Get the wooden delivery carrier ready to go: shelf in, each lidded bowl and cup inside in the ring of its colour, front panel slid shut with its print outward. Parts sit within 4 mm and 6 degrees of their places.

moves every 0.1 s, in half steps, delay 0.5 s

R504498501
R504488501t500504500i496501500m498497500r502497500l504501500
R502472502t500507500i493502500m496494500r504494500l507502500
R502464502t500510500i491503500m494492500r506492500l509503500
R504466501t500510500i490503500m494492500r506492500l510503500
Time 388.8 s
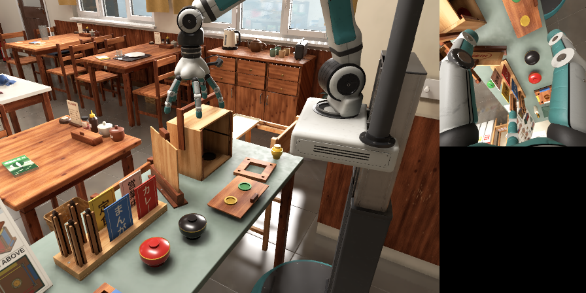C528 R480596499500600500463500407158t500410647i585472647m553573647r447573647l415472647e573492503

R504476501t500509500i490503500m494491500r506491500l510503500
Rt500506500i490504500m494491500r506491500l510504500
Rt500505500i490504500m494491500r506491500l510504500
Rt500505500i490504500m493491500r507491500l510504500
Rt500507500i490503500m493491500r507491500l510503500
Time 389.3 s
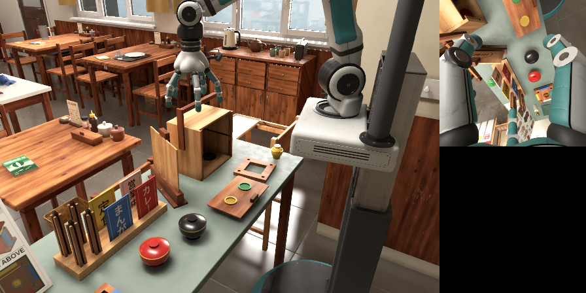C528 R480590499500600500463500407143t500421647i576475647m547564647r453564647l424475647e575491503

Rt500507500i489503500m493491500r507491500l511503500
R504496503t500508500i489503500m493491500r507491500l511503500
R506496503t500508500i489503500m493491500r507491500l511503500
Rt500509500i496502500m497496500r503496500l504502500
Rt500509500i495502500m497496500r503496500l505502500
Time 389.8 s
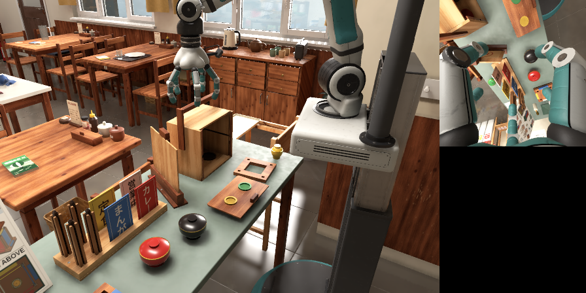C528 R480589499500600500463500407115t500431647i561481647m537551647r463551647l439481647e576491503

R504498501t500509500
Rt500505500
Rt500505500
Rt500503499i495502499m497496499r503496499l505502499
R504506503i500500499m500500499r500500499l500500499e500508500
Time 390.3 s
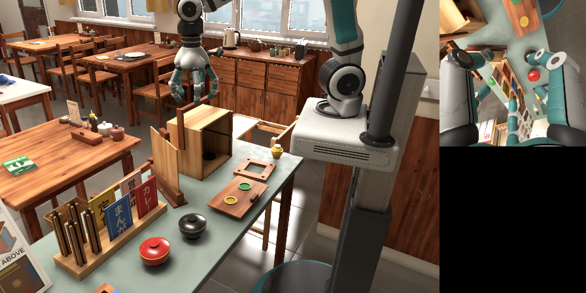C528 R480589499500600500463500407090t500443647i549484647m530541647r470541647l451484647e576491503

R504518503t500501500e500520500
R502530500i502499500l498499500e500532500
R502538500m501501500r499501500e498540500
R502548502e498542500
R504548503e498542500
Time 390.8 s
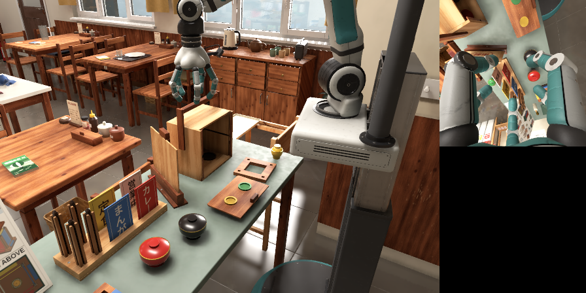C528 R480589499500600500463500407079t500451646i544486646m527538646r473538646l456486646e576491503

R504542501e500540500
R504536501e500540500
R502536502e500540500
R502538502e500540500
R504540501e500540500
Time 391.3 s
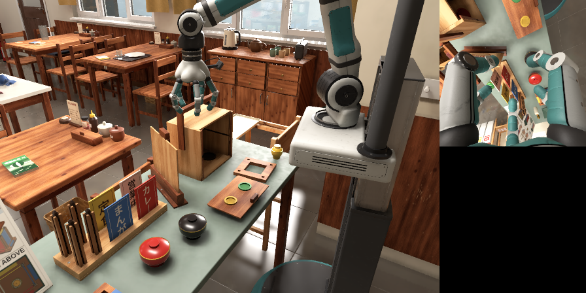C528 R480601499500600500463500407081t500451647i546485646m529539646r471539646l454485646e575502503

R504538501e500540500
R502536500e500540500
R502536502e500540500
R504536503e500540500
R504538501e500540500
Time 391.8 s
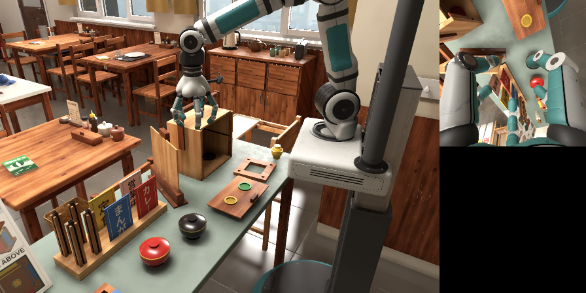C528 R481612499500600500463500407081t500451647i546485646m529539646r471539646l454485646e575513503

R502538500e500540500
R502530500e502540500
R504518503e506532501
hold
hold
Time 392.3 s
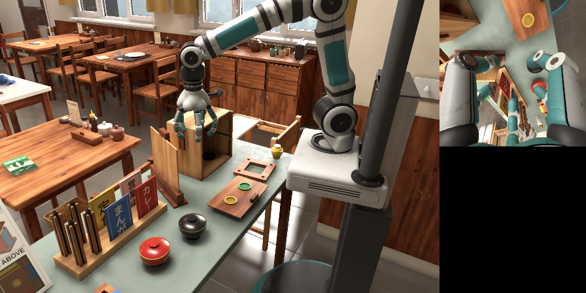C528 R481623499500600500463500407081t500451647i546485646m529539646r471539646l454485646e576524503

hold
hold
R502500500
R496500499
R472502499499498504500
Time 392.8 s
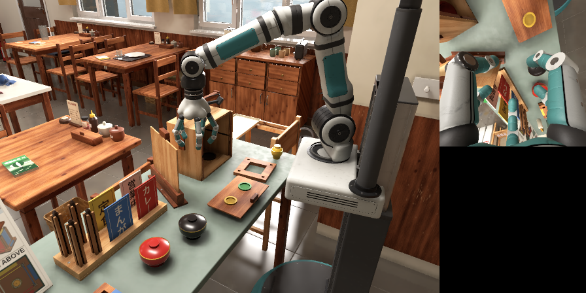C528 R481628499500600500463500407081t500451647i546485646m529539646r471539646l454485646e576530503

R443504498501496508500
R419506498502496511500
R405508496502494511500
R401510495502494513500
R401508497502494514500
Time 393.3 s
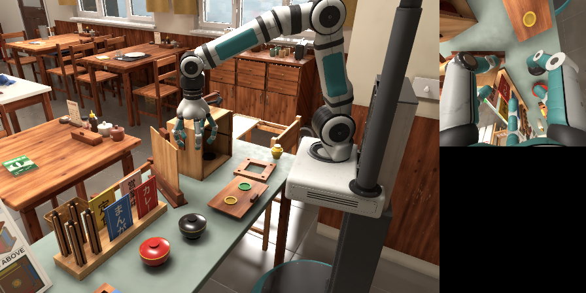C528 R478628499499600500464500407081t500451647i546485646m529539646r471539646l454485646e574531503

R401506497501494516500
R403508498501494516500
R403508496503494517500
R401508495503494519500
R401508495501496518500
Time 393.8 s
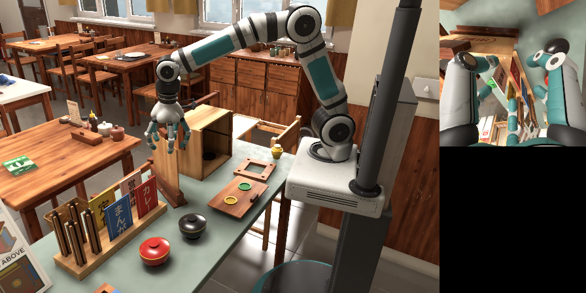C528 R451631498489599502469498405081t500451647i546485646m529539646r471539646l454485646e556538502

R403508498501496518500
R403512498503494519500
R405520496503494519500
R417542496504496515500
R434564497504496511500
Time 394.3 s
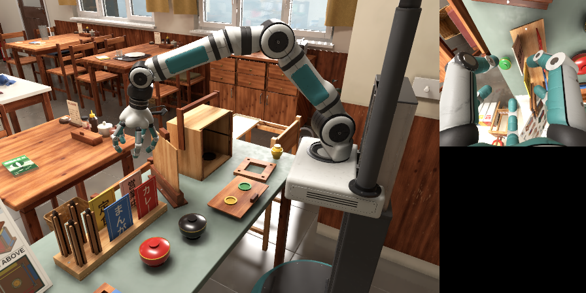C528 R423634496475597502474496403081t500451647i546485646m529539646r471539646l454485646e538549500

R460582499503494505500
R482594501502494500500
R496598501503494496500
R500596500505494497500
R502580500503496496500
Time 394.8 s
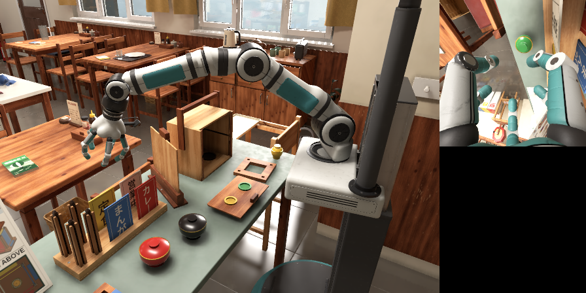C528 R399644495463593504480496402081t500451647i546485646m529539646r471539646l454485646e523567499

R504558501503498496500
R504528503
hold
hold
R502496500
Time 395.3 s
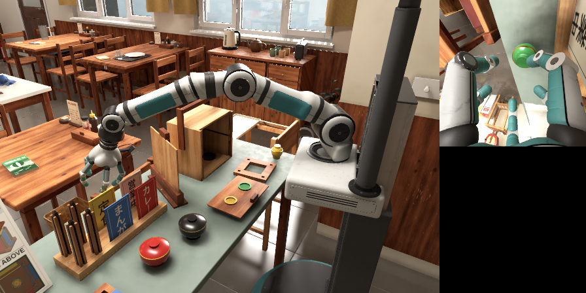C528 R396670495466594505485499401081t500451647i546485646m529539646r471539646l454485646e515581498

hold
hold
hold
hold
hold
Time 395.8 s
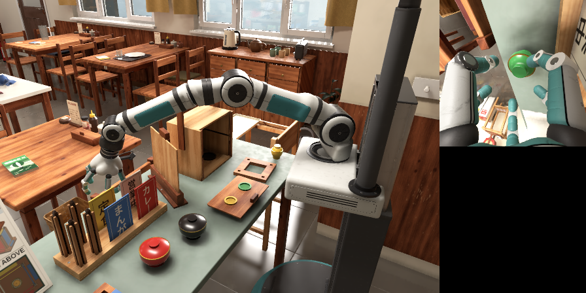C528 R396673495466594505485500401081t500451647i546485646m529539646r471539646l454485646e514583498

R502496500
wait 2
R504500501
R505520497
R505540493
R505550495
R502546498
R502542500
R504538503
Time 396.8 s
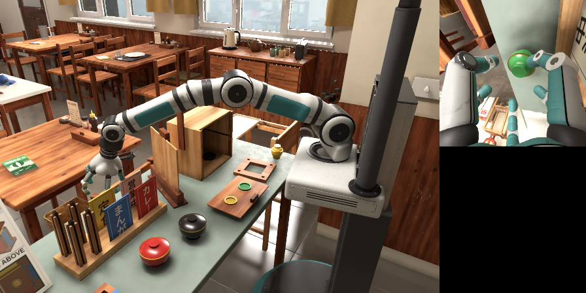C528 R396675494466594505485500401081t500451647i546485646m529539646r471539646l454485646e514584498

R504522503
hold
hold
Rt500502499i499500500m499499500r501499500l501500500
Rt500505499i496501500m497496500r503496500l504501500
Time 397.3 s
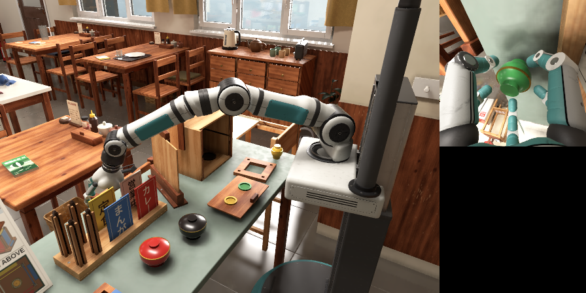C528 R396688493466594505485500401081t500451647i546485646m529539646r471539646l454485646e511590497

Rt500505500
Rt500504500i496502500l504502500
Rt500504500i496502500m498497500r502497500l504502500
Rt500504500i496501500m498497500r502497500l504501500
Rt500504500i496501500m498497500r502497500l504501500
Rt500504500i496501500m498497500r502497500l504501500
Rt500504500i496501500m498497500r502497500l504501500
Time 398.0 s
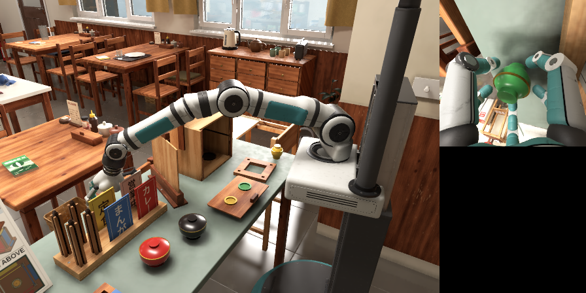C528 R396689493466594505485500401073t500456646i543486646m526536646r474536646l457486646e511591497

Rt500504500i496501500m498497500r502497500l504501500
Rt500504500i496501500m498497500r502497500l504501500
Rt500499500i496501500m500500501r502497500l501500500
Rt500501500i500501500r500500501
Rt500505498i494502498m496494498r504494498l507502498
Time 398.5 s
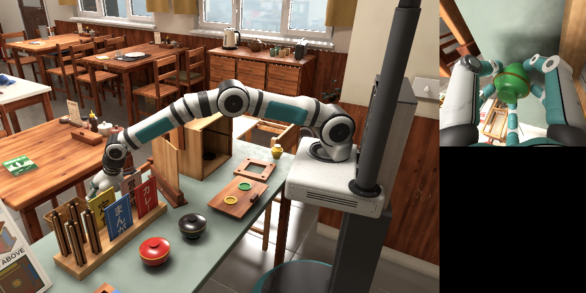C528 R396689493466594505485500401064t500461646i538488646m524533646r476533646l462488646e511591497

Rt500511497i487504495m491488495r508488495l514505495
Rt500514495i481506492m488484492r512484492l519506492
Rm489485493r511485493l518506493
Ri483505493
Rm490486494
hold
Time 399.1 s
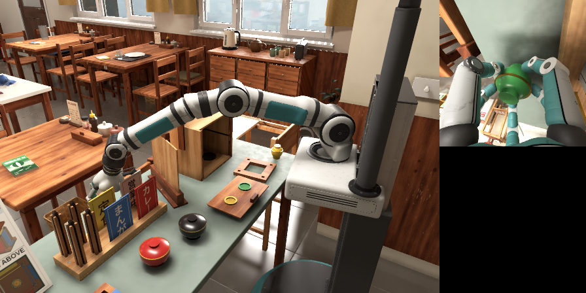C528 R396689493466594505485500401058t500464646i535489646m522530647r478530647l465488646e511591497

hold
R502466500
R502432500
R504404501498502502500
R504396501498506500500
R504390503500506500500
R502390500500506500500
R502388500500506500500
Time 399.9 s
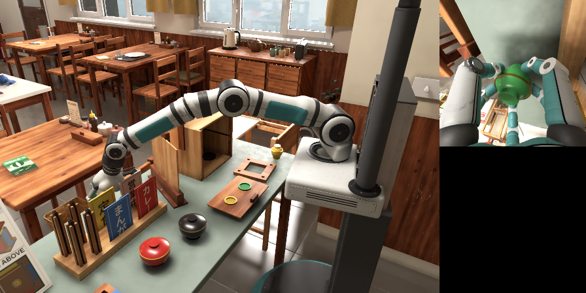C528 R396685493466594505485500401056t500465646i534489646m522529646r479530646l466489646e513587497

R502388500500506500500
R504390503500506500500
R504390503500506500500
R506390503500506500500
R513394504500510500500
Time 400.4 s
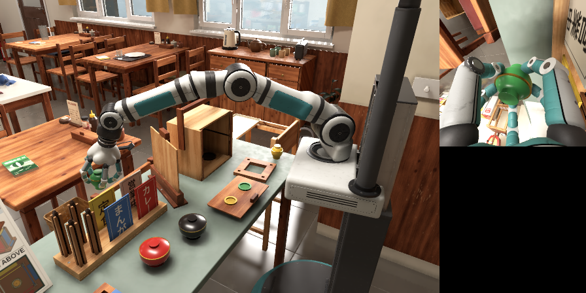C528 R396656493466594506480499402056t500465646i534489646m522529646r479530646l466489646e518576498

R540416513500518500500
R565440523500524500500
R584464531500528500500
R592486534500530500500
R597498535500532498500
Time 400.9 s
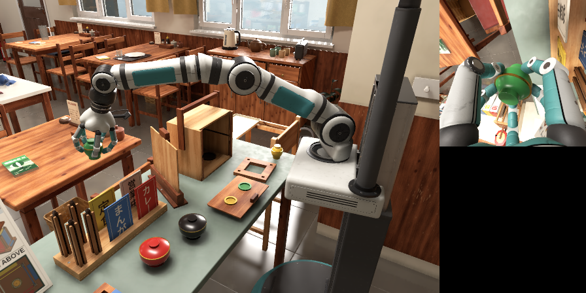C528 R396626494467594508474499403056t500465646i534489646m522529646r479530646l466489646e520572497

R599498535500532498500
R601498536500534498500m489487494r510486494l517505493
R605498538500534498500
R603498538500534500500
R603496538500534500500
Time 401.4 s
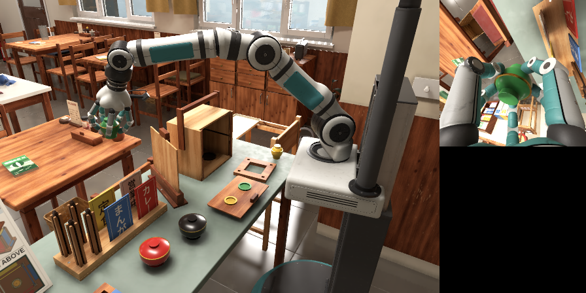C528 R416616501469594516451499413056t500465646i534489646m522529646r479530646l466489646e539549499

R603498536500534498500
R601498536498536498500
R601498538498536498500
R603498538500534498500
R601506536500534498500
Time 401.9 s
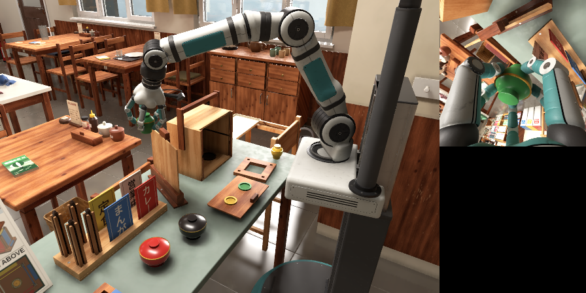C528 R444616511476594525426499433056t500465646i534489646m521530646r479529646l466489646e561535502

R595520535500534498500
R572548529500528498500
R540580515500518498500
R517600507500510498500
R506606503500508500500
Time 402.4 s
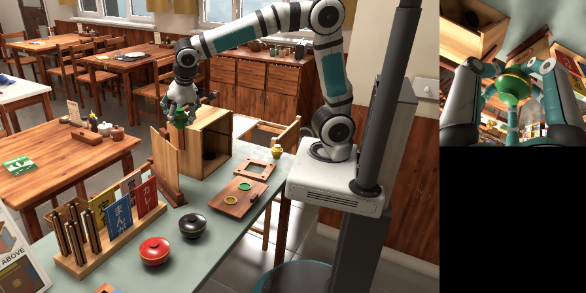C528 R472616522486594531408499461056t500465646i534489646m521530646r479529646l466489646e581529504

R502606500500506500500
R502606500500506500500
R502606500500506500500
R502604500498506502500
R502604500498506502500
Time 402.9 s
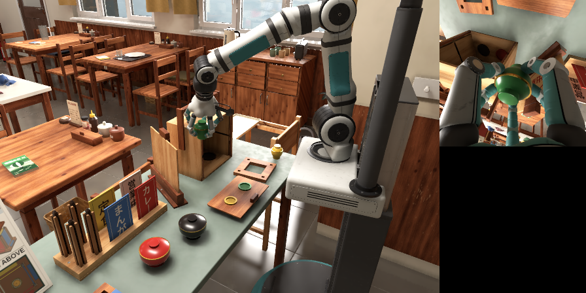C528 R485636527493594533402500479056t500465646i534489646m521530646r479529646l466489646e579530504

R502604500500506500500
R502592500
R502572500500502502500
R504552501
R504536501
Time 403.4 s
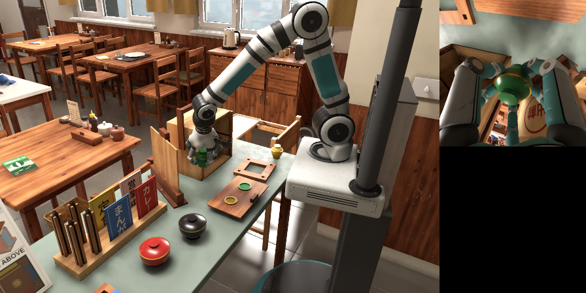C528 R485663526495594534401500485056t500465646i534489646m521530646r479529646l466489646e563534504

R504520501
R502506500
hold
hold
Ri484504494m490488495r510487495l516505494
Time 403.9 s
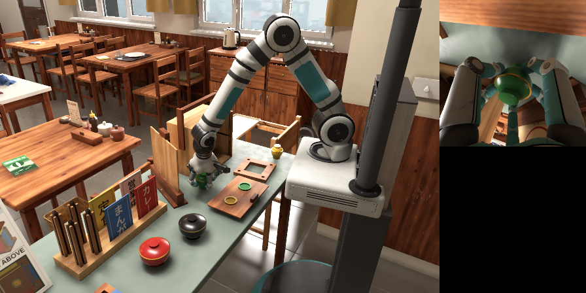C528 R485687526496594534401500488056t500465646i534489646m521530646r479529646l466489646e545544504

R502498502t500506498i492502498m495494498r505494498l508502498
Rt500499500i500500501m500499500r500499500l501500500
Ri501500500m500501500r499500500l499500500
Rt500499500r500501500
Ri500500499m500501500r500501500
Rt500499500i501499500m501501500r499501500l499500500
Rt500494500i505498500m503504500r497504500l495498500
Rt500490500i509497500m506508500r494507500l490496500
Rt500491500m505507500l492497500
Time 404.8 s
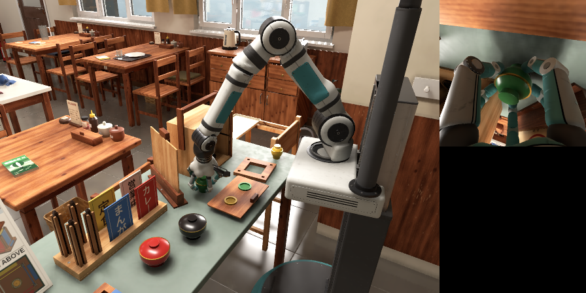C528 R485689526496594534401500488059t500463646i535489647m523531646r477531646l464488646e544545505

Rm503504500r497504500
hold
hold
hold
hold
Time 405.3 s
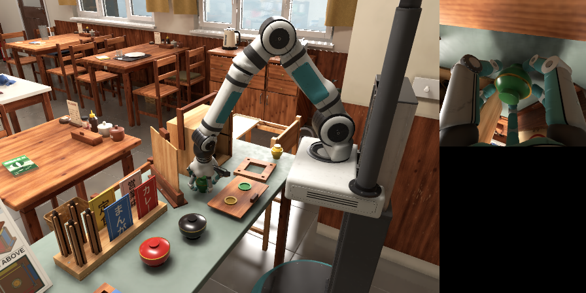C528 R485689526496594534401500488073t500456646i541487646m526536647r474536646l458486647e544545505

R502490500
R504478501
R504470501
R502466500
R502462502
R502452502
R502450502
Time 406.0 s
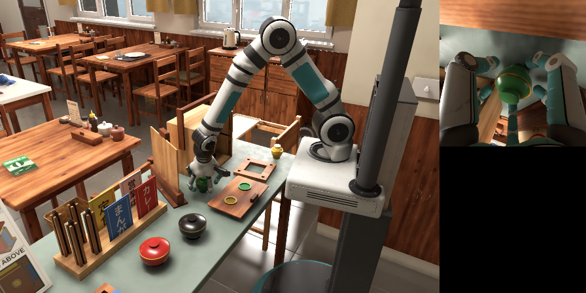C528 R485688526496594534401500488079t500453646i545486646m528539647r472538646l455485646e545544505

R502452500
R502466500
R502484500
hold
hold
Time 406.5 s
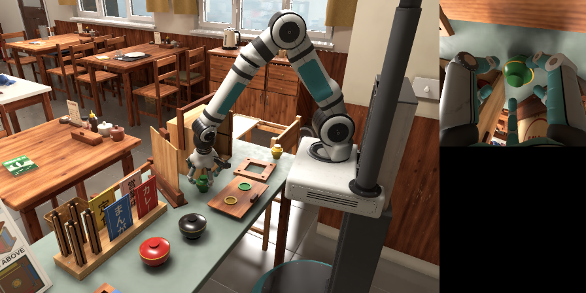C528 R485677526495594534401499488079t500453646i545486646m528539647r472538646l455485646e553539504

hold
hold
hold
R502500502
hold
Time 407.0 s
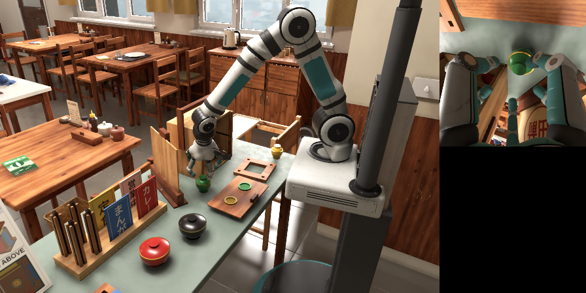C528 R485672526496594534401500488079t500453646i545486646m528539647r472538646l455485646e557537504

hold
R502494500
R504472501t500503500i497501500m498497500r502497500l503501500
R504446501t500507500i494502500m496494500r504494500l507503500
R504422501t500510500i491503500m494491500r506492500l510503500
R502408502t500503499i496501499m497496499r503497499l504501499
R502404502t500510497i485505496m491488496r509488496l514505496
R502408502t500501500i499500500m499499500r501499500l501501500
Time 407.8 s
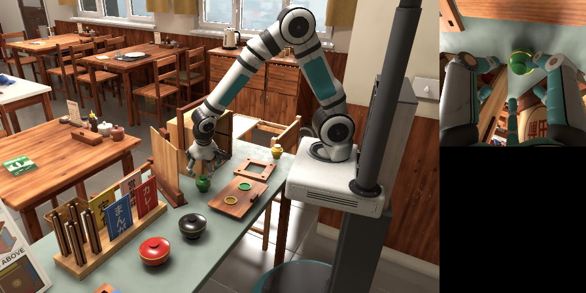C528 R485670526496594534401500488078t500453646i544486646m528538647r472538646l455485646e558537504

R502422500t500502501i499500501m499499501r501499501l502501501
R502442500t500503500i496501499m497496499r503496499l505502499
R502468502t500512496i483506494m489485493r511485493l517505493
Rt500499501i501500501m500500501r499501501l499500501
Rt500496502m504506503
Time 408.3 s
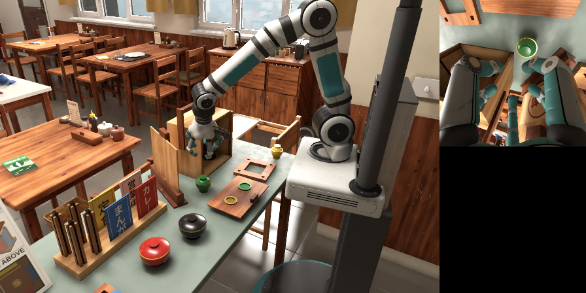C528 R485646526495594533401499488052t500465645i531490644m520527645r480527645l468490645e573531504

Rm507509504
hold
Rl498499500 B495501500
B485503500
B474505500
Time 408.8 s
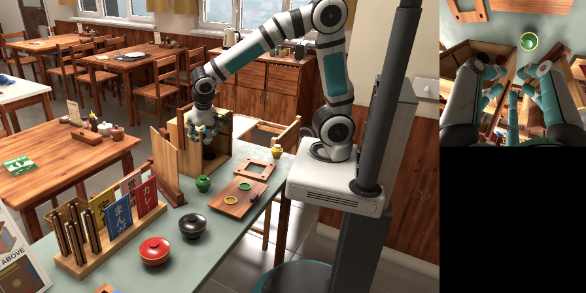C528 R485638527496594534401500488047t500466646i530491645m518524645r482525645l471491645e577530504

B464507500
B455508500
B448509500
B443511500
B439512499
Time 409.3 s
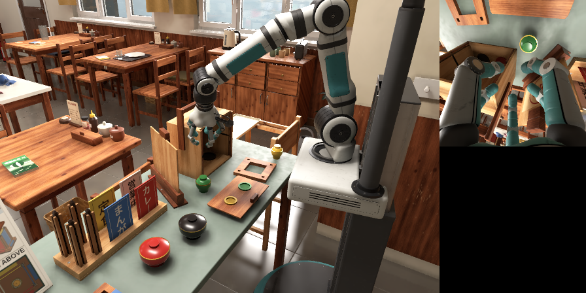C528 R490639523496594533401500488056t500464647i534489646m521529647r479529647l466489646e583530501

B436512499
B435512500
B437512500
B440511500
B445510500
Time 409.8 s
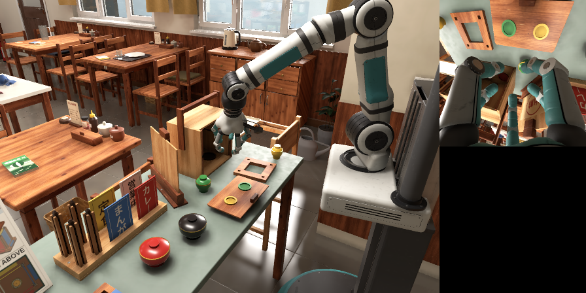C528 R516638508496594534401500488056t500464647i534489646m521529647r479529647l466489646e608530485

B451509500
B458508500
B467506500
B477504500
R497500504 B487503500
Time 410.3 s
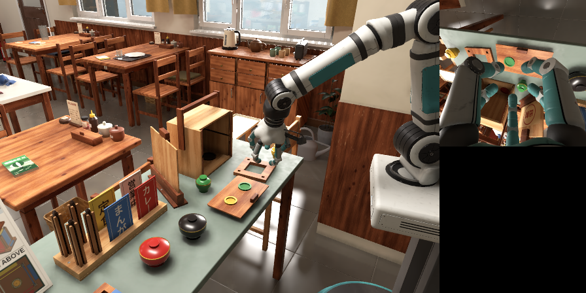C528 R545638489496594534401499489056t500464647i534489646m521529647r479529647l466489646e637530467

hold
hold
hold
hold
hold
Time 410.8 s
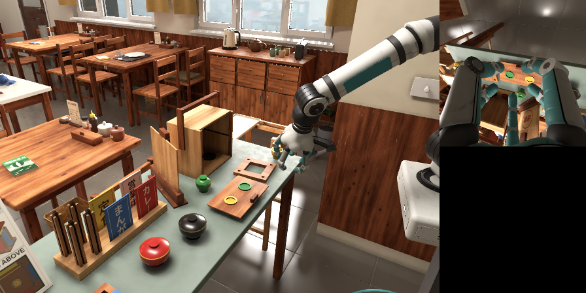C528 R560638480495594534401499488056t500464647i534489646m521529647r479529647l466489646e651530458

R497504508498518510500
R487512516495536517500
R482518521494548523500
R479520525493556527500
R479518525491560529500
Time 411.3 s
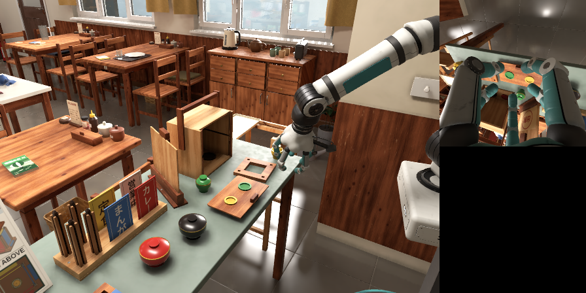C528 R559638481496594534401500489056t500464647i534489646m521529647r479529647l466489646e651530458

R478520525491560531500
R478522525489560531500
R480522523489558529500
R482524523487558526500
R482526523485560526500
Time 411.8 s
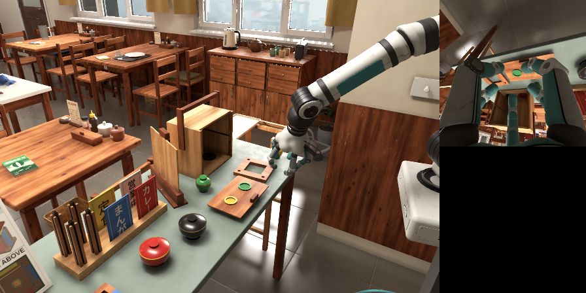C528 R553643486490594531409479535056t500464647i534489646m521529647r479529647l466489646e646531459

R484528522485560528500
R484530520485560526500
R487534516483560526500
R489536514481560525500
R494536513482560523500
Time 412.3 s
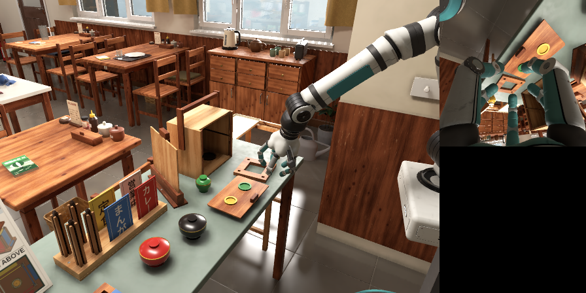C528 R546650492482594528450467580056t500464647i534489646m521529647r479529647l466489646e640533462

R494538511482560523500
R494540509480560523500
R494540509478560521500
R494538509478558521500
R497538508478556521500
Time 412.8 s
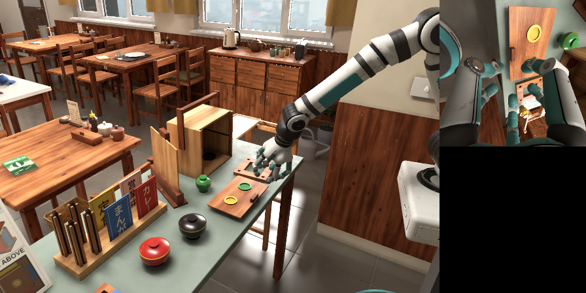C528 R542660496476594525510476597056t500464647i534489646m521529647r479529647l466489646e634536465

R499532506481550517500
R499524506485538514500
R499512504492520509500
R502502500497506504500
R502498500
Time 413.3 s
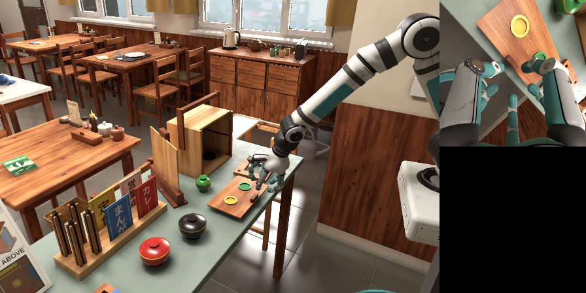C528 R540671498471593522559499581056t500464647i534489646m521529647r479529647l466489646e628539467

hold
hold
R495520505
R486542512
R483548513
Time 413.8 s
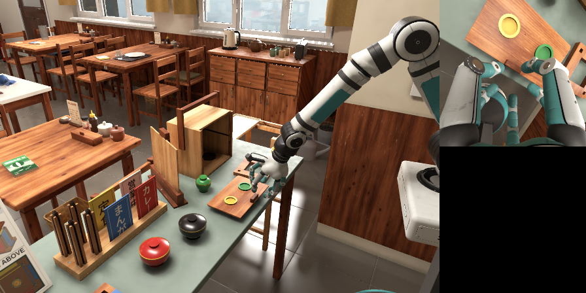C528 R539675499468593521576512564056t500464647i534489646m521529647r479529647l466489646e625541469

R486544512
R490536510500500500500
R492530509
R497516506
hold
hold
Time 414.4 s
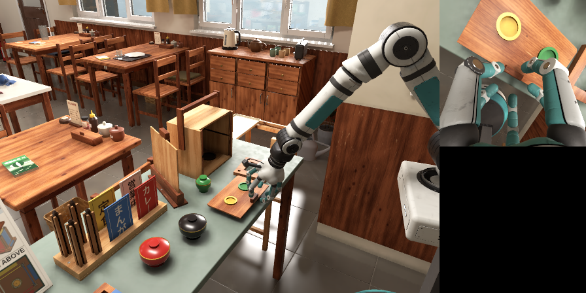C528 R536684501469593521576511564056t500464647i534489646m521529647r479529647l466489646e616547472

Ri494502501r504495501l506502501
R502498500r503495501
Rr503495501
Ri494502501r503495501l506502501
Ri494502501r504495501l506502501
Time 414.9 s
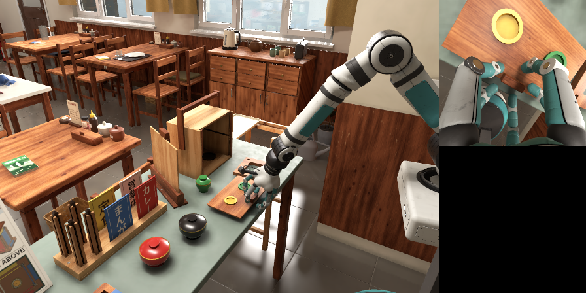C528 R534690502469593521576511564056t500464647i534489646m521529647r479529647l466489646e613550473

Ri494502501l506502501
Ri494502500r504495500l506502500
Ri494502500r504495500l506502500
Ri494502500r504495500l506502500
Ri494502500r504494499l506502499
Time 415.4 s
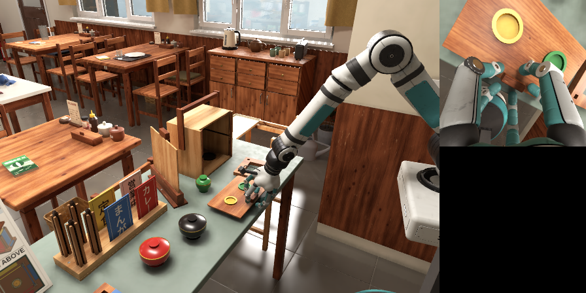C528 R534690502469593521576511564051t500464647i527491648m521529647r482523648l473491648e613550473

Ri493502499r505493498l508502498
Ri492503498l507502498
Ri491503497
R502494502i490503495r505495497l507502497
R503476505i490503495r506493496l509502496
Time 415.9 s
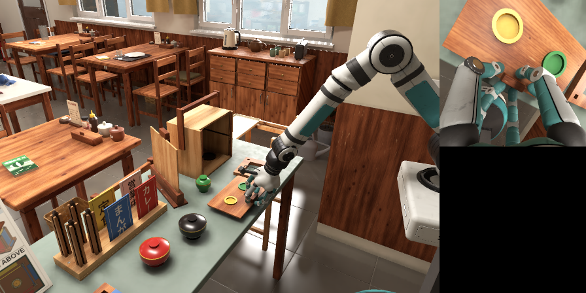C528 R534690502469593521576511564046t500464647i520494649m521529647r487517649l480494649e613550473

R502456514r508492495l510502496
R503450541i490503495r508492495l511501495
R502454569r508493495l511501495
R502458585502500502500r508494494l511500494
R503462588
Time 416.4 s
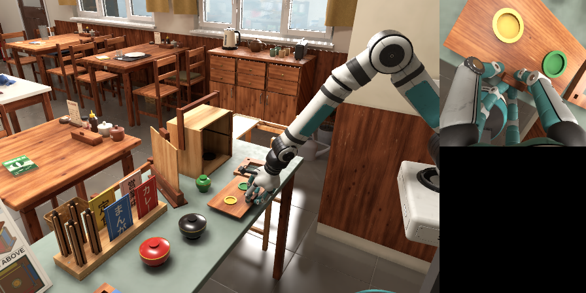C528 R534689502469593520576511564042t500464647i515495649m521529647r491511648l486496648e614549473

R503462586502500502500
R503462586
R503462586503500505500
R502464584
R502468569
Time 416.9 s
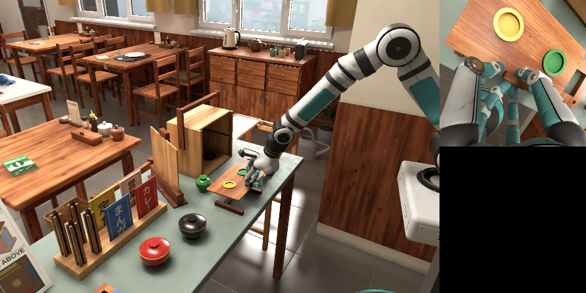C528 R534677518468593521576512564039t500464647i518494650m521529647r495509646l490496646e620546479

R503478551
R503488527
hold
hold
hold
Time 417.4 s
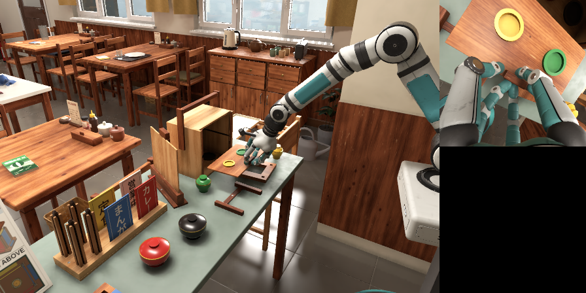C528 R534668541466592522575512564038t500464647i519494651m521529647r495509645l491496646e624547486

hold
hold
R500498500
hold
hold
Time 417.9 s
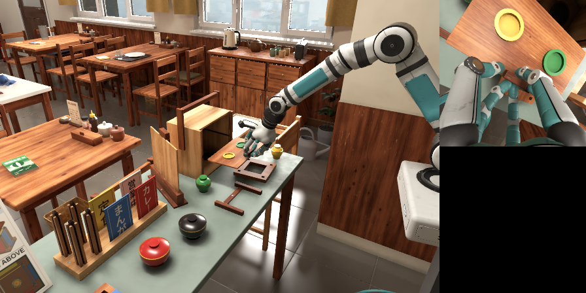C528 R535666546466592522575512564038t500464647i519494651m521529647r495509645l491496646e624547488

R502496498
hold
R500496502502500502500
R490498508501500508500
R481500515502500513500
R474500520
R472496520
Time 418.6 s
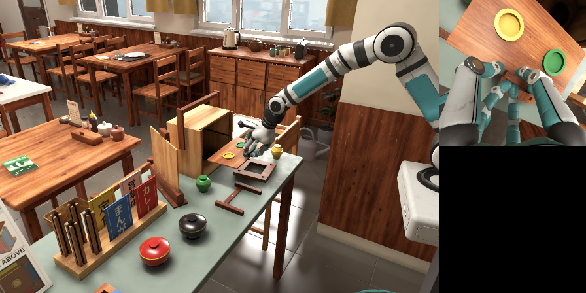C528 R534666546466592522575512564038t500464647i519494651m521529647r495509645l491496646e624547487

R470498519
R468496521
R458498529
R445496537r497501502l496500501
R440498542r494502503l494501502
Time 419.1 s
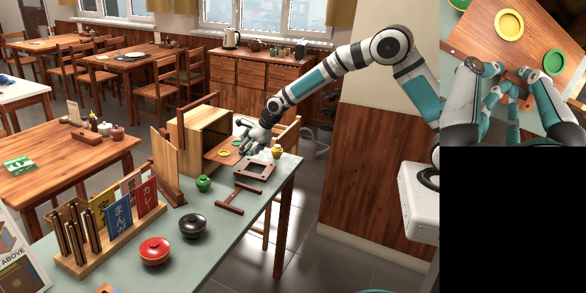C528 R529666549461589523575516565038t500464647i519494651m521529647r495509645l491496646e622549489

R440498540r493503504l492501503
R445496537r496502502l500499500
R452498532r503501499l506498498
R472498520r508500497l513497495
R493498507
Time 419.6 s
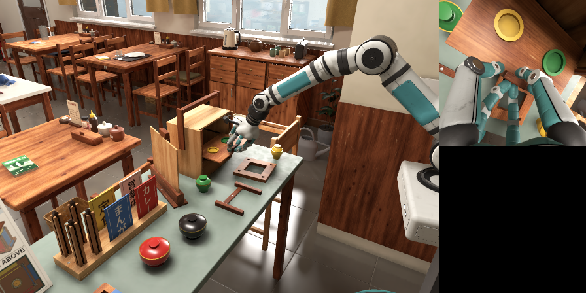C528 R515666559462590523575516565041t500464647i516495650m521529647r491510647l487497647e613560495

hold
hold
R502498500i495502498r502500500l501500500
Ri499500500r499500500l499500500
Rt500499500i500500499
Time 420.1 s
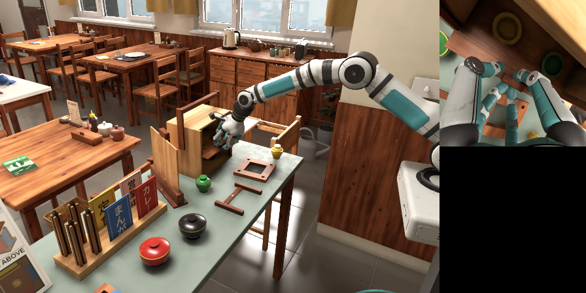C528 R504666565462590523575516565043t500464647i515495649m521529647r490512648l485496648e607570499

Ri500500499m501501500r498501500l498499500
Rt500498500i500500499m501502500
Rt500498500i501500500m502502500r499502500l498499500
Rt500495500i504499499m503504500r497504500l495498500
Ri506498498m503504500r496507499l492497499
Rt500498500i508497498m502503500r495508499l491496499
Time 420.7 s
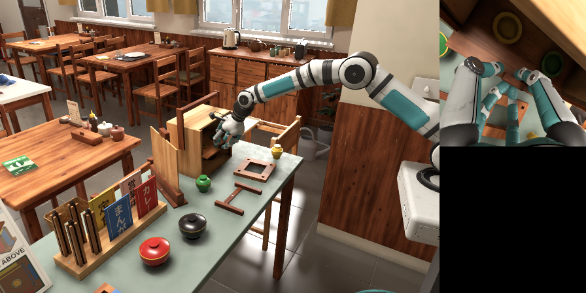C528 R504666566461589523575516565043t500463647i517494649m521529647r490513648l485496648e607569499

Ri509497499m500501500r494509499l490496499
R502498500503500505500t500502500i509497500m499499500r494509500l490496500
R502496498508500514500t500503500i508497500m498498500
R504496499515500521500t500503500m498497500
R506494499520502526500t500503500m498497500
R505496497523502530500t500503500
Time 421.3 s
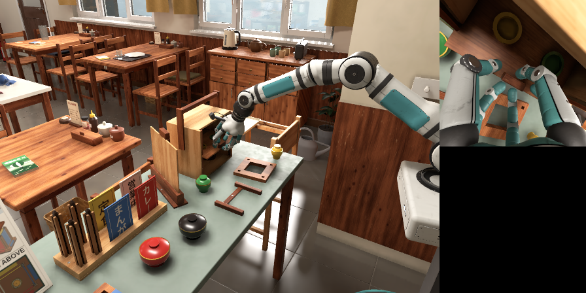C528 R505666565461589523575516565056t500459647i523492647m525534647r485520647l477493647e607569499

R503496496525502533500t500503500m498498500
R502496498523500532500t500503500m498498500
R502494500520500528500m498497500
R502492502518500527500
R500492502519500530500m499499500
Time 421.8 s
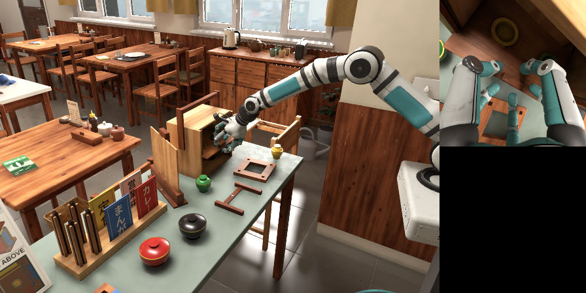C528 R505665566447578534572520566057t500463647i532489647m523531647r480528647l468490647e611562496

R497492504519500530500
R495492505519500530500
R490494508516500525500
R484496511511500516500
R479498515506500511500
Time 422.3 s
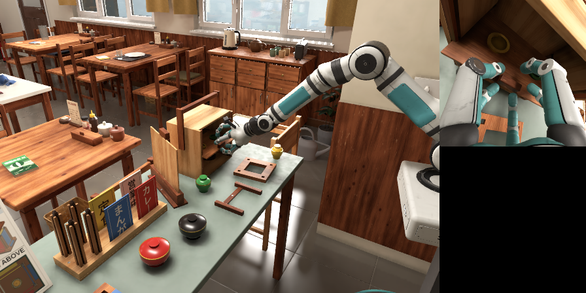C528 R504663566429552547566527571053t500466647i532489647m520528647r480528647l468490647e611562496

R477498516505500507500
R483498513503500505500
hold
hold
hold
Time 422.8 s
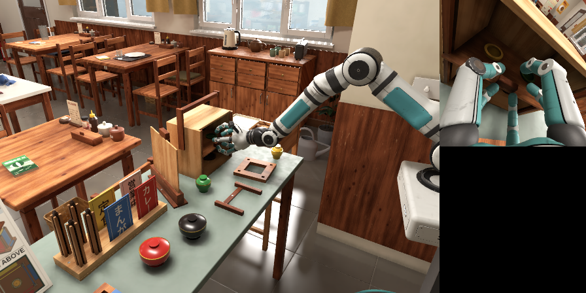C528 R500661568420529552559530575052t500466647i532489647m520528647r480528647l467489647e607568498

hold
R527494482
R552488466
R559480462502500502500
R552482468
R530488481502500502500
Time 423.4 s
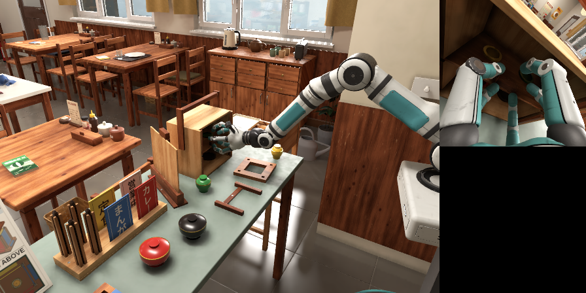C528 R497661570419526553559530575052t500466647i532489647m520528647r480528647l468489647e606571499

hold
hold
R502498500
R504498501
hold
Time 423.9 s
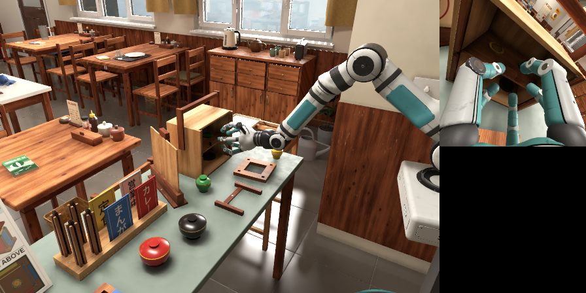C528 R509658562419525553558530575052t500466647i532489647m520528647r480528647l468489647e612561495

hold
hold
Rt500503500i509498500m498497500r495507500l491497500
Ri513496502r492510502l487496502
Rt500503500i513496502r492511502l487496502
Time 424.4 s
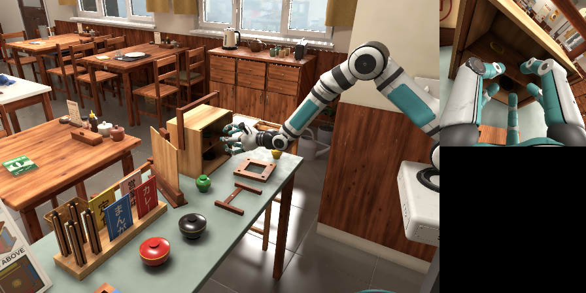C528 R510658562419524553558530576052t500466647i532489647m520528647r480528647l468489647e612561496

Ri513496502r492511502l487496502
Ri513496501r493509500l489496500
Ri513496501r494508500l490497500
Ri513496500r494508499l490497499
Ri513496499r494508499l490497499
Ri514495498r495508498l491497498
Ri513495498r495507498l492497498
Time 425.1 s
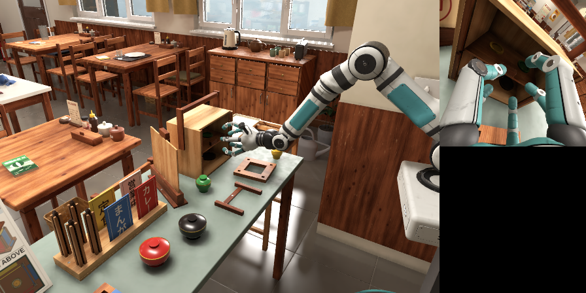C528 R510658562419524553558530576058t500469647i548485649m518525647r471540649l452485649e612561496

Ri513496497r496505498
Ri511497498
R503498494i509497498
R503500470500498500500i506498499l499500500
R506500442500494500500i505498499
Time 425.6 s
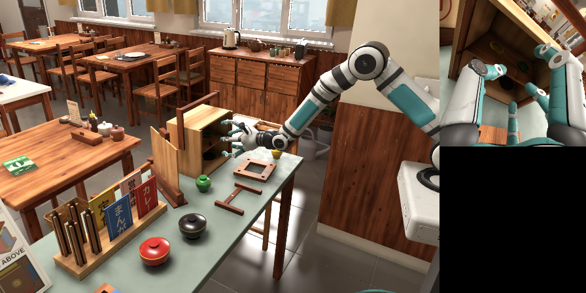C528 R510658562419524553558530576068t500469647i567478649m518525646r462552648l438480648e612561496

R508502418502492502500i505498499
R508504404502492502500i505498499
R507506400500490502500i505499499
R507506400500490502500i505499499
R505504399502490502500i505499498
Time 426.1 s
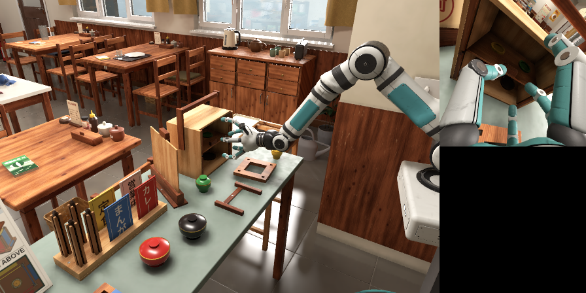C528 R510658558418524552557530576071t500469647i581474646m518525647r459556646l434479647e612560493

R499504398502490502500i503499499
R493506399500492502500
R489504401500492500500
R484504402500492500500
R480504403500492502500
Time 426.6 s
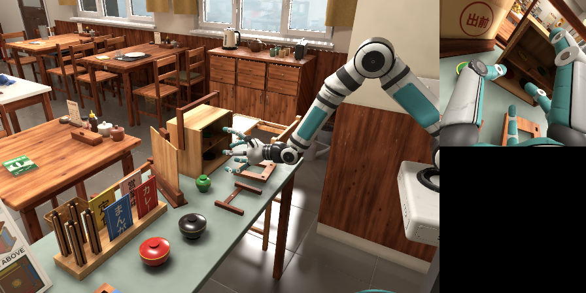C528 R511660531414522545550530581071t500469647i589471645m518525647r459556646l434479647e610556482

R478506403500492502500
R476506403500494502500
R476504403502494500500
R476504405502492500500
R474514406500492502500
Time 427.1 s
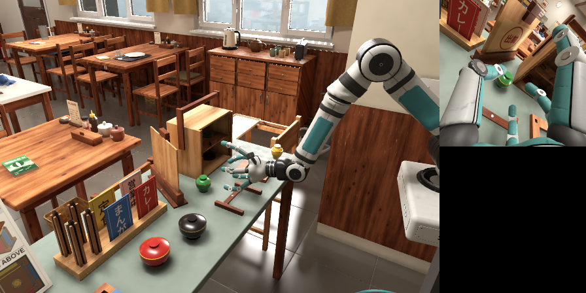C528 R508662503410521538543530585071t500469647i592471644m518525646r459556646l434479647e606556469

R471526412500492502500
R470546428500492502500
R468564448500492502500
R473566469500492500500
R482552487500494500500
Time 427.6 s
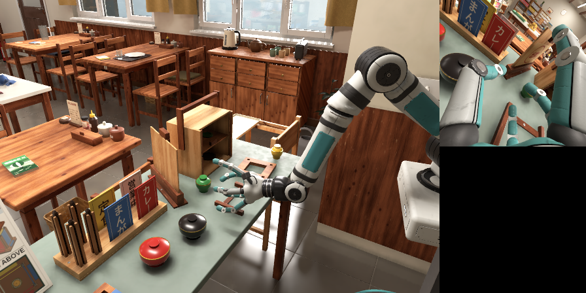C528 R501664475408520533538530588071t500469647i592471644m518525646r459556646l434479647e601560455

R493526495
R500506500
R502498500
hold
hold
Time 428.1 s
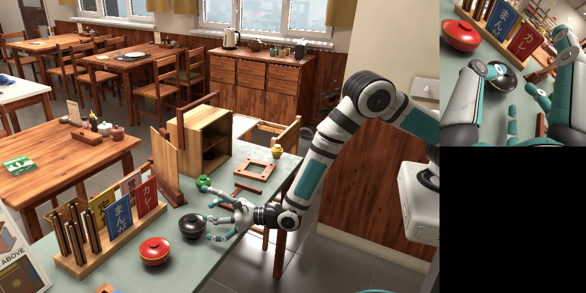C528 R493677460406519527532530590071t500469647i592471644m518525646r459556646l434479647e593572448

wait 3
R504496503
hold
R502496502
hold
hold
R485500506
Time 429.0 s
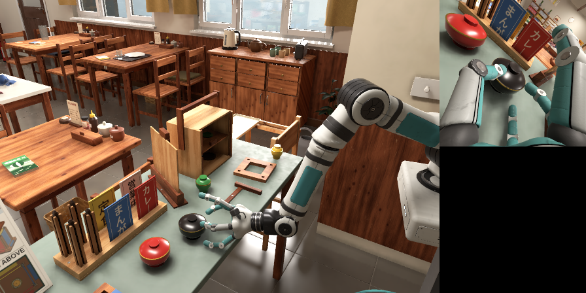C528 R491681459405519526531530590071t500469647i592471644m518525646r459556646l434479647e591576448

R468502511
R461504512
R463502512500498500500
R468500511
R474502508
R487500504
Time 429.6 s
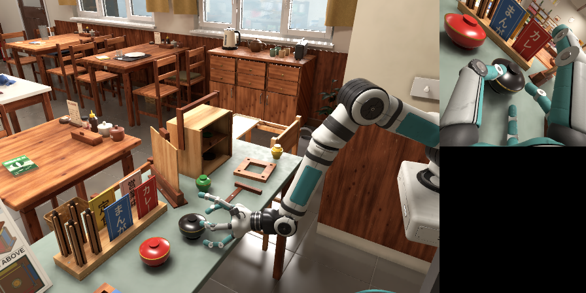C528 R489681460405519526531530590071t500469647i592471644m518525646r459556646l434479647e590577449

Rr500501501
R502498502l499500500
Rr499502501l498500500
Rt500510500m497495501r499501500
Rr504493500l507504500
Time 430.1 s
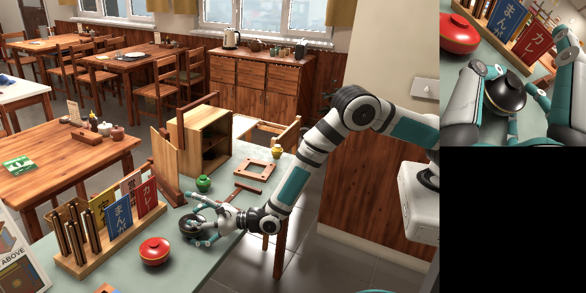C528 R479683462405519525530530590071t500469647i592471644m518525646r460556646l434478647e588581451

Rm497495501r504492500l510505500
Rt500504500m496495501r504493500l511505500
Rt500505499m496495500r503494499l509503499
Rt500506498m496495500
Rt500506497m495493498r502493499
Rt500506497m494493498r503492500
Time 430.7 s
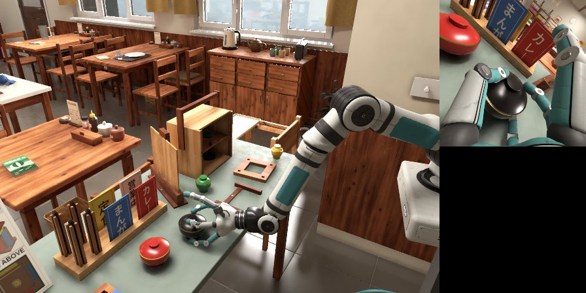C528 R479683463405519525530530590060t500477647i592471644m515521648r461554647l438480647e588581451

Rt500506496r503490500l505504500
Rm495493497r504489500l505504501
hold
hold
hold
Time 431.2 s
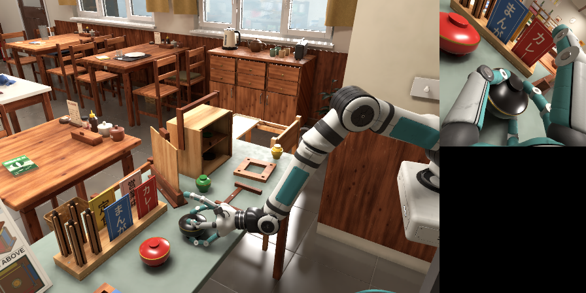C528 R479683463405519525530530590057t500480647i592471644m514520650r462553646l440480646e588582451

R513478517500504502500
R526462537502508502500
R542462560502512502500
R555472579500516502500
R560474585500518502500
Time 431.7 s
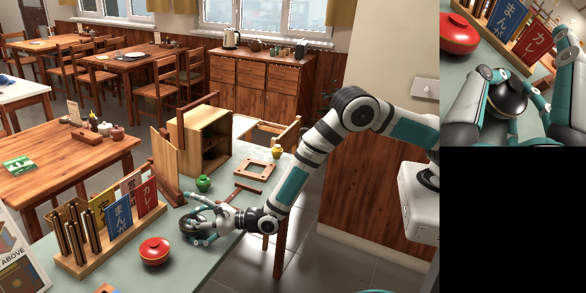C528 R479683463405519525530530590056t500480646i592471644m512519650r462552646l440480647e588581451

R560476587502518500500
R556478589502518500500
R551480592502516502500
R544484597500514502500
R536486599500512502500
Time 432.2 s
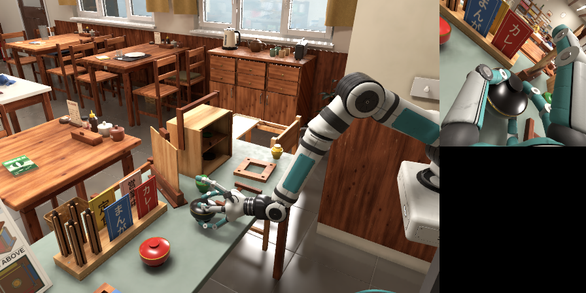C528 R491675480409518536540531586056t500480646i592471644m512519650r461552646l440480647e593572457

R527490602502510502500
R522496605502508500500
R520500607500508500500
R519500605500510502500
R521502603500512502500
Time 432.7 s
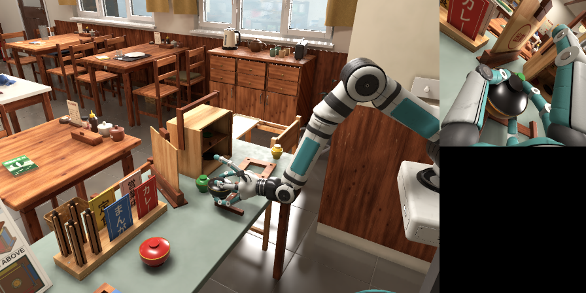C528 R504671506414517549552530580056t500480646i592471644m512519650r461552646l440480647e597567469

R523504603502514502500
R523508603502516502500
R523510603500518502500
R525508602500518500500
R526508598502518500500
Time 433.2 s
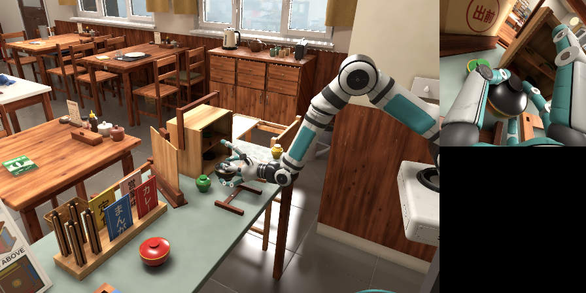C528 R509671535419516556558530575056t500480646i592471644m512519650r461552646l440480647e600569485

R520506585502516502500
R515504564500512502500
R510500534
hold
hold
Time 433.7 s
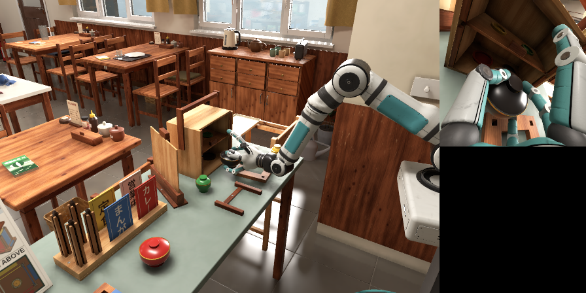C528 R515674564429514569569530566056t500480646i592471644m512519650r461552646l440480647e602576497

hold
hold
hold
hold
R500498498
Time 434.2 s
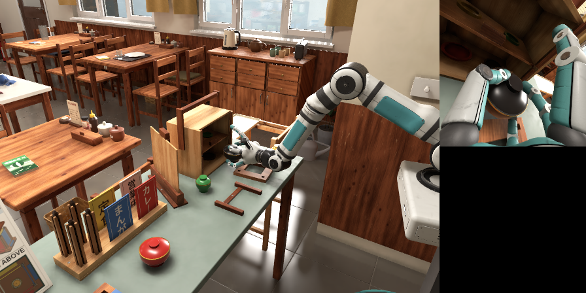C528 R517675573432514572572531562056t500480646i592471644m512519650r461552646l440480647e602578501

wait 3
R482502513504500503500
R459506527505500505500
R447510536505500505500
R445508537505500505500
R445504535505500505500
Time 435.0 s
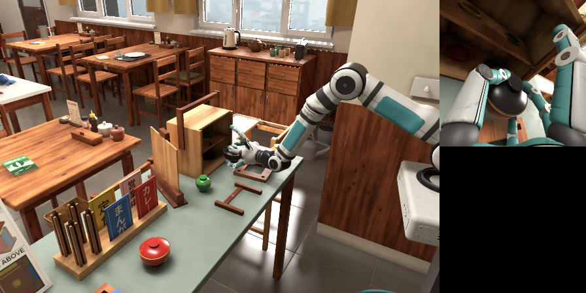C528 R517675573432514572572531562056t500480646i592471644m512519650r461552646l440480647e602578500

R448500534505500505500
R452500530
R459500527
R461496526
R468496523
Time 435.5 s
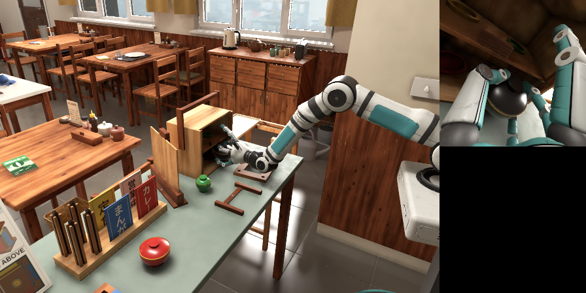C528 R502678582432507573571531563056t500480646i592471644m512519650r461552646l440480647e598592503

R482500513
R497504504
R507502497
R509500495498500498500
R502498500493500495500
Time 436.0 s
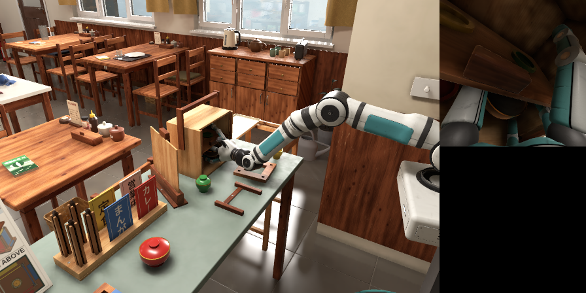C528 R490678590432505573571531564056t500480646i592471644m512519650r461552646l440480647e595604505

R497500504491500492500
R497498504495500495500
R500496502498500498500
R502496500
hold
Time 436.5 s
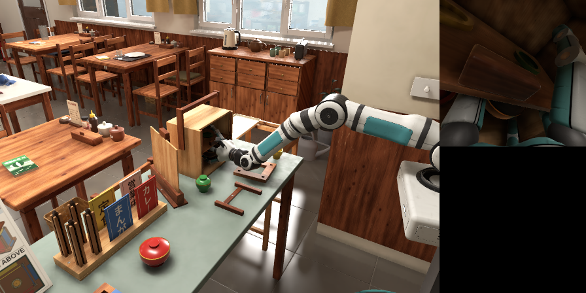C528 R490680590432509573571531563056t500480646i592471644m512519650r461552646l440480647e595604505

Rt500494500m502502500r502499500l500501500
Rt500491500m503504501r503498501l499502500
Rt500490499m504505500r504497501l499503499
Rt500495500m502503500r505495501l501503499
Rt500502500m499500500r505493500l504504499
Rt500505501m498498500r503492500l507503500
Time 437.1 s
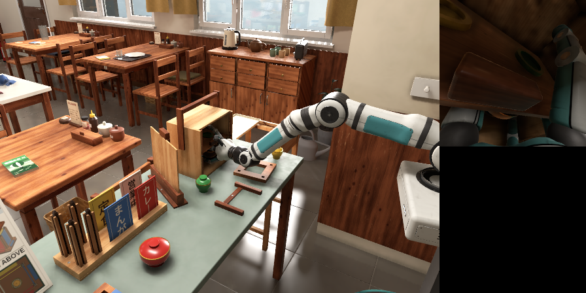C528 R490680591432512573572530562056t500480646i592471644m512519650r461552646l440480647e596604505

hold
hold
hold
hold
hold
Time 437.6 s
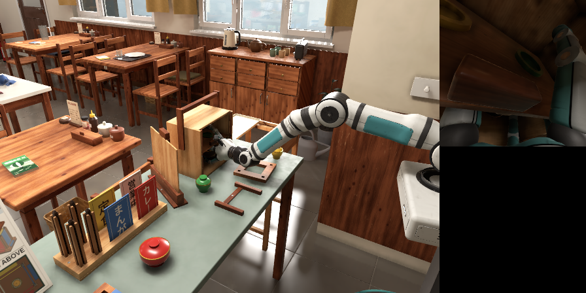C528 R489680591432512573572531562063t500472646i592471644m515523650r465552647l437480646e596604505

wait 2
Rm505504500r496500499l502501501
Rr494500499
Rr493500498l503503502
Rm503504499r495499498l505504501
Rt500501500r499498499l505504501
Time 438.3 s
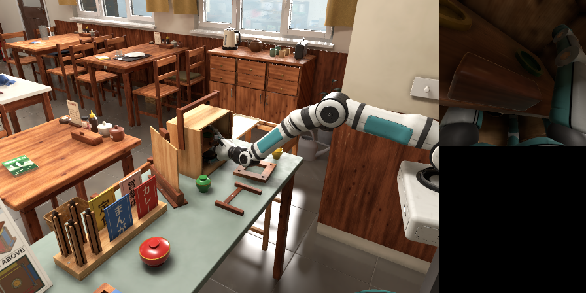C528 R490680591432512573572530562059t500475647i592471644m514521650r465551647l439480646e596604505

Rm501501499r503497501l506504500
hold
hold
hold
hold
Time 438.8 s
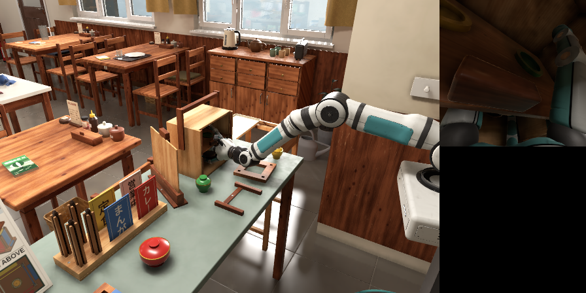C528 R489680591432512573572530562067t500475646i592471644m519526649r459552645l439480648e596604505

hold
Rm499498498r504497501l498499498
Rr506496501l497499498
Rr508495501l495498497
Rr507494500l498499498
Rt500500499l500500499
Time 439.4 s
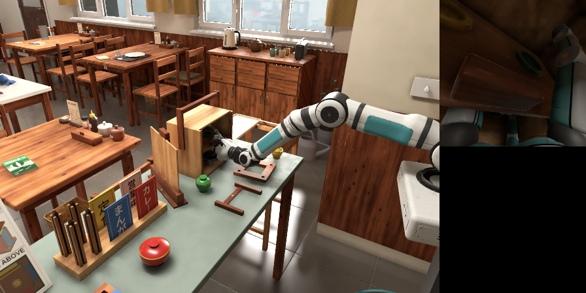C528 R489680591432512573572531562066t500476646i592471644m519526649r461553646l441481648e596604505

R505496497500498500500t500501498r503494499l503501501
R512496488504492503500
R524496476505486505500
R539496464503486505500t500501501r495503500l503502502
R547494453500490502500t500500501r491507500l501501501
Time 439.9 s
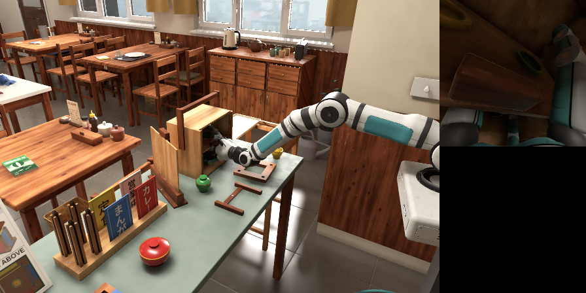C528 R490680591432512573572531562063t500475647i592471644m518524647r465551647l437479645e596604505

R552490446495494495500r493507500
R554484444492498488500t500499501r499502500
R552484446490500488500t500498501r502499500
R545490453490500490500r503498500
R527496472495500493500t500499500r502498500
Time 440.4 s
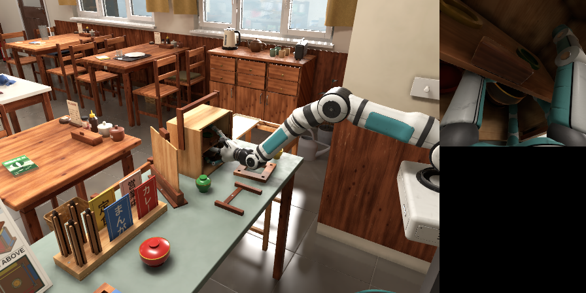C528 R496680584426509567566531569061t500476646i592471644m518524647r465549647l440480647e598595505

hold
hold
hold
hold
Rr506491500l511504500
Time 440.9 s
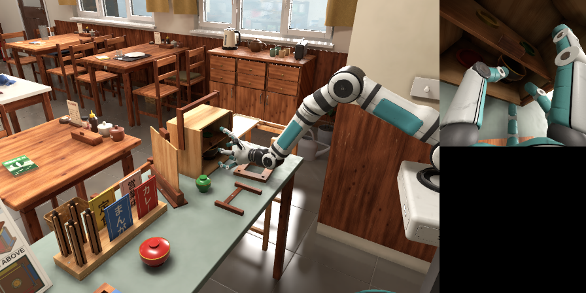C528 R508677571426520564567530568065t500474647i592471644m518524647r462552647l440481647e602579500

Rr508490500l512504500
Rr507490500l512504500
Rr506491500l510503500
Rr505493500
hold
Rr502498500
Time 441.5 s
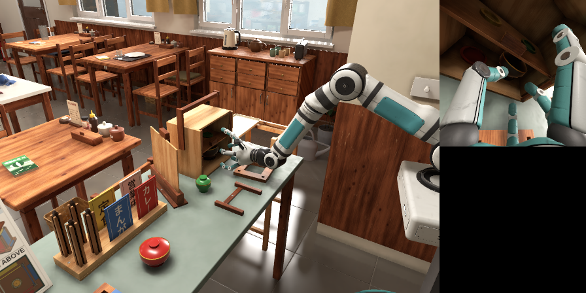C528 R509677570426520564567530568061t500474647i592471644m518524647r465548647l445482647e602579500

hold
hold
R485502518503500505500
R467506537505500509500
R460510544507500509500
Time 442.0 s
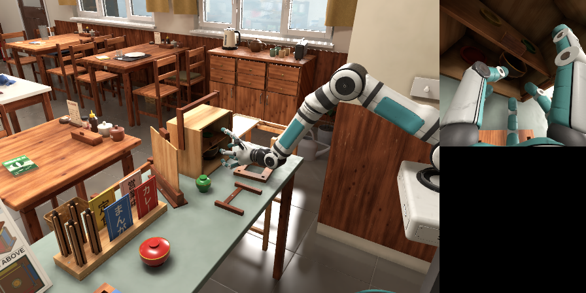C528 R509677570426520564567530568052t500474647i592471644m518524647r473536647l457486647e602579500

R462508542508500510500
R470506535507502507500
R477504528505504505500
R482502521502506502500
R485500516500510500500
R488498512498512500500
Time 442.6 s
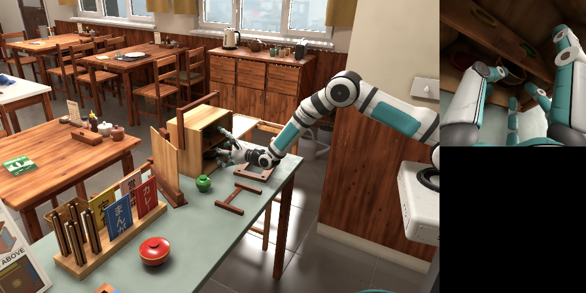C528 R501679578425514565566531569052t500474647i592471644m518524647r474537647l457486647e599590504

R488498510498510500500
R493498507500506500500r500499500l500500499
hold
Rl501501499
R502496500500500500500r500498500
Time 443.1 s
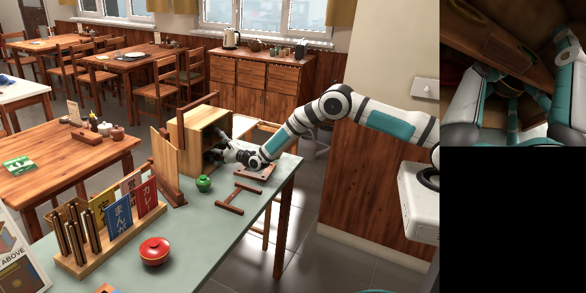C528 R495680585429510570569531566052t500474647i592471644m518524647r474537647l457486647e596598504

hold
Rl502501500
R504498499
R517496487502490500500
R529494473500482500500
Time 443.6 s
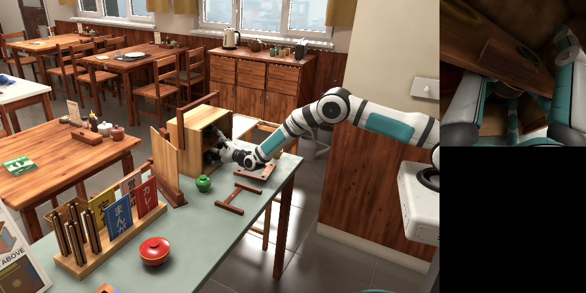C528 R494680586432510572571531563052t500474647i592471644m518524647r473537647l457486646e596599504

R544486459494486497500r501501500l499499501
R552482448491492492500r502502500
R550484448490496488500r501501500
R542490455492498490500
R527494472495500495500r499500500
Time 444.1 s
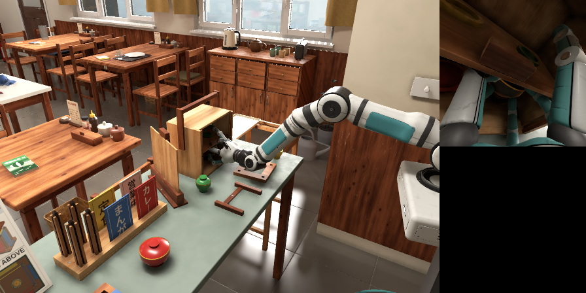C528 R496680584429510569568530566051t500474647i592471644m518524647r473535647l458487646e598595505

R510498490498500498500
hold
hold
hold
Rt500495500r493509500l490497500
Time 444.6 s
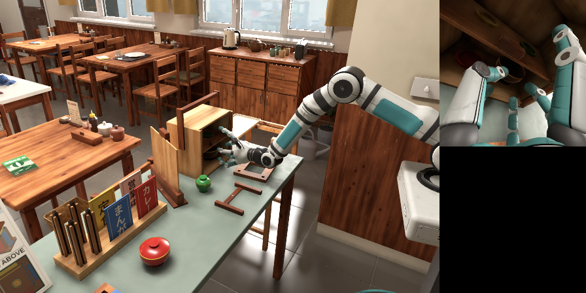C528 R508677571426520564567531568052t500474647i592471644m518524647r474537647l457486647e602579501

Rr492511501l487496501
Rr492511501l487496501
Rt500499500r492511500l487496500
Rr493510499l489497499
Rr494508499l491497499
hold
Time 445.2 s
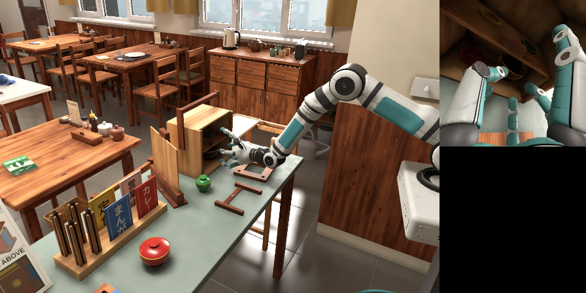C528 R508677571426521564567530568056t500472647i592471644m518524647r471540647l453484647e602579501

Rl497499499
hold
hold
R515488474500492500500
R525480448500482500500
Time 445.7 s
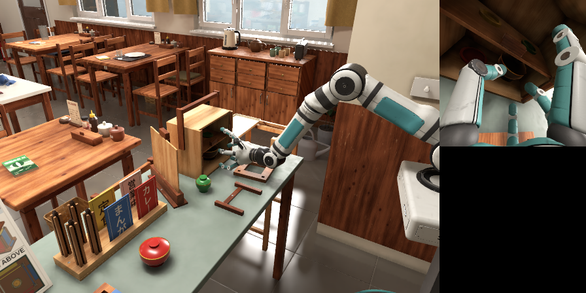C528 R508677571426521564567530568070t500469647i592471644m518524647r460555647l436479647e602579501

R521474424500476502500
R508478408500474502500
R491486401500476500500
R477492401500480500500
R466496403500480500500
R462496404500482502500
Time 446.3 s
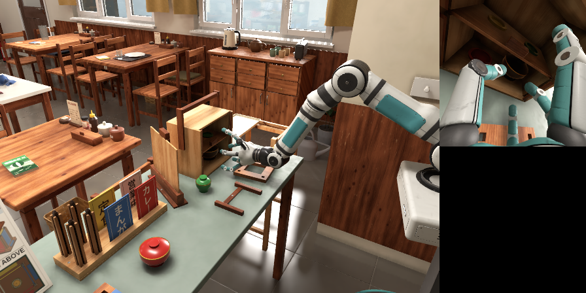C528 R511675563421521557561530573071t500469647i592471644m518524647r459556647l434478646e605572499

R461496406500482502500
R461498406500482500500
R461498406500482500500
R462498404500482500500
R461498406500482502500
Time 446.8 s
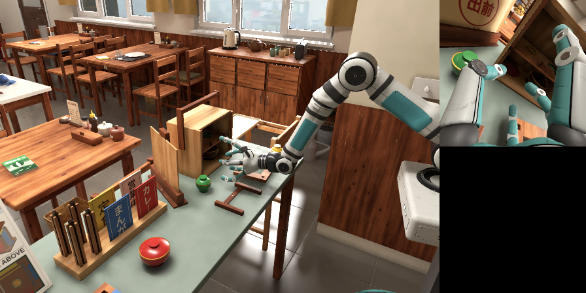C528 R505672536411521540545531584071t500469647i592471644m518524647r459556647l434478646e602568489

R461498406500480502500
R461500406500480500500
R463504408500480500500
R463506408500476500500
R463508408500474500500
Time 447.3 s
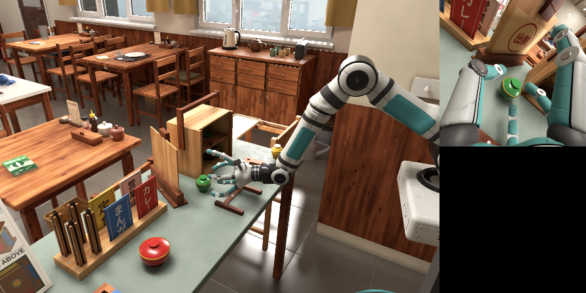C528 R494672508405520525530531590071t500469647i592471644m518524647r459556647l434478646e598569478

R463510408500474502500
R461514408500472502500
R461516410500472500500
R463514410500472500500
R463514410500472502500
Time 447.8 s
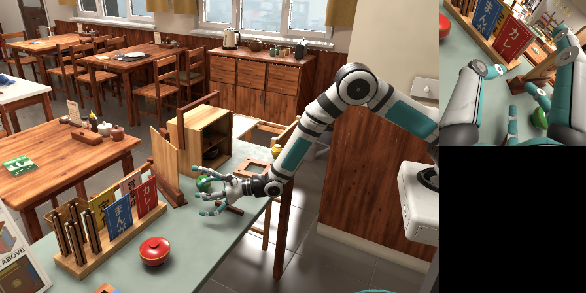C528 R482674482402520505511530595071t500469647i592471644m518524647r459556647l434478646e593573470

R464516413500472502500
R470512426500476500500
R477508443500482500500
R489502470500490500500
hold
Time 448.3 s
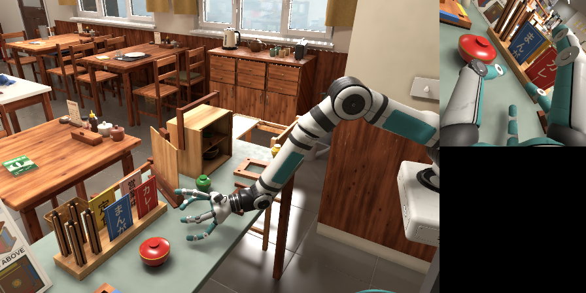C528 R471678455404520480487530594071t500469647i592471644m518524647r459556647l434478646e588583463

hold
hold
hold
hold
hold
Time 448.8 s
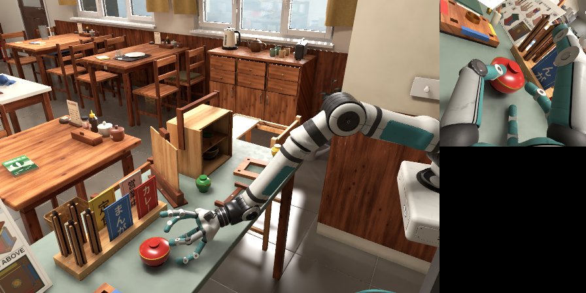C528 R464681439408519465471530591071t500469647i592471644m518524647r459556647l434478646e585589460

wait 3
R485500495
R468502488
R462504485
R464502486
R469500489498500502500
R477500492
R489500496500500500500
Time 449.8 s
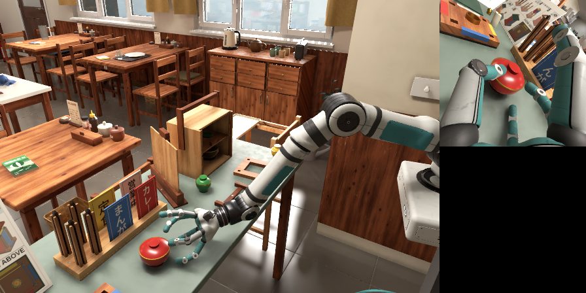C528 R462682439408519465471530591071t500469647i592471644m518524647r459556647l434478646e584592459

R498500498r499500499
Rr498500499l498501501
Rr497500499l498502501
Rt500510500m496495501l498501500
Rr503492500l507504500
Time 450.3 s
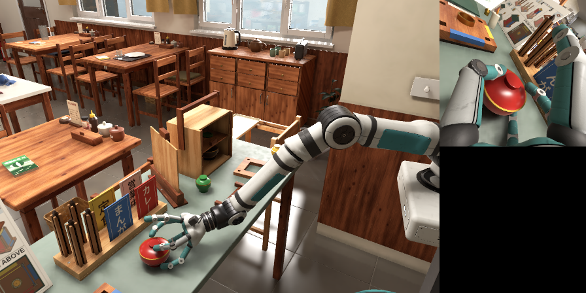C528 R453683435408519464471531591071t500469647i592471644m518524647r460556647l434478646e583599458

Rr506488500l508504500
Rt500505499m496495500r506488500l509504500
Rt500507498m496494499r506489500l509503499
Rt500509497m495494499r505489500
Rt500510497m495494499l506504499
hold
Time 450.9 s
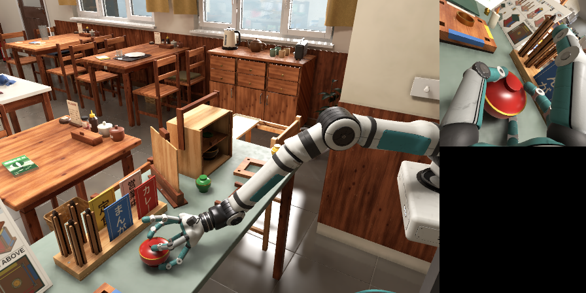C528 R453683435409519464471530591063t500476647i592471644m516522648r460555646l435479647e583599457

hold
Rt500501498r499499500l499501500
Rt500501497l499501501
Rt500502495
Rt500504495r500497501l501502501
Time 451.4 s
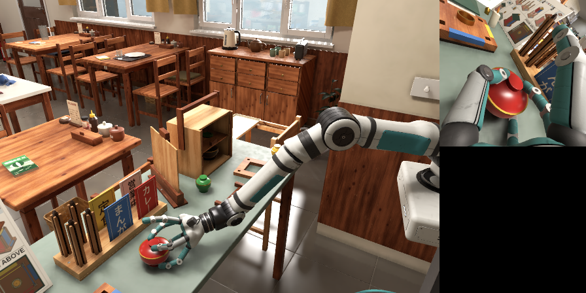C528 R453683435408519465471530591056t500479648i592471644m513519650r463552646l440480646e583599457

R504494503t500507496r501496501l503503501
R511478516500502500500t500509498r502495500l505504500
R523458532500506502500
R537450555500512502500
R550456574500514502500t500500502r503498499l502500499
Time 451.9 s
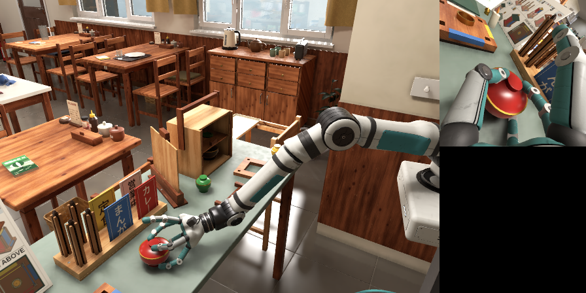C528 R453683435408519464471531591057t500477646i592471644m512518650r462552647l438479647e583599458

R553460582500516502500r504497499l503500499
R552462584500518502500t500500502r506495499l504500499
R555462582500518502500t500502500r506494500l506500499
R554462584500516502500t500505498r506493500l507501499
R552462584500516502500t500507496r506492502l508502500
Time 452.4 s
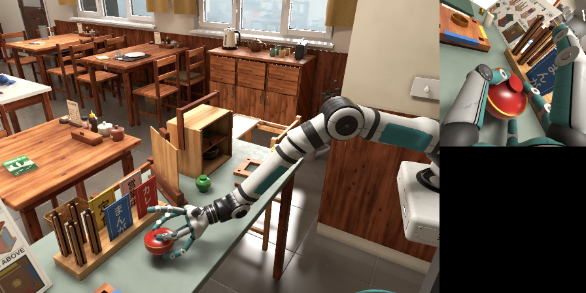C528 R459676444406519470477530592057t500480646i592471644m511520650r461553647l439481647e586586461

R550468588500516502500
R550474590500516502500t500502498r499499501l500502501
R547480591500516502500t500503498l500503502
R545484593500514502500t500504497r499498499
R543490595500514500500t500506496r499498498l504504502
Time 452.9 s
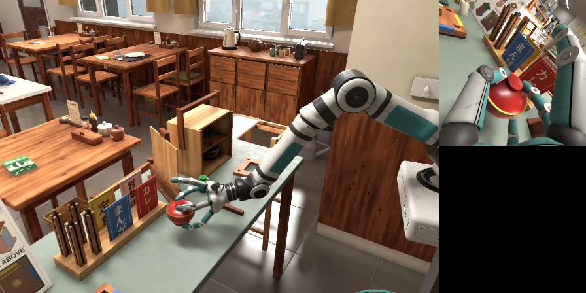C528 R473666467403517485491530595056t500478649i592471644m512518650r463552646l439479646e594571469

R540492596500514500500t500507496l506504501
R540496596500512502500t500506497r502495499l509504500
R540498596502512502500
R540498596500512502500
R538496596500512502500
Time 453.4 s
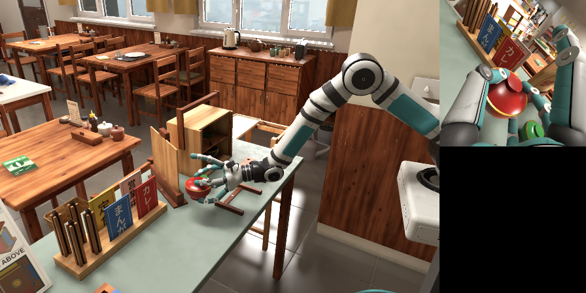C528 R486661493401516499504531595057t500479646i592471644m511518650r461553647l437480647e601565479

R538498596500514500500
R536504596500514500500
R532514595500516502500
R522534587500518502500
R510552573502518502500
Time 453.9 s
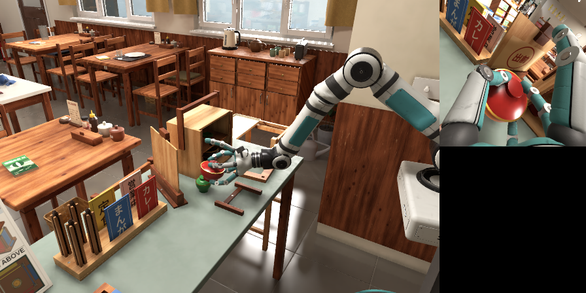C528 R496661520402515511515531594054t500483644i592471644m511517649r459555645l439481648e606564491

R499558551502516500500
R495550530500512500500
R496526513
R500506502
R502496498
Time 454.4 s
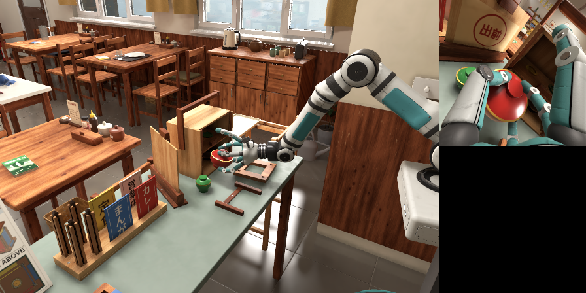C528 R503667545404514525528531591054t500483644i592471644m511517649r459555645l439481648e606572501

hold
hold
hold
hold
hold
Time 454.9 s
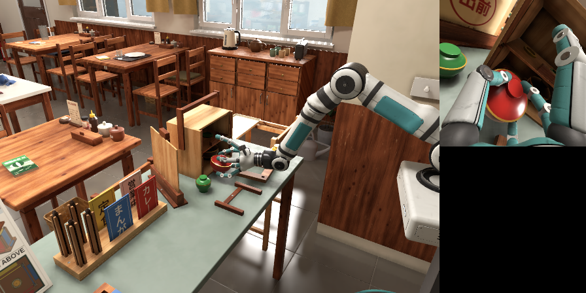C528 R502676552406514531534531589054t500483644i592471644m511517649r459555645l439481648e604579503

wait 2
R495500491499506494500
R489504484498512487500
R483508479499516484500
R481508479499520480500
R483510479497518481500
R487510482496514485500
R493514491500510490500
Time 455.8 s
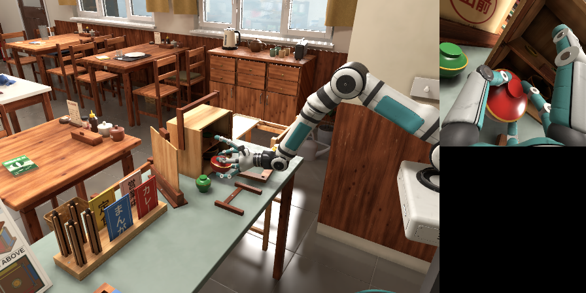C528 R501677550408519535539530587054t500483644i592471644m511517649r459555645l439481648e603577500

R497514495
R502508500
hold
R504498501498500500500
hold
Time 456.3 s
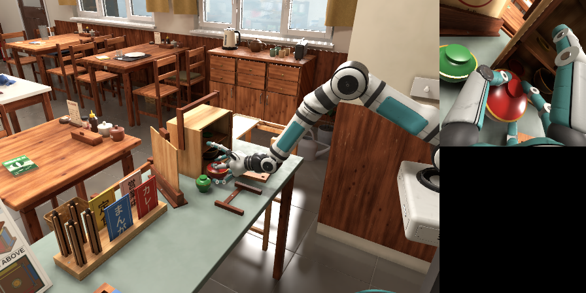C528 R497681546418532547555524580054t500483644i592471644m511517649r459555645l439481648e599576492

hold
hold
hold
hold
hold
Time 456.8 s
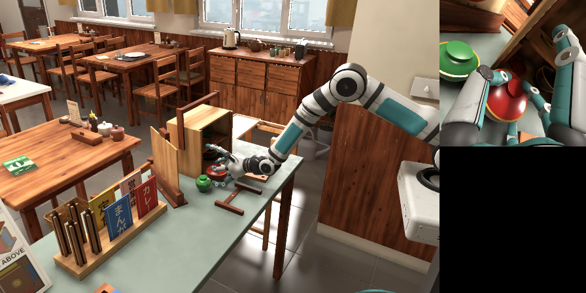C528 R497683546419533548556524579054t500483644i592471644m511517649r459554645l439481648e598577492

hold
Rt500492498m503505500r500500501l493498500
Rr500500501l491497500
Rt500492498m503505500r500499500l489497499
R502500500t500492501m504505500l495498499
Rt500496502m502502501r502498499l497499499
Rt500499502m501500501r502498499l498500499
Rr503498499l498502499
Rm499499500r503498499l498503499
Rr502498500l498504500
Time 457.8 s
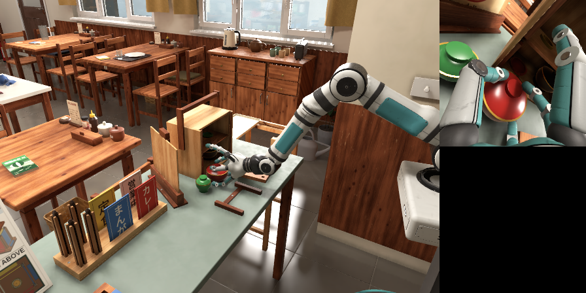C528 R497683546418533548556524579065t500474642i592471644m515522649r458555646l434479648e598577492

Rr502498501l497504500
Rr501498502l496504501
Rr500498503l497503501
hold
R504500501502500500500r499498501l497501501
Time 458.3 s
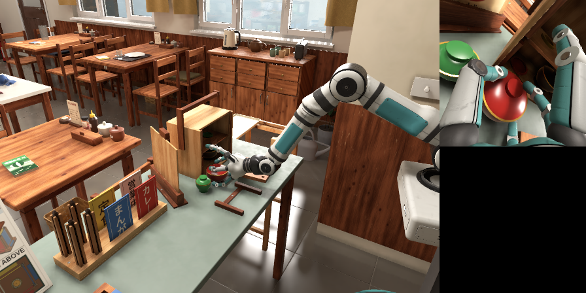C528 R497683546418533547556524579065t500473644i592471644m516522650r460554644l436480647e598577492

R506500501503500507500r499498499l496500500
R508500499502498511500r499500498l496500499
R508500499504498513500r498503497l495499498
R508500499504500515500r499503497l495498497
R508500499502500514500r500501499
R508502499502500513500r501500501l495498497
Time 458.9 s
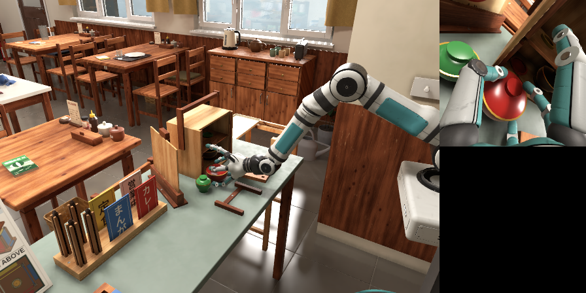C528 R497683545418532548556524579065t500473644i592471644m515522650r459554647l435481649e598577492

R506502499503500509500r501499502l495499499
Rr501498503
Rr500498502l497501501
Rr499499501l499503502
Rr499500499l501505502
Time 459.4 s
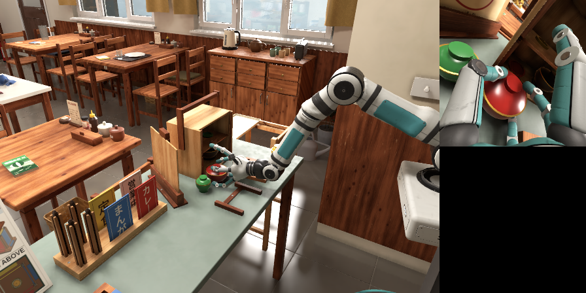C528 R498683545415522547552529580066t500473644i592471644m515522650r459555644l435480647e597580493

Rr499502498l500505502
Rt500506503m495493497r499502500l498501500
Rt500507502m494491497r503497500l502500499
Rt500506502r504495501l499497498
Rt500505500m495491497r506492501l498495497
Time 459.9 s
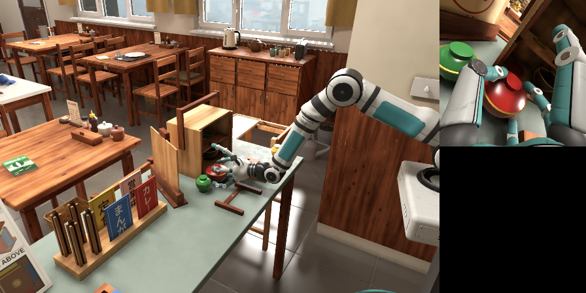C528 R499683545414519547551530581064t500473644i592471644m515522650r460553647l436479648e597581494

Rt500507499m494490495r506492501
Rt500510498m493489494r506492501l497497497
Rt500513496m493489494l499502498
hold
hold
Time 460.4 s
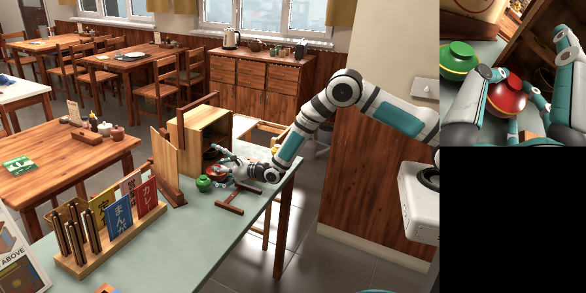C528 R499683545414519547551530581057t500477648i592471644m512518649r463552647l438479647e597581494

Rt500503496m495494496r499500499l502505503
Rt500501496m494491495r499500498l503507503
Rt500501496m493489494r498501498l503509503
Rt500505494r499500498l504510502
R504494503500498500500t500509495m493489494r499499499l505509501
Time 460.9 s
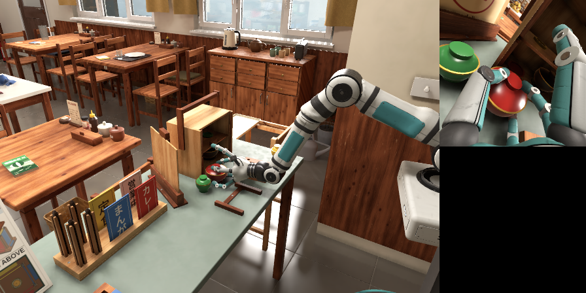C528 R499683545414519547551530581055t500478649i592471644m512517649r463551647l439478645e597582494

R508470512502490502500t500513495m492490494r500498500l507508499
R514446523503484507500
R519454532505478509500t500502502m497495498r502498502l503495499
R521482532503476507500t500503503m496490495r504496503l503491498
R514496523501484504500t500505502m496487494l503491498
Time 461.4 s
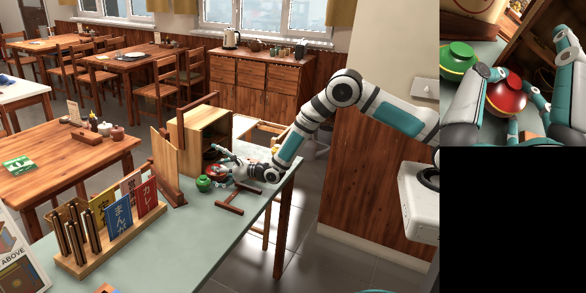C528 R499683545414519547551530581057t500476645i592471644m512516648r462552645l437483648e597581494

Rr505495502l504492498
Rt500508497m498490495r507491501l508497499
Rt500509494r507490500l511504501
hold
hold
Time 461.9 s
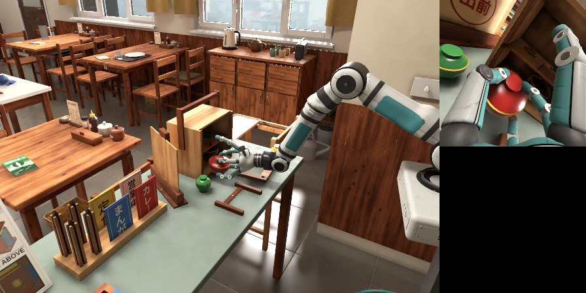C528 R503676552406514532535531589056t500478649i592471644m510516647r461554647l436477646e604578503

R499500494496506497500t500502498r499497499l503510502
R494504487489510492500t500504496r497496498l506512502
R491504482486514489500t500505495r495496498l507512501
R493504483484516487500r496492499l510513501
R493508483484516487500t500499501r499487500l511512500
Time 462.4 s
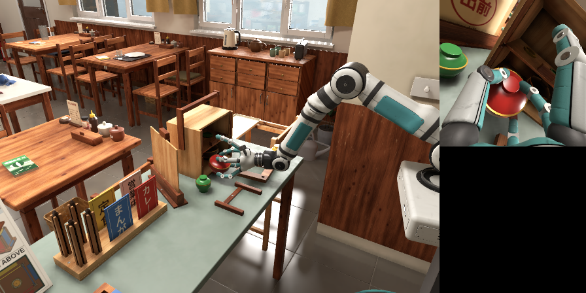C528 R503676551406514532534530589054t500478648i592471644m510514647r463554648l438475646e604578503

R494514485488514490500t500498503r504490500l506502499
R497518491493508495500t500498503r509493501l500494499
R499518496496504497500r512498502l497491500
R498514500t500498501r512499502l495493500
R498512500r510502501
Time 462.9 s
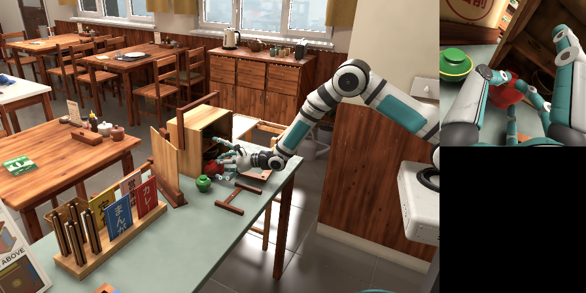C528 R500678548413527541549537579047t500482644i592471644m509506643r458550646l442489647e602574496

R500504502t500499501r501504500
Rr493505499
Rt500501500r488503499
Rr493501499
Rr498499499
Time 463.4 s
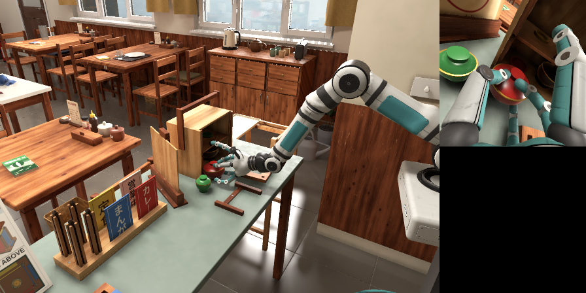C528 R500682546416532543553538576043t500479647i592471644m508505642r470549648l441481647e600575494

hold
Rr501499500
R502496502
hold
R500498502
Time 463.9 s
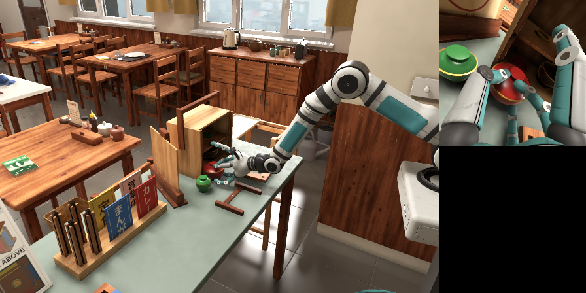C528 R500682546415532543553538576046t500480647i592471644m507505642r462551646l440481647e600575494

Rr501500500
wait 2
Rt500490499m503505500r497505500l494498500
hold
R502498500r497504500
Rt500497500m504504500
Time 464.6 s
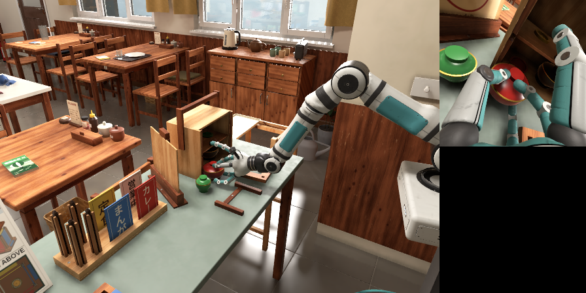C528 R500682547415531543553538576046t500480647i592471644m507504641r462551646l440481647e600575494

Rm505504500
Rm505503500
Rm505503499
Rm505504499
Rm503505499
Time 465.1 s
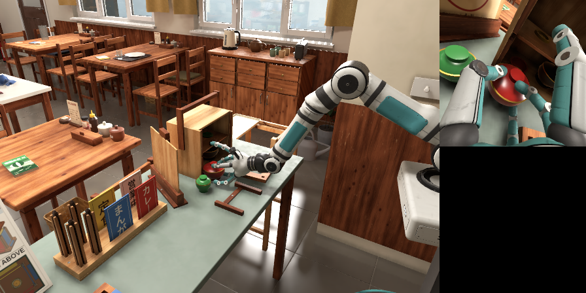C528 R500682546416532543553538576057t500470646i592471644m508508640r460556646l435479647e600575494

Rm504511505
hold
Rm501506504
Rm501505503
Rm503507503
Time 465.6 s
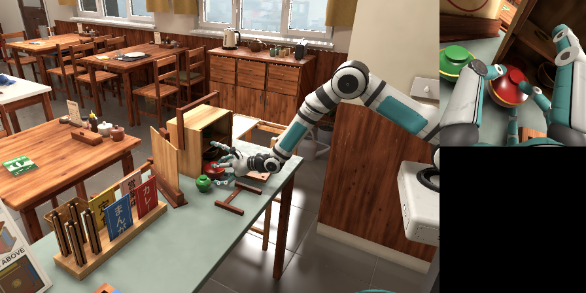C528 R500682547415532543553538576063t500470646i592471644m515512638r460556646l434479647e600575494

Rm503506503
hold
hold
hold
hold
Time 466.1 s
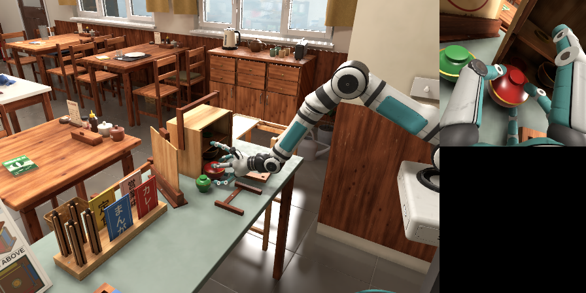C528 R500682546415532543553538576069t500470646i592471644m517523644r460556646l434479647e600575494

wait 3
R499498504506506503500
R495500505513512506500
R493502505517514507500
R493504507517516507500
R490502510513514504500
R488504510508508503500
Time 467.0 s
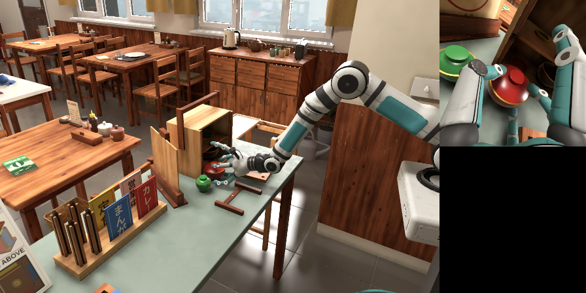C528 R499682547416530545554537575073t500470646i592471644m520527646r460556646l434479647e600576494

R493502507504504503500
hold
Rr497501500l498501500
hold
Rr496501500l497501499
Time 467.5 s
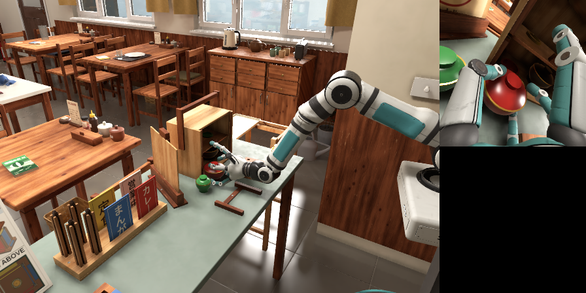C528 R496683549421520558561531573073t500470646i592471644m520527646r460556647l434478647e595583491

Rr495501500
Rt500510500m496495501r497500500l498501499
Rr505490500l509504500
Rl511504500
Rt500504500m497495501r505493500
Rt500506499m497495501r502493500l506503500
Rt500507499m497495501
Rt500507498m495494499l503504500
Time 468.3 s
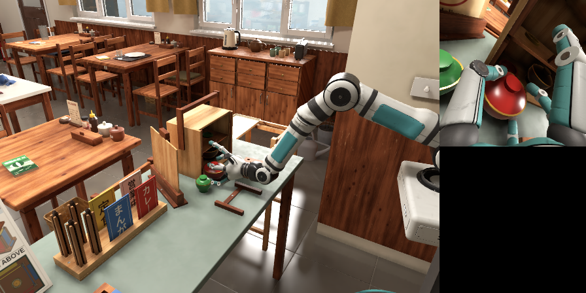C528 R496683550421519559562530573066t500476647i592471644m518525647r459555647l435479646e594584491

hold
hold
Rt500500498
Rt500499497
Rt500499496
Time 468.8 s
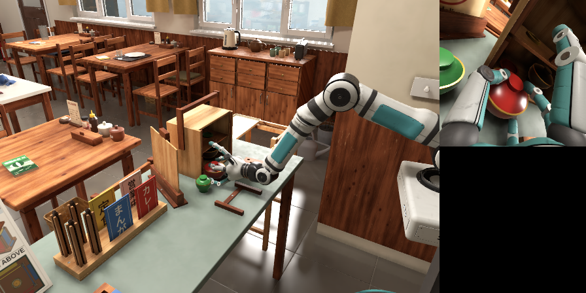C528 R496683550421519559561531573057t500480648i592471644m514520649r462553647l440480646e594584491

Rt500502496m498496499l504504500
Rt500504498m499497499l505504500
Rt500506500r501493500
R502496500
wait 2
R502496500t500501501
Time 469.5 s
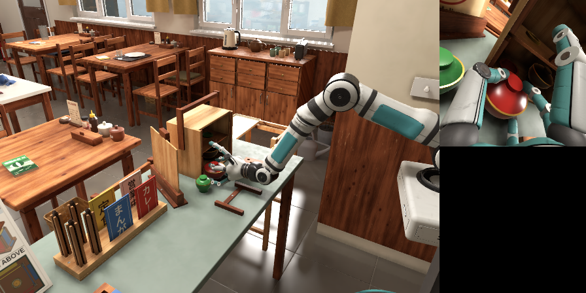C528 R496683550421519559562530573057t500477645i592471644m513518649r462552647l439480646e594584491

hold
Rt500502501
R502490500t500504499
R504480499t500505498
R507474497t500505496
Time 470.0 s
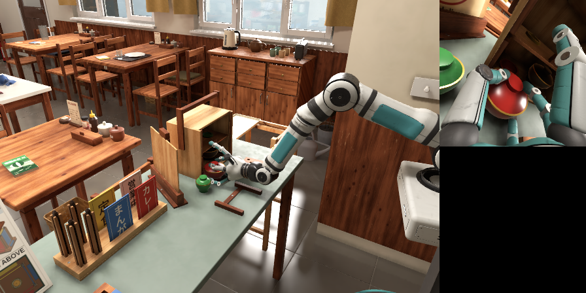C528 R496683550421519559561530573057t500479647i592471644m513520649r462552647l440480646e594584491

R507470497
R504476499
R502486500
R502494500
hold
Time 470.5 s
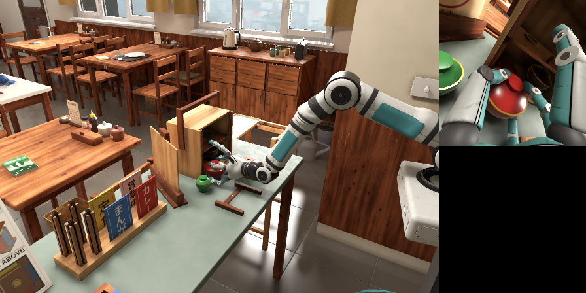C528 R497680549421519559561531573057t500480647i592471644m513520649r461552647l440480646e595581491

hold
R505496507502492502500
R506496511503482505500
R509496518503474507500
R508496522503470507500
R497498528503470509500
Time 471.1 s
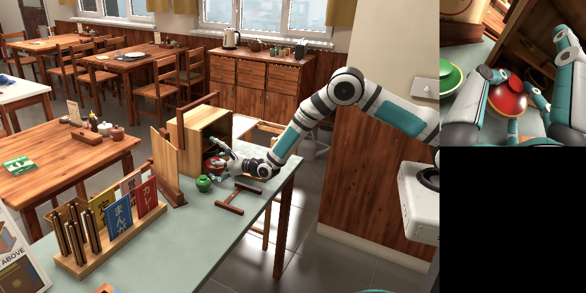C528 R497677549421519559561531573057t500480646i592471644m513520649r461553647l440480646e596579490

R482500531505474509500
R466502535505484507500
R455500535503492507500
R451500534501496506500
R454500533501500506500
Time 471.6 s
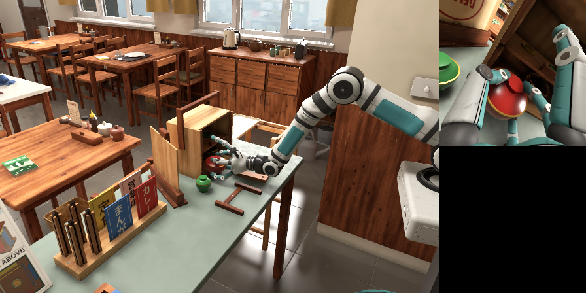C528 R497677553410514542544531584057t500480646i592471644m513520649r461553647l440480646e600582501

R458498529
R461498526
R464496522
R470498519
R484500511
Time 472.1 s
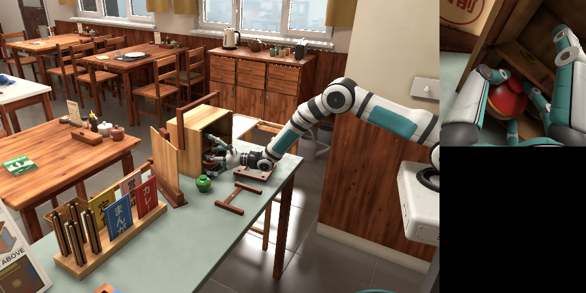C528 R487678561405507532532531589057t500480646i592471644m513520649r461553647l440480646e599593506

R497502504
R505502497500500500500
R507500495498500498500
R503498496497500493500
R496498501498500489500
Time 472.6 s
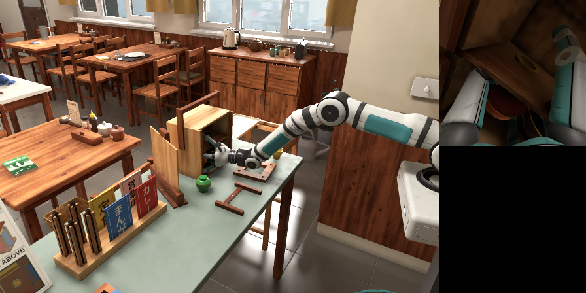C528 R476678568405506532532531589057t500480646i592471644m513520649r461553647l440480646e597604507

hold
hold
hold
hold
hold
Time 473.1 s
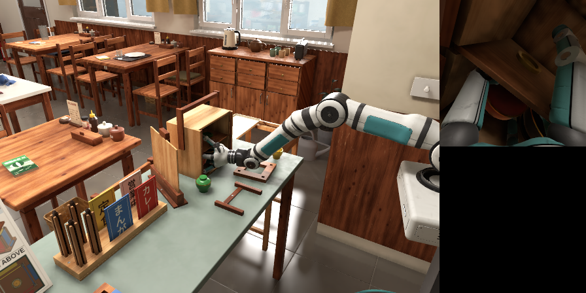C528 R476680568406510532533531589057t500480646i592471644m513520649r461553647l440480646e597604507

hold
R502496498
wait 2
R504498499
hold
R502496500t500494500m502502500r500500501l501500500
Rt500491500m503504500r499500500l501500500
Rt500490499m504505500r500499500l500501500
Rt500496500m502503500r501499500l502500500
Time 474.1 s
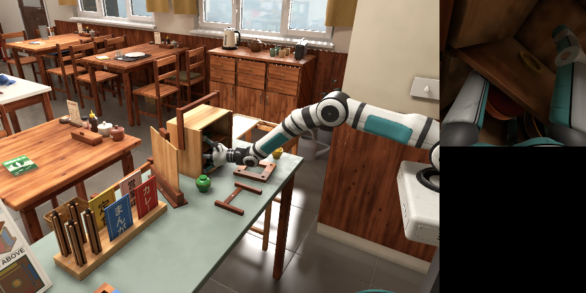C528 R475680568406512532534531589057t500480646i592471644m513520649r461553647l440480646e597604507

Rt500502500m499500500
Rt500505501m498498500
hold
hold
hold
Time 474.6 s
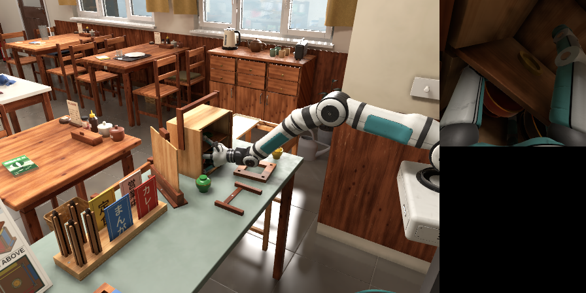C528 R475680569406511532534531589068t500471645i592471644m516524649r459554647l437480646e597604507

hold
R517498495500492502500
R534498490501486506500
R553498485501486506500
R564498481500488502500
R571494476498494498500m501500500
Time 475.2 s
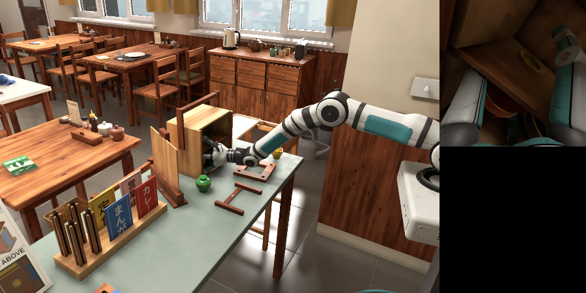C528 R475680569406511532534531589063t500476646i592471644m514522649r460554647l438479646e597604507

R575492474499498494500t500499500m501500499
R571488476498500487500t500498500m502502499
R562488480497500483500m502502499
R537492488496500487500m502501498
R513496496
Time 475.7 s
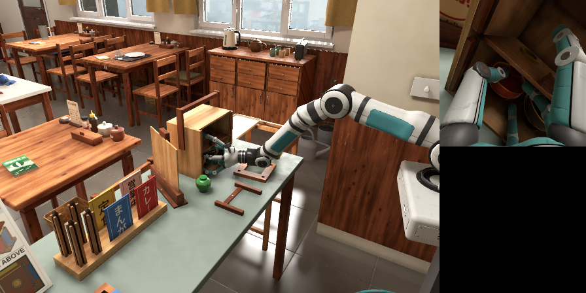C528 R490680564403509522524531592062t500476646i592471644m514522649r461553647l440480646e602595510

hold
hold
hold
Rt500488500i492502503m502503500r507492499l511504500
Rt500484502i495501501r508490500l509504501
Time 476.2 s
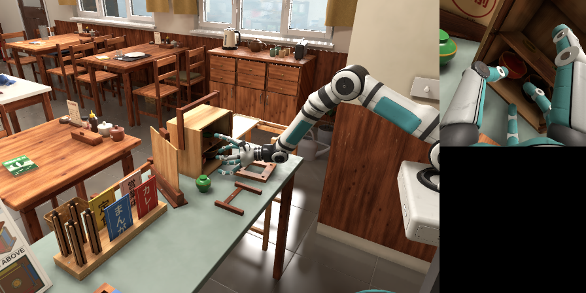C528 R502678560404519522527531591065t500474646i592471644m517523647r461553647l440480646e607582509

Rt500479504i496501501m502503500r504496503l509504501
Rt500479502i496501500r507491500l508503501
Rt500478501i495502501r507490499l508503501
Rt500478499i495502501r508489498l509503500
Rt500478498i495502501r507491499l509503500
Rt500482497i495502500r506492499l509503499
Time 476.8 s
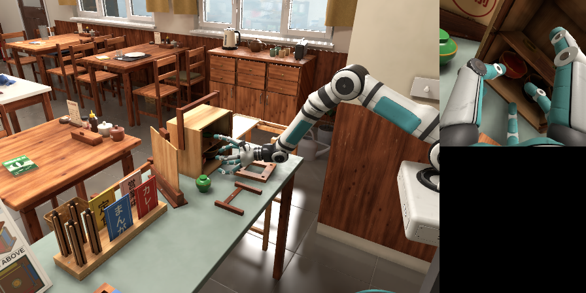C528 R502678560404519522527531591069t500462647i586472645m518525646r466546647l448483647e607582509

Rt500489498i495501500r506492499l509503499
Ri495501500r505492499l508503499
Rr505493499
Rr505493499
R507496497r505493498l502500500
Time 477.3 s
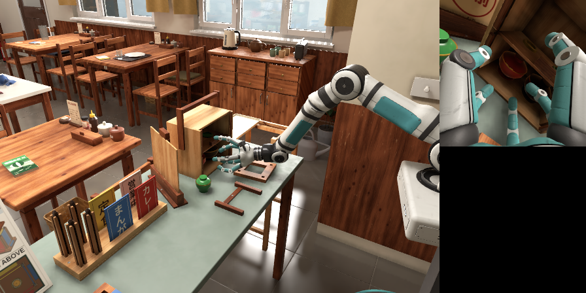C528 R502678560404519522527531591082t500428648i580474646m519526646r475534647l459487647e607582509

R531488495496504501500r505493498
R562478496489508502500r505493498
R589474503483512503500r505493498
R603478514479516503500r505493497
R606486522479518503500r505493497
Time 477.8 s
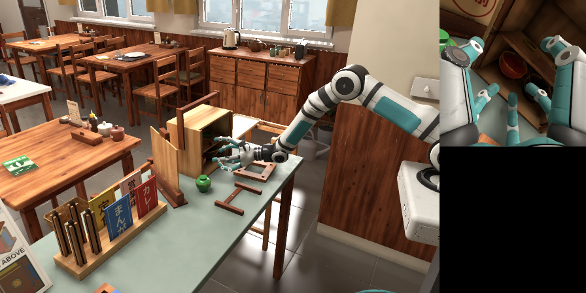C528 R502678560404519522527531591079t500420647i574475646m519526646r482525645l468490646e607582509

R604494530480518501500r505493497
R604496534479516503500r505493497
R603496536479516503500r505493497
R605498536479518503500r505493496
R603498536479518503500r505493496
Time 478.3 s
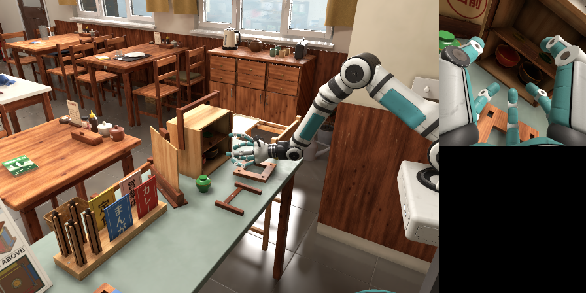C528 R523673561407521529536543583070t500420647i574476646m519526646r490514642l469490646e617569510

R603498538479516503500r505493495
R603500538480516501500r505493495
R601504540478520500500r505493495
R593512540475520502500r505494495
R558528538477520502500r504495495
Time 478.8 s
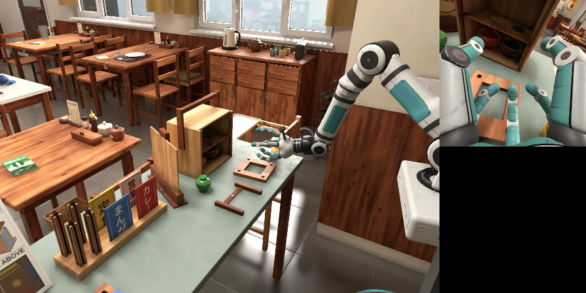C528 R552673571412526540547559566062t500420647i574476646m519526646r497504637l469490646e631562515

R524538535479518503500
R505526519487510502500r501498498
R501508504496504499500
hold
hold
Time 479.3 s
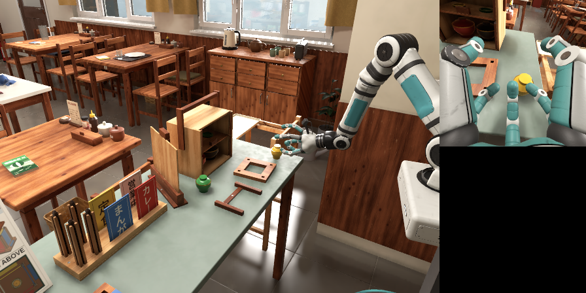C528 R577675581418533547555571545063t500420647i574476646m519526646r504495631l469490646e643559519

hold
hold
hold
hold
hold
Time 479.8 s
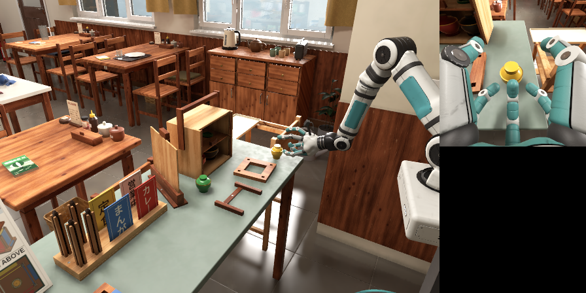C528 R580681586422538550557575533066t500420647i574476646m519526646r506492628l469490646e643562522

R500496498
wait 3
R485502506
R469506515
R467506517
R473502516
R475498516
R477498514
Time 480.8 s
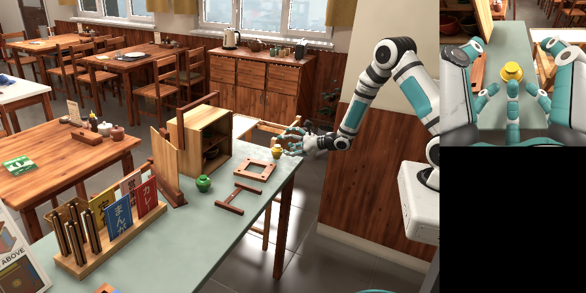C528 R578681587422538550557575533066t500420647i574476646m519526646r506491628l469490646e642562522

R486498508
hold
hold
Rm497495501l505502501
hold
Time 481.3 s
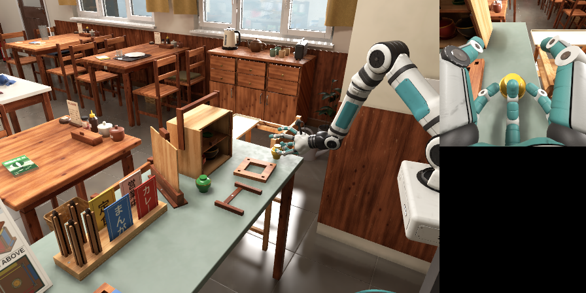C528 R570682592422538550557575533066t500420647i574476646m519526646r506491628l469490646e638566522

Rm496495501l505502501
Rm496495501l506502501
Rm496495500l506502500
Rm496495500l506502500
Rm495493498l508502499
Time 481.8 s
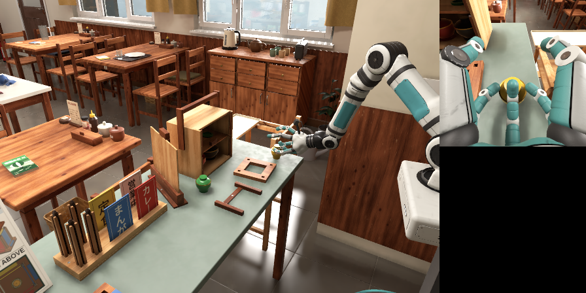C528 R569682592422538550557575533064t500420647i574476646m518524647r506491628l472491647e637566522

Rl507503499
Rm494493498l508503498
Rl509504497
hold
Rm493494496
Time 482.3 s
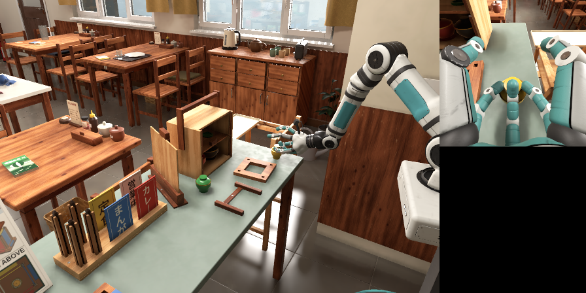C528 R569682592422538550557575533059t500420647i574476646m514518649r506491628l478492649e637566522

R498494498
R486476489502498502500
R470460476
R446456462502496502500
R425458451503494505500
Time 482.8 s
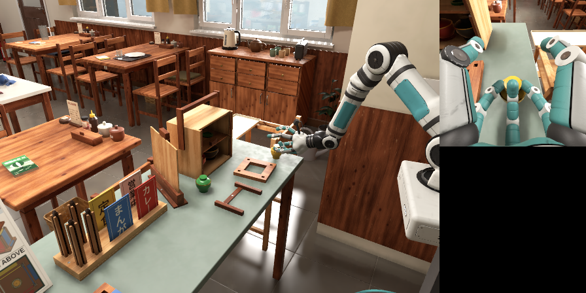C528 R569682592422538550557575533059t500420647i574476646m514517650r506491628l479492650e637566522

R416460447503494505500
R416460447501494504500
R418460445501492504500
R418460447503492505500
R418462447503494505500
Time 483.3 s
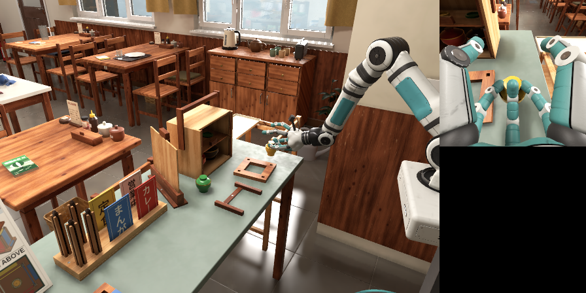C528 R560674586420536549555576535059t500420647i574476646m513517649r506491628l479492650e635561518

R416460447503494507500
R416460447503492507500
R418462447501492504500
R420462448501494504500
R422462448503494505500
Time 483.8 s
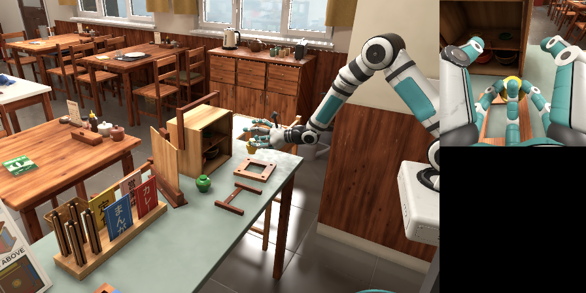C528 R536664572416532544550577540059t500420647i574476646m513517649r506491628l479492650e626557506

R432466456503494505500
R449474467502496502500
R475486481
R495494495500498502500
hold
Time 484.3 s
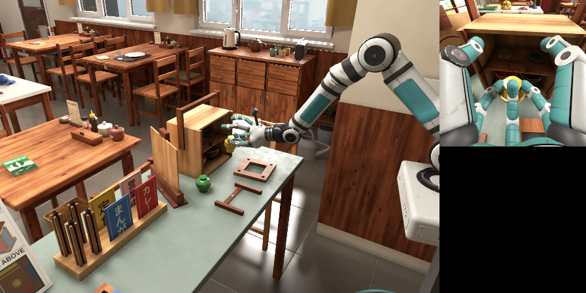C528 R510653555412526539543578545059t500420647i574476646m513517649r506491628l479492650e617556495

hold
hold
hold
hold
hold
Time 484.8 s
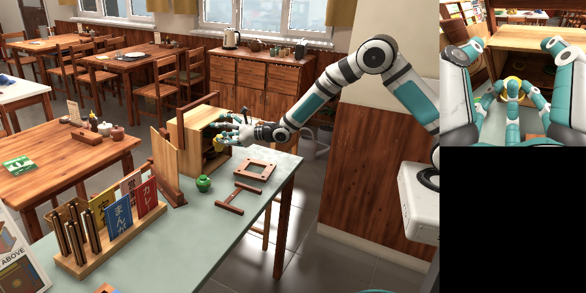C528 R503649551411525537541578546059t500420647i574475646m513517649r506491628l479492650e615556492

R504498503
hold
hold
hold
R482498511
R461500524
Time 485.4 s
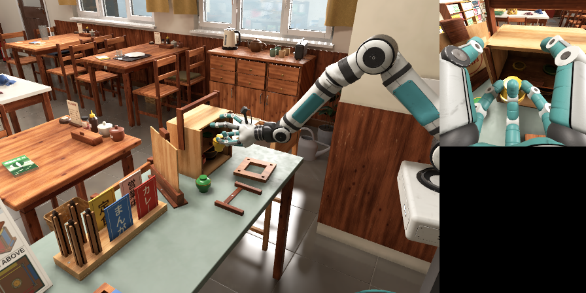C528 R503649551411525537541579546059t500420647i574475646m513517649r506491628l479492650e615556492

R452502530
R452500530500502498500
R452498530
R454498529
R459498527
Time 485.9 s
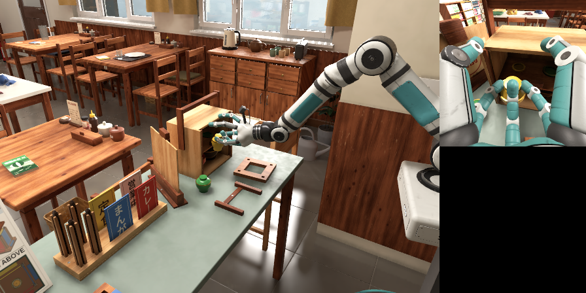C528 R499650554411525537541579546059t500420647i574475646m513517649r506491628l479492650e613559494

R463496526
R463496526
R463498526
R465498524
R470498523
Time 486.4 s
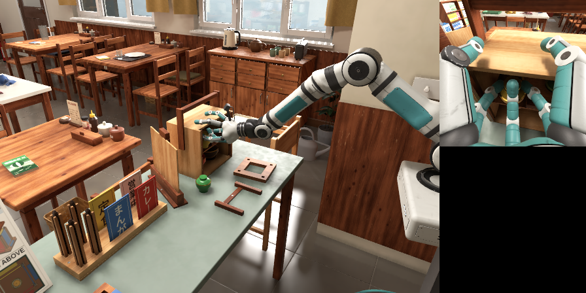C528 R485650562411526538542578546059t500420647i574475646m513517649r506491628l479492650e607568497

R482502513
R497506504
R507502497
R511500494
R507500497
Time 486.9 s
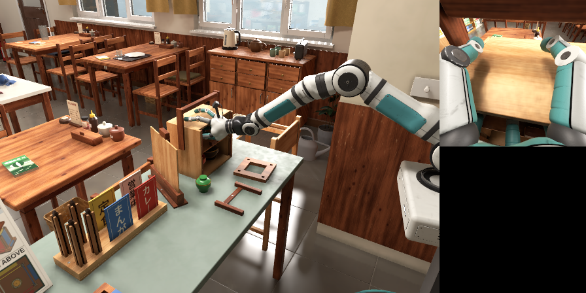C528 R475650569411526538542578546059t500420647i574475646m513517649r506491628l479492650e602577500

R500502500
hold
R502500500
hold
hold
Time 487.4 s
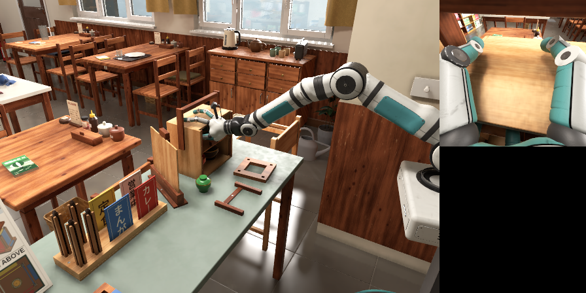C528 R475652569411525538542578546059t500420647i574475646m513517649r506491628l479492650e602578500

hold
Rm504505500l493498500
Rl494498500
hold
Rm502504500l495499500
Rm501502499l497500499
Rm500501498l497500499
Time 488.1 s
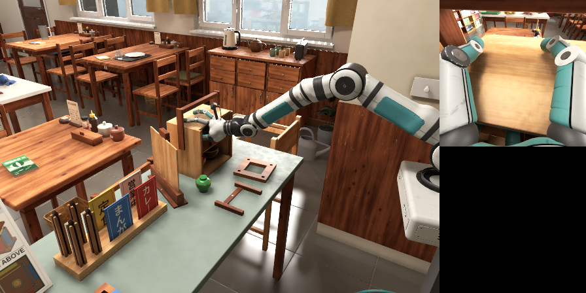C528 R475652569411525538542578546059t500420647i574475646m513517649r506491628l479491650e602579500

Rl498500498
Rl499501498
hold
hold
R522494492
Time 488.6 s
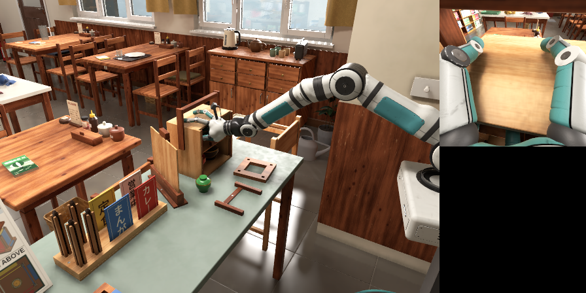C528 R475652569411525538542578546063t500420647i574475646m517522648r506491628l472490649e602579500

R542492481
R564490472
R576494469
R583496466
R585502466502500502500
R574518470503500507500
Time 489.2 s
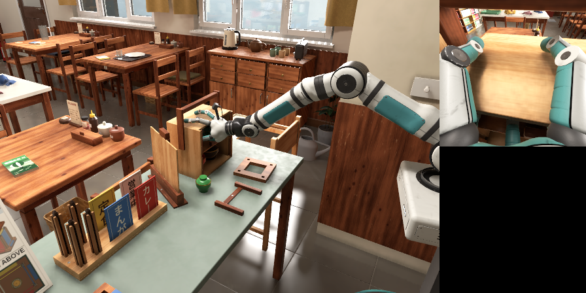C528 R479652567411525538542578546063t500420647i574475646m517523647r506491628l471491647e604574499

R554530479503500507500
R528522489
R509506495500498502500
hold
R502498500
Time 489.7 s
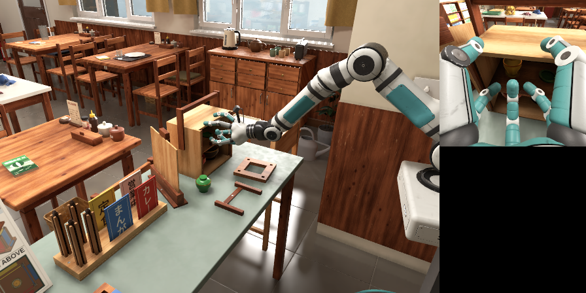C528 R500653558411523539540579547063t500420647i574475646m517523647r506491628l471491647e612562496

hold
hold
R493502472497512495500
R484508440494522489500
R476514413492524486500
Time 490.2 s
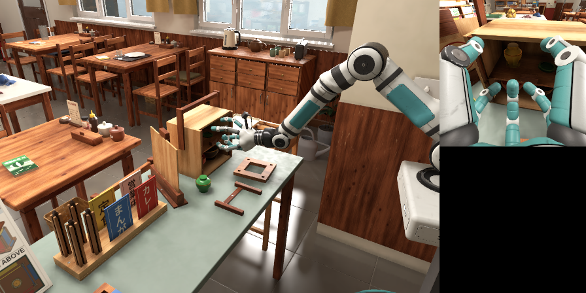C528 R504656557410521538538579548063t500420647i574475646m517523647r506491628l471491647e612562497

R476520403492524486500
R476536405492522488500
R478550413493518491500
R481564424493518491500
R483570434492520490500
R487564447492520490500
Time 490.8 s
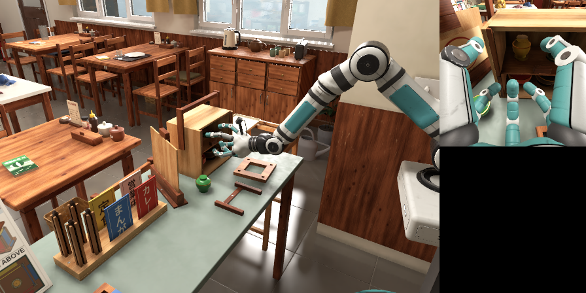C528 R499660540420531551553577536063t500420647i574475646m517523647r506491628l471491647e607560484

R492548462495516491500
R497524481
R501506496498502500500
hold
hold
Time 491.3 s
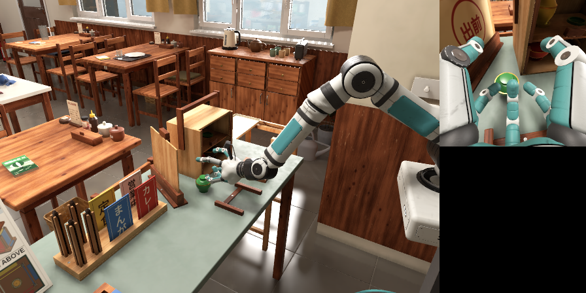C528 R494677520433542562565574520063t500420647i574475646m517523647r506491628l471491647e596569471

hold
R490500512
R478504525
R477504528
R479500525
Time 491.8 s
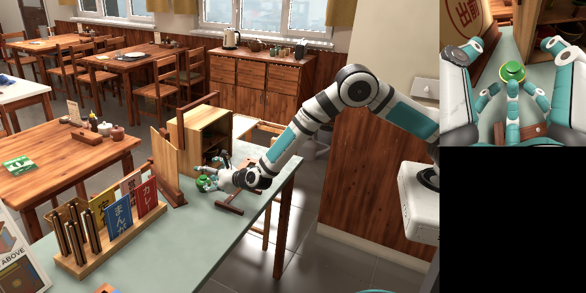C528 R493681518437544564567573517063t500420647i574475646m517523647r506491628l471491647e594572469

R480498523
R482498519
R492498513
Rm500501499
hold
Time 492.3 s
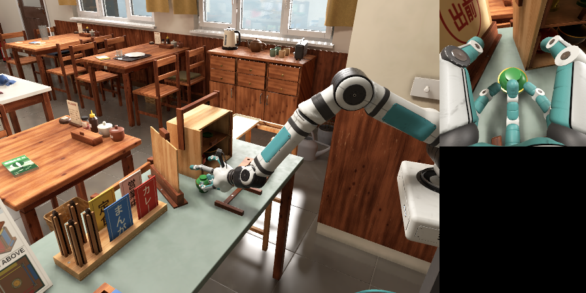C528 R488682523437544564567572516063t500420647i574475646m517523647r506491628l471491647e592576472

hold
R502498500m497495501l506502501
Rm497495501
Rm497495501
Rm496496500l506502500
Rm495496500l505502500
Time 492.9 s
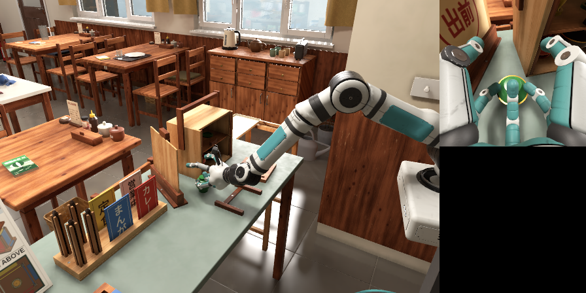C528 R485682526437544564567573517063t500420647i574475646m517523646r506491628l471491647e591578473

Rm494497500l505503500
Rm493498500l505504500
Rm491497499l506506499
Rm491497498
hold
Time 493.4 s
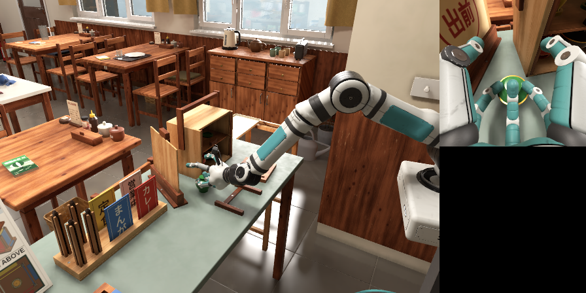C528 R485682526437544564567573517060t500420647i574475646m515518648r506491628l477491649e591578473

hold
R513474506500498502500
R529444511502498502500
R547422520505500505500
R562418527505500505500
R567418536505498507500
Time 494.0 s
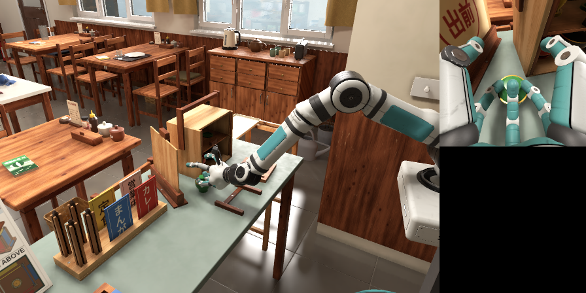C528 R485681526437544564567573517059t500420647i574475646m514517650r506491628l478492650e591578473

R566420544505498507500
R557428557505500505500
R549436571505500505500
R542452586505500505500
R540466598503500505500
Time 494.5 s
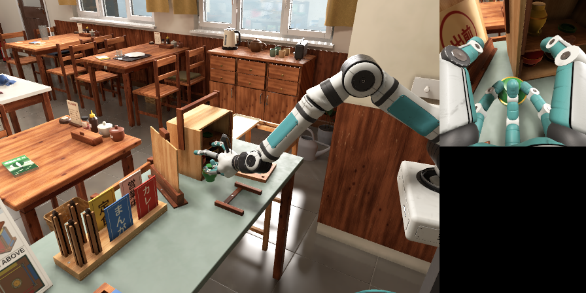C528 R496665530434539564564574520059t500420647i574475646m511520650r506491628l477494651e603560475

R539484602505500505500
R538496598509498508500
R532504583509498508500
R526506563505500507500
R516502535503500505500
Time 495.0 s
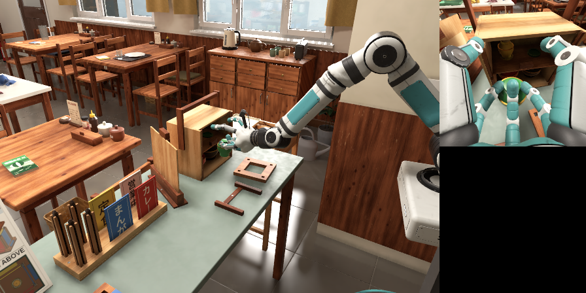C528 R510648549432533565560576524059t500420647i574475646m511520650r506491628l477494651e615551483

hold
hold
hold
hold
hold
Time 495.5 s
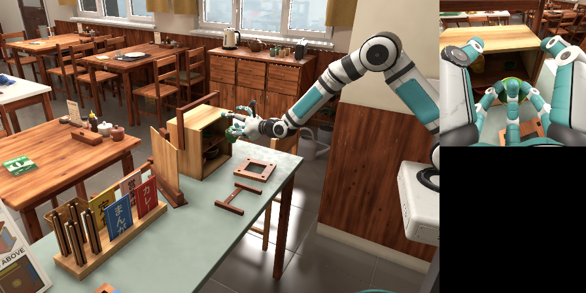C528 R518648572429526566555578529059t500420647i574475646m511520650r506491628l477494651e617555493

R483500513
R465500528
R453502535
R453500537
R454500533
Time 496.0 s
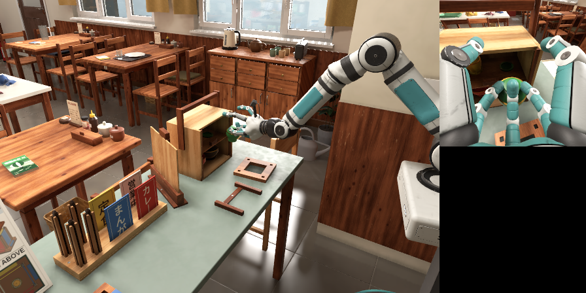C528 R518648572429525566555578529059t500420647i574475646m511520650r506491628l477494651e617555493

R458498531
R459498527
R461498526
R461496526
R463496526
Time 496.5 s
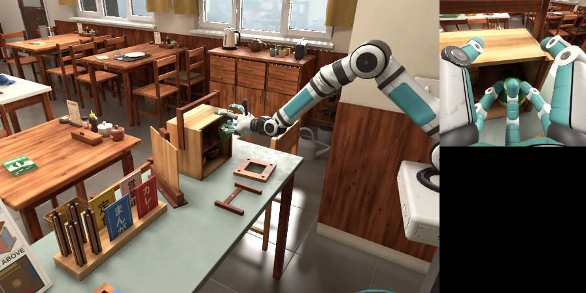C528 R507649580429525566555578529059t500420647i574475646m511520650r506491628l477494651e611563498

R465498524
R468498521
R482502511
R498504502
R507504497
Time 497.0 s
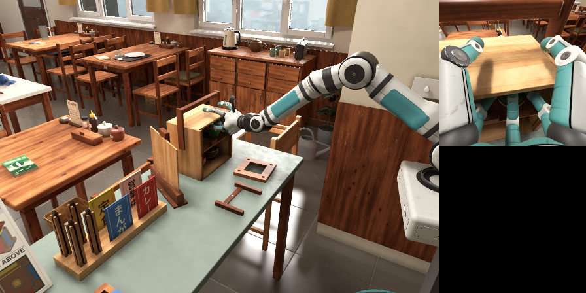C528 R495649588429525566555578529059t500420647i574475646m511520650r506491628l477494651e606573501

R509500495
R507500497498500500500
R502502500
hold
hold
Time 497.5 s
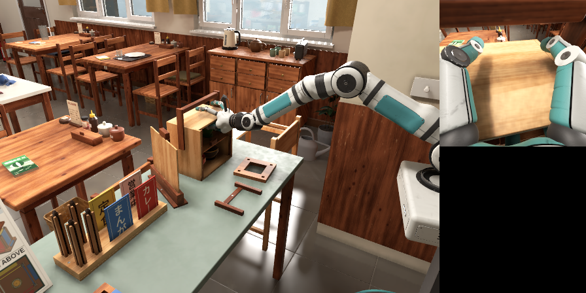C528 R489650592429525566555578529059t500420647i574475646m511520650r506491628l477494651e604577502

hold
hold
hold
Rm502503500l495496500
Rm503505500l495495500
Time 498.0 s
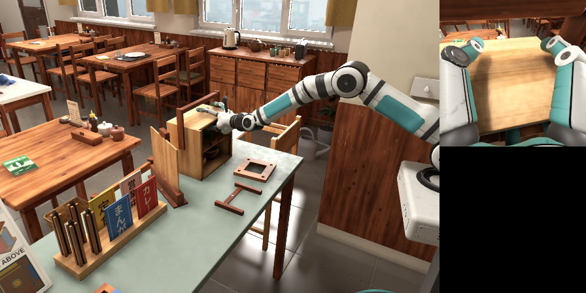C528 R490651591429526566555578529059t500420647i574475646m511520650r506491628l477494651e604577502

Rm504506500l496495499
Rm503503500l495497499
Rm503500499l494499499
Rm503500499l497501499
Rl500502498
Rm502500499l503502498
Rm501500498l503502497
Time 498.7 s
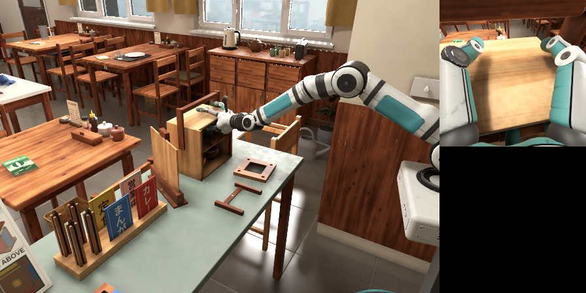C528 R490651591429526566555578529063t500420647i574475646m514524650r506491628l473489650e604577502

Rl502501498
Rm500499498
hold
R505498497m500499499
R517496485
R533492471m501501500
R550492456m500501500
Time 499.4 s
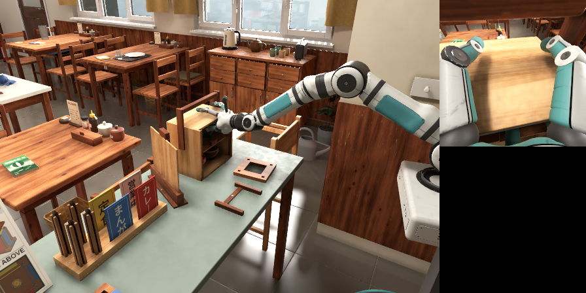C528 R490651591429526566555578529063t500420647i574475646m516523647r506491628l473491646e604577502

R560494445
R567496439
R567502439502500502500
R558518447505500505500
R543530461505500505500
R524522480504500503500
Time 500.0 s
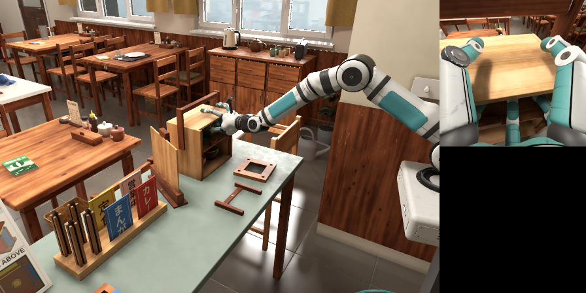C528 R498650584429526566555578529063t500420647i574475646m517523646r506491628l473491646e608567498

hold
hold
hold
R502474500t500513499i496502500m508511500r479529516l487496500
R502452500t500516500i493503500r469543519
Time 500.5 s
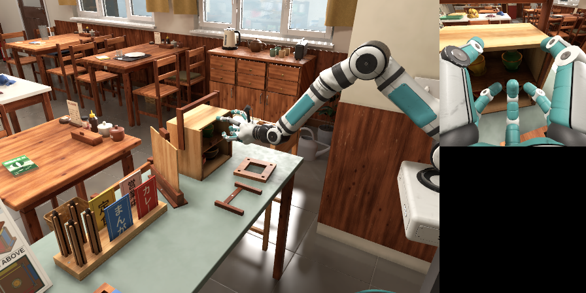C528 R513654570428522566553579531063t500420647i574475646m516523646r506491628l473491646e611561494

R504446501t500517499i490504500
R504454501t500513500i489503500
R502470500t500512500i489503500
Rt500512500i489503500r498503500
Rt500511500i489504500
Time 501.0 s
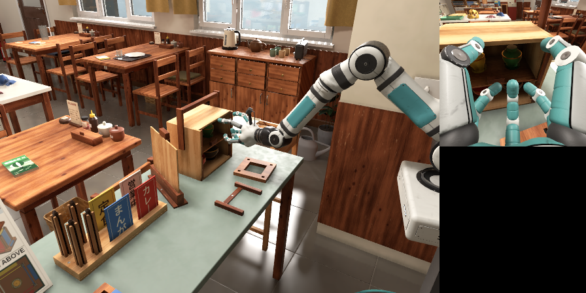C528 R513651570428521567552579532057t500427647i572476646m520527646r498503636l468490646e613558493

Rt500511500i489504500
Rt500505500i489504500
Rt500505500i489504500
R502492500t500502500i498501500m498497500r502497500l504501500
R502482500t500507499i494502499m495492498r506492498l509503498e498486502
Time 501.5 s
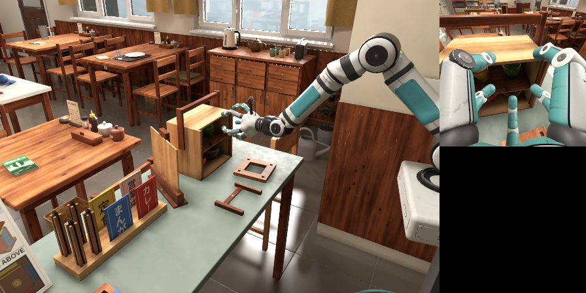C528 R513643570428521566553579532074t500448646i557481646m524534646r475534647l460487646e616555491

R502472500t500501500i499500500m501500500r500501500l499500500e496474501
R502462498m501501500r499502500l498499500e498464502
R502454498i498501501m503504501r497505501l495498501e500458500
R502442500e504452499
R502448500e502456498
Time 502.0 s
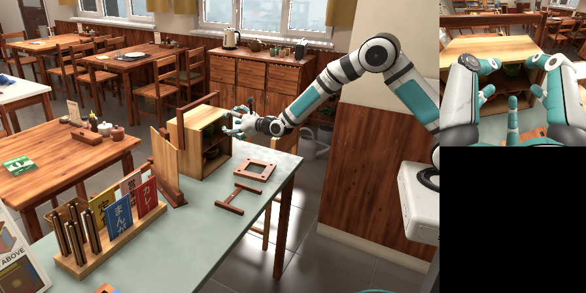C528 R513642570428521566553579532066t500457646i544486646m524533646r476533646l461488646e616553491

R502458500e500462500
R502464500r499500500e498466502
R502460500e498464502
R504456501e500460500
R504458501e498462502
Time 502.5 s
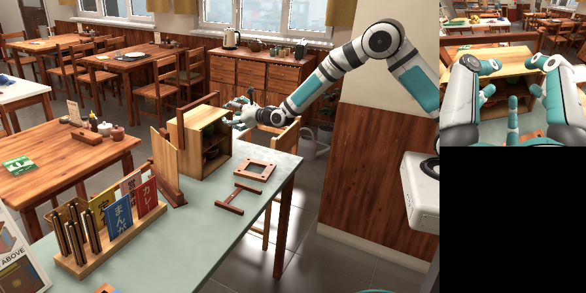C528 R513630570428521566553579532067t500458646i541487647m524533646r476534646l461487646e617541491

R502460500e498462502
R502458500e498462502
R502458498e498462502
R502458498e498462500
R502460500e498464502
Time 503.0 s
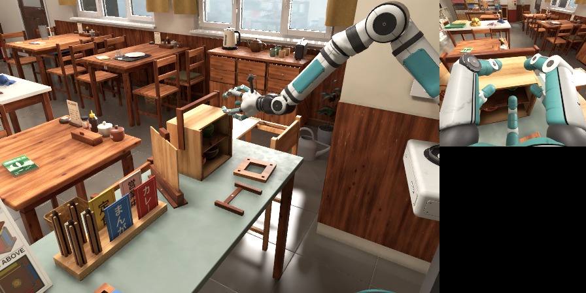C528 R513619570428521566553579532067t500458646i540487647m524533646r475534647l460487646e617530491

R502460500e498462502
R504456501e498460502
R504458499e498460502
R502468500e493466505
R502482500e493480505
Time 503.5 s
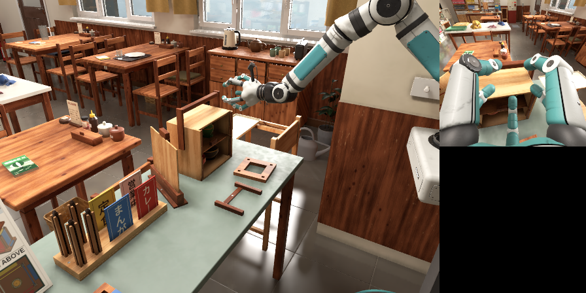C528 R513608570428521566553579532067t500458646i540487647m524533646r475534647l460487646e617519491

R502492500
hold
hold
hold
hold
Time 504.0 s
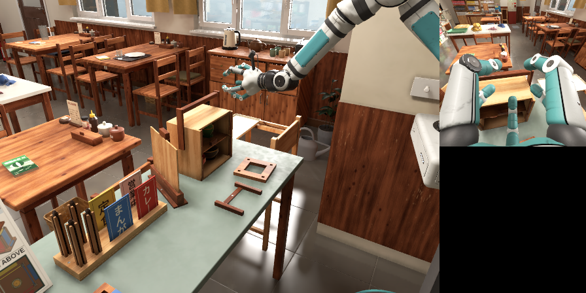C528 R513598570428521566553579532067t500458646i540487647m524533646r475534647l460487646e616510492

B501500500
B505499500
B512498500
B520497500
Rm500501500 B528496500
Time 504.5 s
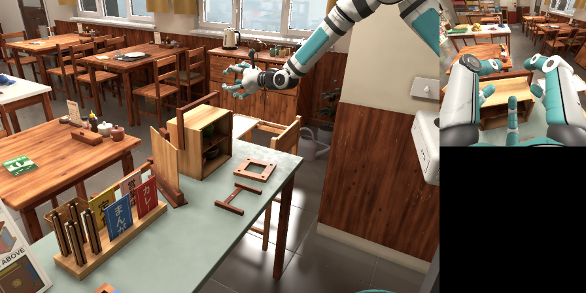C528 R513598570428521566553579532067t500458646i540487647m524533646r475534647l460487646e616510491

B534496500
B539495500
B543494500
B546494500
B547494500
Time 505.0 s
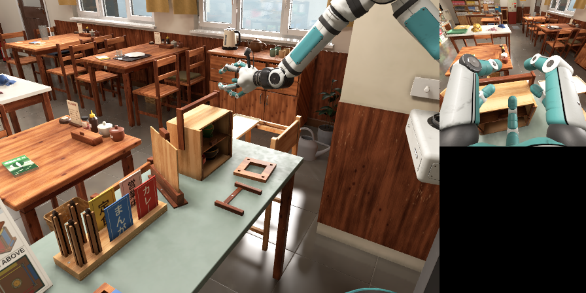C528 R506598574428521566553579532067t500458646i540487647m524533646r475534647l460487646e609510496

B546494500
B544494500
B542494500
B538494500
B532495500
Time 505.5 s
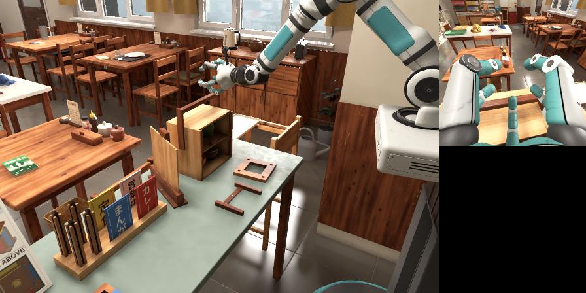C528 R487598585428521566553579532068t500458646i540487647m524534646r475534647l460487646e592510505

B525497500
B518498500
B510499500
hold
hold
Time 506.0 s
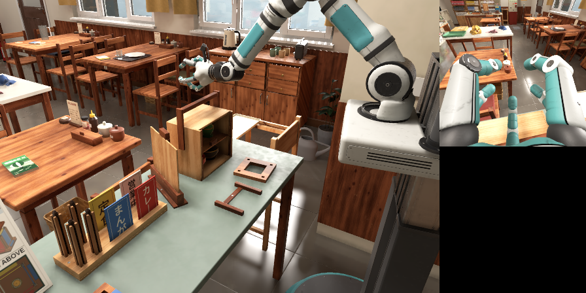C528 R466598596428521566553579532068t500458646i540487647m524534646r475534647l460487646e572509517

hold
hold
hold
hold
hold
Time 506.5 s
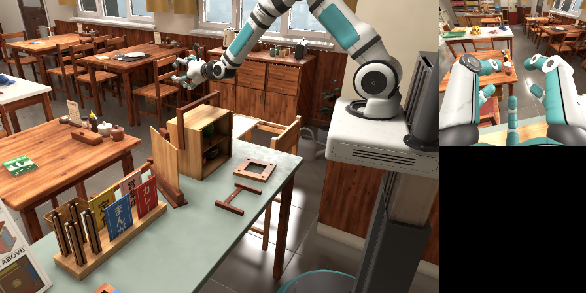C528 R461598599428521567553579532068t500458646i540487647m524534646r475534647l460487646e564509521

hold
R500500488507492485500
R498504473516484468500
R496506463522478457500
R495508459525474449500
R495506457527470450500
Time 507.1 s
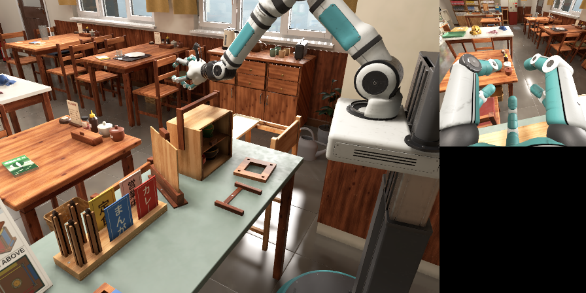C528 R461598599428521566553579532068t500458646i540487647m524534646r475534647l460487646e564510521

R495506457527466452500
R495506457527464452500
R495506457526464454500
R495506457526462456500
R495508459528458456500
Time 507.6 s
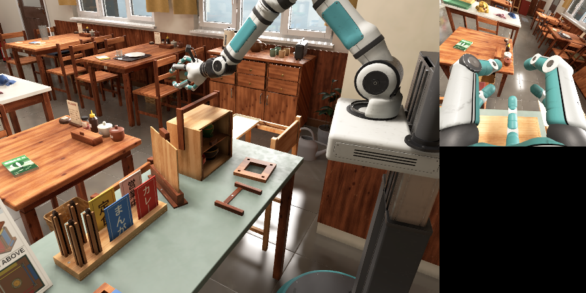C528 R459600592427534559567554552068t500458646i540487647m524534646r475534647l460487646e566506518

R493508458528456458500
R493508458525456460500
R495506459525454462500
R495506459523452461500
R493506458522454465500
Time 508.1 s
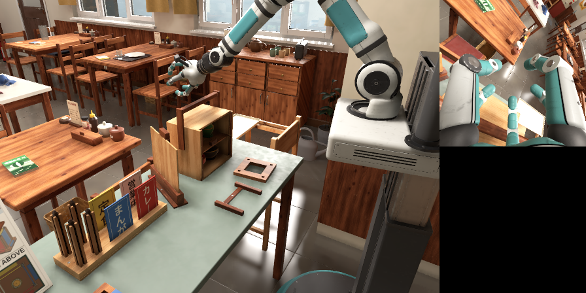C528 R457604578429555545554502584068t500458646i540487647m524534646r475534647l460487646e569502513

R493506460521454471500
R494508462521452473500
R495508461521448473500
R495508459521446473500
R495508461519444473500
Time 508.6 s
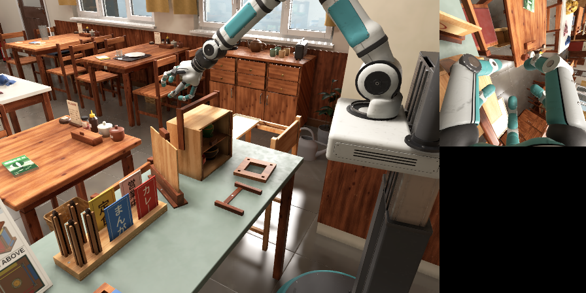C528 R455607566437571531508467594068t500458646i540487647m524534646r475534647l460487646e569501510

R495508461519444473500
R495512461519444475500
R495514461517442474500
R494514462514440476500
R494516464514440478500
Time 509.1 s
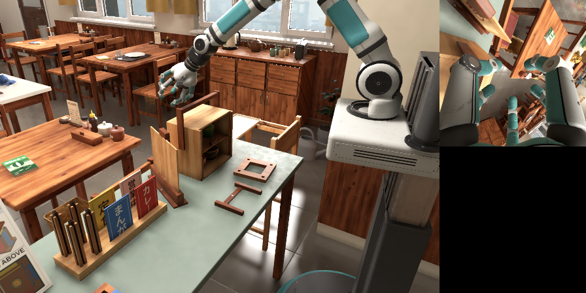C528 R453610554445582517454454576068t500458646i540487647m524534646r475534647l460487646e566503509

R494518464512440480500
R496522465510440479500
R496524467510440479500
R495524469507438481500
R495526471505438483500
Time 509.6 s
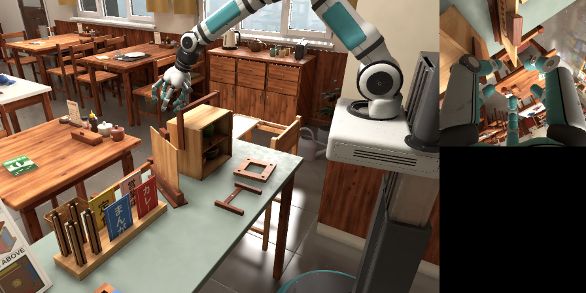C528 R452614544459591506416460536068t500458646i540487647m524534646r475534647l460487646e561507508

R497524473503446484500
R497518479502456488500
R500510488501472494500
hold
hold
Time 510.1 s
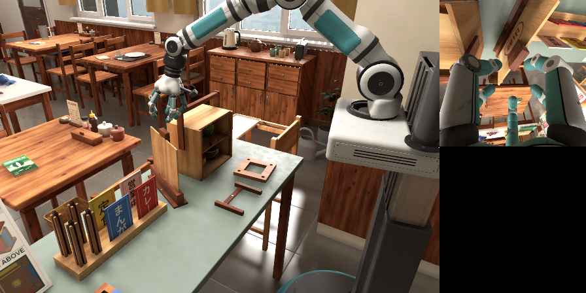C528 R450621533479598496406479472068t500458646i540487647m524534646r475534647l460487646e550518508

hold
hold
R502522500
R502546500
R502548500
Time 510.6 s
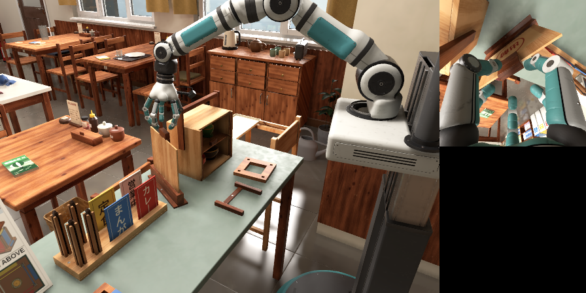C528 R449625529488599493416486447068t500458646i540487647m524534646r475534647l460487646e547522507

R502536500
R502518500
hold
hold
R504498501
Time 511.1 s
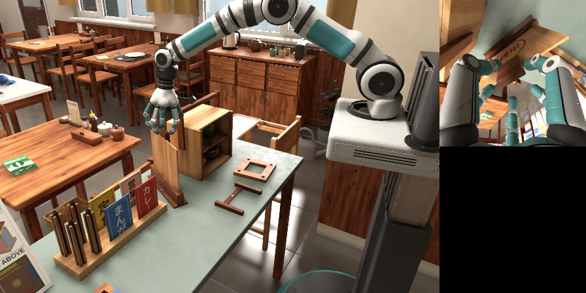C528 R449633529488599493416486447068t500458646i540487647m524534646r475534647l460487646e545526508

Rt500510500i504498500m496494501r504494501l495498500
Rt500507503m497495502r504496502
Rt500508503r504496502
Rt500508502m497495501r504495501
Rt500512500m497495501r503495501
Rt500514498m496495501r503495501
Rt500512497m496495501r503495501
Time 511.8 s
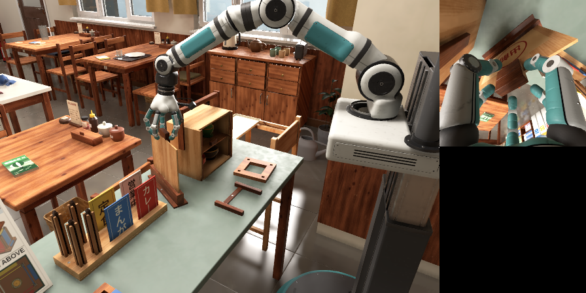C528 R449636529488599493416486447062t500463647i542487647m523532647r477532647l458486646e544527508

Rm496495501r503495501
Rm496495501r504495501
Rt500501500m496495500r504495500
Rm496495500r504495500
Rm497495500r504495500
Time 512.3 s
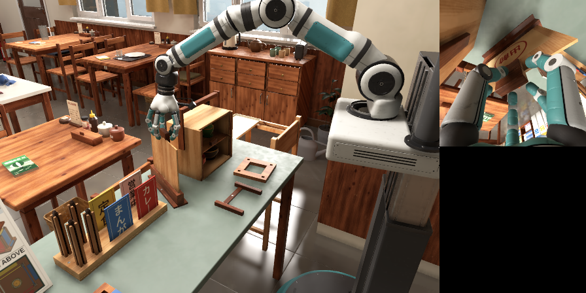C528 R449636529488599493416486447040t500479648i544485647m519525649r481526649l455485646e544527508

Rm497495500r504495499
Rm496494499r505493498
R502494502m495493498r505492498
R502470502t500501499m494492497r505493498
R504444501t500503498m494492496r505492497
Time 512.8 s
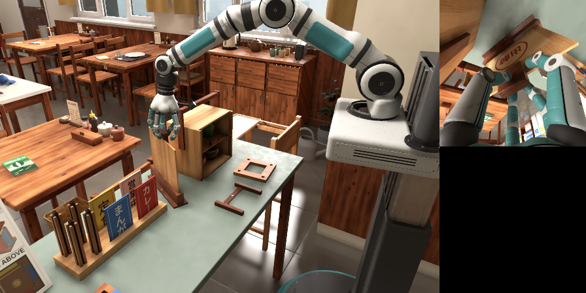C528 R449636529488599493416486447026t500484647i544485647m513519650r486519650l455485646e544527508

R504428501t500506497m495491496r504491496
R509424497t500509495m497493496
R532430479500508500500t500512494m498493497r502493497
R560440460500518500500t500515493r501493497
R576448446500524500500
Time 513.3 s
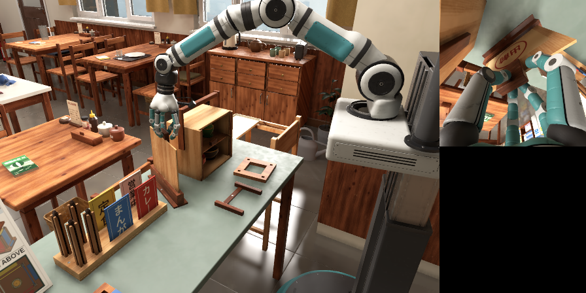C528 R449632529488599493416486447017t500481648i544485647m508513650r492513650l455485646e546524508

R581452443498524500500
R581456443498524498500t500502499
R582456447500526498500t500503499
R583452453500528500500
R585446468498530500500t500508497
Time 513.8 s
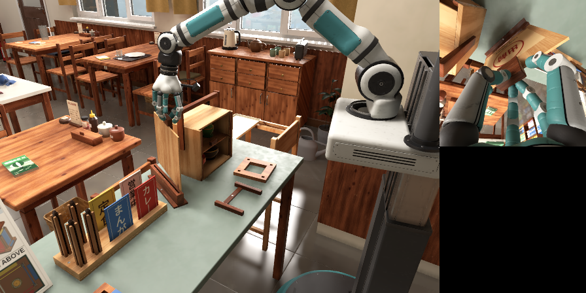C528 R455615524487599494413486453015t500482647i544485647m507512649r492512650l455485646e554512504

R576444497498534498500t500512495
R565444525500536498500t500516492
R551446556500536498500
R539448578498536500500
R533450591498534500500
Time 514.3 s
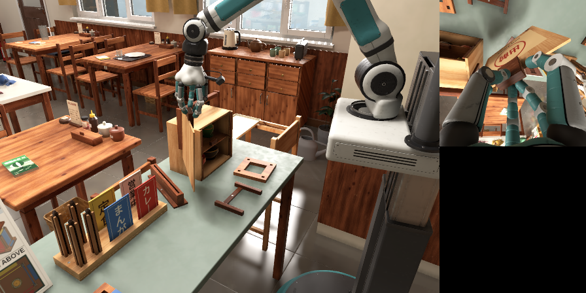C528 R479602508485599497403485479015t500480649i544485647m507511649r492510649l455485646e580491493

R528452594500534498500
R526454596500532498500
R522458597500530500500
R517462600498528502500
R513468602498526502500
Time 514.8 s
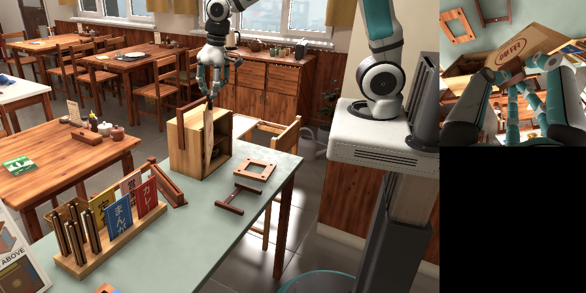C528 R494587520485599501402485513015t500483647i544485647m507513650r492512650l455485646e594486494

R508474605495524503500
R503478602495520503500
R501484587495516503500
R501488567498512502500
R502490537
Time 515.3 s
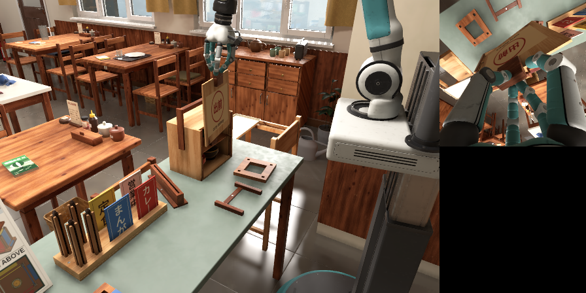C528 R499576547486599503410486540015t500483647i544485647m507513650r492513650l455485646e594487500

hold
hold
hold
R502498498500500502500
hold
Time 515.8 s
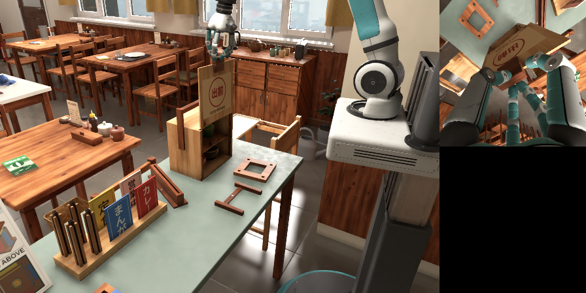C528 R499572569485599501417487554015t500483647i544485647m507513650r492513650l455485646e589491508

R504498501
hold
hold
hold
hold
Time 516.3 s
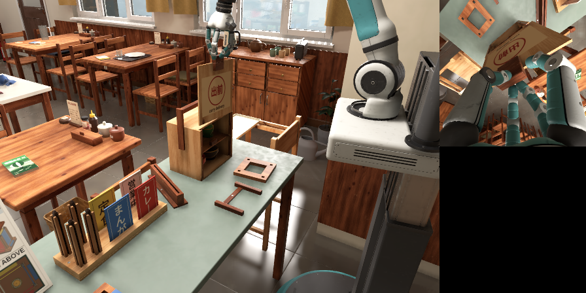C528 R499572571485599502417486555015t500483647i544485647m507513650r492513650l455485646e588491509

R504496499
hold
R502498498
hold
R498498500500500498500
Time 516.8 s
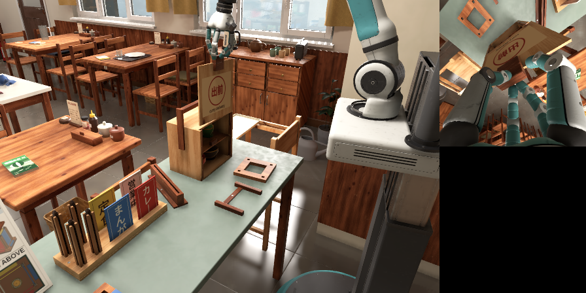C528 R499572571484599502417486555015t500483647i544485647m507513650r492513650l455485646e589491509

R492500501502500498500
R488502500504500499500
R486502500505500497500
R484500499505500497500
R484502501505500497500
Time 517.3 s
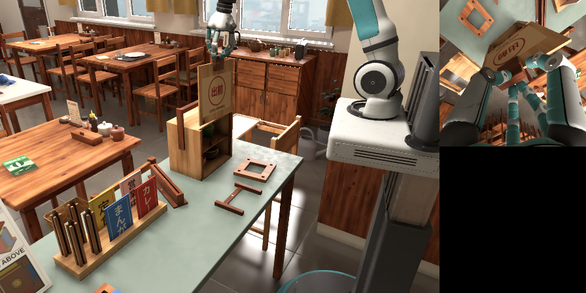C528 R499572570484599502417486555015t500483647i544485647m507513650r492513650l455485646e588491509

R486504502505500497500
R486506500505500497500
R490506498
R496508499
R502508500
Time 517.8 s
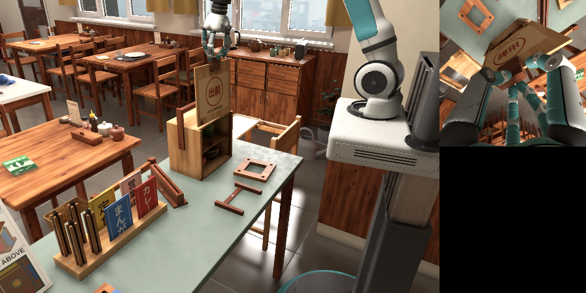C528 R495573571487599506417486554015t500483647i544485647m507513650r492513650l455485646e584493510

R504504501
Rt500501499
Rt500502499
hold
Rt500507497
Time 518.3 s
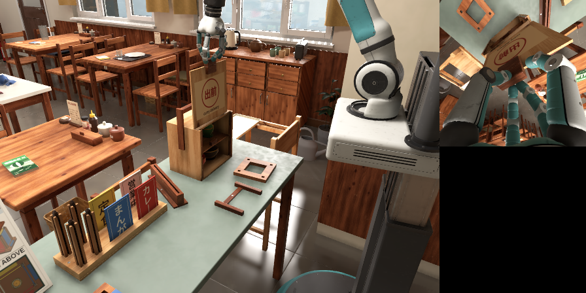C528 R491576571489599508417487554015t500483647i544485647m507513650r492513650l455485646e582494510

Rt500510496
Rt500493497m503505500r497505500
hold
Rm504505500r496505500
R502500500t500493500m504504500r497504500
Rt500499502m504504500
Rt500502502m503502499r498502499
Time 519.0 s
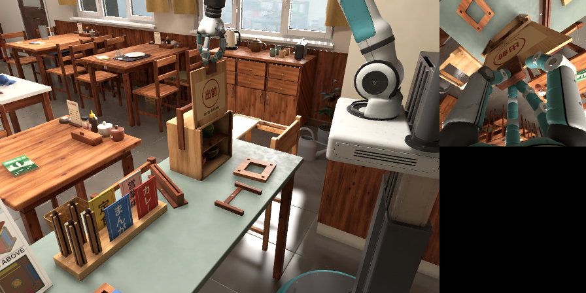C528 R491576571489599508417487554015t500481648i544485647m507511649r492511649l455485646e582494510

Rr499502499
Rt500503500m500500498
Rm500500499r500501499
Rr500500499
hold
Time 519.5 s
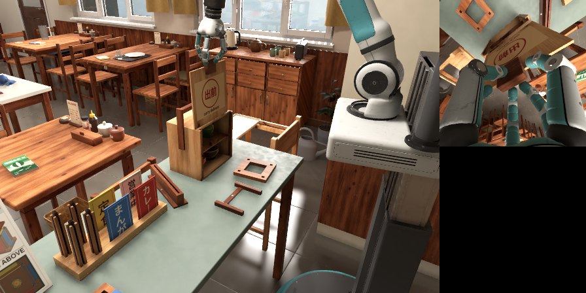C528 R491576571489599508417487554031t500472646i544485647m512518649r488517649l455485646e581494511

hold
R504504499
R506510499
R506512499
R507510497
R507506497
hold
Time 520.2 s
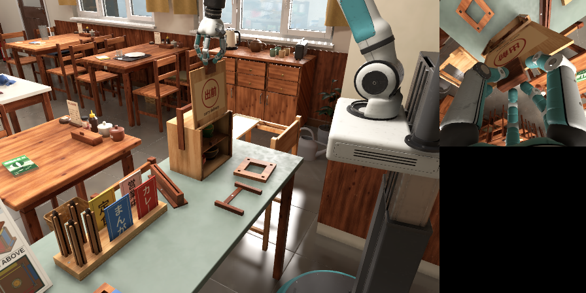C528 R491577571489599508417487554030t500475647i544485647m513518647r487518647l455485646e582494510

R502498500
hold
hold
hold
Rt500508500m497495500r503495500
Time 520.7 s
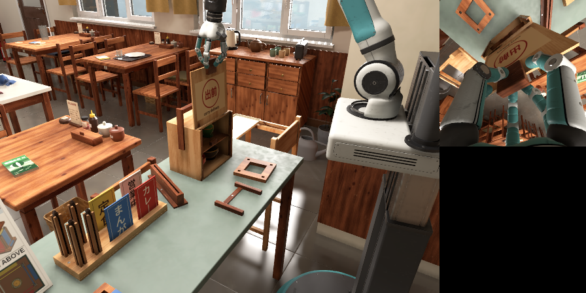C528 R492579570489599508417487554030t500475647i544485647m513518647r487518647l455485646e582494510

hold
Rt500507500m497495500r503495500
Rt500504500m496495500r504495500
Rt500505499
Rt500507498m497495500r503495500
Rt500509496m497495499r503495499
Rt500510494m498494499r502494499
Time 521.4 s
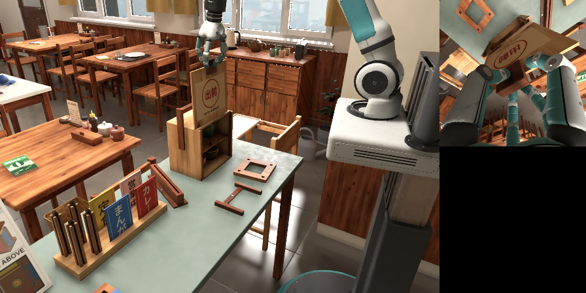C528 R492579570489599508417487554021t500481647i544485647m511515647r489515647l455485646e582494510

Rt500510493m499493499r501493499
Rt500510492m499492498r501492498
hold
hold
R512486502498498502500
R524474504495496503500
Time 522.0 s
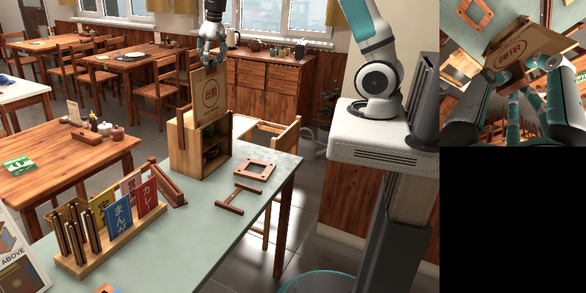C528 R492579570489599508417487554017t500484647i544485647m508515650r492514650l455485646e582494510

R534476502493496505500
R539484499493498505500
R527490498495500503500
hold
hold
hold
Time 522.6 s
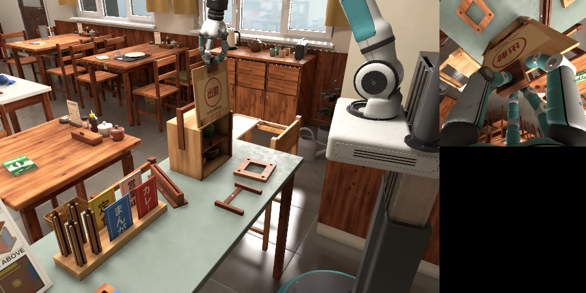C528 R495576571487599506416486552017t500485644i544485647m509514651r491514651l455485646e585492510

hold
hold
hold
R493506507498500502500
R483514513
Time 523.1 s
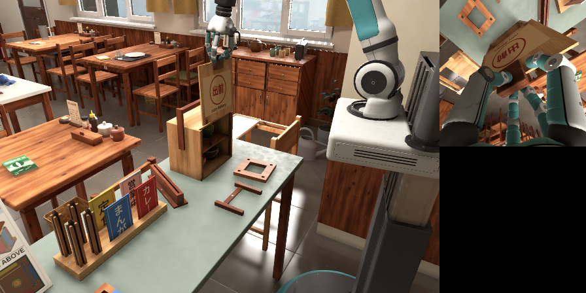C528 R499575570485599503416486553017t500485644i544485647m509515651r491514651l455485646e588491509

R488520512
R495520507
R495512505500502502500
R490502508
R498496514
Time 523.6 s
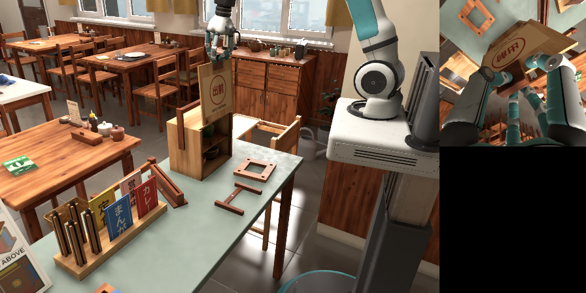C528 R497576571485599502416486553017t500485644i544485647m509515651r491514651l455485646e586492511

R507498515
R512496514
R510496510
R502500500502500498500
R495506491505500497500
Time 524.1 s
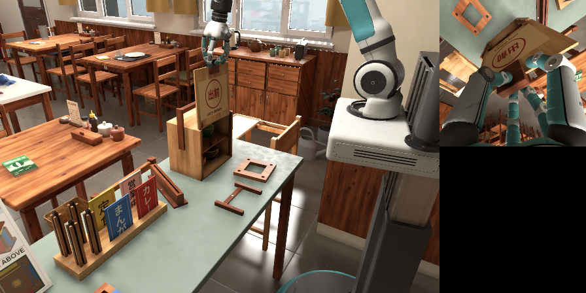C528 R494580574484599502417486553017t500485644i544485647m509515651r491514651l455485646e583494513

R493510485507500495500
R493512481507498495500
R497516483505500497500
R500516490502500498500
R501508496
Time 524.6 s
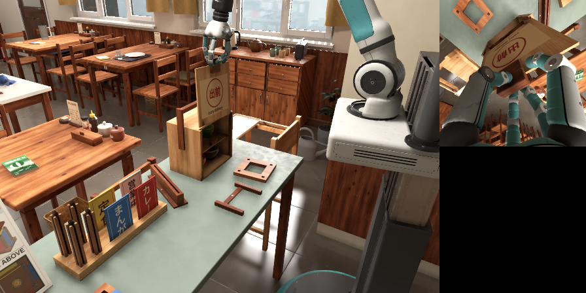C528 R495581576485599503417486553017t500485644i544485647m509515651r491514651l455485646e583495513

hold
hold
R516510491505500505500
R525526482508500510500
R528544480508500510500
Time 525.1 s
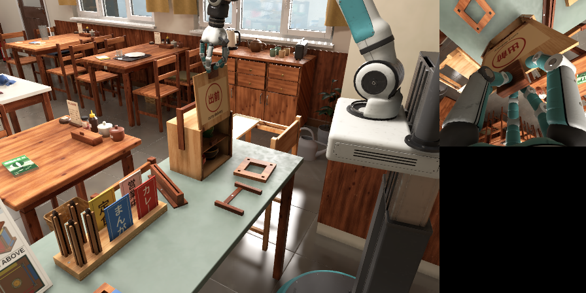C528 R494585573488599507416487552017t500485644i544485647m509515651r491514651l455485646e581495512

R520556487505500509500
R513574494503500505500
R509586497502500502500
R504592499
R504592499
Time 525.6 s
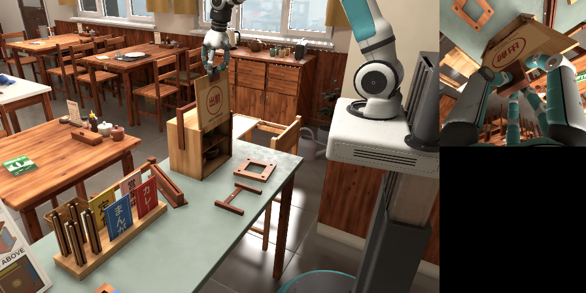C528 R496589570484598511417481552017t500485644i544485647m509515651r491514651l455485646e586492509

R504592499
R502590498
R502576498
R504558499
R504540501
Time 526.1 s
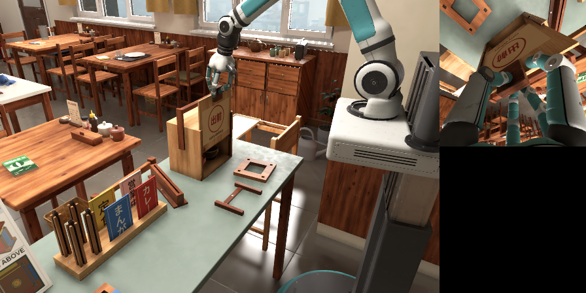C528 R498612569481597513417477551017t500485644i544485647m509515651r491514651l455485646e580496513

R502530500
R502514500
hold
Rt500498504
Rt500501503
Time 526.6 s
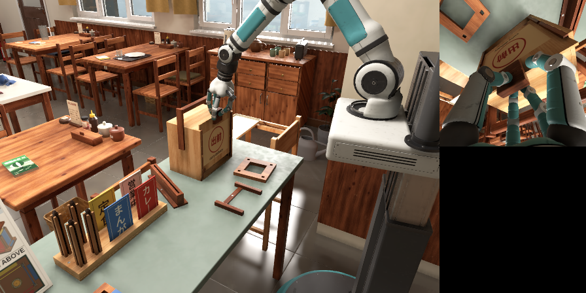C528 R499633569481597513417477551017t500485644i544485647m509515651r491514651l455485646e571503519

Rt500503502
Rt500504501
R504500499t500504499m499495498r501495498
Rt500501499m500498499r500498499
Rt500500499m501500500r499500500
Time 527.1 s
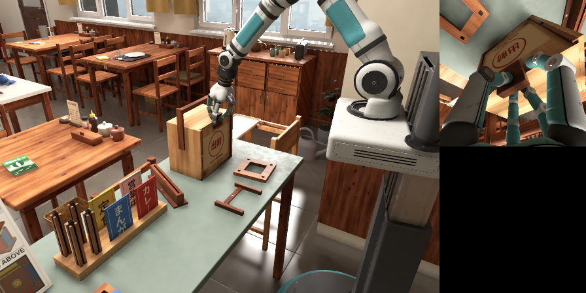C528 R498636569481597513417477551017t500483647i544485647m509514651r491514651l455485646e571504519

Rt500499499i501500500m501500500r499500500l499500500
R504494499t500499499i502499500m501500500r499500500l498499500
R507476495t500498499m501500499r499500499
R514454490t500496500i504499500m502502499r498502499l496499500
R532438481t500492500i506498500m504504497r496504497l493498500
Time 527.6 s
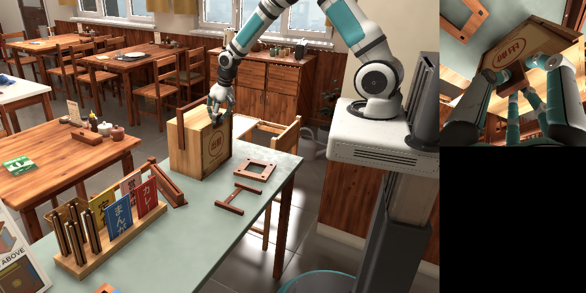C528 R498636569481597513417477551019t500481649i544485647m509514651r491514651l455485646e570504519

R548430470t500488499i509497500m507505495r494505495l491497500
R557426465t500487498i510497499m509510496r492510496l489497500
R557430465t500487499i511497500m510513498r490513498l489497500
R548442470t500489500i510497500m509513500r490513500l489497500
R536456478t500493500i506498500l493498500
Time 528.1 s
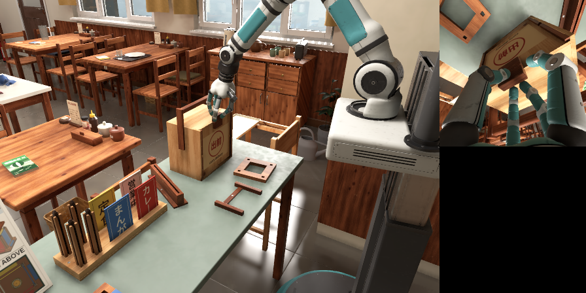C528 R502628567481597513417477551027t500477648i548484647m511517650r489517650l452484646e576498515

R520474487i502499500l497499500
R509490497i499500500l501500500
hold
Ri498501500l503501500
Ri497501500l503501500
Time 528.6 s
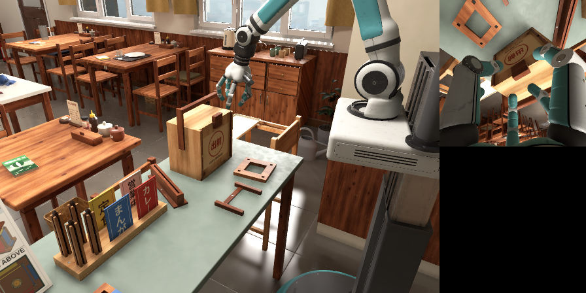C528 R515611558480597513417476551064t500459647i562480647m523532647r477532647l437480647e593488504

Ri497501500l503501500
Ri497501500l503501500
Ri497501500l503501500
Ri497501500l503501500
Ri497501500l503501500
Ri497501500l503501500
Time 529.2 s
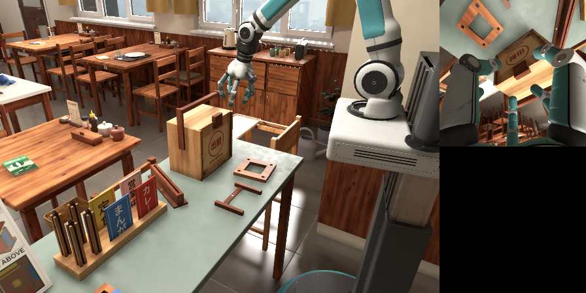C528 R516610558481597513417477551068t500458647i559481647m525534647r475534647l440480647e594488503

Ri497501500l503501500
Ri497501500l503501500
Ri496501500l503501500
Rl503501500
Ri497501500l504501500
Ri497501500
Ri497501500l503501500
Ri497501500l503501500
Ri497501500l503501500
Ri496501500l503501500
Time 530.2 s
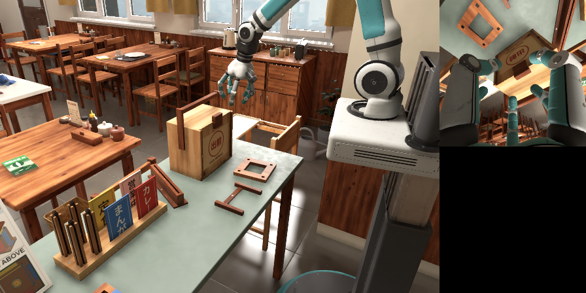C528 R516610558481597513417477551068t500458647i551483647m525534647r475534647l448483647e594488503

Ri496501500l503501500
Ri497501500l504501500
Ri497501500
Ri497501500l503501500
Ri497501500l503501500
Ri497501500l503501500
Ri497501500l503501500
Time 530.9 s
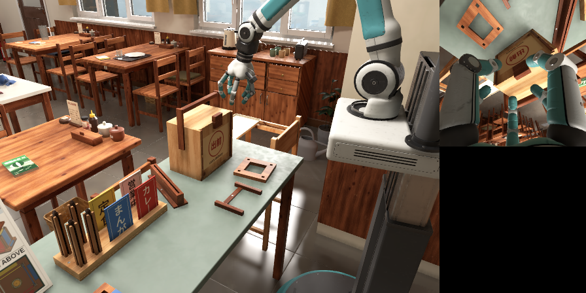C528 R516610558481597513417477551068t500458647i545485647m525534647r475534647l453485647e594488503

Rl503501500
Rl503501500
hold
hold
hold
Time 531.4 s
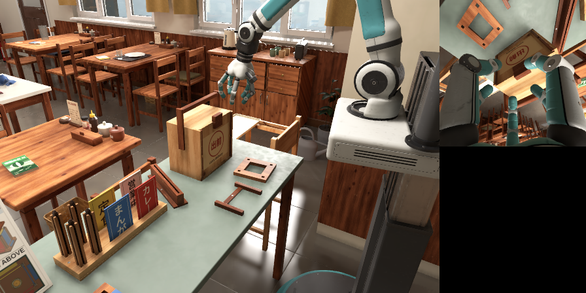C528 R516610558481597513417477551068t500458647i541486647m525534647r475534647l457486647e594488503

hold
hold
hold
hold
hold
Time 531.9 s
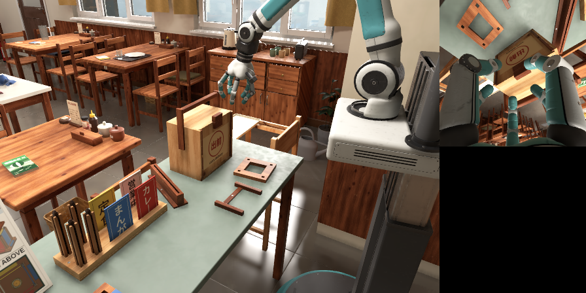C528 R516610558481597513417477551068t500458647i540487647m525534647r475534647l458486647e594488503

done
